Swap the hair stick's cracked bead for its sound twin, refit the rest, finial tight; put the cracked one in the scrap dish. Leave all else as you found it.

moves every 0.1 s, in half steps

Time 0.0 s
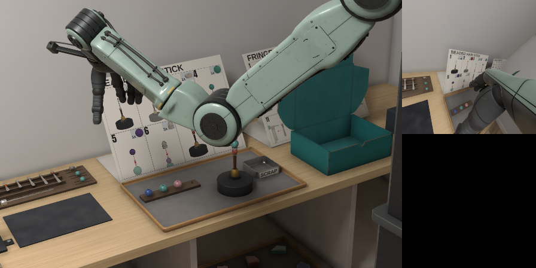C524 R442647628495600502539500592115t519487648i527625649m505626650r484626645e507630567

hold
R500494500
R500482500e500482500
R500464500e500464500
R500452500e500456500
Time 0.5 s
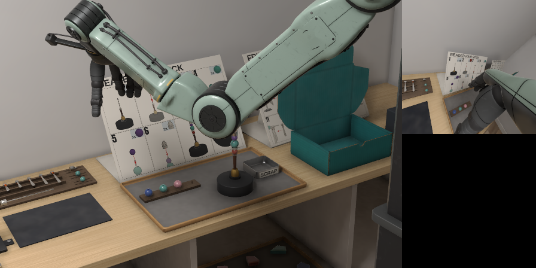C524 R442641628495600502539500592115t519487648i527625649m505626650r484626645e507626568

R503450499e497456501
R502454501e500458500
R500460500e500458500
R500468500e503460499
R500482500e503472497
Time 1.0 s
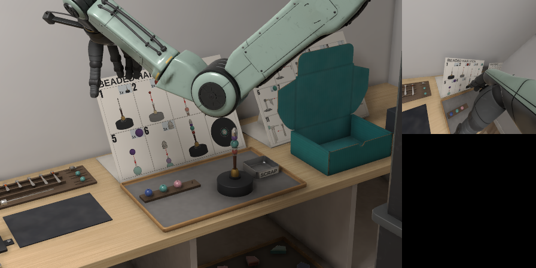C524 R442630628495600502539500592115t519487648i527625649m505626650r484626645e507614568

hold
hold
hold
hold
R500498500
Rm500498500
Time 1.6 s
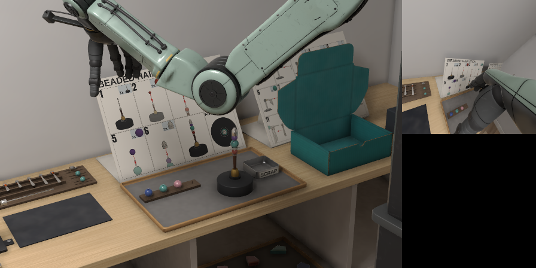C524 R442630628495600502539500592115t519487648i527625649m505626650r484626645e507613567

Ri497500500m500477498r500488501
Ri495500500m501448482r500451492
Ri493500499m502436455r502430465
Rm502454450r503441438
Rm502481465r504473445
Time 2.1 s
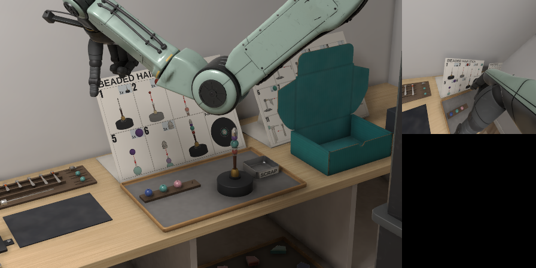C524 R442630628495600502539500592082t519487647i520621650m507554602r487549597e507613567

Rr501495471
Rm500499492r500500491
Ri500501500
R512504503t500503501i500497500m500500496r500500499
R530508506504502502500t500507501i500493500
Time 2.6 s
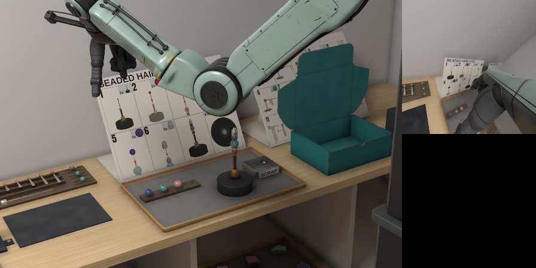C524 R444630629495600503539500592078t520488648i520618650m508553590r487548580e508613567

R554516512506506502500t500510501i500491500
R576524516507508505500t500511500i500491500
R589528520508508506500t500510500i500490500
R596530520509508504500t500510500i500490500
R597530521509508504500t500510500i500489500
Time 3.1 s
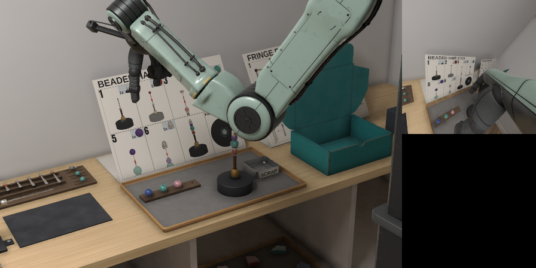C524 R467637634490599511546495589053t520505649i520602650m508553590r487548580e525626565

R597532521509510504500t500511500i500489500
R596532520509510504500t500511500i500489500
R596532520509510504500t500510500i500489500
R597532521509508504500t500510500i500494500
R597532521509508504500t500510500i500495500
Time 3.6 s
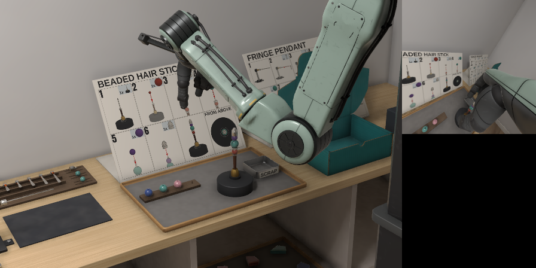C524 R494646640487597520553490584030t520521649i520588650m508553590r487548580e547637558

R596530520509510504500t500499500i500498500
R596530520509510504500t500508499i501487498m500500498r500500499
R592532519509508504500t500501500i500498500m500499500r500500501
R586532517509508504500t500504500m500500501r500500501
R566530513507508503500t500507499i500495499m500500501r500500499
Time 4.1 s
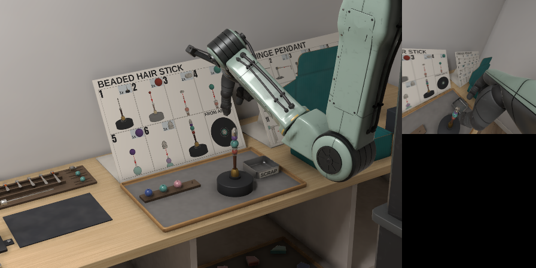C524 R519655645484595528560487579022t520527649i520583650m508552590r487548580e566642547

R540526508506506500500t501519496i502482495m500500497r500500496
R517520505t499500500i500501500m500501500r499500500
Rt500494501i499509502m500500501r500500502
R500502500r500500502
hold
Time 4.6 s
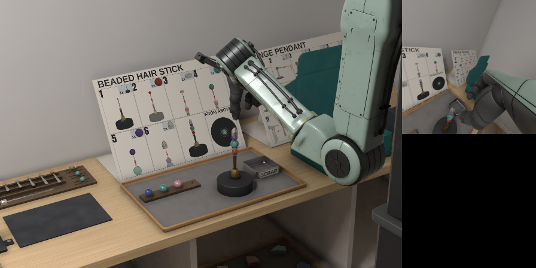C524 R523658646485594531562485577020t520529648i520583650m508552590r487548580e570642544

hold
R498502504496502498500
R494508510491504496500
R490518520485508494500
R487524527478512491500
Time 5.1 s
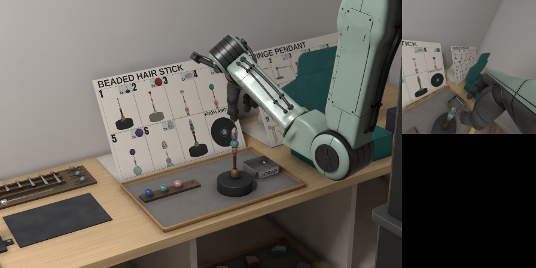C524 R521661649489597523565489575020t520528648i520583650m508552590r487548580e566642549

R485526531472514488500
R484528532470516488500
R486528529475518492500
R492528520481518494500
R495528511489518495500
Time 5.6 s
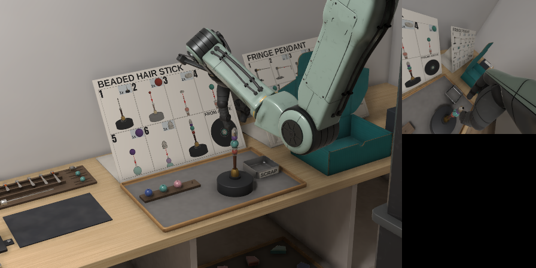C524 R519669655499600501576500565020t520528648i520583650m508552590r487548580e552636566

R498524504496516498500
R497520501500514500500
R500520500500514500500
R500520500500514500500
R500518500500512500500
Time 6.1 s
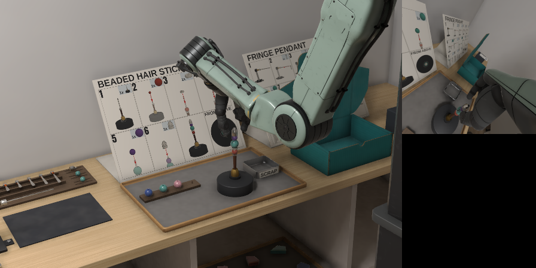C524 R518676655500600500585500553020t520528648i520583650m508552590r487548580e549634570

R500510500500508500500
R500504500
hold
hold
R500498500
R495494496t500503500i500496500
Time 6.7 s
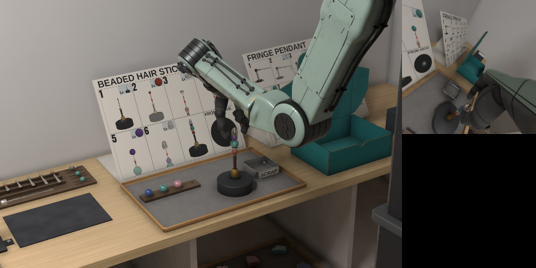C524 R518676655500600500586500551020t520528648i520583650m508552590r487548580e548634571

R492492492t500507500i501493500
Rt500510500i501490500
R499498497t500511500i501489500
Rt499509500i500495500
R500500500500498500500t500502500i500499500
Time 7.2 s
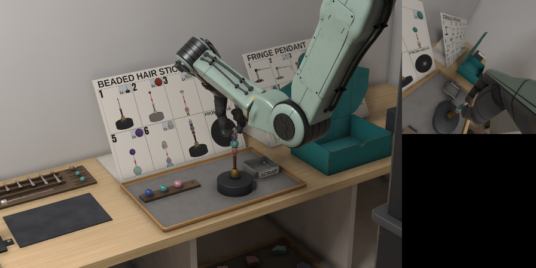C524 R517675654500600500586500551003t520540649i521573651m508552590r487548580e548634570

R500500500500488500500t500499500i500497499
R500500500500476500500t501504498i502491497m500500498r500500499
R500500500500460500500t501511497i502485496m500499496r500500496
R500500500500444500500t501514496i503483495
R500500500500432500500m500500496r500500496
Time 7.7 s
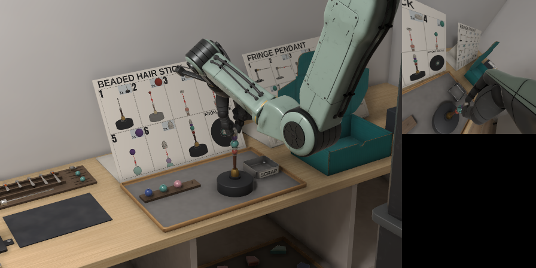C524 R518675655500600500566500575001t520541648i521570650m508552586r487548576e553637564

R498500499501426503500m500500496r500500497
R499500497501426503500m500500496r500500497
R499500497502430501500m500500496r500501497
R500500500502434501500m500500496r500501497
R500500500499436502500
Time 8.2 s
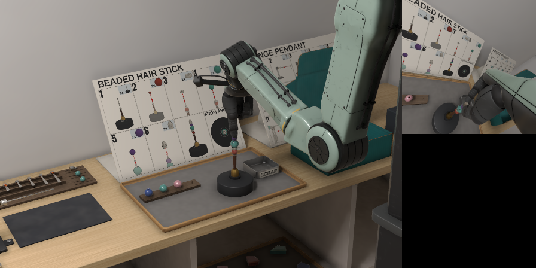C524 R517675655501600500504500600001t519541648i522570650m508552580r487549571e565641554

R501500498499438502500t502514496m500500497r500501497
R501500498501438503500
R500500500501438503500m500501498r500501498
R500500500500438500500
R500500500500438500500m500502499r500502499
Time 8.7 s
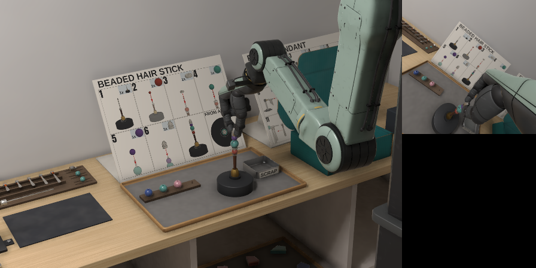C524 R517675654501600501446500584001t519541648i522570650m508553577r486550568e568641554

R500500500499438502500
R500500500497438501500
R500500500498434499500
R500500500500430500500
R500500500499426502500
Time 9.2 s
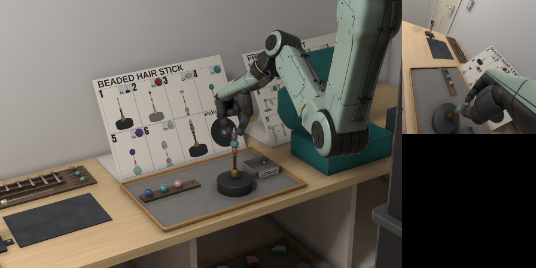C524 R517675654500600501407500536002t519541648i522570650m508554576r486552568e567638567

R500500500498420499500
R500500500498414499500
R500500500498420499500t503514496
R500500500498434499500
R500500500498458499500
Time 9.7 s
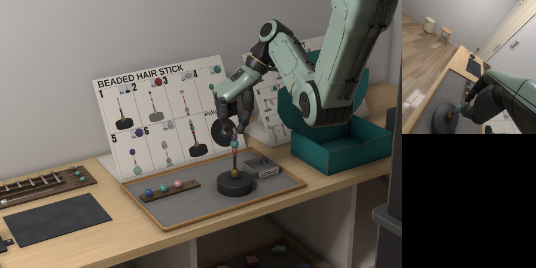C524 R517675654499600501407499463002t520541649i522570650m508554576r486552568e563630587

hold
hold
Rt502512496i502487496
R500500500501506498500t501505499i501495499
R500500500501514498500t500499500i499500500
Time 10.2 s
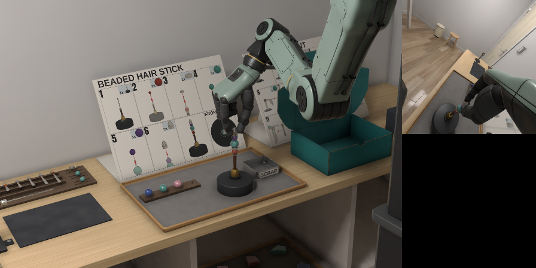C524 R517675654500600500409500459003t520540648i522570651m508554576r486552568e562629589

R500500500500526500500i499500500
R500500500500542500500t500499500i500501500
R500502500500558500500
R501502498500572500500t500498500i500502500
R501500498500580500500t500495500i499506499m500500502r500499502
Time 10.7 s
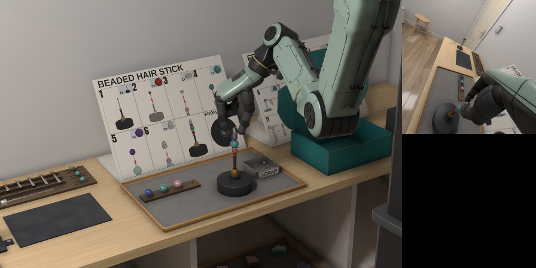C524 R517675655500600500400500504006t520538649i522572651m508554576r486552568e566635577

R501500498502580501500t500496500i499506499m500498505r500497507
R499500497502574501500t500499500i499503499m500498509r500497508
R498500499502570501500m500500506r500498508
R499500502503568499500m500501505r500499505
R500500500503564499500m500500503r500500503
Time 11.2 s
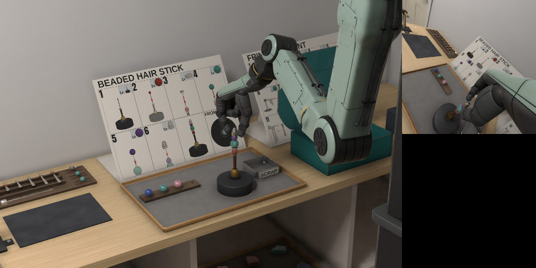C524 R517675654500600499427500569011t520535649i521577650m508553585r487548578e568640559

R500500500502562501500m500500503r500500502
R500502500500562500500m500500503
R498500499501560498500
R498500499501560498500
R500500500501562498500
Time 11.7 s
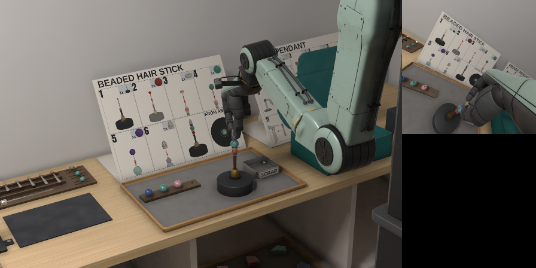C524 R517675654499600500479500598010t520535649i521577650m508553589r487548580e567641553

R500502500501564498500
R498502499501566498500
R498500499498566499500
R499500502498570499500
R500500500499576497500
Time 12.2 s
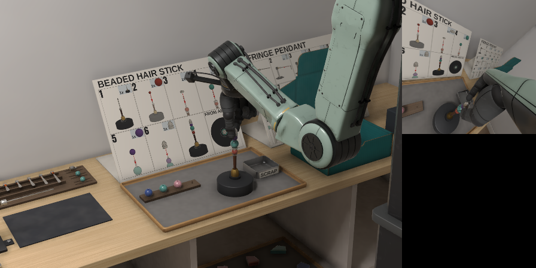C524 R517675654499600500542500591010t520536649i521577650m508553589r487548580e560640558

R498500499499578497500
R498500499498574499500
R500500500498562499500
R500500500497536497500
hold
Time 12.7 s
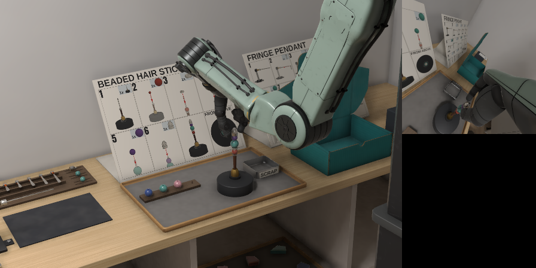C524 R517675654500600501586500552010t520536649i521577650m508553589r487548580e548634570

hold
hold
Rt500502500
R500500500t499505500i500497500
hold
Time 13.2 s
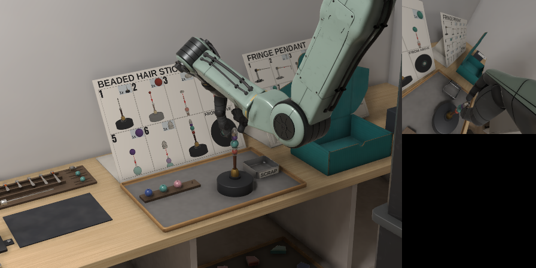C524 R517675654500600500586500551008t520537649i521577650m508553589r487548580e548634570

Rt499505500i500496501
Rt500504500i500496501
Rt500500499i500495500
Rt501503499i501497499
Rt501508497i501493497m500500498r500500498
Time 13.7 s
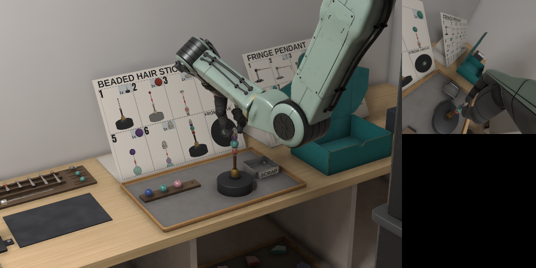C524 R517675654500600500586500551003t519540649i521572651m508553589r487548580e548634570

Rt501513496i502490496m500500496r500500496
Ri502490497
R500498500500494500500m500500496r500500496
R500498500499466502500t501511497i501490497m500500496r500500497
R500500500499436502500m500500496r500500497
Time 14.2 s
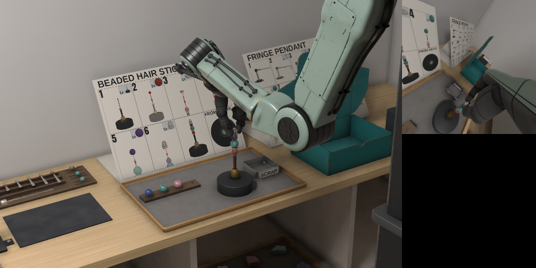C524 R517675654500600499575501566001t519542648i521572650m508553582r487549574e550635568

R502498501502424501500m500500496r500501497
R500498500502422501500
R500500500502424501500m500500497r500501497
R500500500501430503500m500500497r500501497
R500500500501434503500
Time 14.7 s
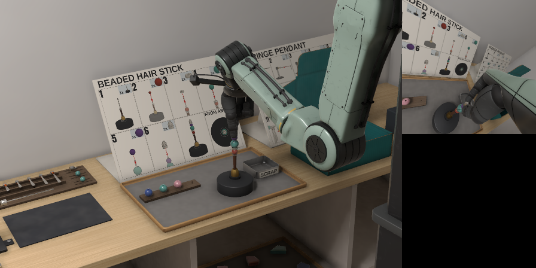C524 R517675654500600500513500599002t519542648i521572650m509553577r487550569e563641556

R500500500501436503500m500501498r500501498
R500500500501438503500
R500500500500438500500
R500500500500438500500
R499500502499440502500
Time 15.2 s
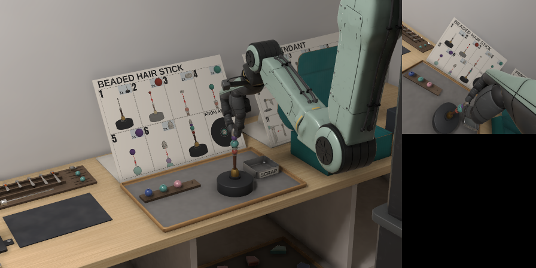C524 R518675654500600500454500589002t519542648i521572650m509554576r487551568e568641553

R500500500499438502500
R500500500500438500500
R499500502500438500500
R500500500500432500500
R500500500500428500500
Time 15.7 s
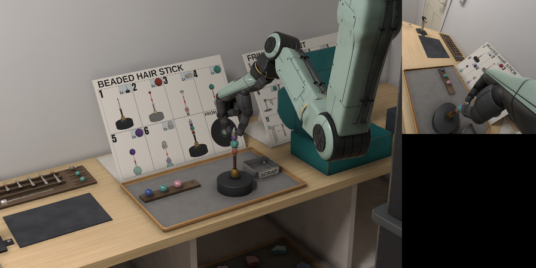C524 R518675654500600501410500544002t519542648i521572650m509554576r487551568e568640563

R500500500497426501500
R498500499498420499500
R498500499498416499500
R498500499498422499500
R498500499498430499500
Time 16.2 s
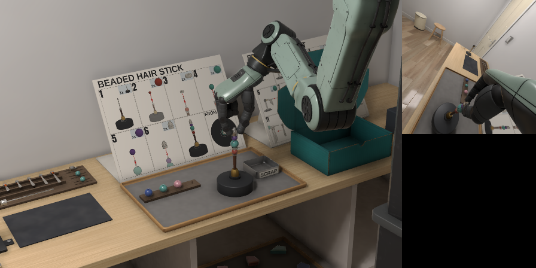C524 R518675654499600501404500471002t519542648i521571650m509554576r487551568e564632583

R498498499498452499500
R498498499498480499500
hold
hold
R499500497499504497500t501508498i501493498r500501500
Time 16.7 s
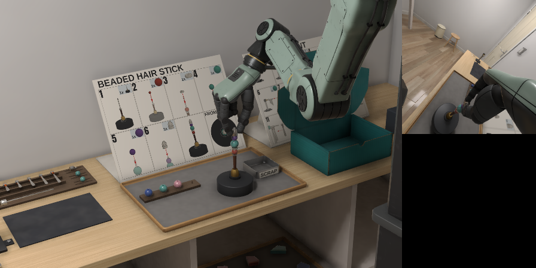C524 R518675654499600500410499457002t520542648i521571650m509554576r487551568e562629589

R498500499501506498500t500502499i500498499r500501500
R498500499501514498500t500499500i500501500r500499500
R501500498500526500500r500499500
R501500498500542500500i500501500
R501500498500558500500t501500500i500501500
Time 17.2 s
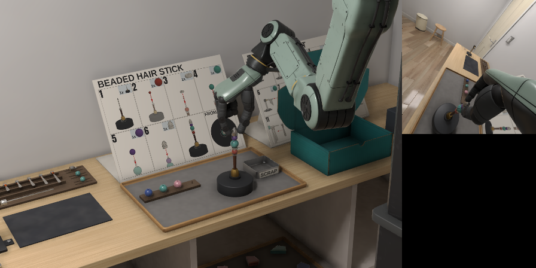C524 R517675654500600500402500483005t519539649i521573650m509554576r487551568e564632584

R501500498500572500500t500497500i499504500
R501502498500580500500
R498502499500580500500t500497500i499502500m500500501r500500501
R498500499502574501500m500498505r500498506
R500500500503572499500m500496507r500499506
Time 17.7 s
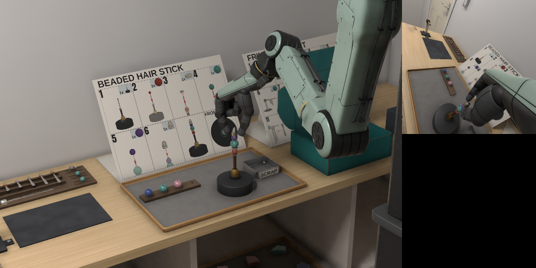C524 R517675654500600499415500553009t519536649i521576650m509553579r487549571e567639565

R500500500503568499500m499500506r500499507
R500500500502564501500m499500504r500499506
R501502498500562500500m500500503r500499505
R501502498501562498500m500500503r500500503
R500500500501562498500m500500503
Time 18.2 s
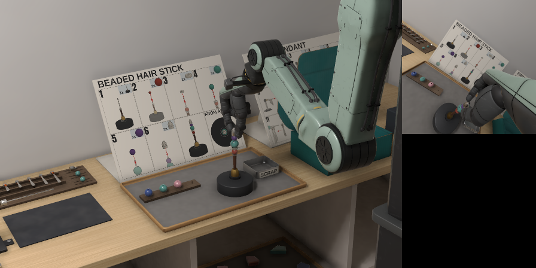C524 R517675654499600499462500592009t519536649i521576650m508552586r487548579e568641554

R500500500501562498500m500500503r500500501
R499500502501562498500m500500503
R499500502501562498500m500501502
R498500499501566498500
R498502499501568498500m500501501
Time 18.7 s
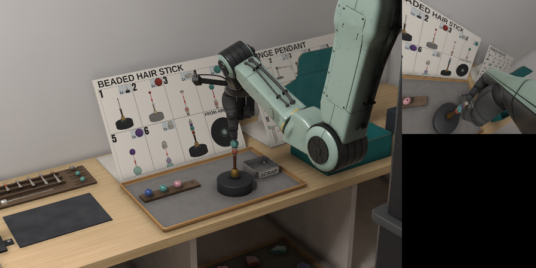C524 R517675654499600500523500597009t519536649i521576650m508552589r487548580e564641555

R500500500499570497500
R500500500498576499500
R500500500498578499500
R500500500499572497500
R499500502499562497500
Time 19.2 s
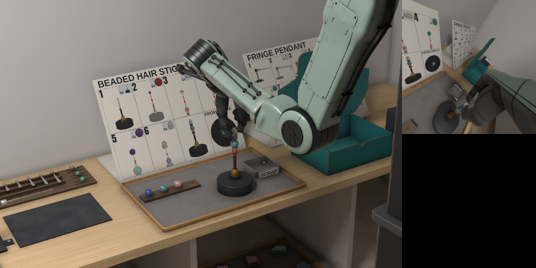C524 R517675654499600501580500560009t519536649i521576650m508553590r487548580e551636566

R498500499496536498500
R500498500496512498500
hold
hold
Rt500502500i500499500
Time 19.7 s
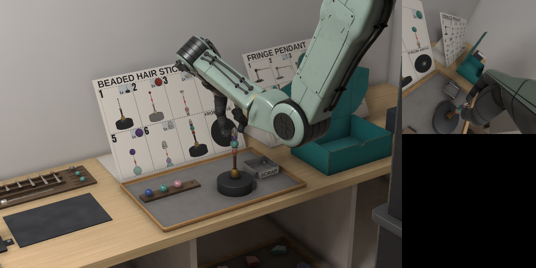C524 R518675654500600500586500551009t519536649i521576650m508553590r487548580e548634571

Rt500505500i501495500
hold
Rt500505500i501495500
R501500498t500501500i500499500
Rt500505498i500495498m500500498r500500499
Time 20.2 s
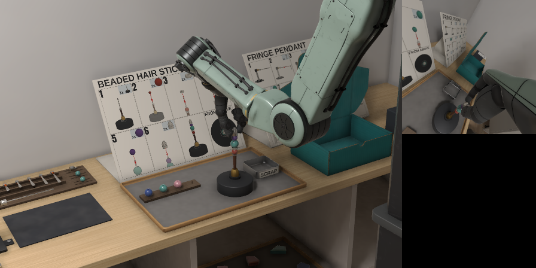C524 R517675654500600500586500551004t520540649i521572650m508553590r487548580e548634571

Rt501509497i501491497m500499496r500500496
Rt501511496i502489496
R500500500500494500500m500500496r500500496
R500500500500464500500t501510497m500500496r500500497
R500500500502434501500i501490497m500500496r500500497
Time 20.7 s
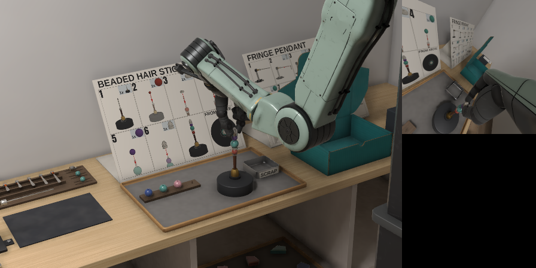C524 R517675654500600499575500567001t519541648i522571650m508552583r487548574e550635568

R500498500502424501500m500500496r500501497
R500500500500424500500
R500500500499424502500m500500496r500501497
R500500500501428503500
R500500500501434503500m500501497r500501497
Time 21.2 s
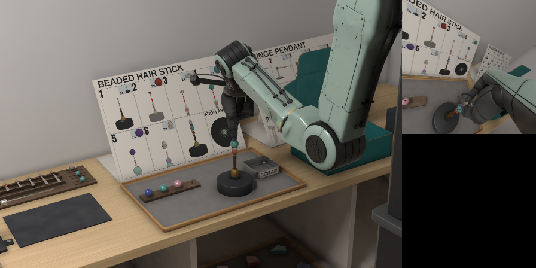C524 R518675654501600499513500599001t520541648i521571650m508552578r487550570e563641556

R501500498501436503500
R500500500501436503500
R500500500502438501500m500501499r500502499
R498500499500440500500
R498500499499440502500
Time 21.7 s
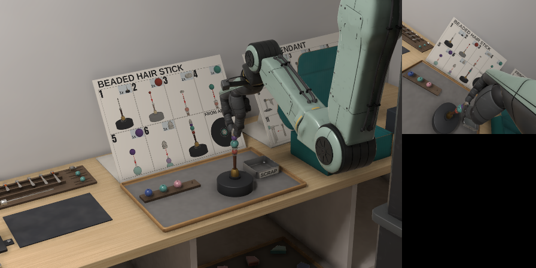C524 R517675654501600500454500589002t519541648i521571650m508554576r487552567e568641553

R500500500499438502500
R500500500499436502500
R500500500500436500500
R500500500500434500500
R500500500498430499500
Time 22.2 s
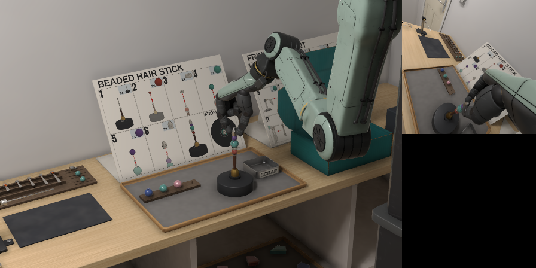C524 R517675654500600501410500545002t519541648i521571650m508554576r487552567e568640563

R500500500498426499500
R500500500498420499500
R500500500498416499500
R500500500498422499500
R500500500498432499500
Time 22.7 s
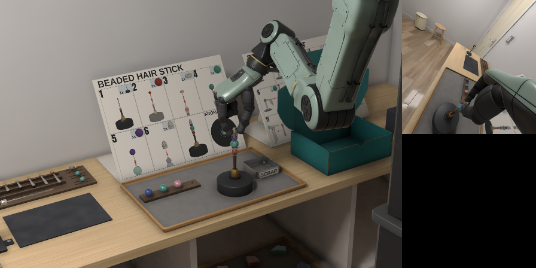C524 R517675654500600501404500471002t519541648i521571650m508554576r487552567e564632583

R501500498499452502500
hold
hold
hold
R498500499499502497500t501504499i501495499
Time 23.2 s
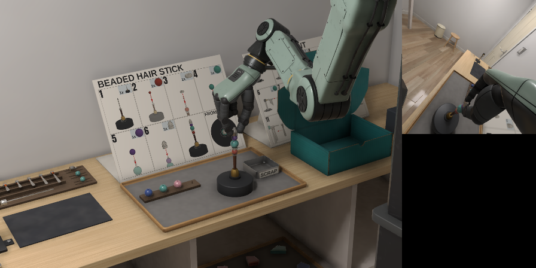C524 R518675654499600500410499457002t519541648i521571650m508554576r487552567e563629589

R498500499499506497500t501500500i500501500
R500500500500514500500t501500500
R501500498502526501500t501500500
R501500498500542500500t500499500i500501500
R500500500500558500500t500499500i499502500
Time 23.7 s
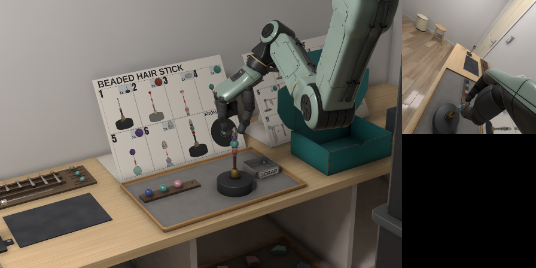C524 R517675654500600499402500482006t519539648i521573650m508554576r487552567e564632584

R500500500500572500500t500498500i499503500
R500500500502580501500
R500500500502580501500t500498500m500499503r500498503
R499500497502576501500i500501500m500499504r500497507
R498500499503572499500t500499500m500499509r500497508
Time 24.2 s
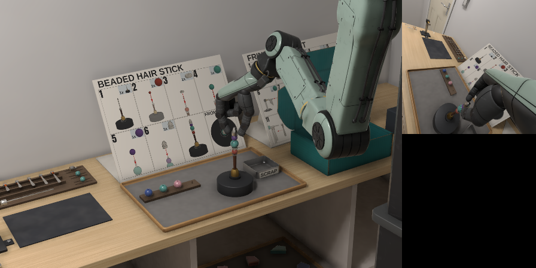C524 R517675654500600499415500553009t519537648i521576650m508553579r487549572e568639564

R500500500503568499500t500499500m500499505r500498507
R500500500502564501500r500499505
R500500500500562500500m499500503
R500500500501562498500r500500502
R499500502503562499500
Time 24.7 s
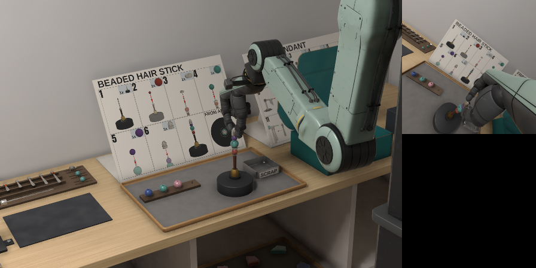C524 R518675654500600499462500592009t519536648i521576650m508552586r487548579e568641553

R499500502503560499500m500500503
R498500499501560498500
R498500499501564498500m500500503
R499500502501566498500
R500500500498566499500
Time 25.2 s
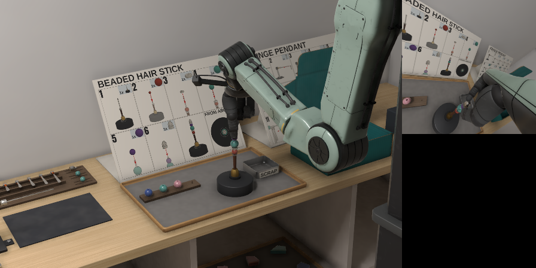C524 R518675654499600500522500597009t519536648i521576650m508552590r487548579e564641554

R498500499498570499500
R499500502499576497500
R499500502499578497500
R498500499498574499500
R498498499498562499500
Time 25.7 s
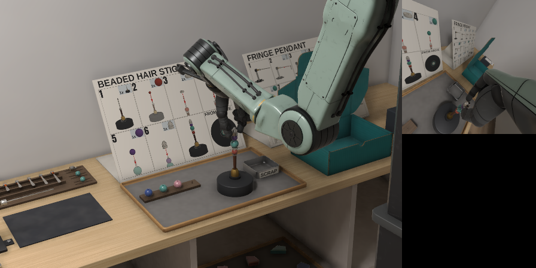C524 R517675654499600501580500560009t519536648i521576650m508552590r487548579e551636566

R500498500499536497500
hold
hold
Rt501501500i500499500
Rt500504500i500496500
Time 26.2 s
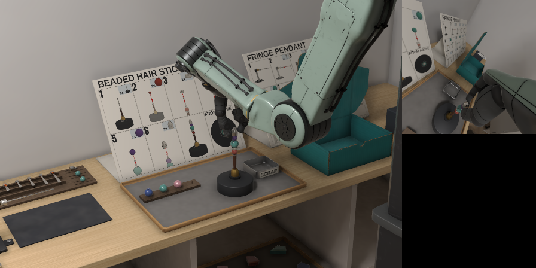C524 R518675654500600501586499551009t519537648i521576650m508552590r487548579e548634570

hold
Rt500504500i500495500
Rt500504500i500496500
Rt500501500i500499500
Rt501504498i501495498m500500498r500500499
Rt501509497i502491497m500499496r500500496
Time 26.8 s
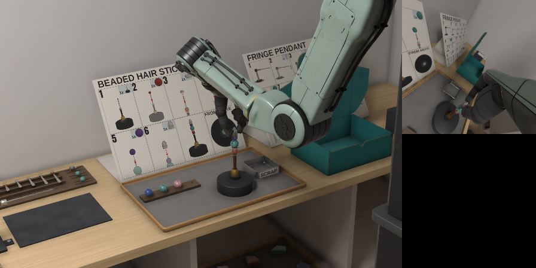C524 R518675654500600501586500551003t520540648i521571650m508552589r487548579e548634570

R500500500500494500500t501510497i502490497
R500500500499466502500i502490497m500500496r500500496
R500500500499436502500t501510498i501490497m500500496r500500497
R500500500500424500500m500500496r500500497
R498500499500422500500m500500496r500501497
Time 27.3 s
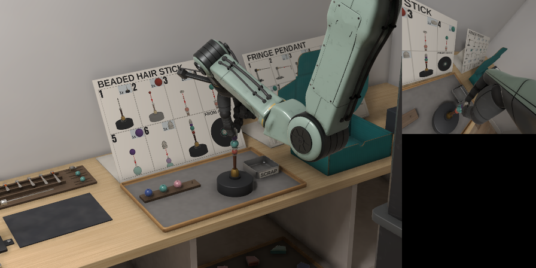C524 R517675654500600499552500585001t519541648i521571650m508552582r487548573e555638562

R500500500502424501500
R500500500502430501500m500500496r500501497
R501500498502434501500
R501500498501434503500m500501497r500501497
R500500500499436502500
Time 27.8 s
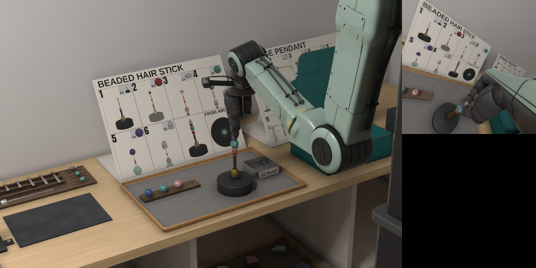C524 R518675654500600500488500599002t519541648i521571650m508553577r487550569e566641553

R500500500499438502500
R501500498501440503500m500501498r500502499
R501500498501440503500
R500500500500438500500
R500500500498436499500
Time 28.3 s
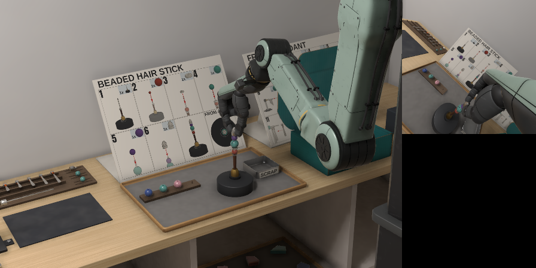C524 R517675654500600501434500575002t519542648i521571650m508554575r487552567e568641555

R500500500497436501500
R500500500499434502500
R501500498500430500500
R500500500500426500500
R500500500498420499500
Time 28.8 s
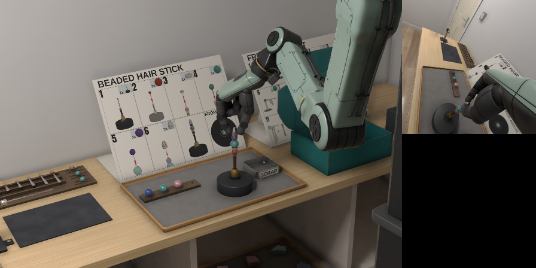C524 R517675654500600501401500516002t519541648i521571650m508554575r487552567e567637570

R500500500498416499500
R500500500498422499500
R500500500498432499500
R498500499498454499500
R501498498500480500500
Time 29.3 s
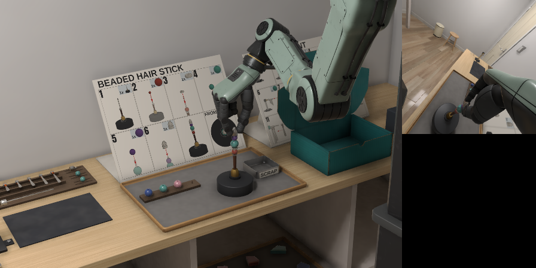C524 R517675654500600500410500457002t519541649i521571650m508554575r487552567e562629589

R501498498
hold
Rt503509497
R500500500t501505499i500495499
R500500500500504500500t500501500i500501500
R500500500500512500500t500499500
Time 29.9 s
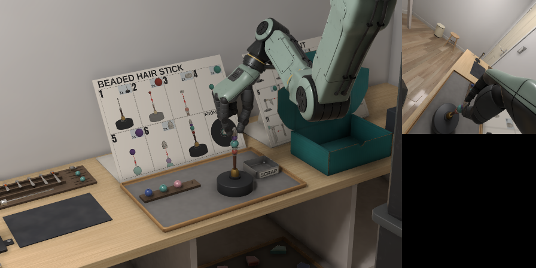C524 R517675654500600500409500459004t519540649i521572650m508554575r487552567e562629589

R500500500500520500500
R501500498500536500500t500499500i500501500
R500500500500552500500t500499500
R500500500500566500500t500496500i499504500
R501500498500578500500
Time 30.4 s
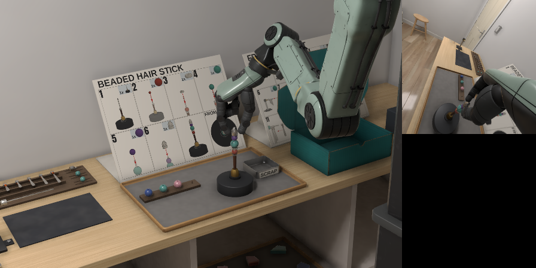C524 R518675654500600499400500505008t518537649i521575650m508554575r487552567e566634578

R501500498502580501500m500498503r500498503
R498500499502576501500t501499500m500499505r500497507
R498500499502572501500t501500500m500499510r500497508
R500500500503570499500r500498507
R500500500503566499500m500500504r500500505
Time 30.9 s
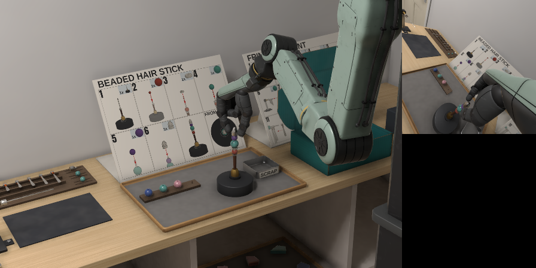C524 R517675654500600500428500569010t519535649i521577650m508552585r487548577e568640559

R500500500502562501500m500500503r500500504
R498502499500562500500m500500503
R498500499501562498500
R500500500501562498500m500500503
R500500500501562498500
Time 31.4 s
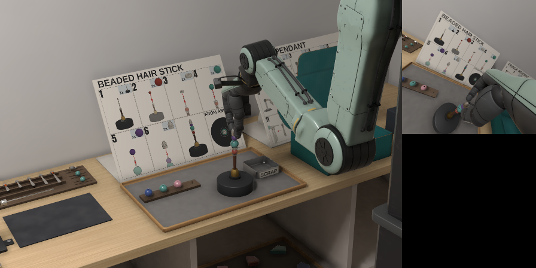C524 R518675654499600500480500598010t519535649i521577650m508552589r487548580e567641553

R498500499501562498500
R497500501501564498500
R500502500501566498500
R500500500500568500500
R498500499498574499500
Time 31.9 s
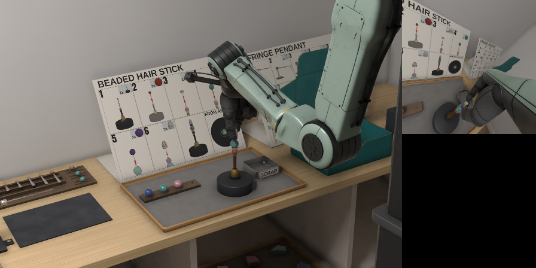C524 R518675654499600501543500590010t519535649i521577650m508552590r487548580e561640557

R497500501499578497500
R497500501499576497500
R500500500496568498500
R500498500496546498500
R500498500498520499500
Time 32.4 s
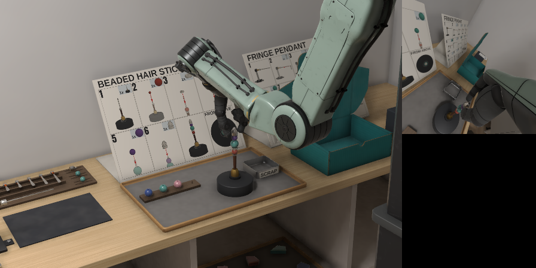C524 R517675654500600501586500552010t519535649i521577650m508552590r487548580e548635569

hold
hold
Ri500499500
Rt500504500i500495500
Rt501505500i501494500
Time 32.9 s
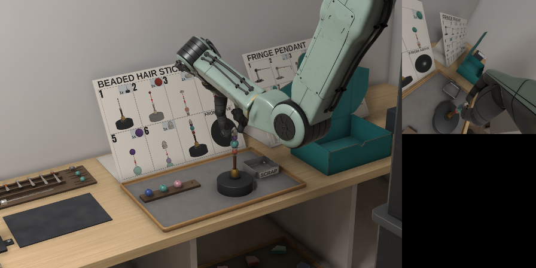C524 R517675654500600500586500551007t519537649i521574650m508552590r487548580e548634570

Rt500505500i501494500
Rt500505500i500499500
Rt500502499i500496499
Rt500506498i501492497m500500498r500500498
Rt501509497i502488496m500499496r500500496
Rt501510497i502487496
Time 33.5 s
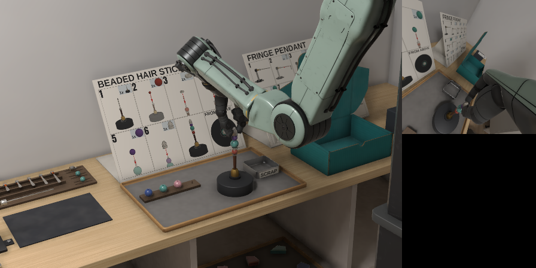C524 R518675654500600500586500551001t520541648i521571650m508552587r487548577e548634570

R500500500500478500500t501510497m500500496r500500496
R498500499500444500500m500500496r500500497
R498498499500426500500t501510497m500500496r500500497
R501500498500422500500m500500496r500501497
R500500500502424501500
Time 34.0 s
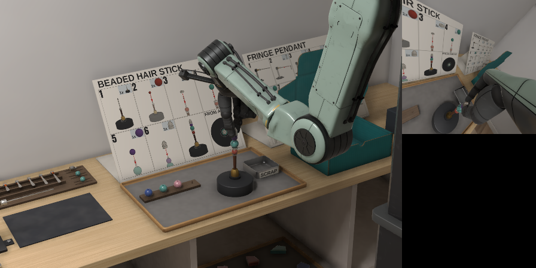C524 R518675654500600499550500586001t520541648i521571650m508552582r487549572e557639561

R500500500502428501500m500500496r500501497
R501500498501432503500
R499500497501434503500m500501497r500501497
R498500499501436503500
R500500500499438502500
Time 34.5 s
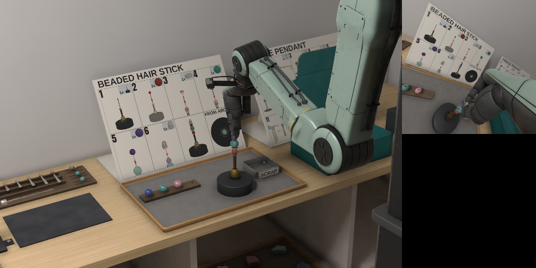C524 R517675654500600500481500598002t519541648i521571650m508553577r487550568e566641553

R501500498500438500500m500501499r500501499
R501500498500440500500
R500500500499440502500
R501500498499438502500
R501500498499436502500
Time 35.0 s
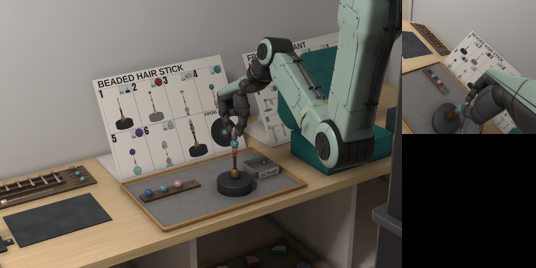C524 R517675654500600501429500570002t519541648i521571650m508554576r487551567e568641556

R500500500500434500500
R500500500498430499500
R500500500498428499500
R500500500498424499500
R500500500498418499500
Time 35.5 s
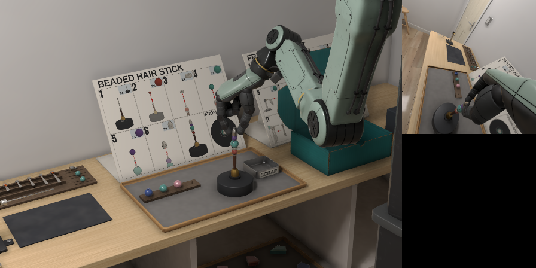C524 R517675654500600501400500507002t519541648i521571650m508554576r487551567e566637573

R500500500498418499500
R500500500497426501500
R500498500498442499500
R501498498500470500500
R501500498500492500500
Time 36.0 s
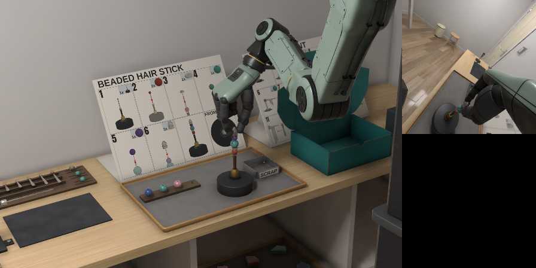C524 R517675654499600500410500457002t519541648i521571650m508554576r487551567e562629589

hold
hold
R500500500500502500500t501507498i501493498
R500500500500506500500t500502500i500498500
R500500500500516500500t500499500i500501500
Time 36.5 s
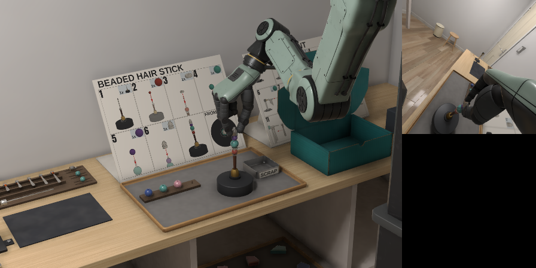C524 R517675654500600500408500460004t519540649i521571651m508554576r487551567e563629589

R500500500500526500500
R501500498500542500500t500499500i500501500
R500500500500558500500i500501500
R500500500500570500500t500496500i499504500
R501500498500580500500i499504499
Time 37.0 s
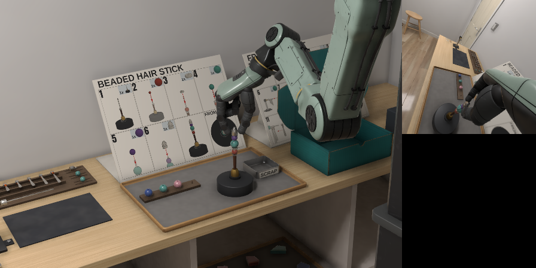C524 R517675654500600499401500512008t519537649i521574650m508554576r487551567e566635577

R501500498502580501500t501498500m500500502r500499502
R498500499503574499500r500499506
R498500499501570498500m500499508r500497508
R500500500502568501500m500499505r500498508
R500500500502564501500m500497506r500499506
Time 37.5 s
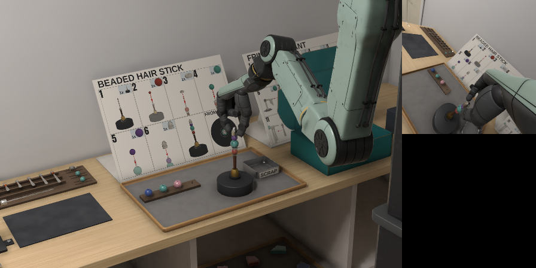C524 R518675654500600499432500573010t519536649i521577650m509552583r487548576e568640559

R500500500503562499500m500498505r500500504
R498502499501562498500
R498500499501562498500
R500500500501562498500m499501502
R500500500501562498500
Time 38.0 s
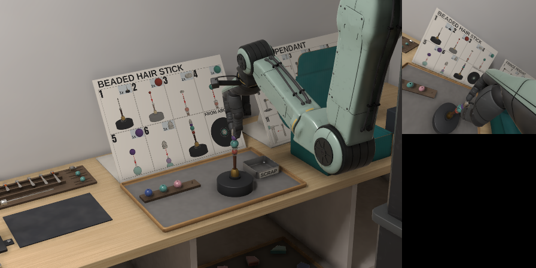C524 R518675654500600499485500599009t519536649i521577650m508551588r487548579e567641553

R498500499501562498500m500501501
R498500499500564500500m500501501
R500502500500566500500m500501501
R499500502499570497500
R497500501499576497500
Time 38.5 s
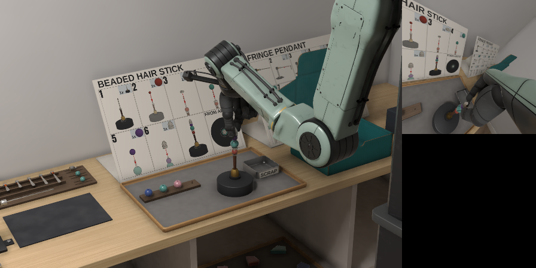C524 R518675654499600500548500588009t519536649i521577650m508552589r487548579e560640558

R497500501499580497500
R498500499498574499500
R500500500498562499500
R500500500496536498500
R500498500
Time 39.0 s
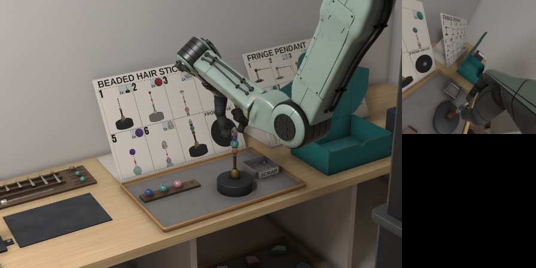C524 R517675654499600501586500551010t519536649i521577650m508552589r487548579e548634570

hold
hold
Rt500501500
Rt500505500i500497500
hold
Rt500504500i500496500
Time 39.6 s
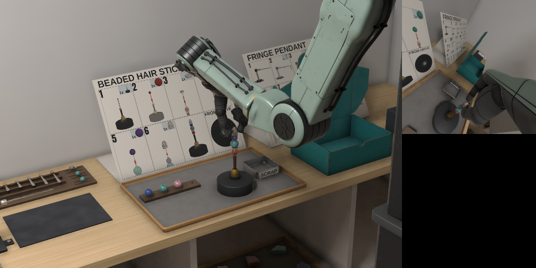C524 R517675654500600500586500551005t520539649i521575650m508552589r487548579e548634570

Rt500504500i501496500
Rt500499500
Rt500501500i500501500
Rt500505499i500496499m500500499
Rt501510497i501492497m500500496r500500497
Rt501512496i502489497r500500496
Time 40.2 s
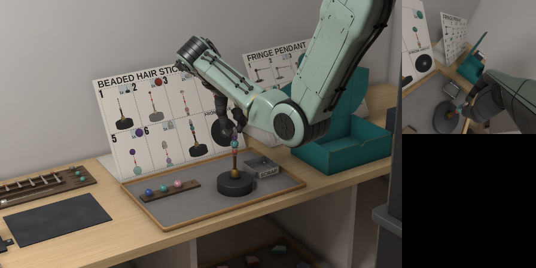C524 R517675654500600500586500551002t520541649i521572650m508552587r487548578e548634570

R500500500501494498500m500500496
R500500500500466500500t501511497m500500496r500500497
R500500500499436502500m500500496r500500497
R502500501502424501500i501490497m500500496r500500497
R500500500502422501500m500500496r500501497
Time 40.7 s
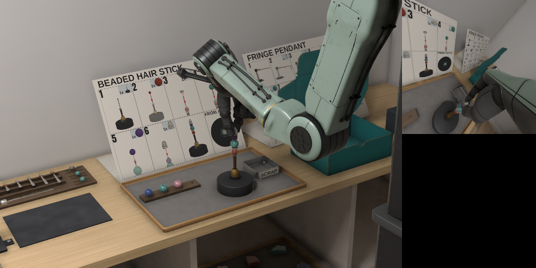C524 R517675654500600500552500585001t520542649i522571650m508552581r487548572e555638562

R500500500502424501500m500500496r500501497
R500500500502430501500
R500500500501434503500m500501497r500501497
R500500500499434502500
R500500500499436502500
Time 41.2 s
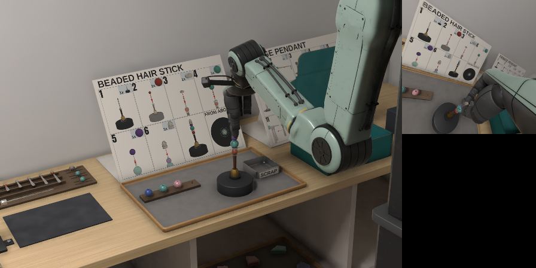C524 R517675654501600500488501599002t520542649i521572650m508553576r487550568e566641553

R500500500501438503500m500501499r500502499
R500500500501440503500
R500500500500440500500
R500500500500438500500
R500500500499436502500
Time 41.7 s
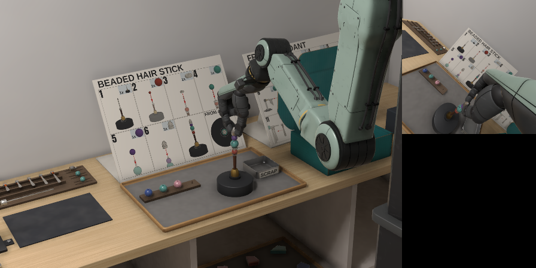C524 R518675654500600500434500575002t519542649i521572650m508554575r487552567e568641555

R500500500499436502500
R500500500500434500500
R500500500500430500500
R500500500498426499500
R500500500498420499500
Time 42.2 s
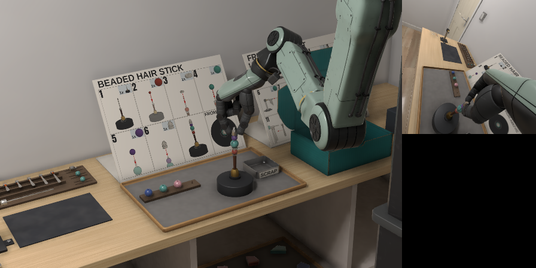C524 R518675654500600501401500516002t519542649i521572650m508554575r487552567e567637570

R500500500498416499500
R500500500498422499500
R498500499498432499500
R498498499500452500500
R500498500500480500500
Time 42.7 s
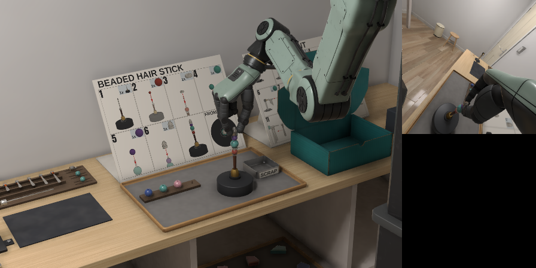C524 R517675654500600500410500457002t520541649i521571650m508554575r487552567e563629589

hold
hold
R498500499500502500500t501508498i501493498
R498500499500506500500t500502499i500498499
R501500498500514500500t500499500i500501500
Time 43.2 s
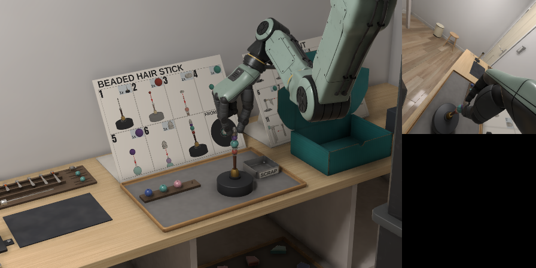C524 R517675654500600500408500460004t519540649i521572650m508554575r487552567e563629589

R501500498500526500500
R500500500500542500500i500501500
R500500500500558500500t501499500i500501500
R501500498500572500500t500497500i499504500
R501500498500580500500t501496500
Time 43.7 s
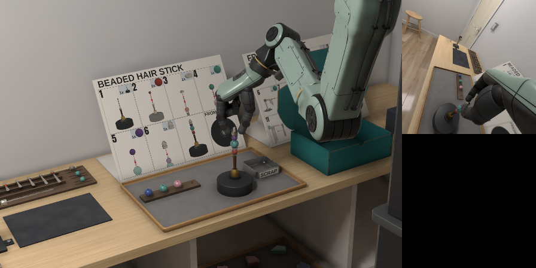C524 R518675654500600499401500512008t519538649i521575650m508554575r487552567e566635576

R498500499502580501500t500497500m500500502r500499502
R498500499502574501500i500501500m500499506r500497507
R500500500503570499500m500496507r500497508
R500502500503568499500m500500506r500498508
R500502500502566501500m500500503r500499505
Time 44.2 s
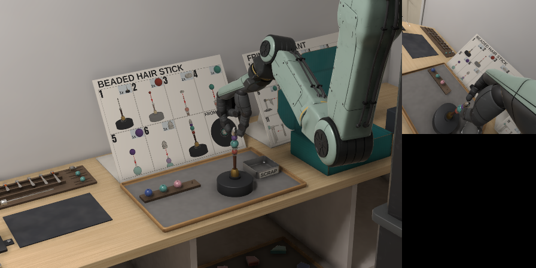C524 R517675654500600500431500573010t519536649i521577650m508552583r487548577e568640559

R500500500500564500500m500500503r500500503
R500500500501562498500m500500503r500500502
R498500499503560499500
R498500499501560498500m500500503
R500500500501562498500m500500503
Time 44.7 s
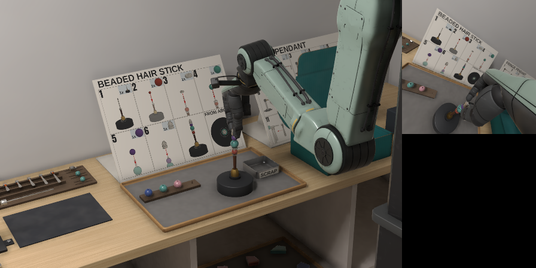C524 R517675654499600500485500599010t519536649i521577650m508552587r487548579e567641553

R500500500501564498500
R500500500501566498500m499501502
R500500500500566500500
R497500501498570499500
R498502499499576497500
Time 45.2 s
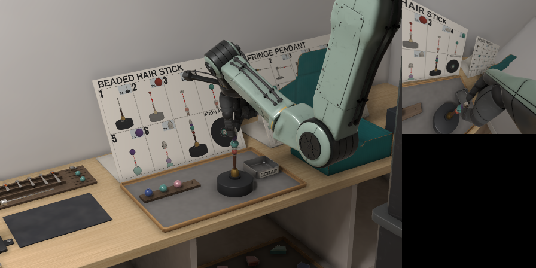C524 R517675654499600501549500587010t519536649i521577650m508553589r487548579e560640558

R500500500499578497500
R500500500498572499500
R497498501496562498500
R498498499496536498500
R500498500499512497500
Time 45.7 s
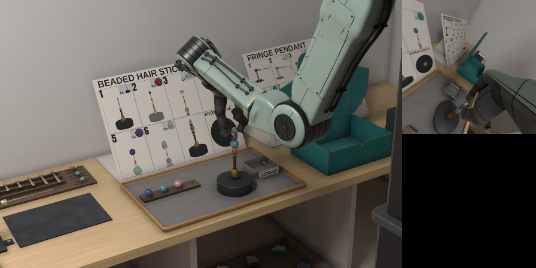C524 R517675654500600501586500551010t519536649i521577650m508553589r487548579e548634570

R503500499
hold
hold
hold
Rt500504500i500497500
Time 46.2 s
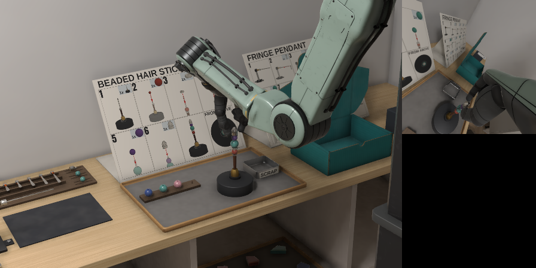C524 R518675654500600501586499551010t519536649i521577650m508553589r487548579e548634570

Rt500505500i500496500
Rt500505500i500496500
Rt500505500i500496500
Rt500500499i501496500
Rt500502499i500499499
Rt501507498i501495498m500500498r500500498
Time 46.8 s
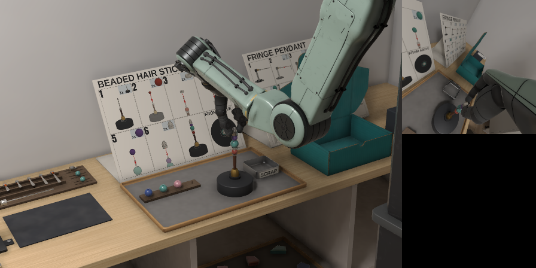C524 R518675654500600500586499551004t520540649i521572650m507553589r487548579e548634570

Rt501512497i501491497m501500496r500500496
R500500500499482502500t501512496i501490497
R500500500499448502500t501511497m500500496r500500496
R500500500500426500500m500500496r500500497
R500500500502422501500m500500496r500500497
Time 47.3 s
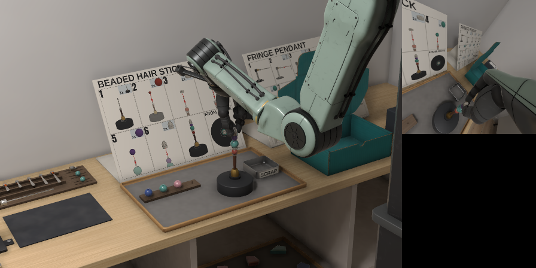C524 R517675654500600499564500577002t519542648i521572650m508553584r487548574e554638563

R500500500502424501500m500500496r500501497
R500500500502428501500
R500500500502432501500m500500496r500501497
R500500500499434502500
R500500500499436502500m500500497r500501497
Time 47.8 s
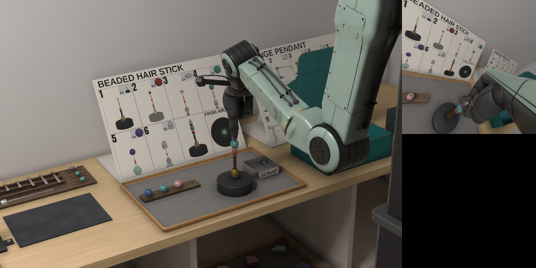C524 R518675654500600499500501600002t519542648i521572650m508553578r487550570e565641554

R500500500502438501500
R500500500502440501500
R498500499499440502500m500501499r500501499
R498500499499438502500
R500500500500438500500
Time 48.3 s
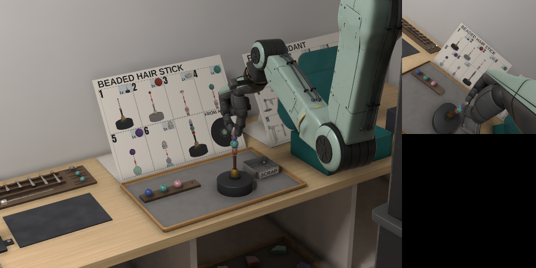C524 R518675654500600500444500583002t519542648i521572650m508554576r487551567e568641555

R500500500500438500500
R498500499500434500500
R498500499498430499500
R498500499497428501500
R500500500497424501500
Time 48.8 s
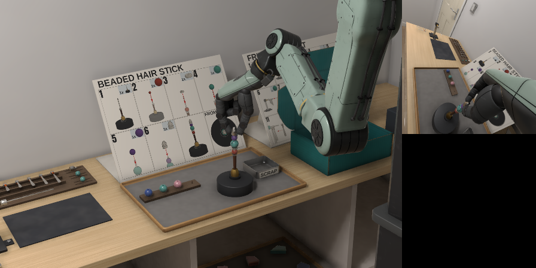C524 R517675654500600500405500531002t519542648i521572650m508554576r487551567e567638568

R500500500500418500500
R498500499500418500500
R498500499498426499500
R498500499498440499500
R498500499498466499500
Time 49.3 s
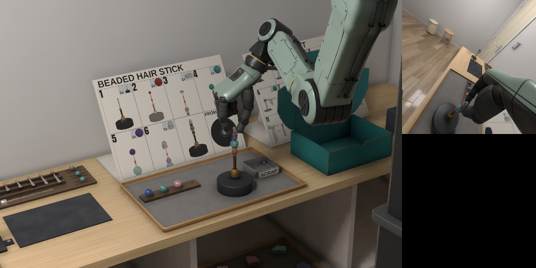C524 R517675655499600500408500461002t519542648i521571650m508554576r487551567e563630588

hold
hold
Rt502510497i501491497
R501500498500504500500t501505499i500496499
R501500498501508498500t501500500i500501500
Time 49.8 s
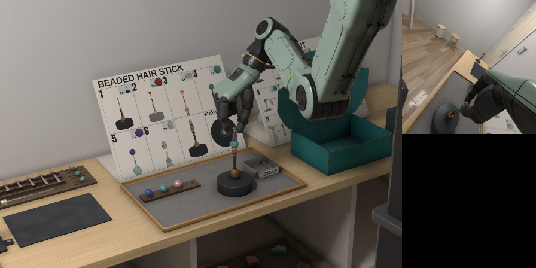C524 R517675654499600500410499457003t519541649i521571650m508554576r487551567e562629589

R499500497501516498500t500499500
R498500499500526500500
R500500500500542500500t501500500i500501500
R500502500500558500500t501499500i500502500
R501502498502572501500t501498500i500503500
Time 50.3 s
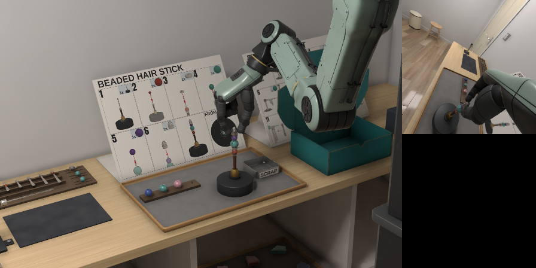C524 R517675654500600499401500488006t519539649i521573650m508554576r487551567e565633581

R501500498502582501500t500498499
R501500498502582501500t500498500i499500500m500500501r500499501
R500500500502574501500t500498500i499500500m500498505r500498506
R499500502500570500500i500501500m500496507r500498509
R499500502501568498500i500501500m500499505r500498509
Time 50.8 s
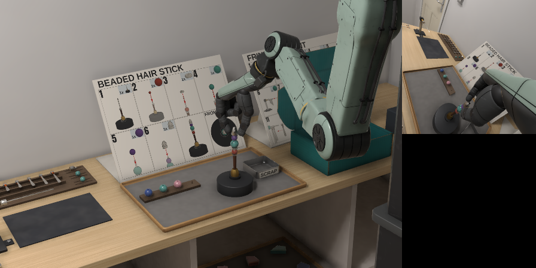C524 R517675654500600499415500552009t519536649i521575650m508553579r487550571e568640562

R500500500503566499500m500500504r500499506
R500498500503564499500m500500503
R500498500503562499500m500500503r500500502
R500500500503562499500m500500503
R500502500501562498500
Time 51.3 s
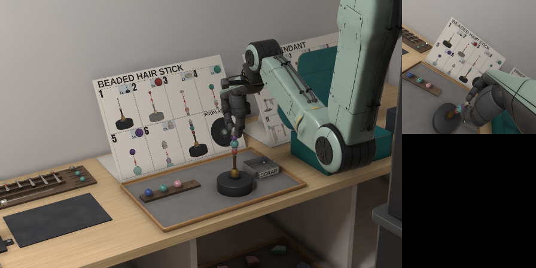C524 R518675654500600500467500594009t519536649i521576650m508552586r487548579e567641553

R499500502501562498500m499500503
R497498501501562498500
R498500499500564500500m500501502
R500500500500568500500
R500498500501572498500m500501501
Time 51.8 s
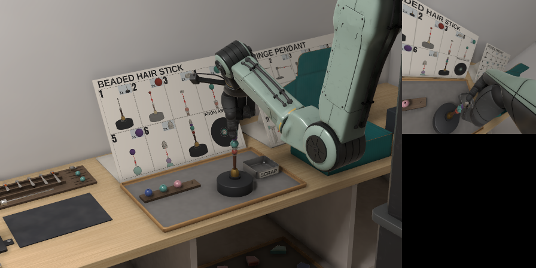C524 R517675654499600500522500598009t519536649i521576650m508552589r487548579e562640556

R499498502499576497500
R499500502499578497500
R498500499499572497500
R498498499498562499500
R500498500498538499500
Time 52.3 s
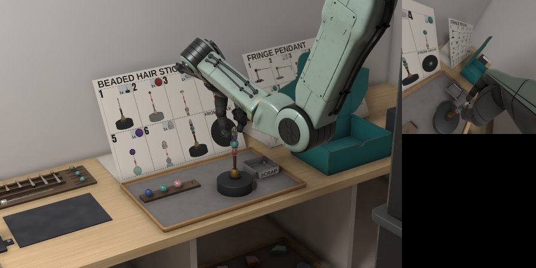C524 R517675654499600501583500556010t519536649i521576650m508552589r487548579e549635569

hold
hold
Rt500502500
Rt500505500i500497500
hold
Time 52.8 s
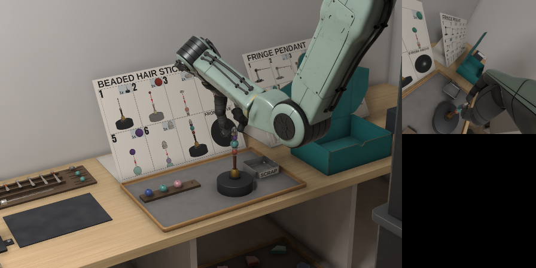C524 R517675654500600500586500551007t520538649i521576650m508552589r487548579e548634570

Rt500505500i500497500
Rt500504500i500496500
Rt500499500
Rt500502499i500499500
Rt501507498i501496498m500500499r500500499
Rt501512497i501492497m500500496r500500496
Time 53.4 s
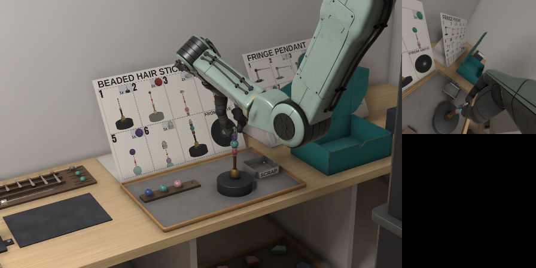C524 R517675654500600500586500551003t520541649i521572650m508553589r487548579e548634570

Rt501512497i502490497
R500500500500494500500m500500496r500500496
R500500500500466500500m500500496r500500497
R502500501500436500500m500500496r500500497
R502500501500422500500m500500496r500501497
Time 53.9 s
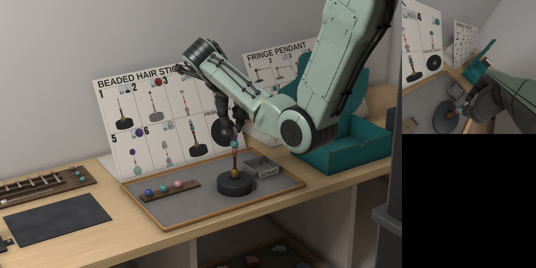C524 R517675654500600500570500571001t519542649i522572650m508553583r487548573e552637565

R500500500502422501500i501491497m500500496r500501497
R500500500502424501500
R500500500501428503500m500500497r500501497
R500500500501434503500
R500500500502436501500m500501497r500501498
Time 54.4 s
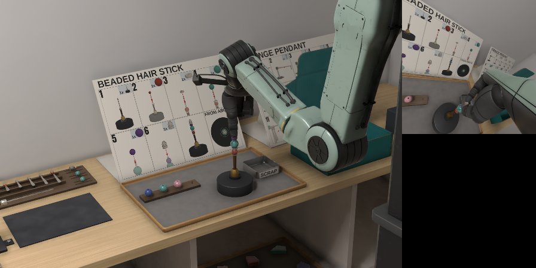C524 R517675654500600500507500600001t519542649i521572650m508553578r487550569e564641554

R500500500502436501500
R499500502499438502500r499502499
R499500502499440502500
R500500500499440502500
R500500500500438500500
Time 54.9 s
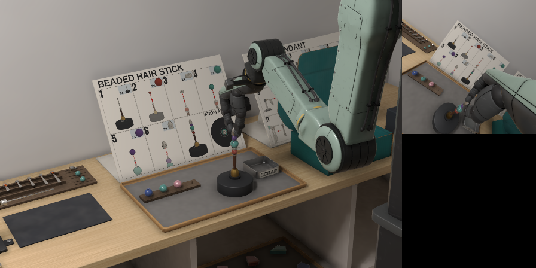C524 R517675654500600500454500589002t519542649i521572650m508554576r486552567e568641554

R499500502500438500500
R499500502499436502500
R500500500499432502500
R500500500500428500500
R499500502500426500500
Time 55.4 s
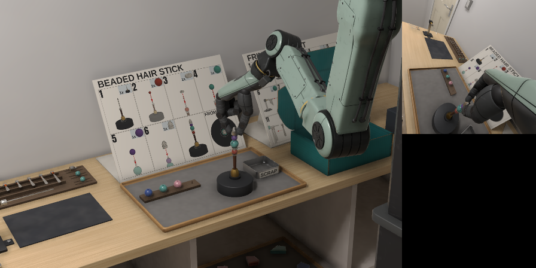C524 R518675654500600501407500538002t519542649i521572650m508554576r486552567e567639566

R500500500498422499500
R500500500498416499500
R500500500498420499500
R500500500498430499500
R498498499498452499500
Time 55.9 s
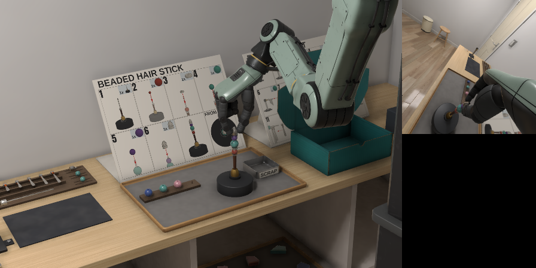C524 R518675654499600501406499465002t520542649i522572650m508554576r486552567e563630587

hold
R498500499499496497500
hold
Rt502511497i501492498
R500500500500502500500t501505499i501496499
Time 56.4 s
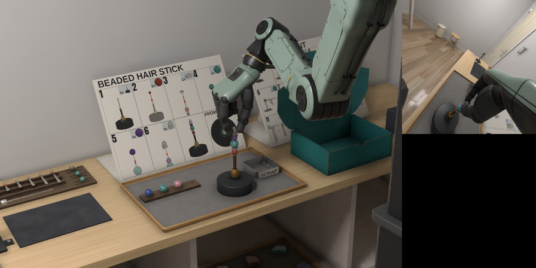C524 R517675654500600500410500457002t520542649i522572650m508554576r486552567e562629589

R500500500500504500500t500499500i500500499
R499500497500510500500i500501500
R499500497500520500500t500499500
R500500500500536500500i500501500
R500500500500552500500t500499500i499502500
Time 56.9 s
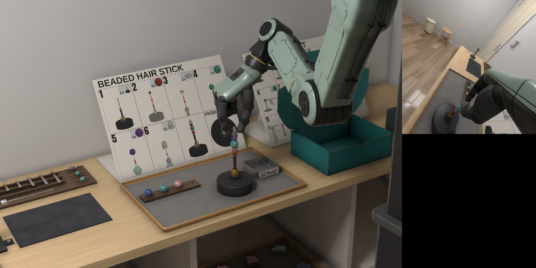C524 R517675655500600500404500473005t520539649i522573650m508554576r486552567e564631585

R501500498500566500500t500497500i499503500
R501500498500578500500t500497499
R501500498500582500500i500501500m500500502r500499502
R501500498502576501500t500498500m500499506r501497507
R498502499502572501500m500497507r501497508
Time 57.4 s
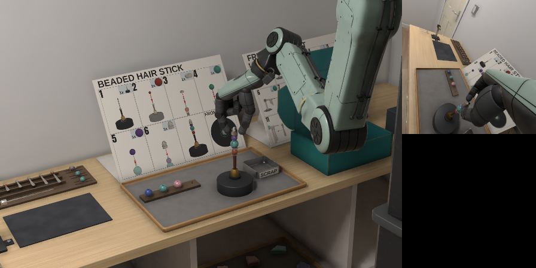C524 R517674654500600499409500542009t519536648i521576650m508553578r486551570e567639566

R500502500503570499500m500499508r501498508
R500500500503566499500r500499505
R500500500500562500500i499500500m500501505r500500504
R500500500500562500500
R498500499503562499500m500500503
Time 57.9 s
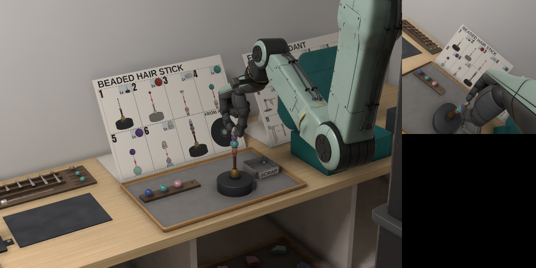C524 R518674654499600499452500588010t519535649i521576650m508552587r487549579e568641554

R498502499501562498500
R500500500501560498500
R500500500501562498500
R498500499501564498500
R498500499501566498500
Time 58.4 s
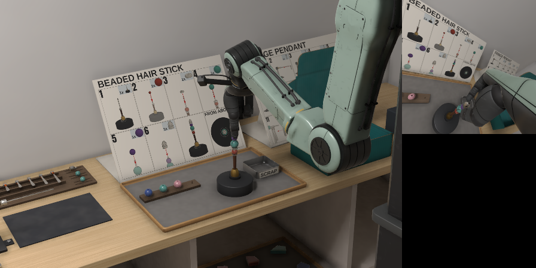C524 R517675654499600500511500599010t519535649i521576650m508552589r487549580e564641554

R500500500498568499500
R500502500498574499500
R497500501499578497500
R497500501499576497500
R500500500498568499500
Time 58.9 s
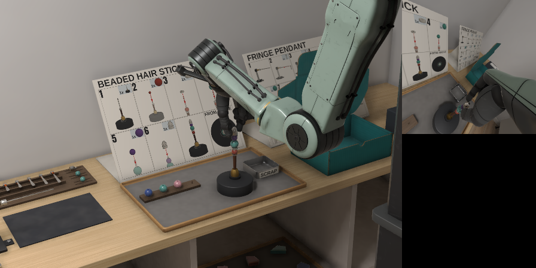C524 R517675654499600501573500568010t519535649i521576650m508552589r487549580e552637565

R500498500496548498500
R500498500
R501500498498504499500
hold
Rt500501500i500501500
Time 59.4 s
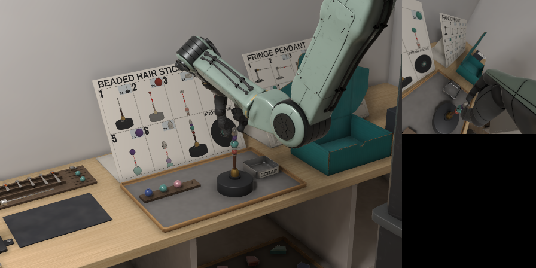C524 R517675654500600500586500551010t519535649i521576650m508552589r487549580e548634570

Rt500505500i500497501
Rt500506500
Rt500506500i500495500
Rt500502500i500496500
Rt501504498i501494498r500500499
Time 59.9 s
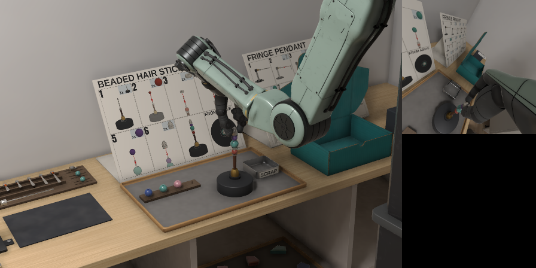C524 R517675654500600500586500551003t519540649i521573651m508552589r487549580e548634570

Rt501508497i502490497m500500497r500500497
Rt501512496i502488496m500500496r500500496
Rt501511497
R500498500500478500500m500500496r500500497
R499500502500444500500m500500496r500500497
R500500500500426500500m500500496r500500497
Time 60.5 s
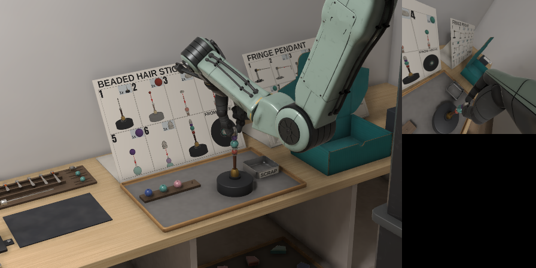C524 R517675654500600499574500567001t519541648i521571650m508552583r487549574e551636566

R501498498502422501500t502511497m500500496r500500497
R500500500502422501500m500500496r500501497
R500500500501426503500
R500500500501432503500m500501497r500501497
R500500500502434501500
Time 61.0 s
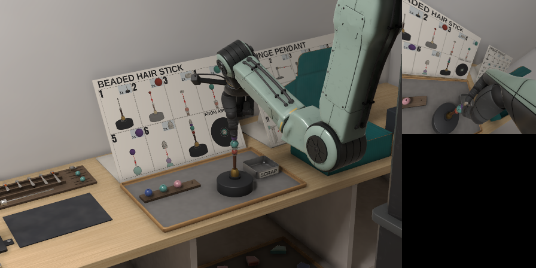C524 R518675654500600500511500599002t520541648i521571650m508553578r487550570e564641555

R500500500500436500500
R500500500499438502500m500501499r499502499
R500500500499440502500
R500500500499440502500
R500500500499438502500
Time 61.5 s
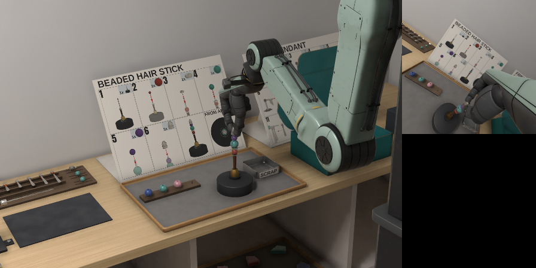C524 R517675654500600500452500588002t519541648i521571650m508554576r486552568e568641554

R500500500500438500500
R500500500500438500500
R500500500499434502500
R500500500499432502500
R500500500500432500500
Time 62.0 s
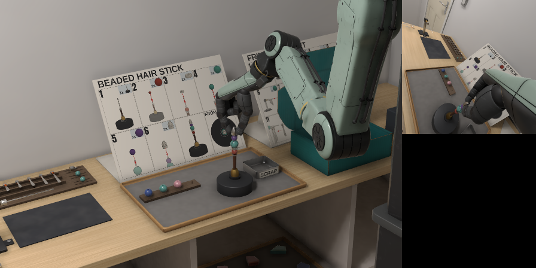C524 R517675654500600501410499543002t519541648i521571650m508554576r486552568e567639565

R500500500498434499500
R500498500498448499500
R500498500500476500500
hold
R501500498498500499500
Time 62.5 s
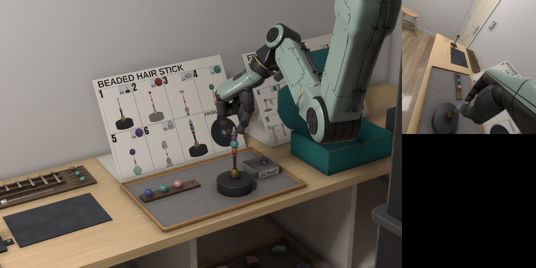C524 R517675654500600501400500507002t519541648i521571650m508554576r486552568e566636575

hold
hold
R500494500
R500488500
R500484500500506500500
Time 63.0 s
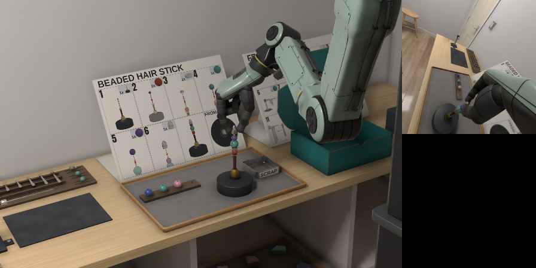C524 R517673654500600500400500507002t519541648i521571650m508554576r486552568e566635576

R501480498500510500500
R501480498500512500500
R495480496500514500500
R474486480500520500500
R452494460500528500500
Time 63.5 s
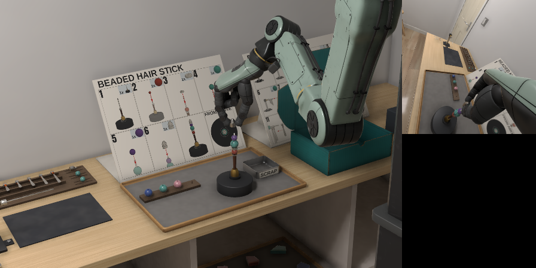C524 R515668653500600500402500521002t519541648i521571650m508554576r486552568e566637572

R437504448500532500500
R432514444500534500500
R444538453502536501500
R458562465502536501500
R476586479500534500500
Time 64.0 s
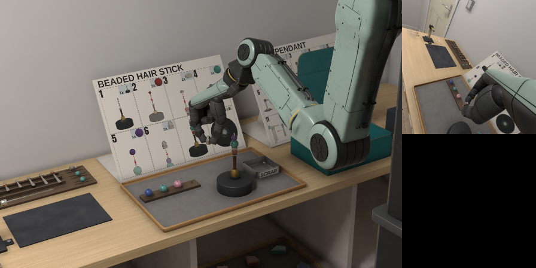C524 R499676640500600500415500552002t519541648i521571650m508554576r486552568e566641555

R489602489502530501500
R496608494501528503500
R501606498502524501500
R502596501502518501500
R502582501502512501500
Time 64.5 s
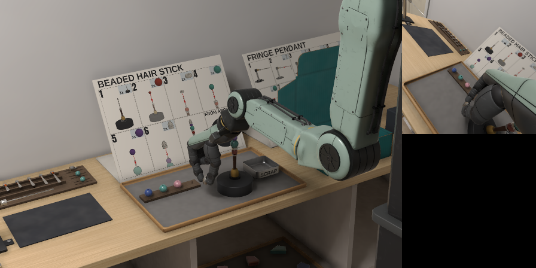C524 R498704638500600499430501571002t519541648i521571650m508554576r486552568e568642548

R502558501
R502536501
R502522501
R502516501
R500508500
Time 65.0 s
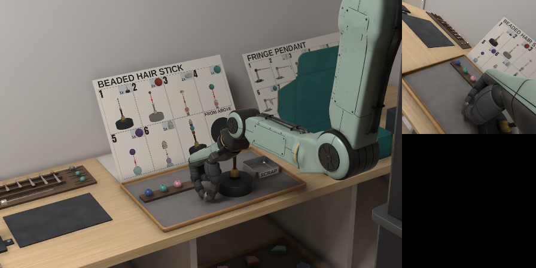C524 R498714638500600500432500573002t519541648i521571650m508554576r486552568e568642549

hold
hold
hold
Rt501505499i501495499
Rt500499500i500499500
Ri500501500
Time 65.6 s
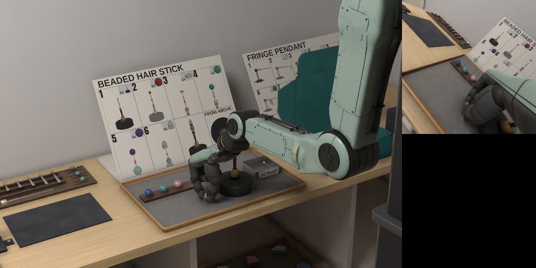C524 R498715638500600500432500573004t519540649i521572651m508554576r486552568e568642548

hold
Rt500500499i500501500
Rt500499500i500501500
Rt500495500i499505499m500500501r500500501
Rt500492500i499508499m500501504r500498505
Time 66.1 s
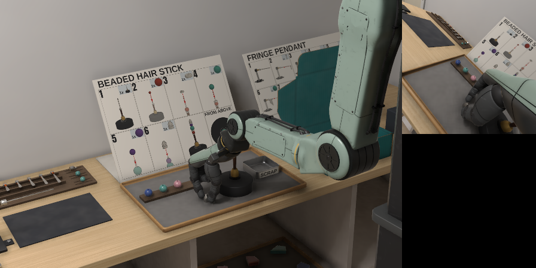C524 R498715638500600500432500573007t519538648i521574650m508554576r486552568e568642548

Rt500490500i498510500m500498508r500499506
Rt500493500i499506500m499498509r500499506
Rm499499507r501499506
Rm500501504r501498505
R500494500m500500503r500498504
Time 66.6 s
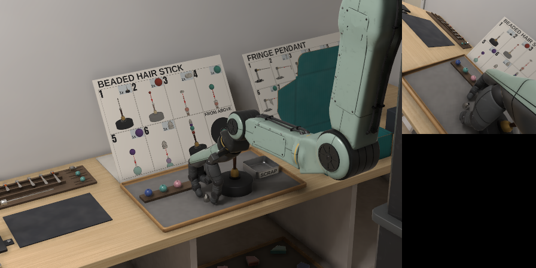C524 R498715638500600500432500573021t519528648i520584650m508553587r487549578e568642548

R500480500r500499502
R502460501m500500502
R506438502503498497500
R513422505510492491500
R520414508519488486500m500500501
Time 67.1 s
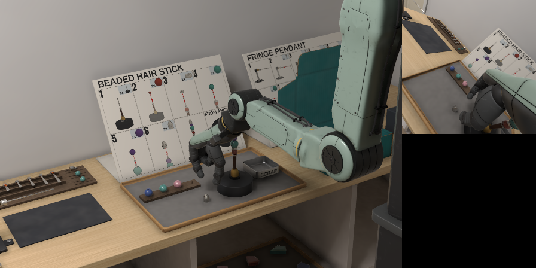C524 R500699639504600506429498570021t519528648i520584650m508553589r487548579e569642546

R526414511525484482500
R530414512526482478500
R529414514526484478500
R529414514526484480500
R530424517524484480500
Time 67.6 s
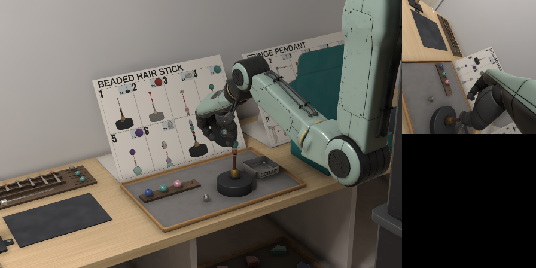C524 R509674644519593533418496557021t519528648i520584650m508552589r487548579e572642543

R534444523524484480500
R529474525517488485500
R521508522508494492500
R511520515503498497500
R503512508
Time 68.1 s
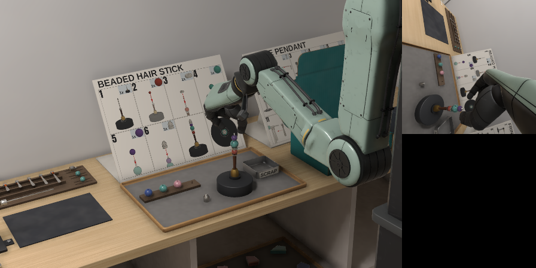C524 R515672650524587544414498551021t519528648i520584650m508552589r487548579e572642542

hold
hold
hold
R503510503t500503500i500498500
R505520509t500501500i500499500
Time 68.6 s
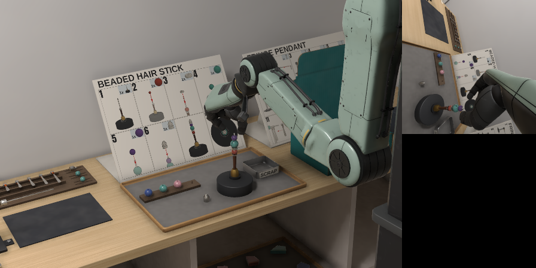C524 R515673651524587544414498551019t519530648i520583650m508552589r487548579e572642542

R506526511t501505499i501496499m500500499r500500499
R505526513t500501500i500498500m499500500r500500501
R506522511i500499500r500500501
R507518509t500503500i500497500m500500499r500500499
R505512504t500501500i500499500m500500501r500500499
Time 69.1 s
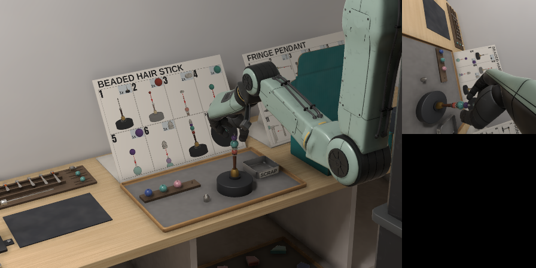C524 R517679653524587544414498551015t520533648i521580650m508552589r487548579e572642543

Rt500501500i500499500m500500501
Rt500505499i500495499m500500498r500500498
Rt500499500i500501500m500501500r500500501
Rt500502500i500498500m500500499r500501500
R499500502t500499501i500501501m500500502r500500502
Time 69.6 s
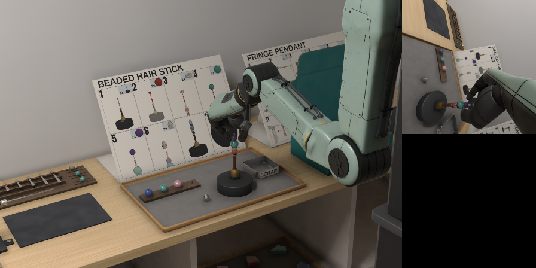C524 R517679653524587544414498551012t520534648i521579650m508552588r487549579e572642542

Rt500504501i500496501
Ri500496501
Rt500504500i500495500
Rt500505500i501494500
Rt500503499i501496499
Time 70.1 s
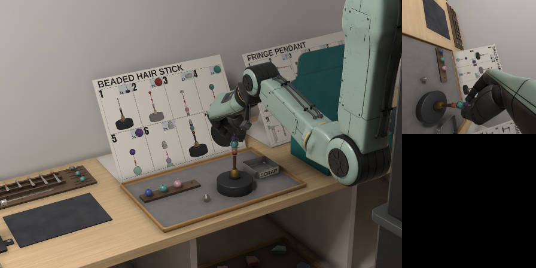C524 R517679654524587544414498551004t520539649i521572651m508552590r487548580e572642543

Rt500506498i501493498m500500497r500500497
Rt500509497i501490497m500499496r500500496
Rt501509498
Ri501492498m500500496r500500496
Rt502509498m500500496
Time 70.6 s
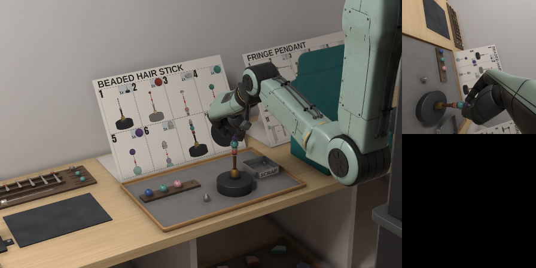C524 R517679654524587544414498551002t519540648i521570650m508552584r487548575e572642543

R499498502m500500496r500500497
R499492502m500500496r500501497
R500482500
R498466499m500500496r500501497
R491456501
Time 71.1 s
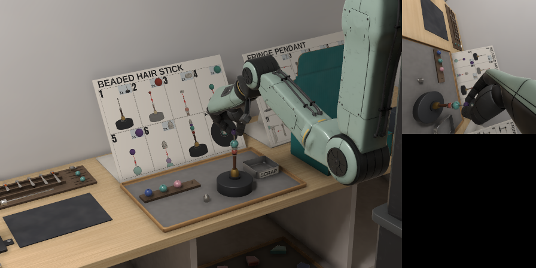C524 R516674654524587544414498551002t519540648i521570650m508552579r487550570e572642543

R460468507500504500500m500501497r500501497
R425486514500508500500
R402502517500508500500
R397514518500508500500m500501499r500502499
R414542514500510500500
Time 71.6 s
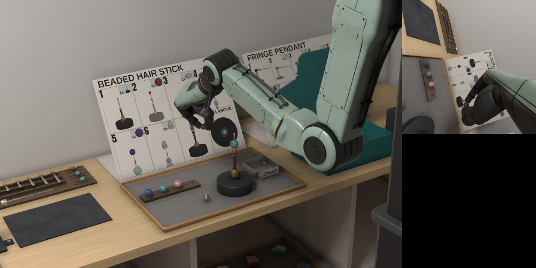C524 R494673658527587542418498557002t519540648i521570650m508554576r487552567e561640555

R435570510500510500500
R463592506502508501500
R488604504501508503500
R500604500501506503500
R503594499501504503500
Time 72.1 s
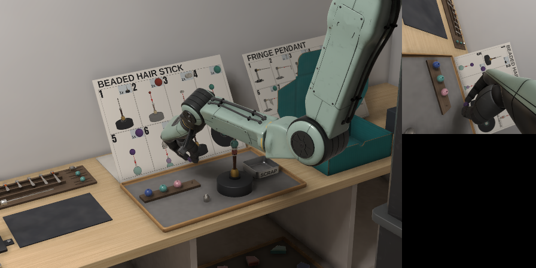C524 R487699659531586539423499564003t519540648i521570650m508554576r487552567e555639559

R503572499
R503548499
R503524499
R503508499
hold
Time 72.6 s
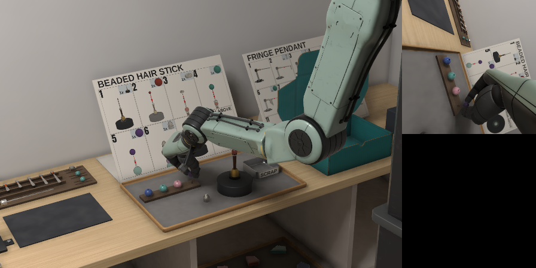C524 R487708659531587540423498564003t519540648i521570650m508554576r487552567e554638560

hold
R503510499
R503518499
R502518501
R501512503
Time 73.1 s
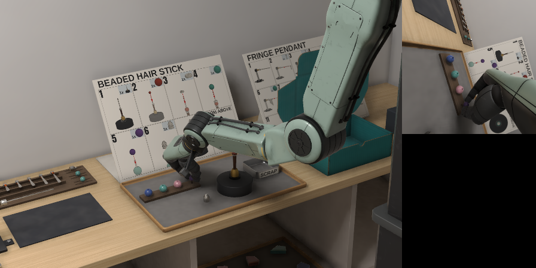C524 R488712659531587539423498564003t519540648i521570650m508554576r487552567e554638560

R500510500
R500510500
hold
hold
Rt502507498i501495498
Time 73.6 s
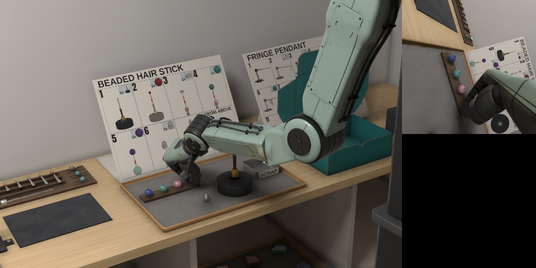C524 R487713659530587540423498564003t519540648i521570650m508554576r487552567e553638561

R500502500t500502499i500498499
Rt500499500i500501500
hold
Rt500499500i500501500
Rt500499500i500501500
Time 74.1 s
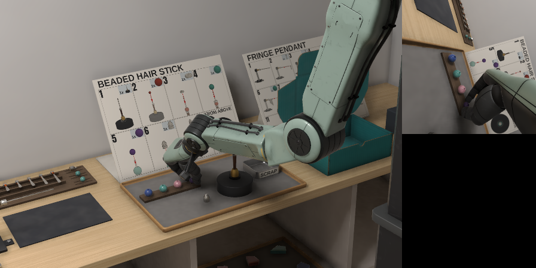C524 R487713659530587540423498564005t519538649i521571650m508554576r487552567e553638561

Rt500497500i499504500
Rt500494500i499509500m500499503r500498503
Rt500491500i498514500m500498505r500497507
Ri498513500m500499509r500497508
Ri499505500m500501506r500498508
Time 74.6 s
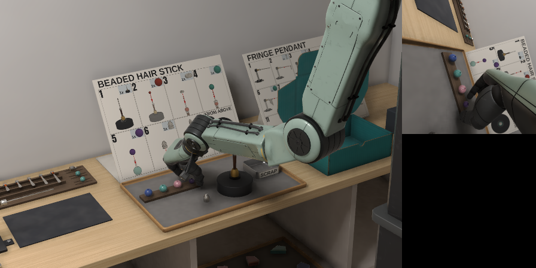C524 R488713659531587539423498564020t519529649i520586650m508552583r487549575e553638561

Rm500500504
R500498500i500498500m500500503r500500503
R500488500m500500503r500500502
R499474497m500500503
R498456490m500500503
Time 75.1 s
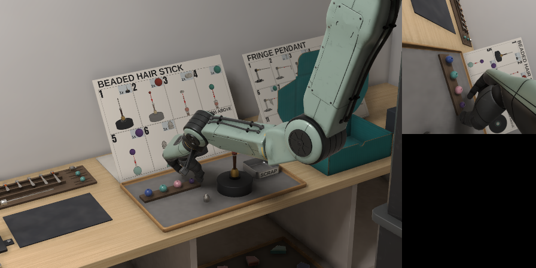C524 R487709659530587540423498564021t519528649i520585650m508552588r487548580e554638560

R500440485
R519430480500496500500
R542426476501492498500
R558424476499490497500
R562422476498490499500
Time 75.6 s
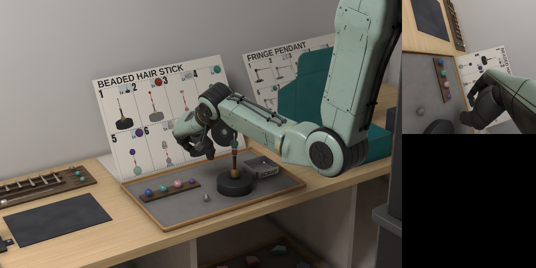C524 R496689652528587542419498559021t519528649i520584650m508552589r487548580e563641551

R564422477500490500500
R562426476501490498500
R561442484499492497500
R561464495499492497500
R545492506
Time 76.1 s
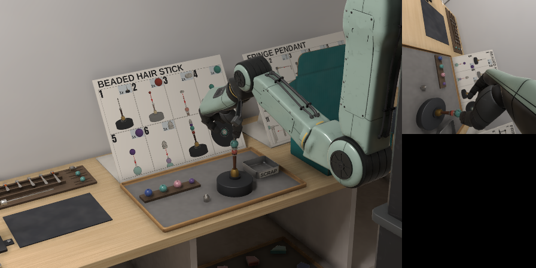C524 R513673648524586544414498551021t519528649i520584650m508552589r487548580e572642541

R523516512
R506518511
R500508504500500500500
hold
hold
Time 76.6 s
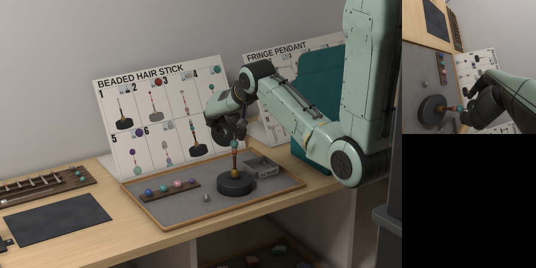C524 R515676650524587544414498551021t519528649i520584650m508552589r487548580e573642541

R504508506
R506520511
R507524514
R505524513
R506522511
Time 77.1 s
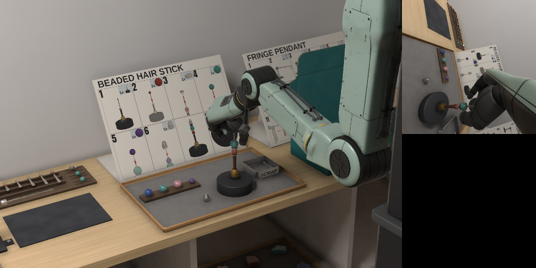C524 R516682653524587544414498551021t519528649i520584650m508552589r487548580e573642542

R507520509
R505512504
hold
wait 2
Rt500503500i500498500
R497500501t501507500i501494500
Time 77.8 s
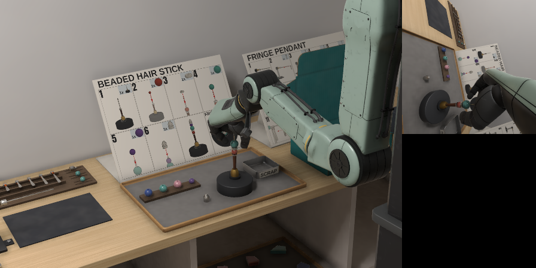C524 R517684654524587544414498551020t519529649i520584650m508552589r487548580e572642542

Rt500510500i501491500
Rt500504500i501490500
Rt500503500i500496500
Rt500500499i500501500
Rt500504499i500498499m500500499r500500499
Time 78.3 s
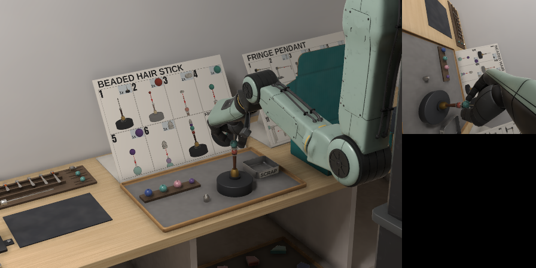C524 R517684654524587544414498551009t519536649i521575650m508552589r487548580e572642542

Rt501508498i501494498m500500496r500500497
Rt501509498i501492498r500500496
Rm500500496r500500496
Rt501508498m500500496r500500496
Rt501509498m500500496r500500497
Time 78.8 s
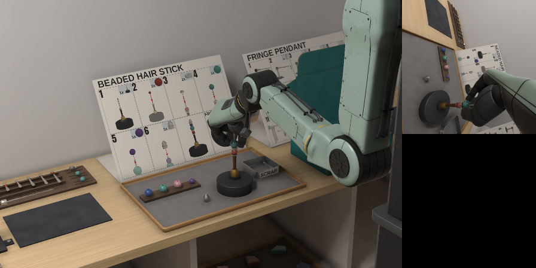C524 R517684654524587544414498551007t519537648i521574649m508553584r487548574e572642542

R500494500m500500496r500500497
R500488500m500500496r500501497
R500476500
R500464500i501493498m500500497r500501497
R500454500
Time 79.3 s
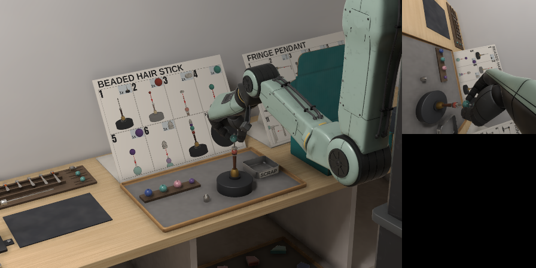C524 R517679654524587544414498551007t519538648i521574649m509553579r487549570e572642543

R500450500m500501497r500501498
R511460515
R532476542r500502499
R552490563498498499500
R561500573499496497500
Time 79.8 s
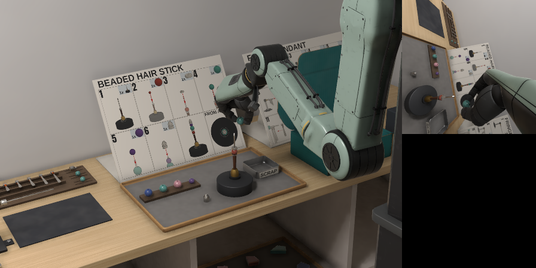C524 R523670662524587544414498550007t519538648i521574649m509554576r487551568e570642549

R562514576501496498500
R558534570500496500500
R544560551501496498500
R523584527501496498500
R508594508501496498500
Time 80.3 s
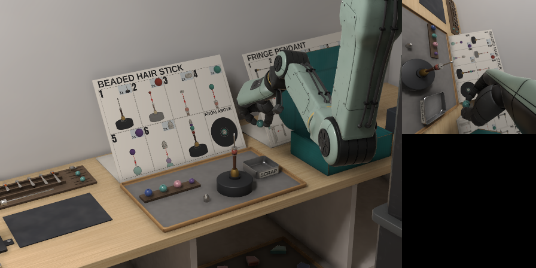C524 R536683678523587544412499547007t519538648i521574649m509554576r487552567e570641559

R501592498501496498500
R499578497
R499556497
R499530497
R499512497
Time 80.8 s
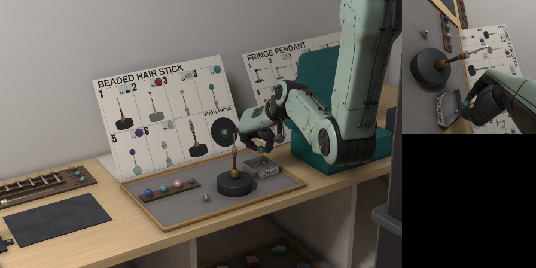C524 R537701678523587545411500545007t519538648i521574649m509554576r487552567e570641559

hold
hold
hold
R498520499
R498540499
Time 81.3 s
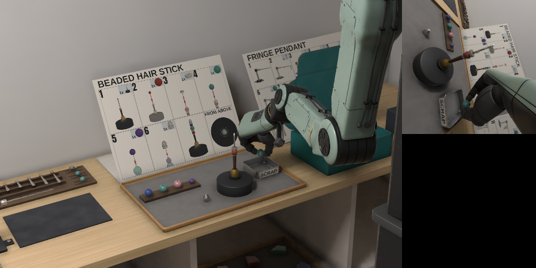C524 R536704677523587545411500545007t519538648i521574649m509554576r487552567e570641559

R498546499
R500542500
R500534500
R500522500
R501510498
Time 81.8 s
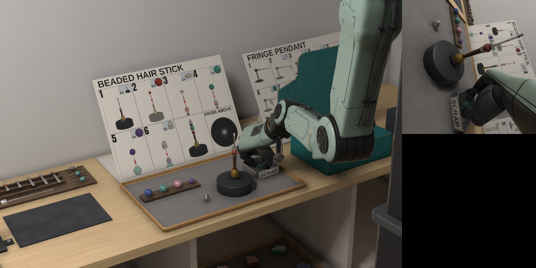C524 R536714678523586545411500545007t519538648i521574649m509554576r487552567e569640561

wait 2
R500500500
Rt501506499i501495499
Rt500502500i500498500
Rt500499500i500501500
hold
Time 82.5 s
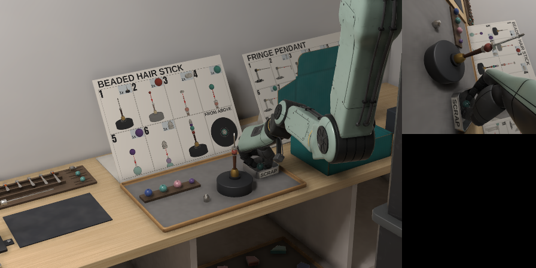C524 R536714678523587545411500545008t519537649i521575650m509554576r487552567e569640561

Rt500499500
Rt500499500i500501500
Rt500497500i499503500
Rt500495500i499506500m500499503r500499503
Rm500499505r500499506
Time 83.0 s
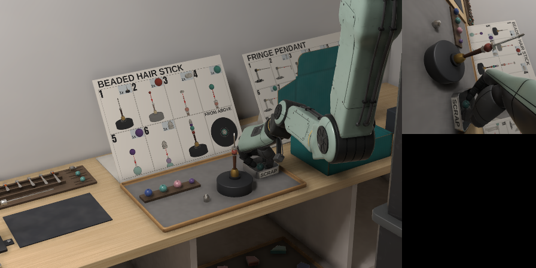C524 R536714678523586545411500545014t519533649i520579650m509553576r487551568e569640561

Rt500497500m499501508r500499506
R500498500m499500507r500499507
R500484500t501498500m500500505r500499506
R500466500m500500503r500498505
R500442500t500499500m500500503
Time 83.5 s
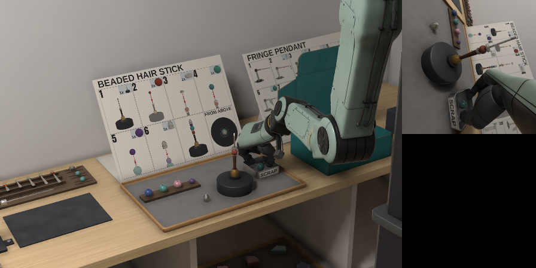C524 R536710678523586545411500545018t520530649i520582650m508553585r487549579e570640560

R500420500
R500404500m500500502
R494398498m500500502
R475404487500502500500m500500502
R449418477500504500500
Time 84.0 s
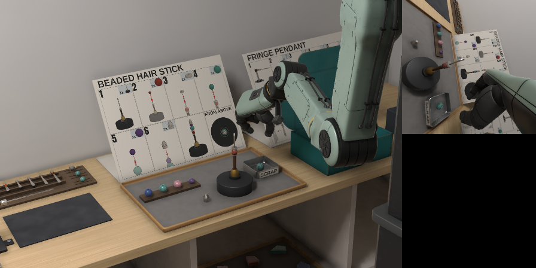C524 R534684676522586545411499545019t519530649i520582650m508553589r487548580e570641557

R424444464500506500500
R408466455500508500500
R403482453500510500500
R401490452502508501500
R402496450502508501500
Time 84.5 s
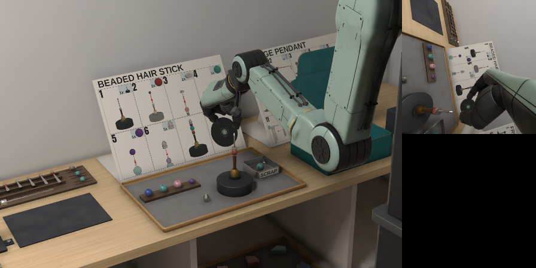C524 R510675664526586544415499552019t519530649i520582650m508553589r487548580e565641554

R402500450502508501500
R401500452500508500500
R402502450500508500500
R402506450502508501500
R403510451502508501500
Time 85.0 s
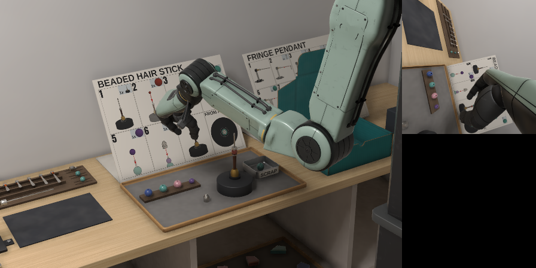C524 R482676651530585543420499560019t519530649i520582650m508553589r487548580e555639556

R404520454500508500500
R412536457500506500500
R439562470502504501500
R468586484
R494592500499500502500
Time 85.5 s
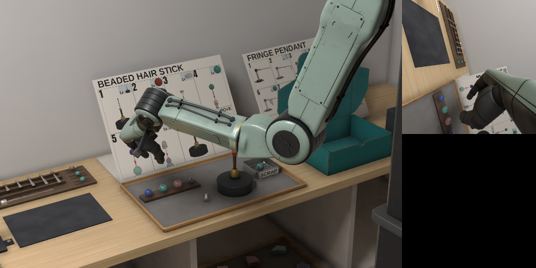C524 R463690641534584542423498564019t519530649i520582650m508553589r487548580e543636557

R511586511
R515566517
R513542516
R509520510
hold
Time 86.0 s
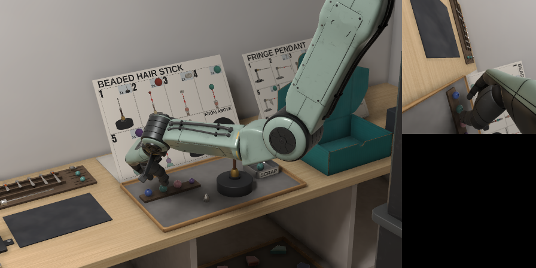C524 R465705644533585542423498564019t519530649i520582650m508553589r487548580e543636559

hold
hold
R504510506t500499500i500501500
R508520512
R510526513
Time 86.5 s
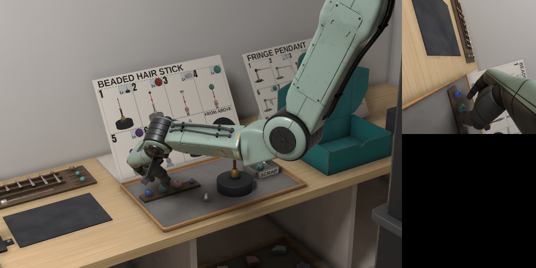C524 R466707646533585542423498564020t519529649i520583650m508553589r487548580e543635560

R510524513
R510522513
R509520510
R505512504
hold
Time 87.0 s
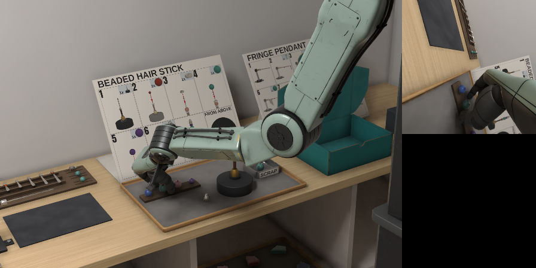C524 R468713648533585542423498564020t519529649i520583650m508553589r487548580e542635562

hold
Rt500502500i500499500
Rt500505500i500496500
Rt500508500i500492500
Rt500504500i501491500
Rt500504500i500496500
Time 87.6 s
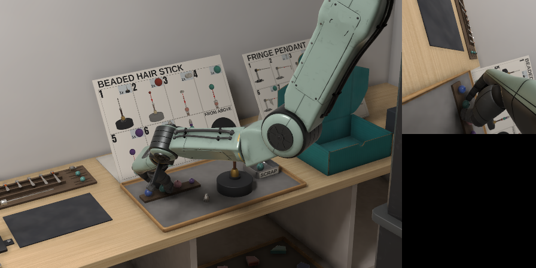C524 R468713648533585542423498564009t519535649i521575650m508553589r487548580e542635562

Rt500503500i500497500
Rt500504500
Rt500501499
Rt501504498i501494498m500500498r500501498
Rt501508497i502490497m500500496r500500496
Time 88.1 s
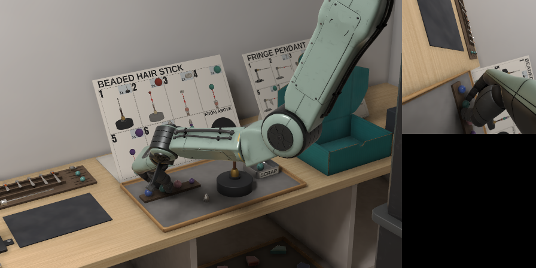C524 R468713648533585542423498564007t520537648i521573650m508553588r487549578e542635562

Rt501509498
Rm500500496r500500496
R500498500m500500496r500500497
R500492500m500500496r500500497
R500484500m500500496r500501497
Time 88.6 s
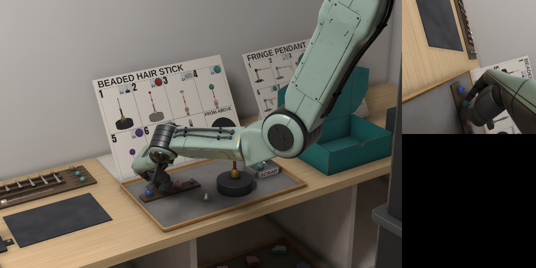C524 R468712648533585542423498564006t519538648i522573650m508553582r487548573e542635561

R500470500
R502456501m500500496r500501497
R502436501500498500500
R500420500500496500500m500500497r500501497
R500408500500494500500
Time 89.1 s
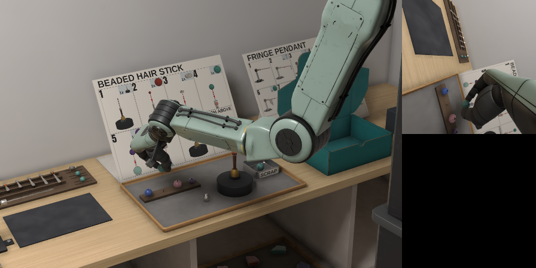C524 R468695648531585543422498562006t519538648i522573650m508553577r487550568e546637559

R504402500498494499500
R518404503499494497500m500501499r499501499
R537412505501494498500
R562430507500494500500
R582450511500494500500
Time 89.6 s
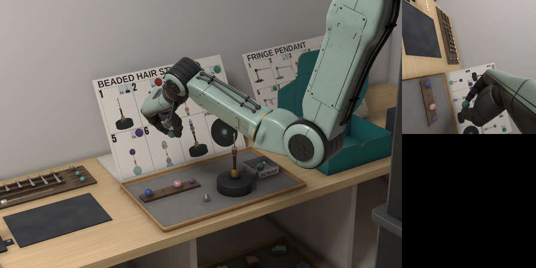C524 R478672649528585545418497557007t519538648i522573650m508554576r486551567e553639557

R595472511499494497500
R600486514499496497500
R600496514501496498500
R599500513501496498500
R595504511
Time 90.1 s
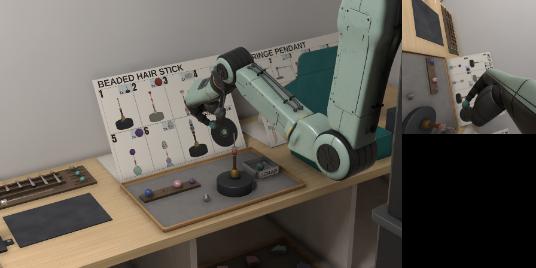C524 R506669653526585546415498552007t519538648i522573650m508554576r486551567e567642548

R585508509501498498500
R556516506
R529520503500500500500
R510514502t502508498
R502504501501500498500
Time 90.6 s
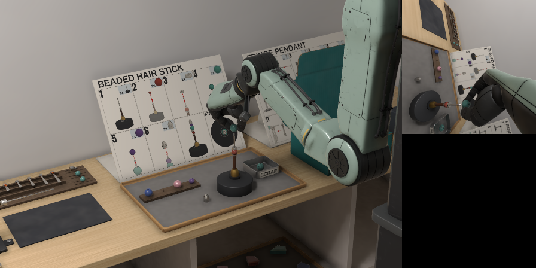C524 R517672654525585546414498551007t520538648i522573650m508554576r486551567e572642543

hold
hold
R502504501
R502508501
R500510500
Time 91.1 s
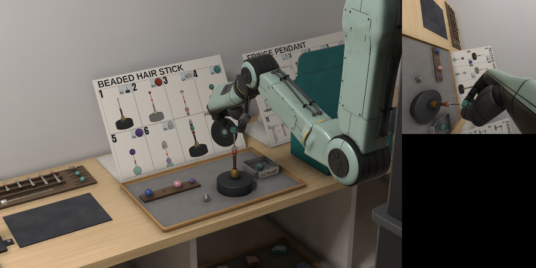C524 R517673654526585547414498551007t520538648i522573650m508554576r486551567e572642543

R500510500
R500506500
hold
hold
R500514500
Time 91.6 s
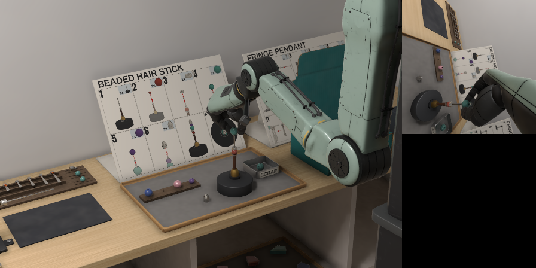C524 R517675654526585547414498551007t520538648i522573650m508554576r486551567e572642542

R500528500
R500534500
R500534500
R500526500
R501518498
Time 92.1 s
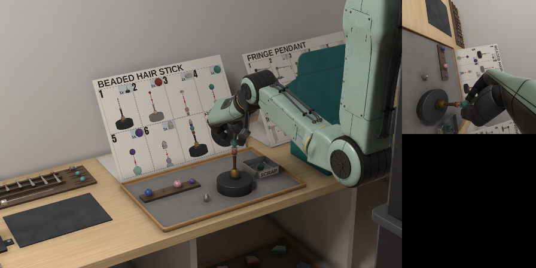C524 R517683654526585547414498551007t520538648i522573650m508554576r486551567e573642541

hold
R498502499
hold
hold
Rt501507498i500494498
Rt500502500i500498500
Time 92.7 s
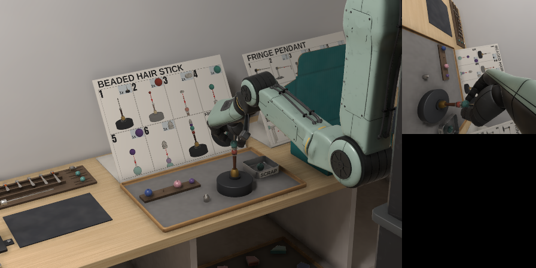C524 R517684654526585547414498551007t520538648i521573650m508554576r486551567e573642541

Rt500499500i500501500
hold
Rt500499500i500501500
Ri500501500
Rt501497500i500503500
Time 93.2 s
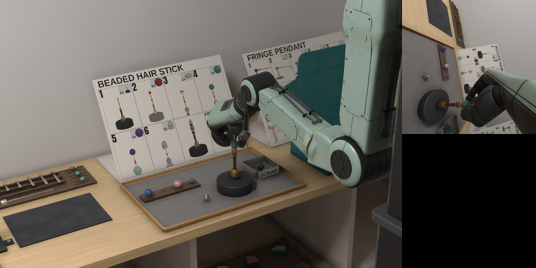C524 R517684654526585547414498551010t520536648i521575650m508554576r486551567e573642541

Rt500493500i499507500m500499503r500499504
Ri499507500m500500505r500499506
Ri499505500m500500507r501499506
Ri499503500m500500507r501499507
Rm500501505r500499506
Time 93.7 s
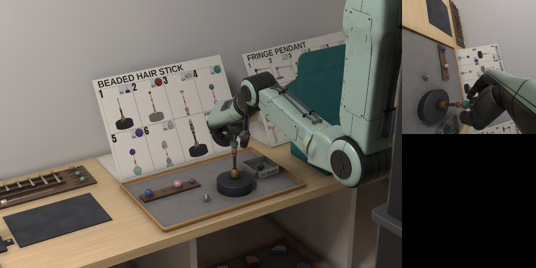C524 R517684654526585547414498551020t519529648i520583650m508553583r487550575e573642541

Rm500500503r500499505
R498490495m499500503
R494478489
R489464480m500500502
R487454475m500500502
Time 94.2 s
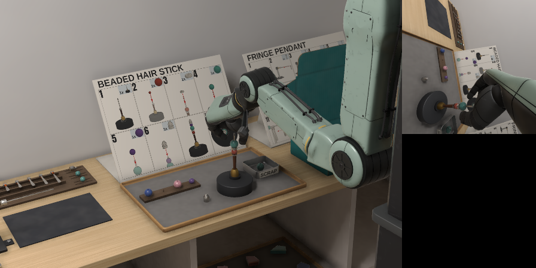C524 R515679651526585547414498551021t519529648i520584650m508553587r487549579e573642540

R488460478
R492472484m500499502
R497486492
hold
hold
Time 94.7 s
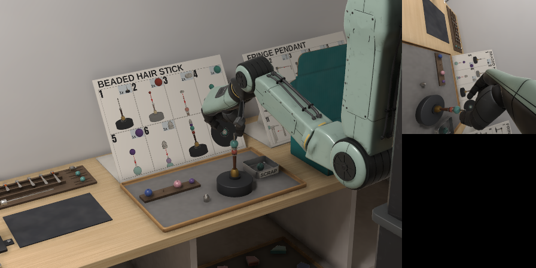C524 R513672648526585547414498551020t519529648i520584650m508552590r487549579e574642540

hold
Rt500495501i499506501
Rt500483502i499519502
Rt500469501i500528501
Rt500466498i500532497
Rt500475497i501522496
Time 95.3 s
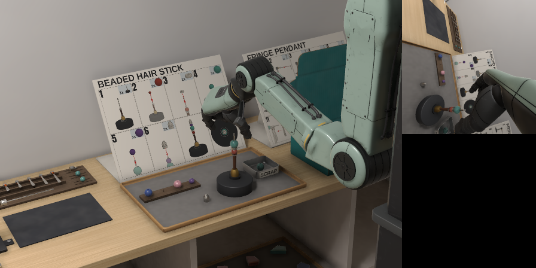C524 R513672648526585547414498551064t519500650i519614651m508552590r487549579e574642540

hold
hold
hold
hold
hold
R492508503497504503500t500502501i499492502
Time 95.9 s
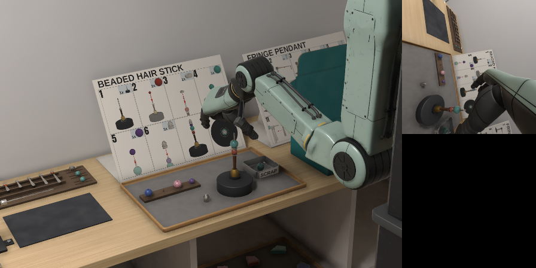C524 R513673648526585546414498552082t519487647i520625648m508552590r487549579e574642540

R485516509492508508500t500505501i499488502
R476526516489514511500t500508501i500486501
R468534519486518514500t500511501i500488500
R466538520482520516500t500510501i500490500
R465540522482522518500t500507499i500490496
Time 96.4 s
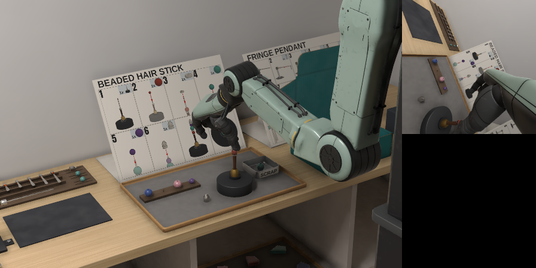C524 R505682652521593530424496565058t519501650i519604650m508552590r487549579e568642547

R465540522482522516500t500505499i500490490
R463540521484520517500t500507499i502490485
R463540521483520519500t500508499i502491485
R465542522482522518500t500509495i502491491
R467542523482522516500t501510487i502491496
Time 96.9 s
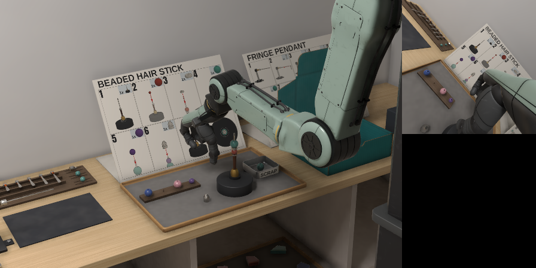C524 R495694657509599510441498580038t520513646i522587631m508552590r487549579e561640558

R467544521484522517500t502511482i500498499
R472552516488518514500t502510485i500497500
R479560513491512511500t501510492i500497500
R489552506497506507500t500508499i500499500
R497536501t500499501i501498499m500500499r500500499
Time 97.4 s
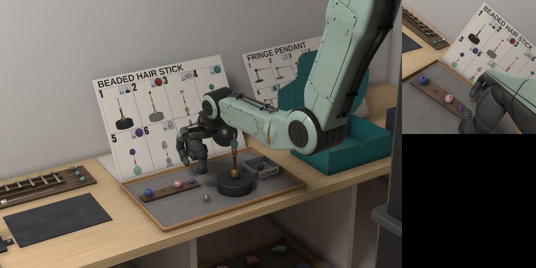C524 R489708661500600500451500587020t522529630i523582631m508552590r487549579e555637567

R501518498t500495500i500499500r500499500
R500504500500500500500t501498499
Rt501504499r500500501
Rm500500501
R500502500t500505500i500499500
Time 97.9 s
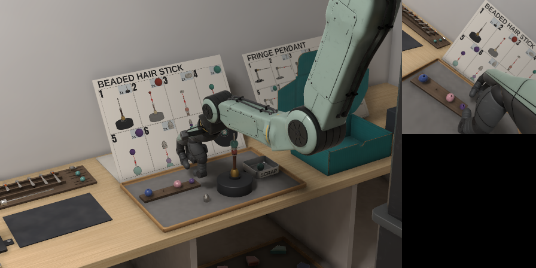C524 R488710661500600500451500587019t522529629i523581631m508552589r487548580e555637567

R501510498t500500499
R501520498t500502499i501497499m500500498r500500498
R500524500t499500500i500499500m500501500r500500499
R500524500t500500501r500500501
R500524500t500502500i500498500m499500500r500500501
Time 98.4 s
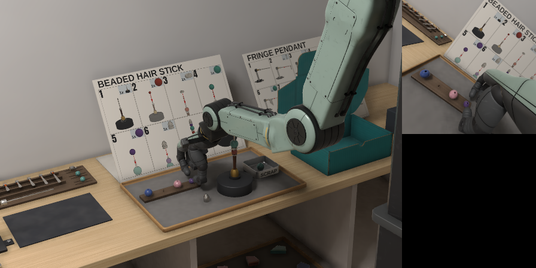C524 R489716661500600500451500587017t522530629i523579631m508553589r487548580e555637568

R500520500i500501500m500499500
R500512500i500501500
Rm500500501
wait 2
Rt500501500i500498500
Rt500505500i501495500
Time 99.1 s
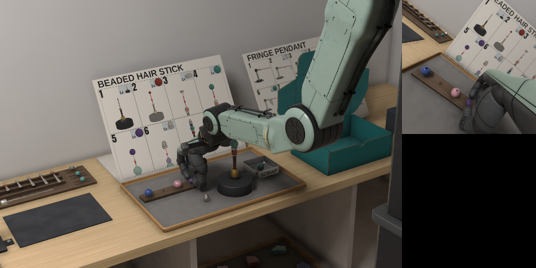C524 R489718661500600500451500587014t522533628i523580631m508552590r487548580e554636569

hold
Ri501495500
Ri500495500
Rt500501500i500495500
Rt500502500i500495500
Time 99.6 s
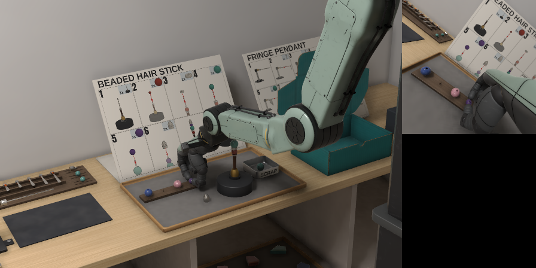C524 R489718661500600500451500587005t522538628i524572631m508552590r487548580e554636568

Rt500503500
Rt500498500i500499500
Rt500500499i500498498m500500499r500500499
Rt500503498i501496497m500500496r500500496
hold
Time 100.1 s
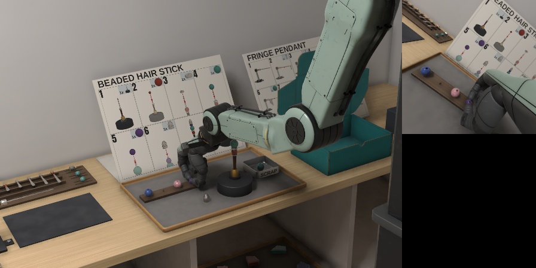C524 R489718661500600500451500587003t522539628i525568629m508552587r487549577e554636568

Rt501505499i501495499m500500496r500500496
Rm500500496r500500497
R500498500m500500496r500500497
R500492500t500505498i500495498m500500496r500501497
R500482500i501495498m500500496r500501497
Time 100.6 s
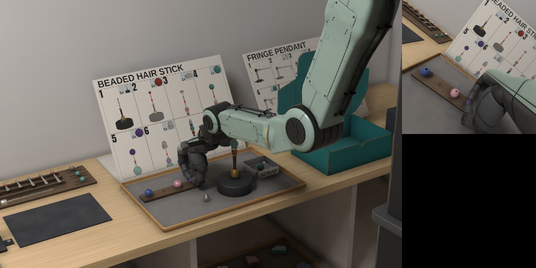C524 R488717661500600500451500587002t523539628i525568630m508552582r487549573e554636568

R501466498t500506498m500500496r500501497
R501448498
R500426500m500501497r500501497
R499408502
R502400501
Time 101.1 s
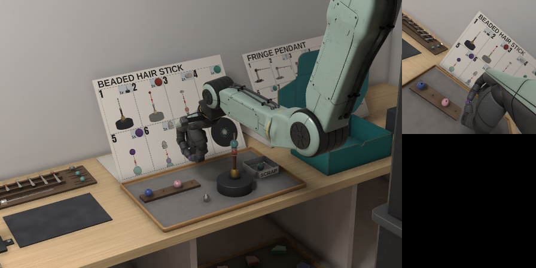C524 R489697661500600501451499587002t522540628i525568631m508553576r487551568e556637565

R507398499
R521400496
R540408493
R567434489t501505498i500494497r500501499
R590464486
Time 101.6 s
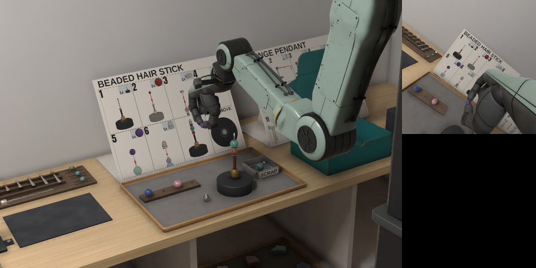C524 R498675659500600501451499587002t522540628i525568631m508553576r487551568e560639563

R598488484
R590502486
R563516489
R535522495
R513516499
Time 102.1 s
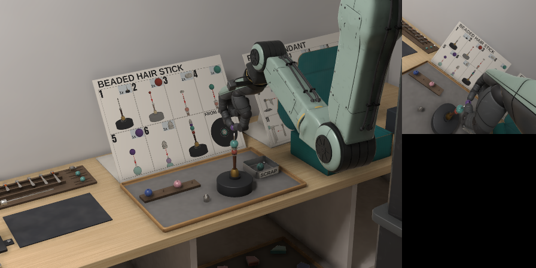C524 R518676655500600500451500587002t523540628i524568631m508553576r487552567e568641554

hold
hold
hold
R502504501
R502510501
R500512500
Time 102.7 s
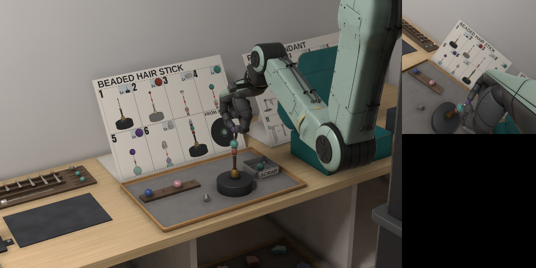C524 R518678655500600500451500587002t523540628i524568631m508553576r487552567e568641554

R500510500
hold
R500500500
hold
hold
R500510500
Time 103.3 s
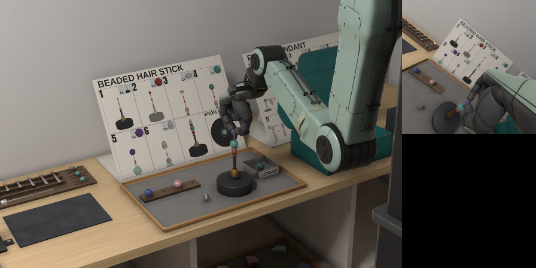C524 R518679655500600500451500587002t523540628i524568631m508553576r487552567e568641554

R500520500
R500522500
R500516500
hold
hold
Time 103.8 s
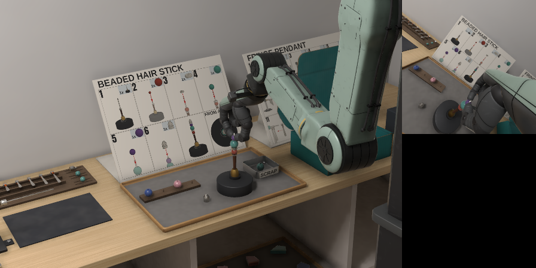C524 R518683655500600500451500587002t523540628i524568631m508553576r487552567e568641553

Rt501504499i501496498
Rt500501499i500499499
Rt500499500i500501500
hold
Rt500499500i500501500
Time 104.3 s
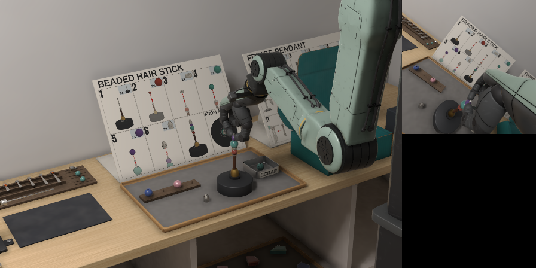C524 R518683655500600500451500587004t522539629i524569631m508553576r487552567e568641553

Rt500499500i500501500
Rt500497500i499503500
Rt500493501i499508500m500499504r500499504
Rt500491501i499511499m500500507r500498506
Rt500491500i499511499m500500507r500499506
Rt500495500m500500507r500499507
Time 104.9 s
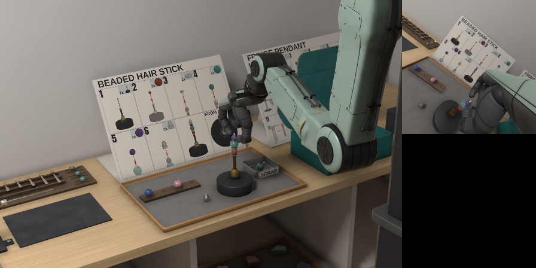C524 R518683655500600500451500587019t522529629i523581630m508553582r487550572e568641553

Rt500499499m500499506r500499506
R500498500t500501500m500500505r500499505
R500486500m500500503
R496472498
R477468482500496500500
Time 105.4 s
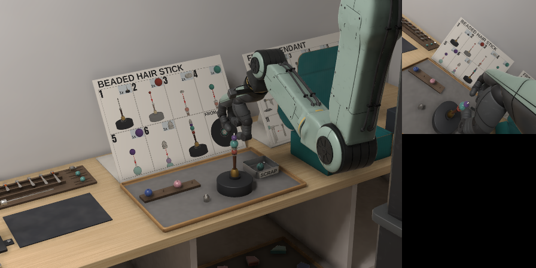C524 R518680655500600500451500587021t522528629i523584630m508552589r487549579e568641553

R457474463500490500500
R437488448500484500500
R425508441500480500500
R435542447500478500500r500500501
R453572461499478502500
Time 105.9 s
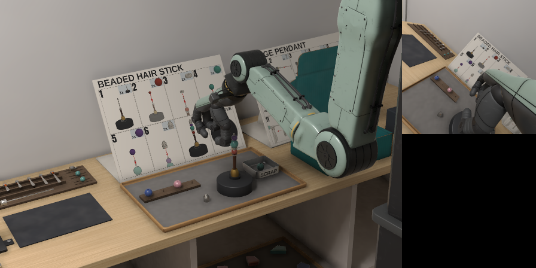C524 R501681642501600501438500579021t522528629i523584630m508552589r487549579e568642550

R476592479497480501500
R492600492499482502500
R500596500501486503500
R502586501499492502500
R502566501499496502500
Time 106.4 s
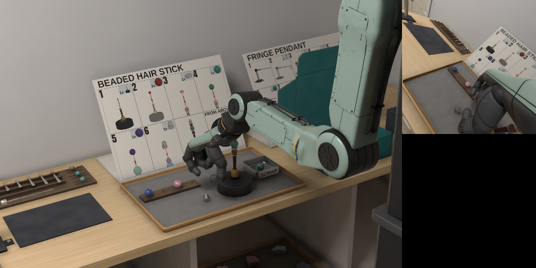C524 R498706639501600499427501568021t522528629i523584630m508552589r487549580e568642549

R502544501
R502522501502500501500
hold
hold
hold
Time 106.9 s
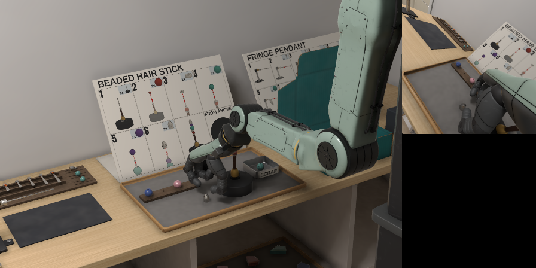C524 R498712639500600500427500568021t522528629i523584630m508552589r487549580e568642550

R502510501t500502500i500499500
R502520501t500501500i499500500
R500526500t500503499i500498499m500500499r500500499
R500526500t500501500i500499501m500500501r500499500
R500524500i500500501m500500501
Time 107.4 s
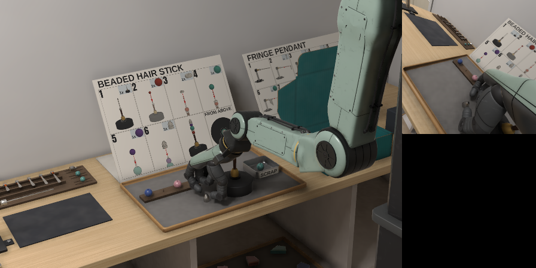C524 R498717639500600500427500568018t522530628i523582630m508552589r487549580e567642550

R500520500t500502500i500498500m500500499r500500499
R500512500t500501500i500498500m500500499r500501500
Rt500500499
Rt500502499i501497499m500500499r500500499
Rt500499500i500499500m500500501r500499500
Rt500501500i500498499m500500499r500500499
Rt500501501i500498501m500500501r500500501
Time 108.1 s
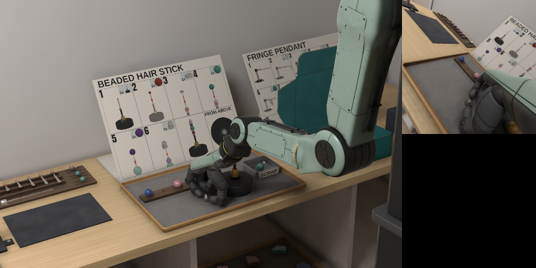C524 R498720639500600500427500568015t523532628i523579630m508552589r487548579e567642551

R500498500t500504500i501495500
Rt500504500
Rt500504500i501495500
Ri500495500
Rt500502500i500495500
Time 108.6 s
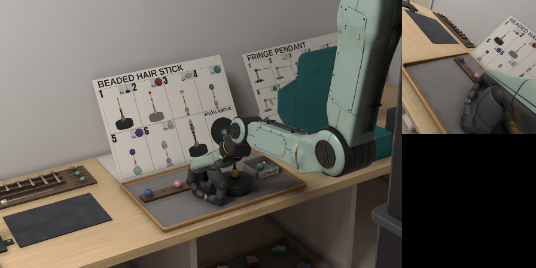C524 R498720639500600500427500568006t523537629i524572631m508552589r487548580e567642551

Rt499503500i500495500
hold
Rt500500499i500499499
Rt501502498i501497498m500500498r500500497
Rt501504498i501495497m500500496r500500496
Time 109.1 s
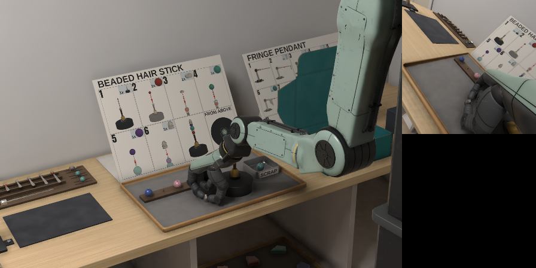C524 R498720639500600500427500568004t522538628i525569630m508552588r487549578e567642551

hold
Rt501506498i501494498m500500496r500500497
Rm500500496r500500497
R500492500m500500496r500500497
R500482500m500500496r500501497
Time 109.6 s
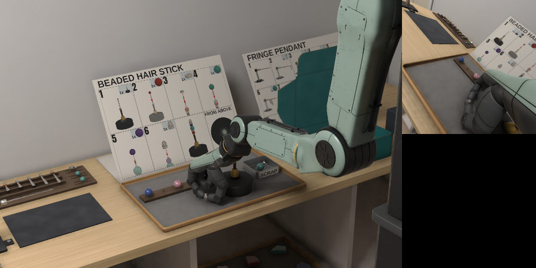C524 R498718639500600500427500568003t523539628i525569631m508552582r487549573e567642551

R501466498500498500500m500500496r500501497
R501450498500494500500
R500428500500488500500m500501497r500501497
R499410502498480499500
R499402502498474499500
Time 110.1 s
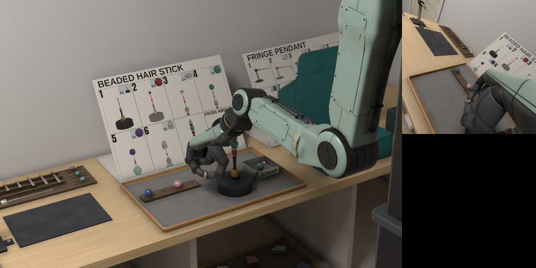C524 R498700639500600501419500559003t523539628i525569631m508553577r487550569e568642550

R501398503500472500500m500501499r500501498
R508402508498470499500
R517408516498468499500
R530426528498466499500
R540450538498466499500
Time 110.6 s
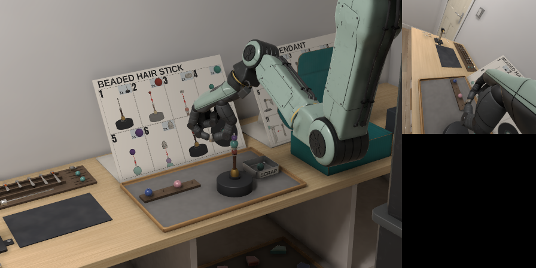C524 R503676643500600501405499532004t523539628i525569631m508554576r487551567e565640559

R552474548498464499500
R558490552498464499500
R552504548498468499500
R539512536498472499500
R522514520498478499500
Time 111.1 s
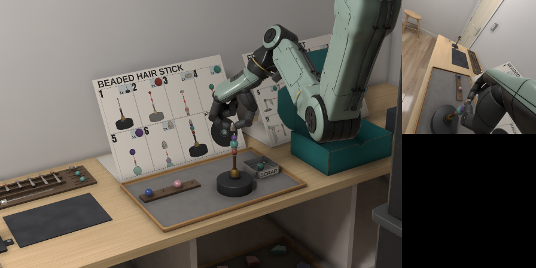C524 R516676655499600500400499502004t523539628i525569631m508554576r487551567e566635576

R508512508501486498500
R502508501501494498500
hold
hold
hold
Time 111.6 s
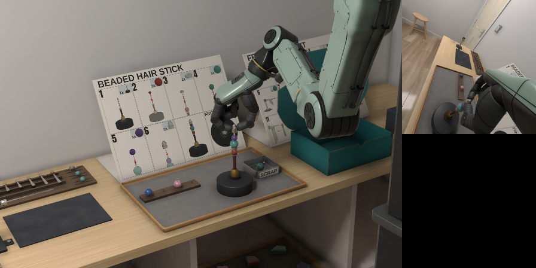C524 R517677655500600500400500498004t523539628i525569631m508554576r487551567e565634578

R499504502
R499508502
R500508500
R500508500
hold
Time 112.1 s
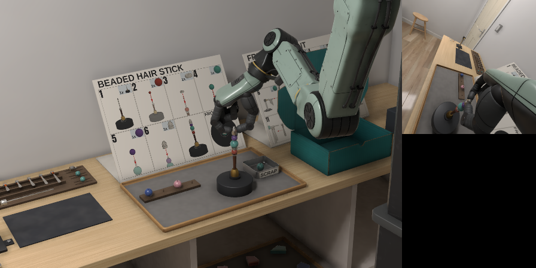C524 R517679656500600500400500498004t523539628i525569631m508554576r487551567e565634578

hold
hold
R501500498
Rt501506498i501493497
R501504498t501507498i501493496
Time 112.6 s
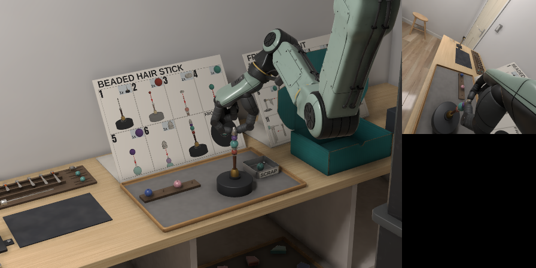C524 R517679656500600500400500498004t523539628i525568631m508554576r487551567e565634578

R500506500500502500500
R501506498500512500500
R503506499500526500500
R503506499500548500500
R503506499501566498500
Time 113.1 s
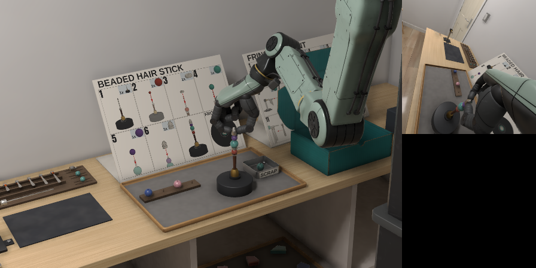C524 R517680656500600500403500526003t522539628i525568630m508554576r487551567e566637572

R503506499501570498500
R503506497500570500500
R503506497502568501500
R502506496502564501500
R502504496500562500500
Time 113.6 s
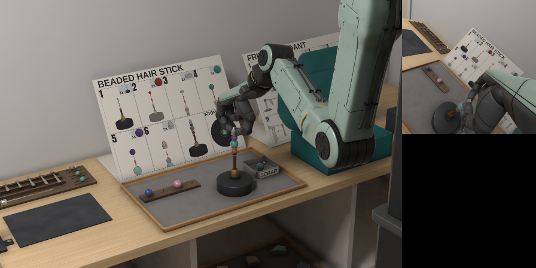C524 R518680656499600500438500579003t522539628i525568630m508554576r487551567e568641557

R502506496501562498500
R501506498501560498500
R499504497500558500500
R499504497501558498500
R499504497501560498500
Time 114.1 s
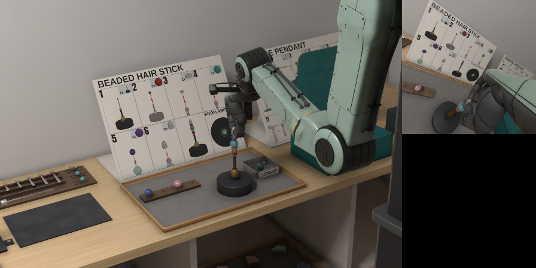C524 R518680655500600500491500600003t522539628i525568630m508554576r487551567e567641552

R499506497500562500500
R499506497500564500500
R499504497499566497500
R497504497499572497500
R497506497499576497500
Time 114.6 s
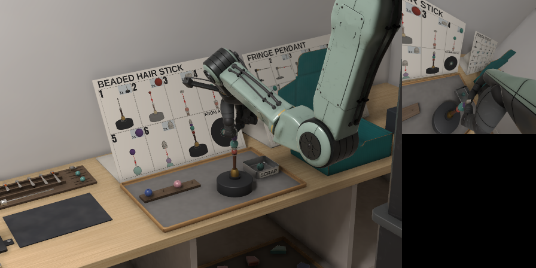C524 R519680654499600501553500585003t522539628i525568630m508554576r487551567e560640558

R497504497498576499500
R496504498498570499500
R496504498499554497500
R498504499499526497500
R497504501t503507498
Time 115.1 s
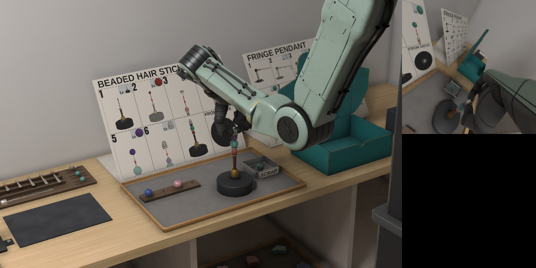C524 R518680654500600501585500552003t522539628i525568630m508554576r487551567e549635568

hold
hold
R497504501500498500500t501504499i500496499
R497504501500494500500t500501500i500499500
R499504502498486499500t499500500i500501500
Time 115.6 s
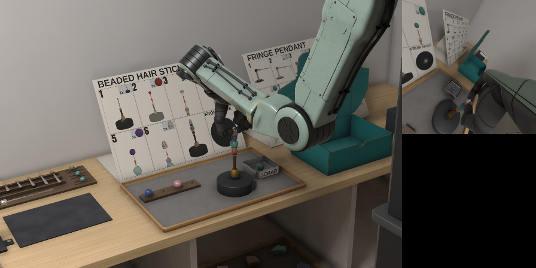C524 R518680654500600501584500555004t522539628i524569630m508554576r487551567e550635568

R499504502498474499500t500499500
R499504502500458500500t500499500i500501500
R501502503499442502500t500498500i500501500
R501500503499434502500t500495500i499504500
R501498503502428501500t500495500i499504499
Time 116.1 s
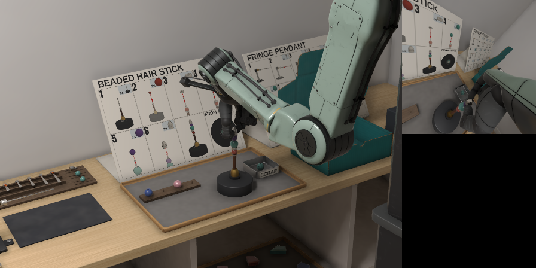C524 R518680654500600499547501588010t522534628i524573630m508554576r487551567e558639560

R499498502502428501500t500498500i499504500m500499503r500499502
R499500502502432501500t500502500i499503500m500499507r500499506
R499500502501436503500m500500507r500498509
R499500502501438503500m500500507r500498508
R499498502501438503500m500499506r500499506
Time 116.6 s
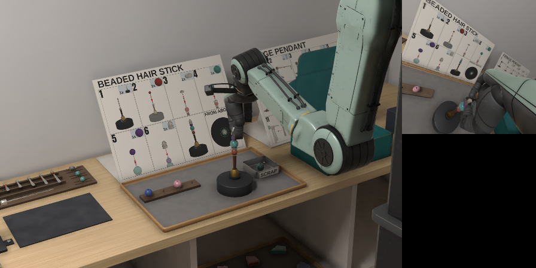C524 R518680655501600500485501599011t522535628i523577630m508553585r487549577e566641552

R499498502501440503500m500499505
R498498504502440501500r500500502
R498500504500440500500m500500502
R498498504499442502500
R499498502499440502500
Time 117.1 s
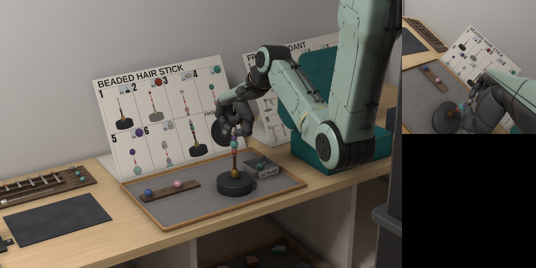C524 R518680655500600500433500574010t522535628i523577630m508552589r487548579e568641556

R497500501499436502500
R497500501499434502500
R497498501500430500500
R497498501498424499500
R498498499498420499500
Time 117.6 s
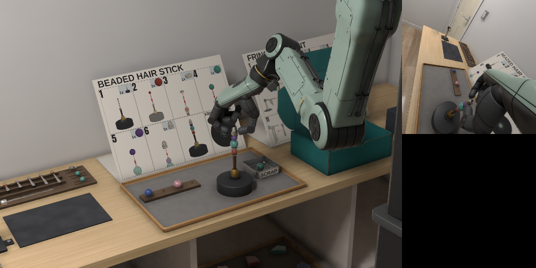C524 R517680655500600501401500515010t522535628i523577630m508552590r487548579e567637571

R498498499498416499500
R498498499496416498500
R496498498496426498500
R496498498497442501500
R499498497498468499500
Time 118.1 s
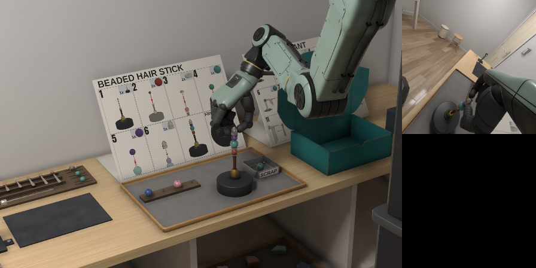C524 R516679655499600501413500451010t522535628i523577630m508552590r487548579e562628590

hold
hold
hold
Rt500502500i500498500
Rt500505500i500496500
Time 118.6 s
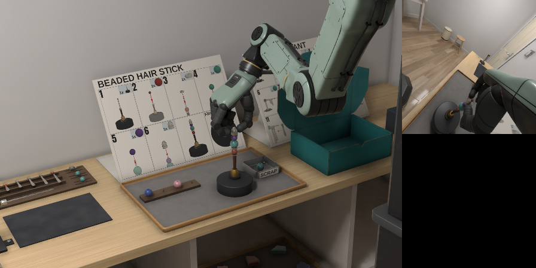C524 R516679655500600500414500450009t522536628i524576630m508552590r487548579e561627592

Ri500496500
Ri500495500
Rt500497500i500495500
Rt500497500i500498500
Rt500501499i500499499m500500499
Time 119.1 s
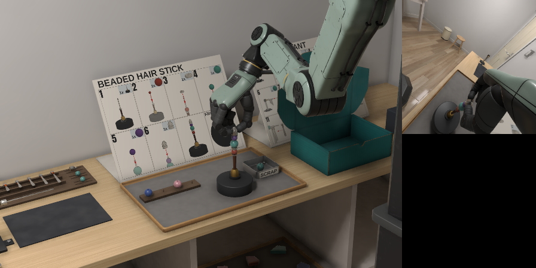C524 R516679655500600500414500450006t522536629i524571631m508552590r487548579e561627592

Rt501505498i501497497m500500496r500500497
Rt501508497i501494497r500500496
Rm500500496
R500498500500510500500t501507498i501494498m500500496r500500497
R502500501500542500500i501493498m500500496r500500497
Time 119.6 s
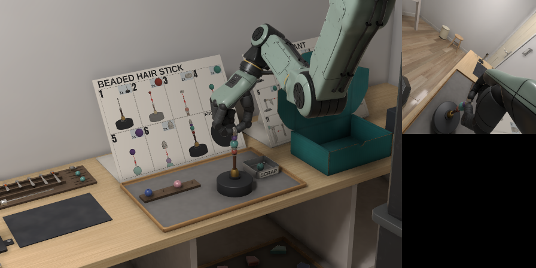C524 R516679655500600500410500456002t522539628i524569630m508552583r487549575e561628591

R502500501500570500500t501508497m500500496r500500497
R504500502502582501500m500500496r500501497
R504502502502584501500m500500496r500501497
R502502501500582500500
R503502499500578500500m500501497r500501497
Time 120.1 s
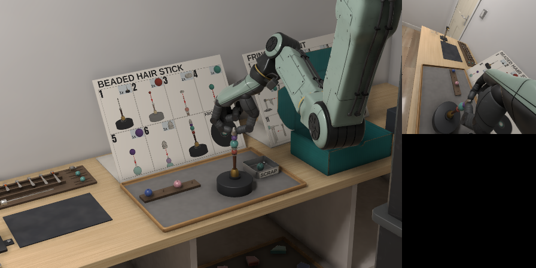C524 R517679656500600499403500525002t522540628i524569630m508552578r487550570e567637571

R503502499502574501500
R503502499502570501500
R503502499501566498500m500501499r500502499
R501502498501564498500
R501502498503560499500
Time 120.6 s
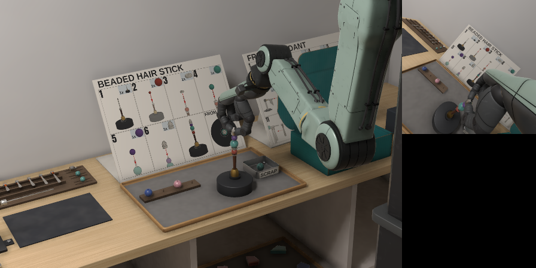C524 R518679655499600500444500583003t522540628i524569630m508554575r487552568e568641556

R501502498501558498500
R501502498501560498500
R501502498500560500500
R501502498500558500500
R501502498499560497500
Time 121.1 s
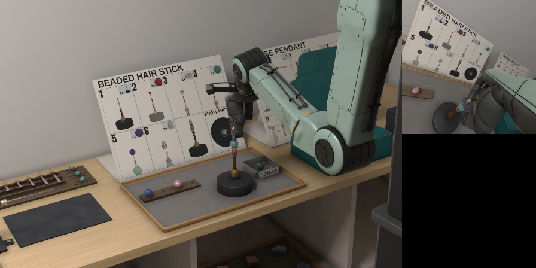C524 R518679655499600500498500600003t522540628i524569630m508554575r487552568e567641552

R499502497499564497500
R499502497501566498500
R499502497498568499500
R499502497498574499500
R499502497499576497500
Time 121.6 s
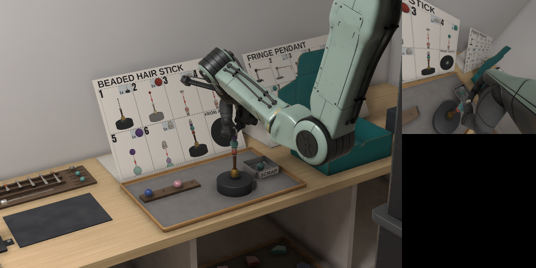C524 R518679654499600501561500579003t522540628i524569630m508554575r487552568e558639560

R499500497498572499500
R498500499496562498500
R498500499496536498500
hold
hold
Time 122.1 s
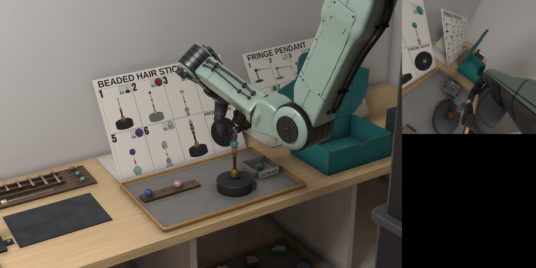C524 R518679654500600501586500552003t522540628i524569630m508554575r487552568e549635569

R500502500498498499500t501506498i501495498
R500502500498494499500t500502499i500498499
R500502500500486500500t500499500i500501500
R499502502500474500500
R501500503500458500500t500499500i500501500
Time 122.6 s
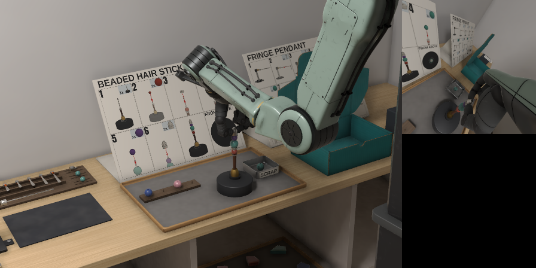C524 R518679654500600500576500565005t522538628i524571630m508554575r487552568e551636567

R501500503499442502500t500499500i500501500
R502502501499432502500t500497500i500503500
R502500501502428501500t500495501i499506500m500499504r500498503
R501500503502430501500t500497500m500498508r500497507
R499500502502434501500t501500500m500498509r500497508
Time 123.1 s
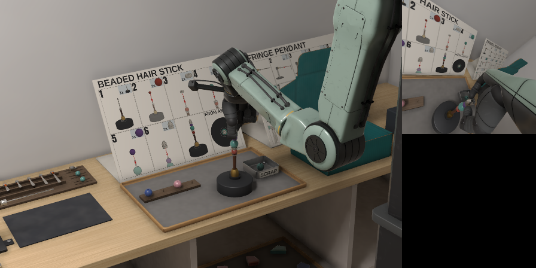C524 R518680654500600499528500596012t522534629i523576630m508553579r487550571e562640556

R499500502501434503500t501502500m500499508r500499507
R499500502501436503500m500500506r500499505
R499500502502440501500t500501500
R499498502500440500500m500501502r500500502
R499498502499440502500
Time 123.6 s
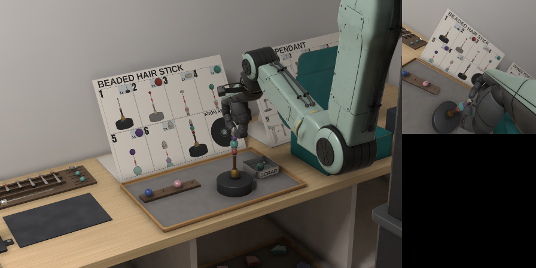C524 R518679655501600500462500593010t522536629i523577631m508552589r487548579e568641552

R498500504499440502500m500500501
R498500504499440502500
R497500501499440502500
R497500501499438502500
R497500501499436502500
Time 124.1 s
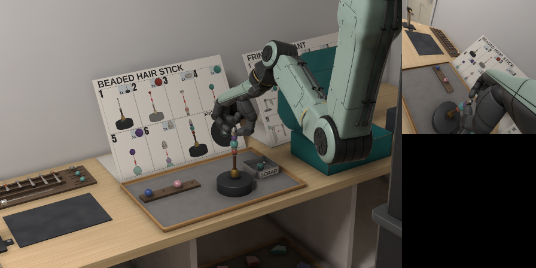C524 R517679655500600501417500556010t522536629i523577631m508552589r487549579e568640560

R497500501500430500500
R497500501498424499500
R497500501498420499500
R498498499498416499500
R497498497497416501500
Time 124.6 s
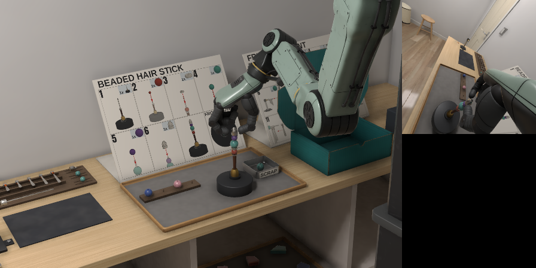C524 R517680655500600502402500483010t522536629i523577631m508552589r487549579e565634579

R496498498497424501500
R498498499496442498500
R499498497497470497500
R499498497498490499500
hold
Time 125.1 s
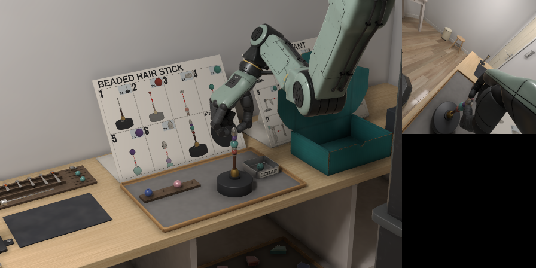C524 R516679655499600500414500449010t522536629i523577631m508552589r487549579e561627592

hold
Rt500502500i500498500
Rt500504500i501495500
Rt500504500
R500500500t500501500i501495500
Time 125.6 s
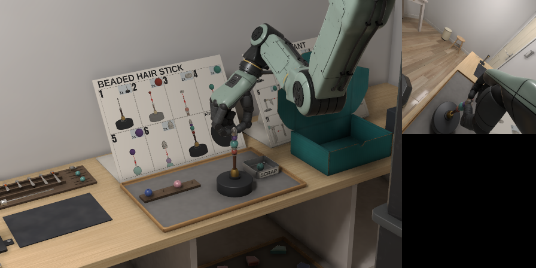C524 R516679655500600500414499449005t522538629i524573631m508552589r487549579e561627592

Rt500497500i500495500
Rt500499499i500499499
Rt500503498i500498498m500500497r500500498
Rt501507497i501495497m500499496r500500496
R502500501500512500500t501507497i501495497
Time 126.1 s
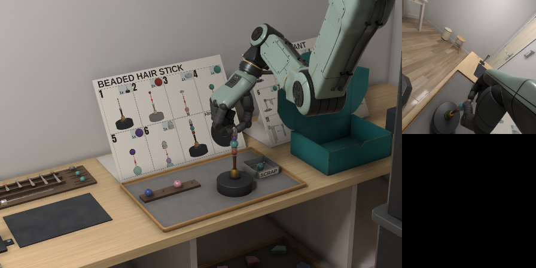C524 R516679655500600500413500450003t523539628i524570629m508552586r487549577e561627592

R502500501500542500500t500508497i501493497m500500496r500500497
R502500501501570498500m500500496r500500497
R502500501500582500500m500500496r500500497
R502500501502584501500t501507498m500500496r500501497
R504500500502582501500m500500496r500501497
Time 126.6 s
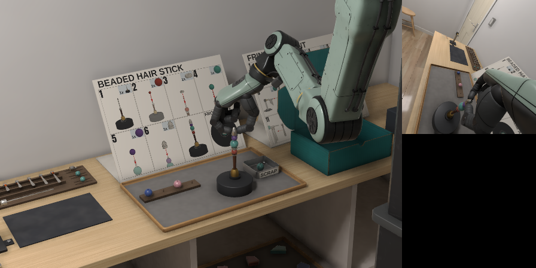C524 R517679655500600500402500518002t522539628i524569630m508552580r487549572e566636575

R503500499502578501500
R503502499501572498500m500501497r500501497
R503502499501568498500
R503502499503566499500
R501502498502562501500m500502499r500501498
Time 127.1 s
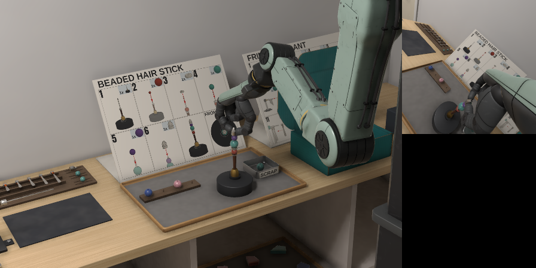C524 R518679655500600500435500576003t522540628i524569630m508553577r487551569e568641558

R501502498500560500500
R501502498501560498500
R501502498501558498500
R501500498501558498500
R501502498501558498500
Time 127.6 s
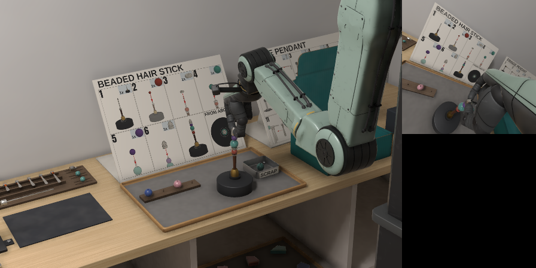C524 R518679655499600500486500599003t522540628i524569630m508555576r487551567e568641552

R501502498501560498500
R501500498499564497500
R499502497498566499500
R499502497498568499500
R499502497498574499500
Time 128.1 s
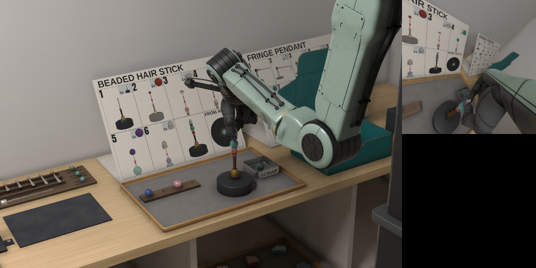C524 R518679654499600501548500588003t522539628i524569630m508555576r487551567e561640557

R499502497499578497500
R499500497499572497500
R498500499498560499500
R498500499496536498500
hold
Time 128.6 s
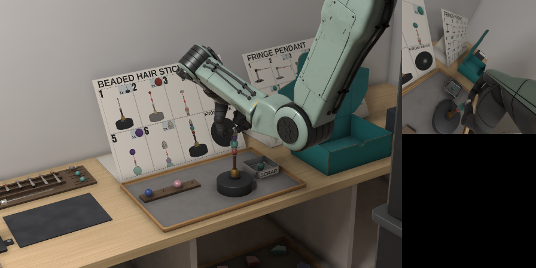C524 R518679654500600501586500552003t521540628i524569630m508555576r487551567e549635568

hold
R500500500500498500500t502505498i501495498
R500500500500494500500t500502499i500498499
R500500500500486500500t500499500i500501500
R502502501499474502500
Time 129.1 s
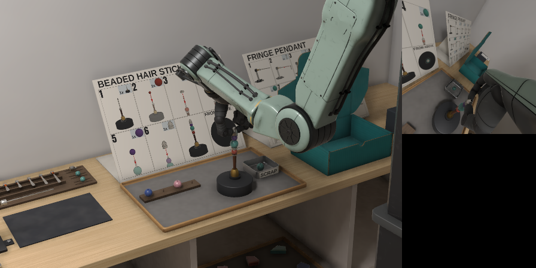C524 R518679654500600500581500559005t522538628i524571630m508555576r487551567e550636568

R502502501499458502500t500499500i500501500
R501500503500444500500t500499500i500501500
R501500503500434500500t500497500i500503500
R501500503500428500500t500495500i500504499
R501500503502428501500t500497500i499504500m500500501r500499501
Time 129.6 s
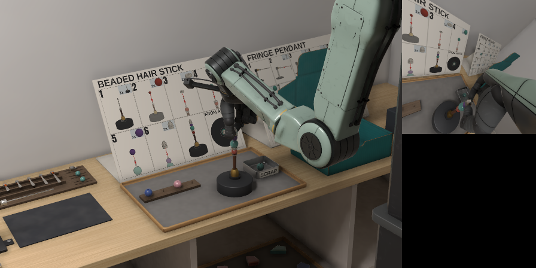C524 R518680655500600499534501594011t522534628i524574629m508555576r487551567e560640558

R499500502502432501500t501500500m500499506r500498506
R499500502501434503500i499502501m500498509r500499508
R499502502501436503500m500498509r500500508
R499500502502440501500t500501500m500500507r500499506
R499500502500440500500m500500504r500499504
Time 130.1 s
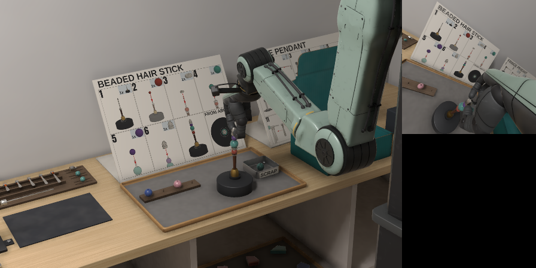C524 R518680655501600500474500596011t522535628i523577630m508553587r487549577e567641552

R499500502499440502500m500500503r500499503
R497500501499440502500
R497500501499440502500
R499500502499440502500
R499500502499438502500
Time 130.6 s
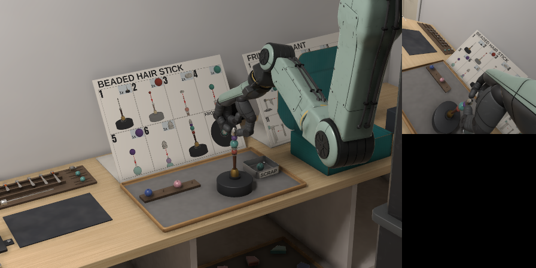C524 R518680655500600501424500566010t522535628i523577630m508552589r487549580e568641557

R497500501499436502500
R497500501500430500500
R497500501498424499500
R496500500498420499500
R496500498498416499500
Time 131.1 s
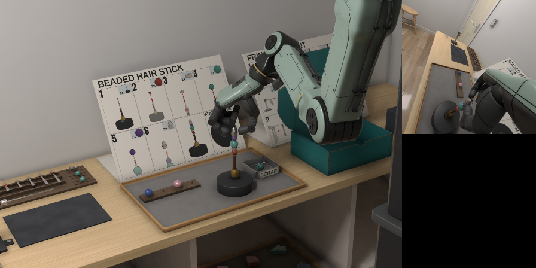C524 R517680655500600502400500499010t522535628i523577630m508552589r487549580e566636575

R497498497496416500500
R498498499496424500500
R498498499498440499500
R499498497498468499500
hold
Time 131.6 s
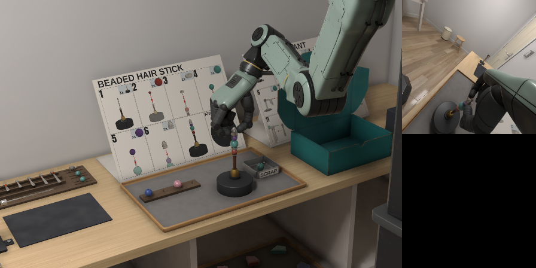C524 R516680655499600500414499449010t522535628i523577630m508552589r487549580e561627592

hold
hold
Rt500502500i500498500
Rt500505500i501495500
hold
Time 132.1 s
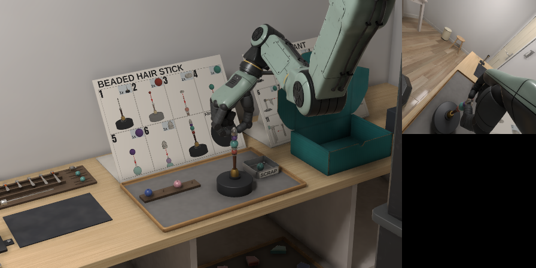C524 R516680655500600500414499449006t522538629i524574631m508552589r487549580e561627592

Ri501495500
Rt500497500i500498500
Rt500499499i500499499m500500499r500500499
Rt500503498i500496498m500500497r500500497
Rt501507497i501494496m500499496r500500496
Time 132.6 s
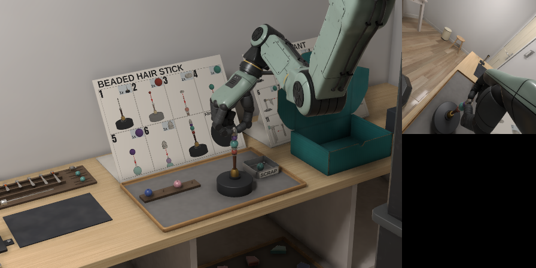C524 R516680655500600500414500450004t522538628i524570630m508552587r487549578e561627592

R500500500500510500500m500500496
R502500501501542498500t501508497i501493497m500500496r500500497
R502498501501570498500m500500496r500500497
R504498502502582501500m500500496r500500497
R504500502502584501500m500500496r500501497
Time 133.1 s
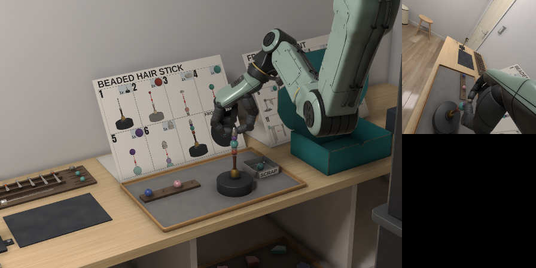C524 R517680655500600500400500501002t522540628i524570630m508552581r487549573e565634580

R502500501500582500500m500500496r500501497
R503500499500578500500
R503500499502574501500m500501497r500501497
R503500499503570499500
R503500499503566499500
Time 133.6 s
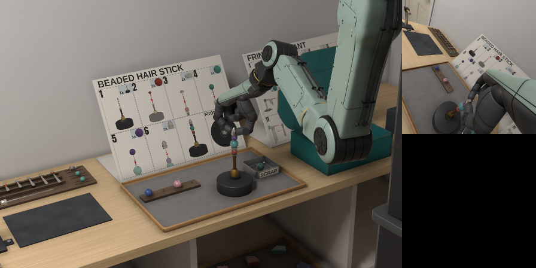C524 R518680655500600499426500567003t522540628i524570630m508553576r487550568e568640560

R503500499502562501500m500501499r500501499
R503500499500560500500
R501500498501560498500
R501500498501558498500
R501500498501558498500
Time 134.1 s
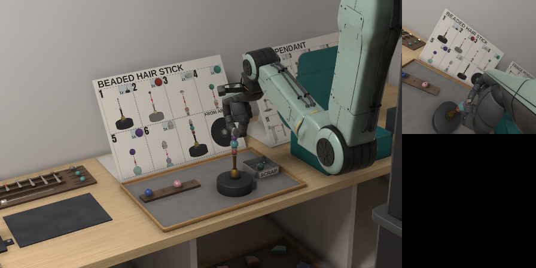C524 R518680655499600500475500597003t522540628i524570630m508554576r487551568e568641552

R501500498501558498500
R501500498500560500500
R501500498500564500500
R501500498498566499500
R499500497498568499500
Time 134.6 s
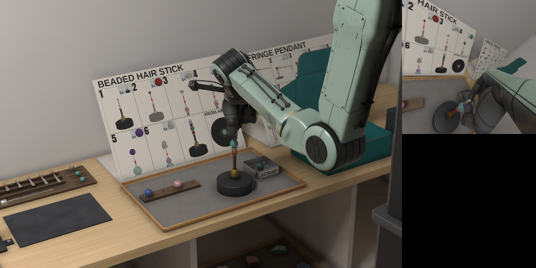C524 R518680654499600500535500594003t522540628i524569630m508554575r487551568e563641555

R499500497498574499500
R499500497498576499500
R499500497498572499500
R499500497498562499500
R499500497498536499500
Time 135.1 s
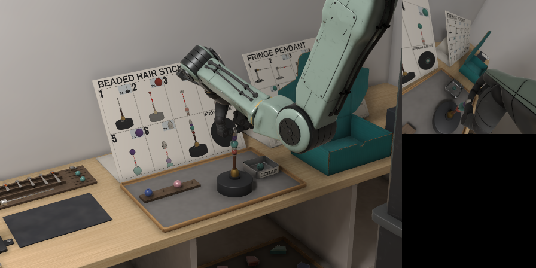C524 R518680654500600501585500553003t522540628i524570630m508554575r487551568e550636567

R500498500
hold
hold
R500500500500498500500t500503499i500497499
R500500500500494500500t500499500i500499500
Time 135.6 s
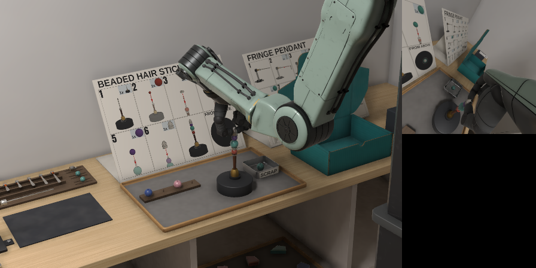C524 R518680654500600500585500553003t522539628i524570630m508554575r487551568e549635569

R500500500500486500500i500501500
R502500501500474500500
R502500501500458500500t500499500i500501500
R502500501500444500500i500501500
R502500501499434502500t500496500i499504499
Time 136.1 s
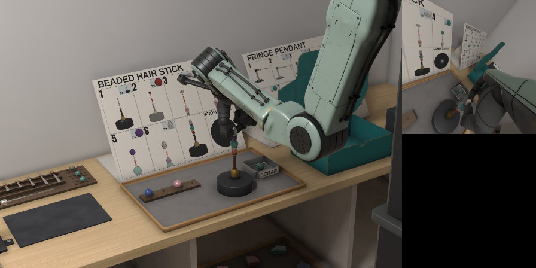C524 R518680654500600500559500581007t522537628i524572630m508554575r487551568e555638562

R501500503499428502500
R501500503502428501500t500498500i499504500m500499503r500499502
R499500502502432501500t500501500m500499507r500499506
R497500501501434503500i500502501r500497508
R499502502501436503500m500500507r500498508
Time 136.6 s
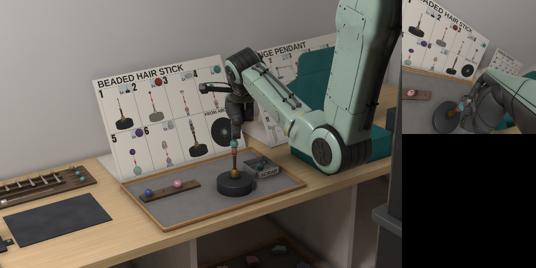C524 R518680655500600500496500600010t522535628i524577630m508553582r487549575e565641553

R499502502501440503500m499500507r500499506
R499500502501440503500m499500506
R499498502500440500500
R499500502500440500500m500500502r500500501
R497500503499440502500
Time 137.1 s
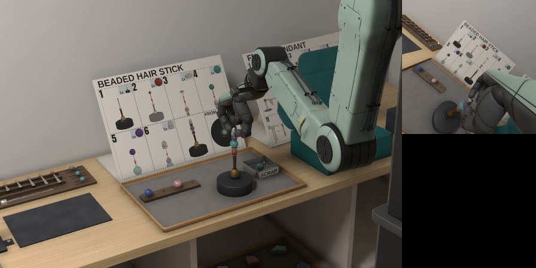C524 R518680655501600500442500581010t522535628i524577630m508553589r487548579e568641554

R497500501499440502500
R497500501499438502500
R497500501499436502500
R497500501497430501500
R497500501498424499500
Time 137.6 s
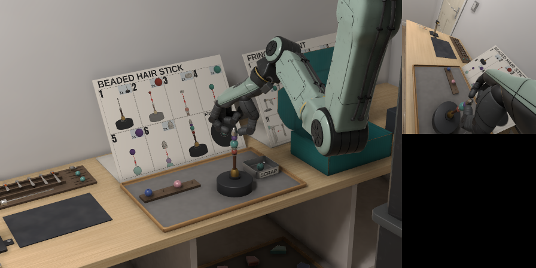C524 R517680655500600501405500530010t522535628i524577630m508552590r487548580e567639566

R497498501498420499500
R498500499498416499500
R498500499498416499500
R497498497497424501500
R497498497496440500500
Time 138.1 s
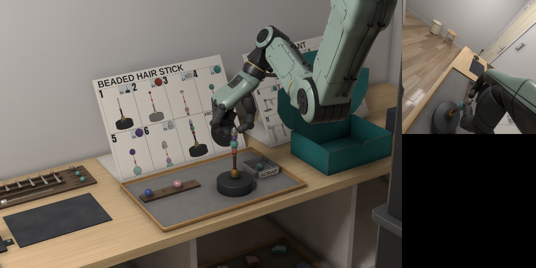C524 R516680655499600501410499457010t522535628i524577630m508552590r487548580e563630588

R498498499498470499500
R500498500499492497500
hold
hold
Rt500502500i500498500
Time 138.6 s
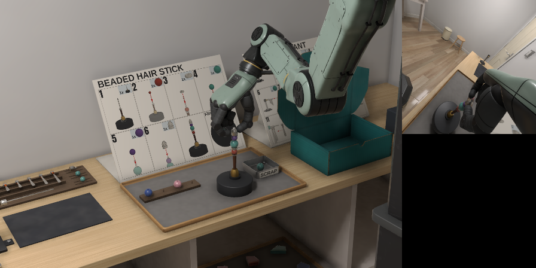C524 R517680655500600500414500449010t522535628i524577631m508552590r487548580e561627592

Rt500505500i500495500
hold
Ri500495500
Rt500497500i501495500
Rt500499499i500499499m500500499
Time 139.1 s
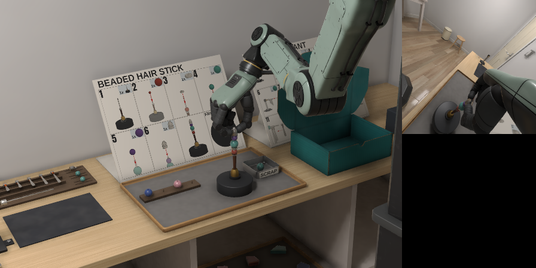C524 R517680655500600500414500449005t522538629i524571631m508552590r487548580e561627592

Rt501502498i501497497m500500497r500500497
Rt501507497i501495496m500500496r500500496
R500500500500510500500m500500496
R502500501500542500500t501507498i501494498m500500496r500500497
R502498501502570501500m500500496r500500497
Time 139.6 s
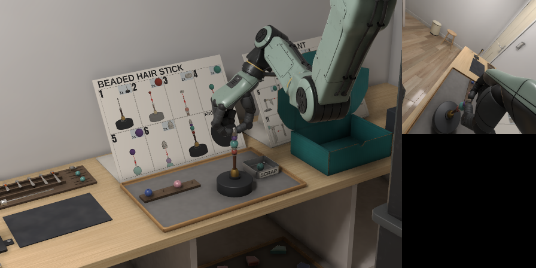C524 R517680655500600500405500469003t523540628i525570629m508553584r487549575e562629588

R503498499502582501500m500500496r500500497
R503500499500586500500t500507498i501493498m500500496r500501497
R503502499500582500500t501508497m500500496r500501497
R503502499502578501500
R503502499502574501500i501492497m500501497r500501497
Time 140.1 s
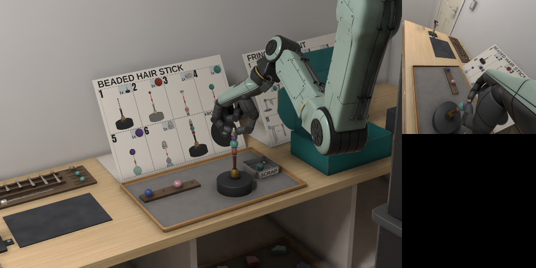C524 R517680655500600499411500545002t522540628i525570630m508553578r487550571e567638567

R503502499502568501500
R503502499501566498500
R503502499501564498500r500501498
R501502498503560499500
R502502496501560498500
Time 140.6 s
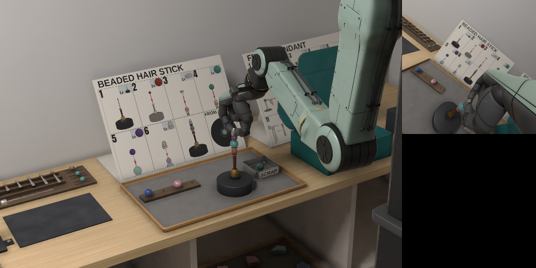C524 R518679655500600500454500589003t522540628i524569631m508554576r487551567e568641554

R502502496500560500500
R501502498500558500500
R502502496501558498500
R502502496501560498500
R499502497498564499500
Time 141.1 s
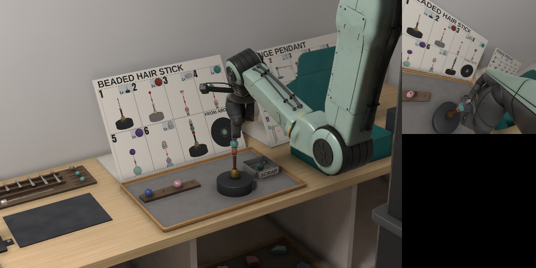C524 R518679655499600501510500599003t522540628i524569631m508554576r487551567e566641552

R499502497498566499500
R500502496499568497500
R500502496499574497500
R499502497498576499500
R499502497498570499500
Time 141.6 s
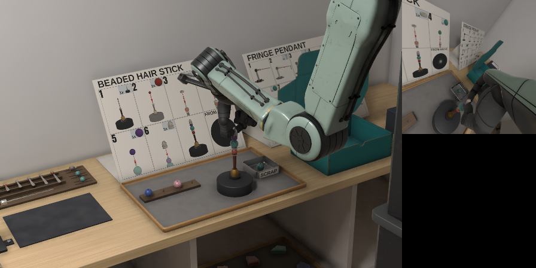C524 R518680654499600501572500570003t522540628i524569630m508554576r487551567e555638562

R499502497498560499500
R499500497498536499500
R500500500498512499500
hold
hold
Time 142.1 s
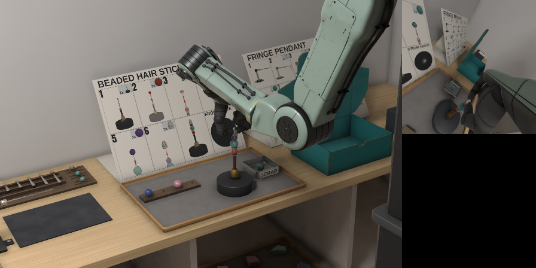C524 R518680654500600501586500552003t522540628i524569631m508554576r487551567e549635569

R500502500498498499500t501504498i501496498
R500502500498494499500t499500500i500499500
R500502500499486502500t500499500i500501500
R500500500499474502500
R500502500500458500500t500499500i500501500
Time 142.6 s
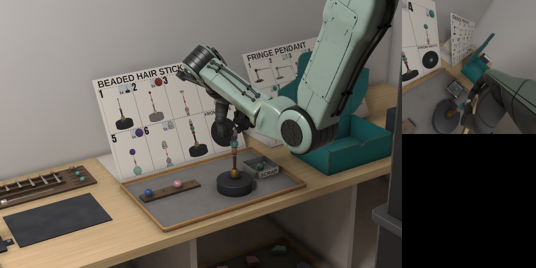C524 R518680654500600500576500565005t522538628i524571631m508554576r487551567e551636567

R499502502502442501500t500499500i500501500
R501500503502432501500t500495500i499505500m500500501r500500501
R501498503502428501500i499507499m500499506r500498506
R501500503502428501500t500498500m500500507
R499500502501432503500t500501500i500502500m500500507r500499506
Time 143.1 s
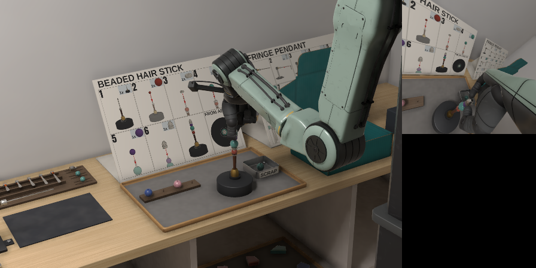C524 R518680654501600500521500598013t522534628i523578630m508553582r487549572e562641556

R499498502501434503500t500502500m500500507r500499507
R499498502502436501500m500499506r500499506
R499500502502440501500
R498500504501440503500
R498498504499440502500r500500501
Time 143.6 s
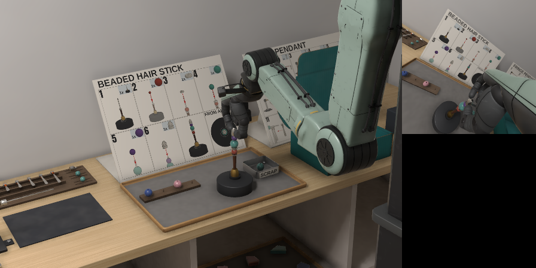C524 R518680655500600500462500593010t522535628i524578631m508552589r487548579e568641552

R499498502499440502500
R499500502499440502500
R499500502500440500500
R497500501500438500500
R497498501499436502500
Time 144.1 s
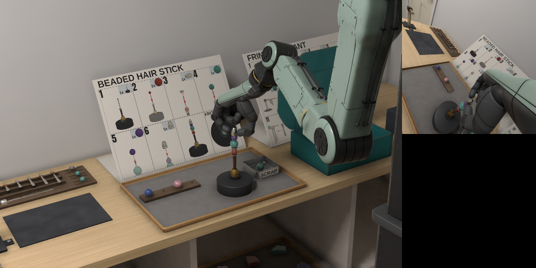C524 R518680655501600501417500556010t522536628i524578631m508552589r487548580e568640560

R497500501499430502500
R497500501497424501500
R497500501498420499500
R497498501498416499500
R496498498498416499500
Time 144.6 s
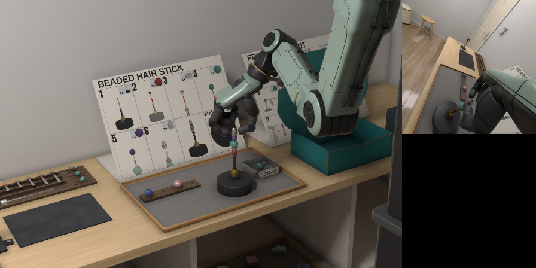C524 R517680655500600501402500483010t522536628i524578631m508552589r487548580e565634579

R496498498498424499500
R499498497498442499500
R499498497498470499500
hold
hold
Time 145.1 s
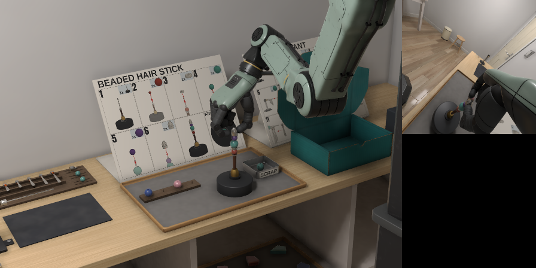C524 R516680655500600501414500450010t522536628i524578631m508552589r487548580e561627591

hold
Rt500502500i500498500
Rt500504500i500495500
hold
Rt500498500i501495500
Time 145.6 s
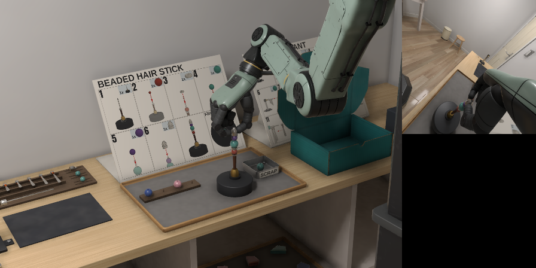C524 R516680655500600500413500450006t522538629i524573631m508552589r487548580e561627591

R500500500i501495500
Rt500499500i500499500
Rt500504499i500498498m500500499r500500498
Rt501507498i501496497m500500496r500500496
Rt501509497i501493497
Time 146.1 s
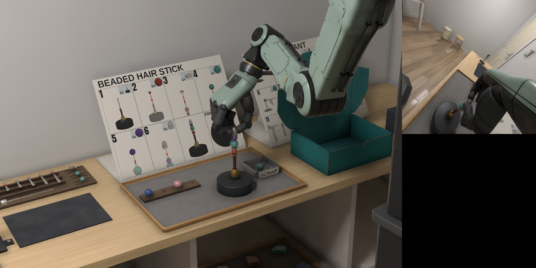C524 R516680655500600500413500450003t522539628i525570629m508552587r487548577e561627591

Rm500500496r500500496
R500498500500510500500i501493497m500500496r500500497
R502500501500540500500t500508497m500500496r500500497
R502500501500570500500i501493497m500500496r500501497
R504500502500582500500m500500496r500501497
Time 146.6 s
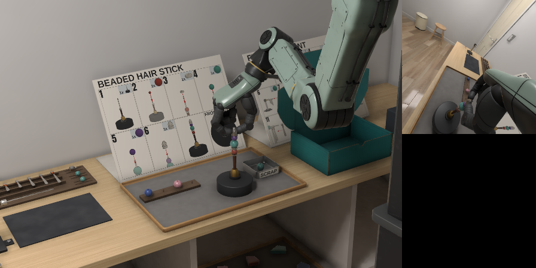C524 R517680655500600500401500485002t522539628i524569630m508552580r487549572e564632584

R504500502500584500500
R502502501500582500500m500501497r500501497
R503502499502578501500
R503500499503574499500
R503500499501570498500t501508497m500501499r500502499
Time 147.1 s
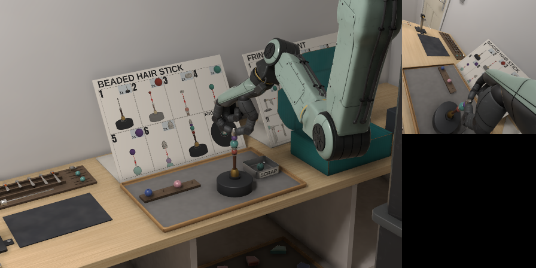C524 R517680655500600499418500557003t522540629i524570630m508553577r487550568e568639563

R503502499500566500500
R503502499502562501500
R503500499503560499500
R503500499501560498500
R503502499501558498500
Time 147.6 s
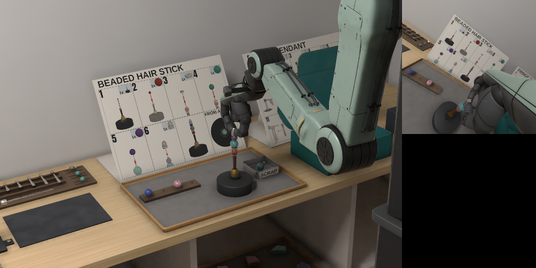C524 R518680655500600500464500593003t522540629i524570630m508554576r487552568e568641553

R501502498500558500500
R501500498500560500500
R501500498498560499500
R501500498498562499500
R501500498500566500500
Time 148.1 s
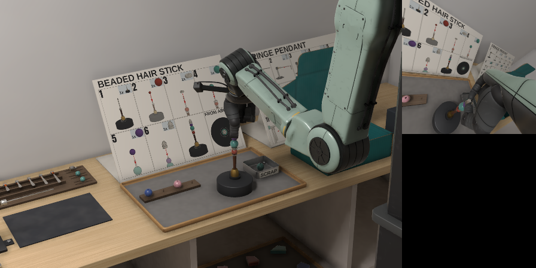C524 R518680655499600500523500597003t522540629i524570630m508554576r487552568e564641554

R502500496500570500500
R502502496498574499500
R499502497498576499500
R499500497498570499500
R499500497498560499500
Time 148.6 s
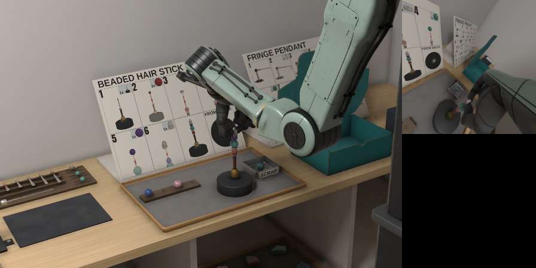C524 R518680654499600501580500560003t522540629i524570630m508554576r487552568e552637565

R501500498498536499500
hold
hold
R500500500500498500500t501506497i501494497
R500500500500494500500t500502499i500498499
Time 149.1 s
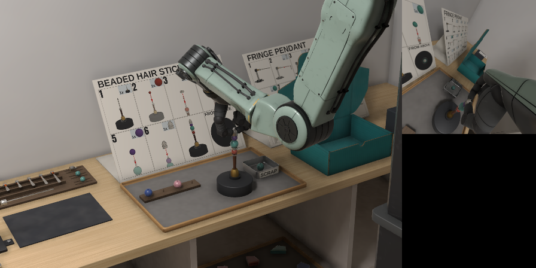C524 R518680654500600500585500552003t522540629i524570630m508554576r487552568e549635569

R502500501500484500500t500499500i500501500
R502500501500474500500
R502500501500458500500t500499500i500501500
R501500503499442502500t500499500i500501500
R502500501499432502500t500497500i500503500
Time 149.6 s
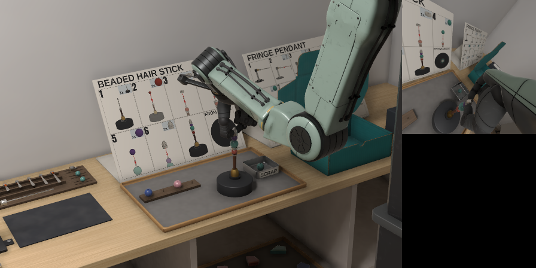C524 R518680654500600499559501581007t522537629i524572630m508554576r487552568e555638562

R501500503502428501500t500495500i499506500m500499504r500498503
R499500502502428501500t500497500m500500507r500499506
R499500502501432503500t500501500m500500507r500499506
R498500504501436503500t500502500m500500507r500499507
R498500504501438503500m500499506r500498505
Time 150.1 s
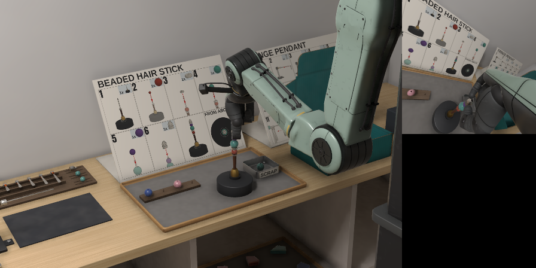C524 R518680655501600499497501600011t522535629i523577631m508553585r487550576e565641553

R499498502501438503500m500499505r500498504
R499498502501440503500m500500502r500499502
R498498504502440501500m500500501r500500502
R497500501502440501500m500500501r500500501
R497500501499440502500
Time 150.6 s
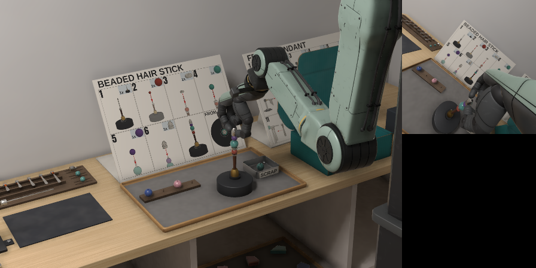C524 R518680655501600501442500582010t522536629i523577631m508553589r487548580e568641554

R498500504499440502500
R497500503499438502500
R497498501499434502500
R497498501498430499500
R497500501498424499500
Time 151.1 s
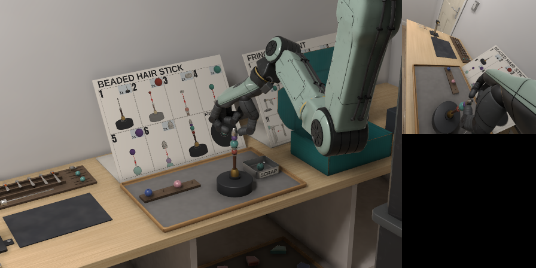C524 R517680655500600501405500530010t522536629i523577631m508553589r487548580e567639566

R498500499497420501500
R498500499497416501500
R496498498498416499500
R496498498498426499500
R496498498498442499500
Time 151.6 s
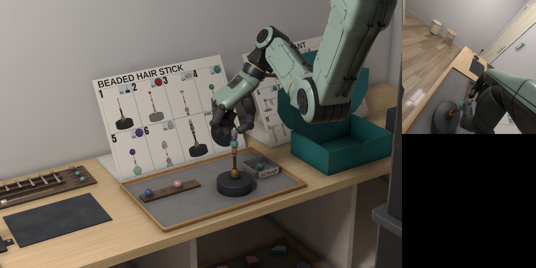C524 R517680655499600501407500462010t522536629i523577631m508553589r487548580e563630588

R498498499498468499500
hold
hold
hold
Rt500502500i500498500
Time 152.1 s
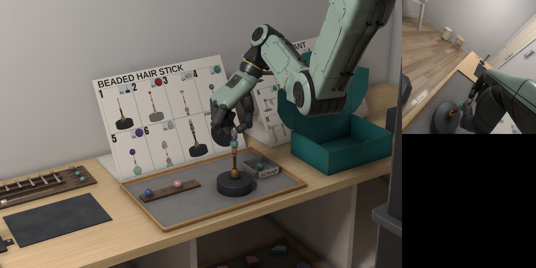C524 R516680655500600500414500449010t522536629i523577631m508553589r487548580e561627592

R500500500t500504500i501495500
Rt500504500
Ri501495500
Rt500497500i500495500
Rt500499499i500499499
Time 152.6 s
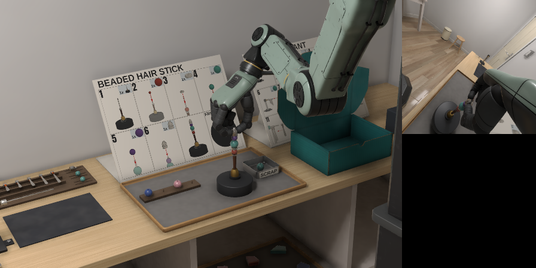C524 R516680655500600500414500450005t522537629i524571631m508553589r487548580e561627592

Rt500502498i500498498m500500498r500500498
Rt501506497i501495497m500499496r500500496
R500500500500510500500t501507497i501494497
R502500501500542500500t501508497i501493497m500500496r500500496
R504498502500570500500i501494498m500500496r500500497
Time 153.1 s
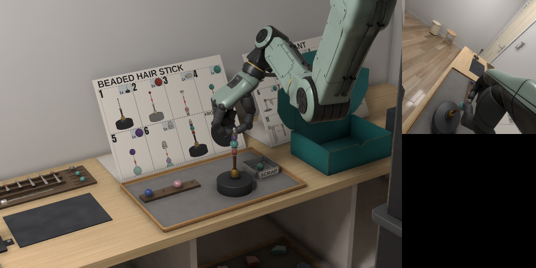C524 R517680655500600500405500470003t522539628i524570629m508552584r487548575e563629588

R504498500500582500500m500500496r500500497
R503500499500584500500i501493497m500500496r500501497
R502500501502582501500m500500496r500501497
R503500499503578499500
R503500499503574499500m500501497r500501497
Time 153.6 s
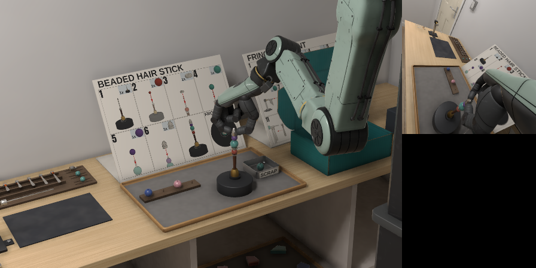C524 R517680655500600499411500545002t522539628i524569630m508552579r487549570e567639567

R503500499502570501500
R503500499502566501500
R503500499501562498500m500501498r500502499
R501500498501560498500
R501500498501560498500
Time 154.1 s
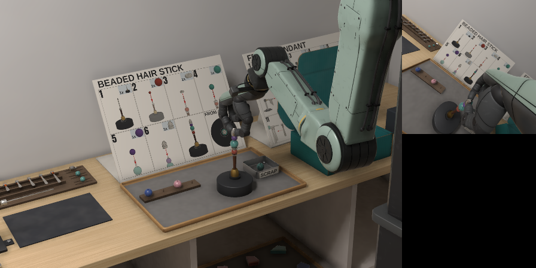C524 R518680655500600500454500589003t522539628i524569630m508554575r487552568e568641554

R502500496500560500500
R502500496500558500500
R502500496501558498500
R501500498501560498500
R502500496501564498500
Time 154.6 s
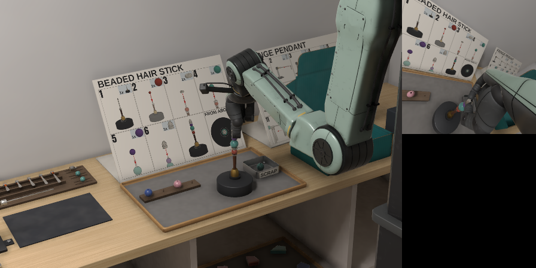C524 R518680655499600500510500599003t522539628i524569630m508554575r487552568e566641552

R500500496499566497500
R499500497498568499500
R499500497498574499500
R500500496498576499500
R499500497498572499500
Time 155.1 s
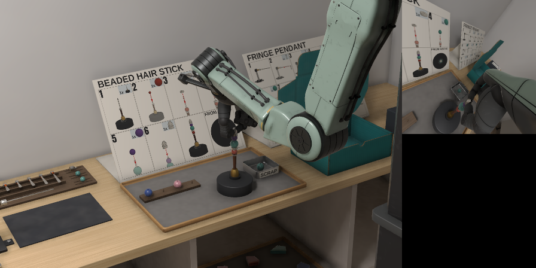C524 R518680654499600501572500570003t522539628i524569630m508554575r487552568e555638562

R499500497498562499500
R499500497499536497500
hold
hold
R500500500499498502500t501505498i501495498
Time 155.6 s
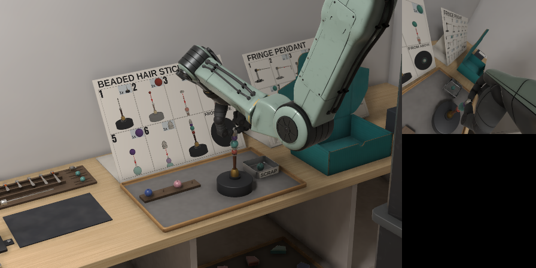C524 R518680654500600500585500552003t522539628i524569630m508554575r487552568e549635569

R500500500499494502500t500502499i500498499
R500500500500484500500t500499500i500501500
R500500500500474500500
R502500501500458500500t500499500i500501500
R501500503500444500500t500499500i500501500
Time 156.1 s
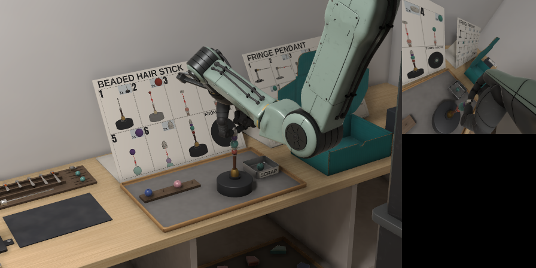C524 R518680654500600500569500573006t522538628i524571630m508554575r487552568e553637564

R501500503500434500500t500497500i500503500
R501500503502428501500t500496500i500504500
R501500503501428503500t500497500i499504500m500499503r500499502
R499500502501432503500t500500501i499503500m500498508r500498506
R499500502502434501500t500502500m500499510r500499506
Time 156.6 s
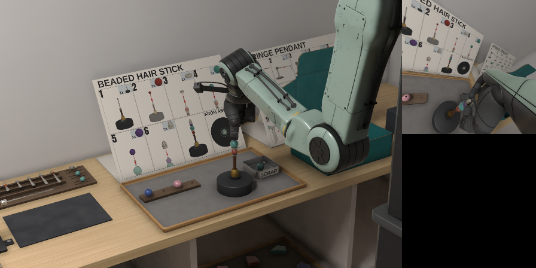C524 R518680654500600499509500600011t522534629i524576630m508552581r487550572e564641554

R499500502502438501500m500499508r500499507
R499500502501440503500t500501500m500500506r500499506
R499498502501440503500r500498505
R499498502499440502500
R499500502499440502500m500501501
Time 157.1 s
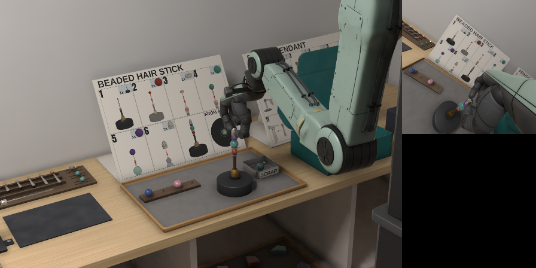C524 R518680655500600500452500588010t522536629i523577630m508552589r487548579e568641553

R498500504499440502500
R497500503500440500500
R497500501500438500500
R497500501499436502500
R497500501497430501500
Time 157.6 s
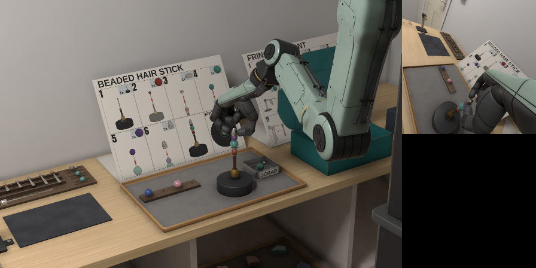C524 R517680655500600501414500550010t522536629i523577630m508553589r487548579e568640562

R498500499498424499500
R497498501498420499500
R497498501498416499500
R496498498497416501500
R497500497497424501500
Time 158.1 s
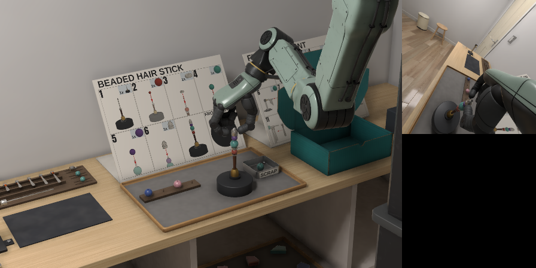C524 R517680655499600501405500468010t522536629i523577630m508553589r487548579e564632584

R499498497498440499500
R499498497498470499500
R500498500498492499500
hold
hold
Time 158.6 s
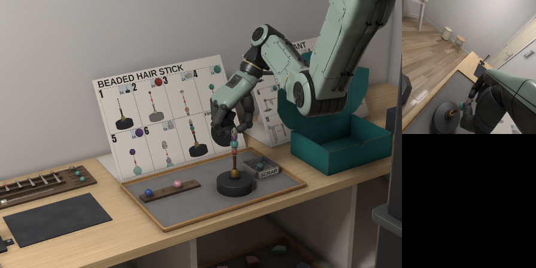C524 R517680655499600500414500449010t522536629i523577630m508553589r487548579e561627592

Rt500502500i500498500
Rt500505500i500496500
Ri501496500
Ri501495500
Rt500497500i500495501
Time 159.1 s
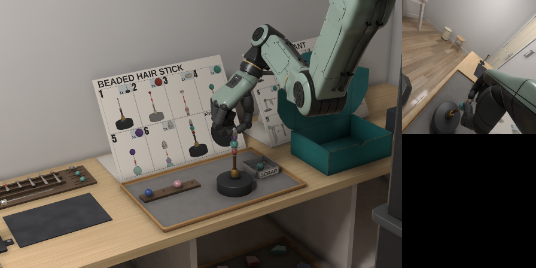C524 R517680655499600500414500450004t522539629i524572630m508553589r487548579e561627592

Rt500497499i499500500
Rt500501498i500498498m500500499r500500499
Rt501506497i501496496m500500496r500500496
R500500500500510500500t501509497i501493497
R502500501500542500500m500500496r500500496
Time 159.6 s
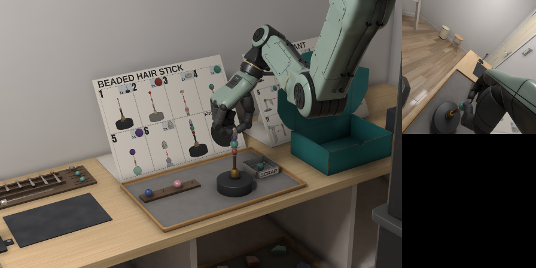C524 R516680655500600500410500456003t522539628i524570629m508553585r487548576e561628591

R502500501500570500500i501494498m500500496r500500497
R503500499500582500500m500500496r500500497
R503502499500584500500m500500496r500501497
R502502501500582500500t501508497i501493497m500500496r500501497
R503502499503578499500
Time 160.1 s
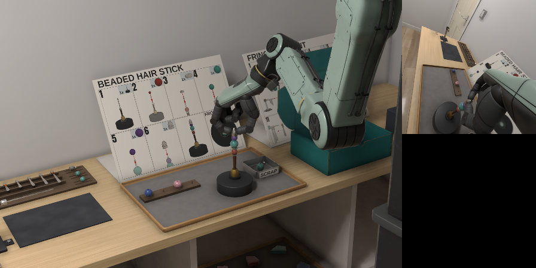C524 R517680655500600499405500532002t522540628i524570630m508553579r487549571e567637571

R503502499503574499500m500500497r500501497
R503502499502570501500
R503502499500566500500m500501498r500501498
R503502499501564498500
R503502499501560498500r499502499
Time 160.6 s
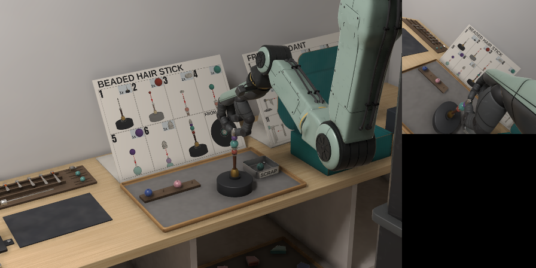C524 R518680655500600499444500583003t521540628i524570630m508554576r487551568e568641555

R503502499501558498500
R503502499501558498500
R501502498501560498500
R502502496500560500500
R501502498500560500500
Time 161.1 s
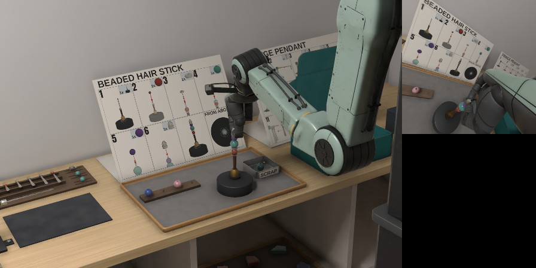C524 R518680655499600500498500600003t522540628i524570630m508554576r486552567e567641552

R501502498501562498500
R502502496500566500500
R502502496498570499500
R501502498498574499500
R499502497498574499500
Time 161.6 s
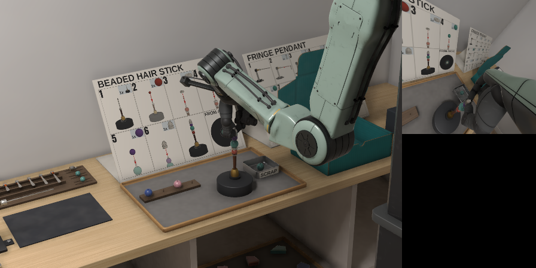C524 R518680654499600501561500579003t522540628i524570630m508554576r486552567e558639560

R499502497498570499500
R499502497498562499500
R499502497498536499500
hold
hold
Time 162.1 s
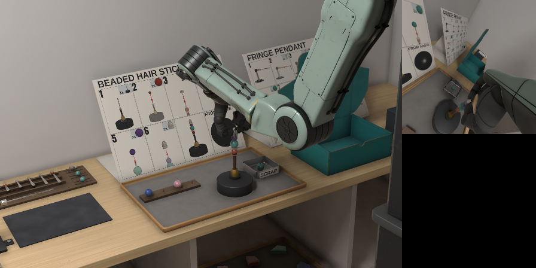C524 R518680654500600501586499551003t522540628i524570630m508554576r486552567e549635569

Rt502506498i501495498
R500502500497494501500t500502499i500498499
R502502501499484502500t499500500i500501500
R502502501500472500500t500499500
R502502501500456500500t500499500i500501500
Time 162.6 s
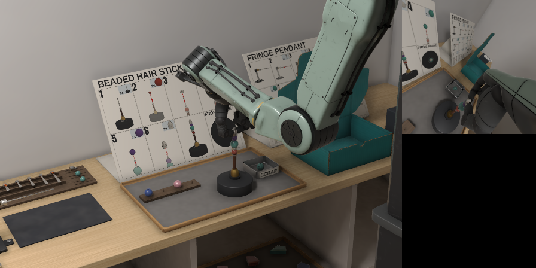C524 R518680654500600500577500564005t522539628i524571630m508554576r486552567e551636567

R501500503499442502500t500499500i500501500
R501500503501432503500t500497500i500503500
R499500502502426501500t500495501i500504500
R499498502502426501500t500497500i499504500m500500501r500499501
R498498504501430503500t501500500m500499506r500498505
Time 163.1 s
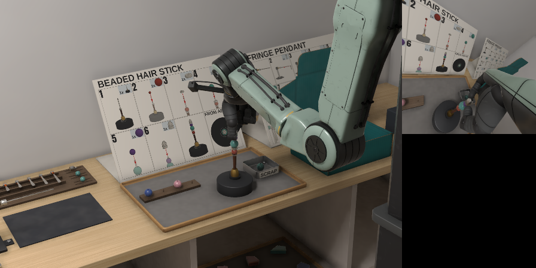C524 R518680654501600499522501598012t522534629i524576630m508554577r486552568e562641556

R498498504501434503500m500500507r501497508
R498498504504436502500t500501500i500501500m500500507r501497508
R498498504504438502500m500500507r500499506
R499498502501440503500r500500504
R499498502501440503500m499499504
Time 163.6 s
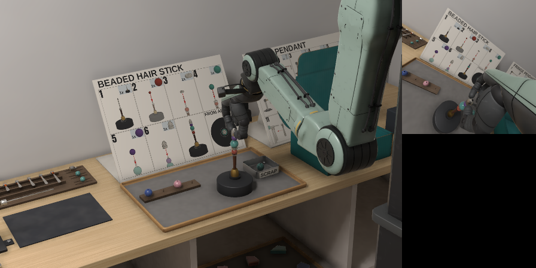C524 R518680655501600500463501593011t522535629i524577630m508553588r486549578e568641552

R498498504501440503500r500500502
R498498504499440502500
R498498504500438500500m500500501
R497498501500436500500
R497498501499436502500
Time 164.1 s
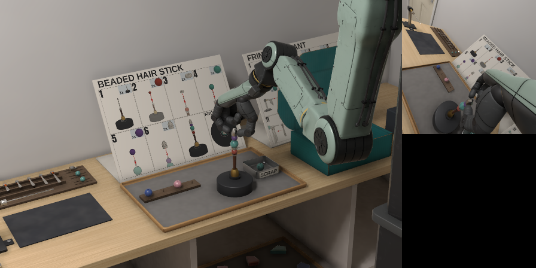C524 R518680655501600500417500555010t522535629i524577630m508552590r486549580e568640560

R497498501499432502500
R497500501499424502500
R497500501497418501500
R497498501498416499500
R497498501500416500500
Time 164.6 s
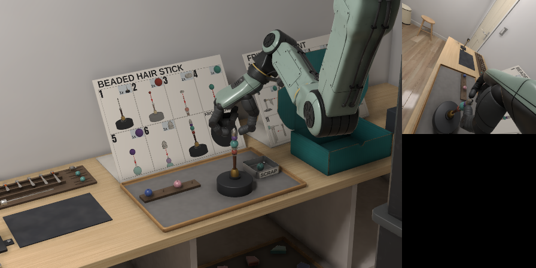C524 R517680655500600501402500483010t522535629i524577630m508552590r486549580e565634579

R496498498498424499500
R496496498498442499500
R498496499498470499500
hold
hold
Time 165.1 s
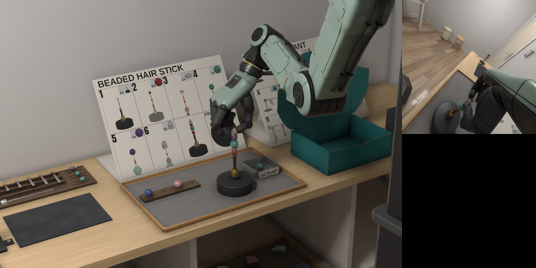C524 R516680655500600500414500450010t522535629i524577630m508552590r486549580e561627591

R500500500500500500500
hold
hold
Rt500502500i500498500
Rt500505500i500496500
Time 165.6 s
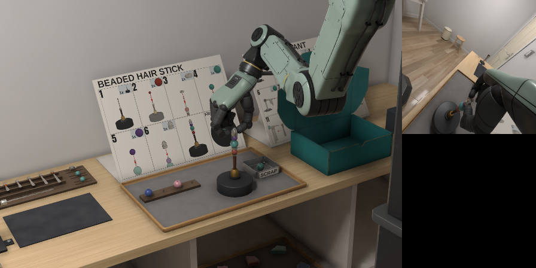C524 R516680655500600500414500450009t522536629i524576630m508552590r486549580e561627592

hold
Rt500498500i500496500
Ri500496501
Ri500496501
Rt500501500i500499500
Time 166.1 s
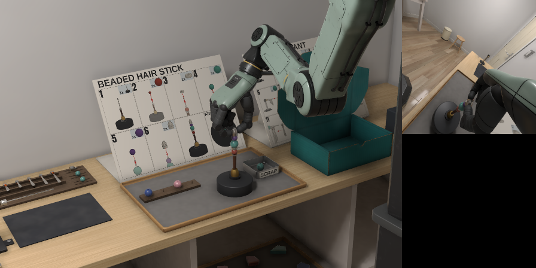C524 R516680655500600500414500450007t522535629i524571631m508552590r486549580e561627592

Rt501505499i501497498m500500498r500500498
Rt501508498i501495497m500500496r500500496
Rt501509496i501493496
R500500500500510500500t501507497m500500496r500500496
R502500501500542500500t501508497i501493497m500500496r500500497
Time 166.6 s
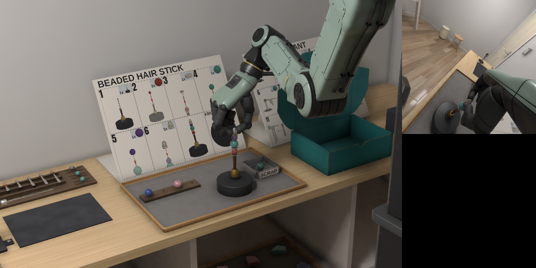C524 R516680655500600500410500456002t522539628i524569630m508552585r486549575e561628591

R502500501500570500500m500500496r500500497
R504500500500582500500m500500496r500501497
R504500500500586500500m500500496r500501497
R503502499502582501500
R503502499503578499500m500500497r500501497
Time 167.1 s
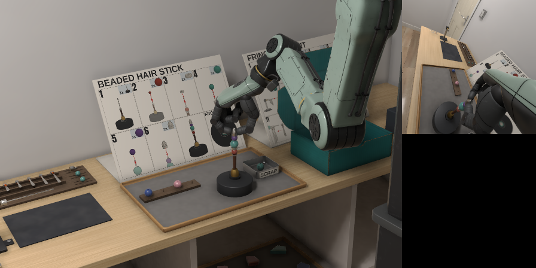C524 R517680655500600500405500532002t522540628i524569630m508552579r486550571e567637571

R503500499501574498500
R503502499502568501500m500501498r500501498
R503502499502566501500
R503502499501564498500
R501502498501560498500
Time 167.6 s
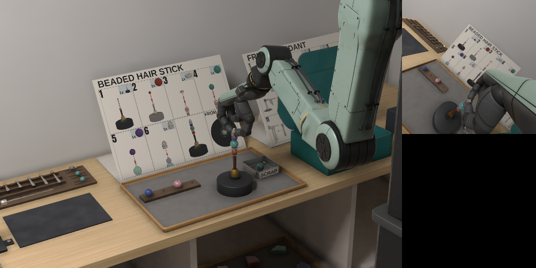C524 R518680655500600499444500583003t522540628i524569630m508553576r486551568e568641555

R501502498501560498500
R502502496501560498500
R502502496501558498500
R501502498501558498500
R502502496500560500500
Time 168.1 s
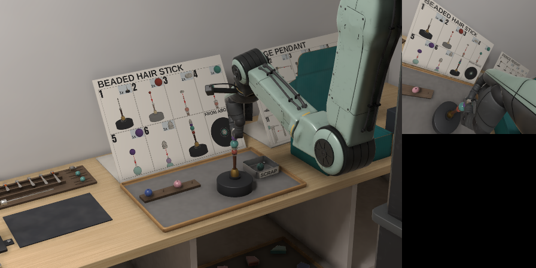C524 R518680655499600500498500600003t522540628i524569630m508553576r486551568e567641552

R502502496500562500500
R501502498499566497500
R499502497499570497500
R499502497498574499500
R499500497498576499500
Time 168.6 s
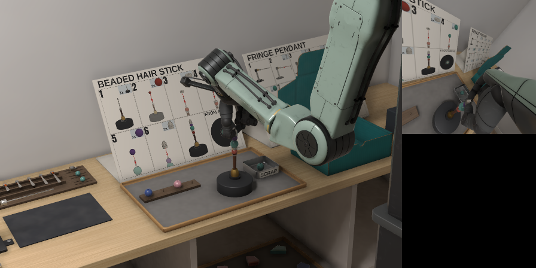C524 R518680654499600501561500579003t522540628i524569630m508553576r486551568e558639560

R499500497498572499500
R499500497498562499500
R499500497498536499500
hold
hold
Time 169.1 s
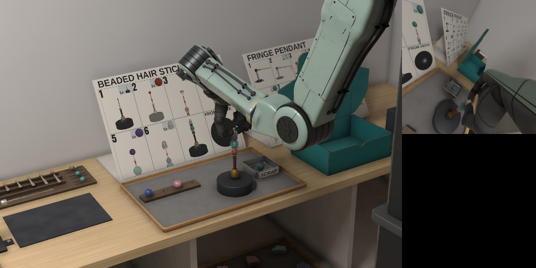C524 R518680654500600501586500552003t521540628i524569630m508553576r486551568e549635569

Rt502505498i501495498r500501499
R500498500t500502499i500498499r500500499
Rt500499500i500501500r500499500
R500496500r500499501
R501488498500498500500t500499500i500501500
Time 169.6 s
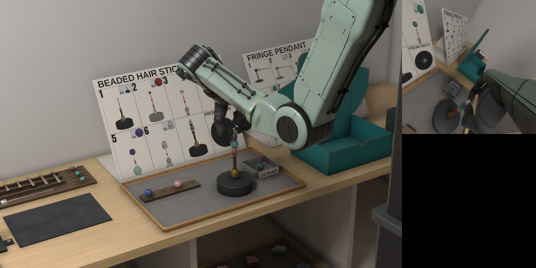C524 R518679654500600500585500552005t521538629i524571631m508553576r486550568e549635569

R500480500500496500500t500499500i500501500
R500472500500488500500t500497500i500503500
R500464500500478500500t501494500i499508500m500499505r500499504
R501462498497472497500t501491502i498510500m500498508r500499506
R501464498497470492500t501489502i498512500m500498509r500498508
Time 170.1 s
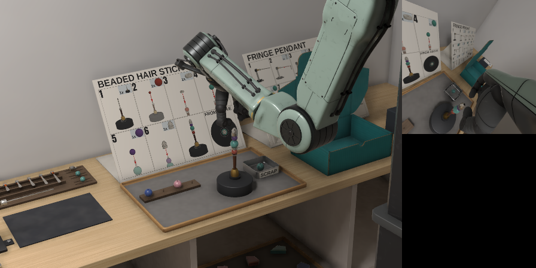C524 R518670653502600499574499567017t521530629i523580631m508552583r486549573e551636567

R500468496496470488500t500489502i499511500m500500507r500499507
R499474493494470484500t498490507i498511505m500501505
R498476495492470484500t498490512i498510511
R498476495492470484500t498490515i498509514r500500501
R500476494494470482500t500491511i499505512m500500501
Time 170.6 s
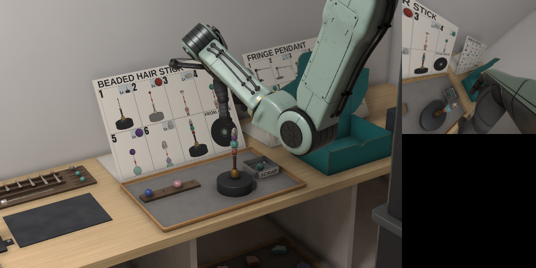C524 R519663652518598495551495586043t519513645i520598644m508552589r486548579e551636566

R501476492494470482500t502492506i499508508r500500501
R499476491494472484500t502496502i500507504
R500476494494472484500t500498501
R500478494492470482500t499499500
R499478493492470482500
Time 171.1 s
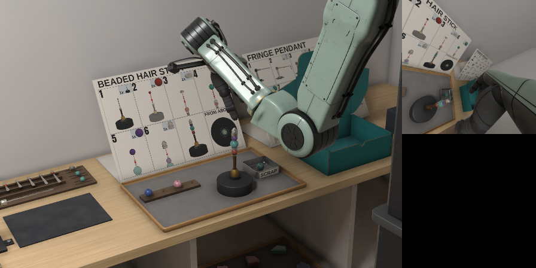C524 R520656650535594497523495597053t520507649i520606650m508552589r486548580e551637564

R499476491492470484500t499499500
R501474492494470484500
R501472492494472484500
R500470494494476484500
R500466496496484490500
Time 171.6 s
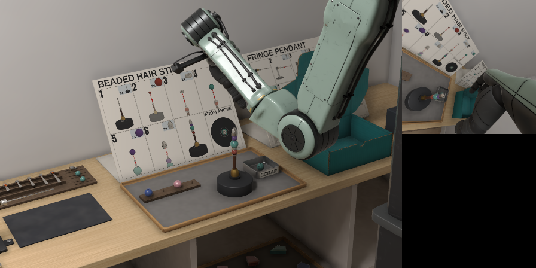C524 R520649648548588502498499600054t519506649i520606650m508552589r486548580e551637563

R499466497498492495500
R500480500
hold
R500500500
hold
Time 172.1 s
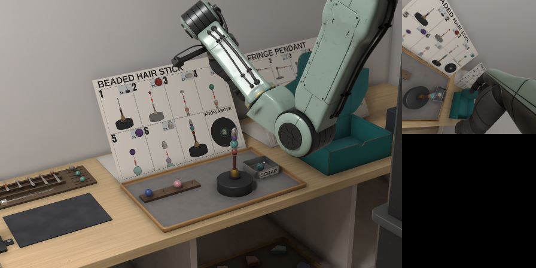C524 R520644648550586503495500600054t519506649i520606650m508552589r486548580e549636564

hold
hold
hold
hold
hold
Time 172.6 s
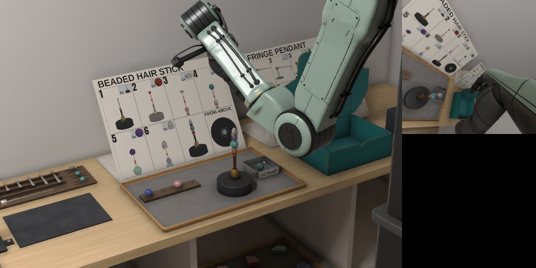C524 R520644648550586503495500600054t519506649i520606650m508552589r486548580e549636564

done
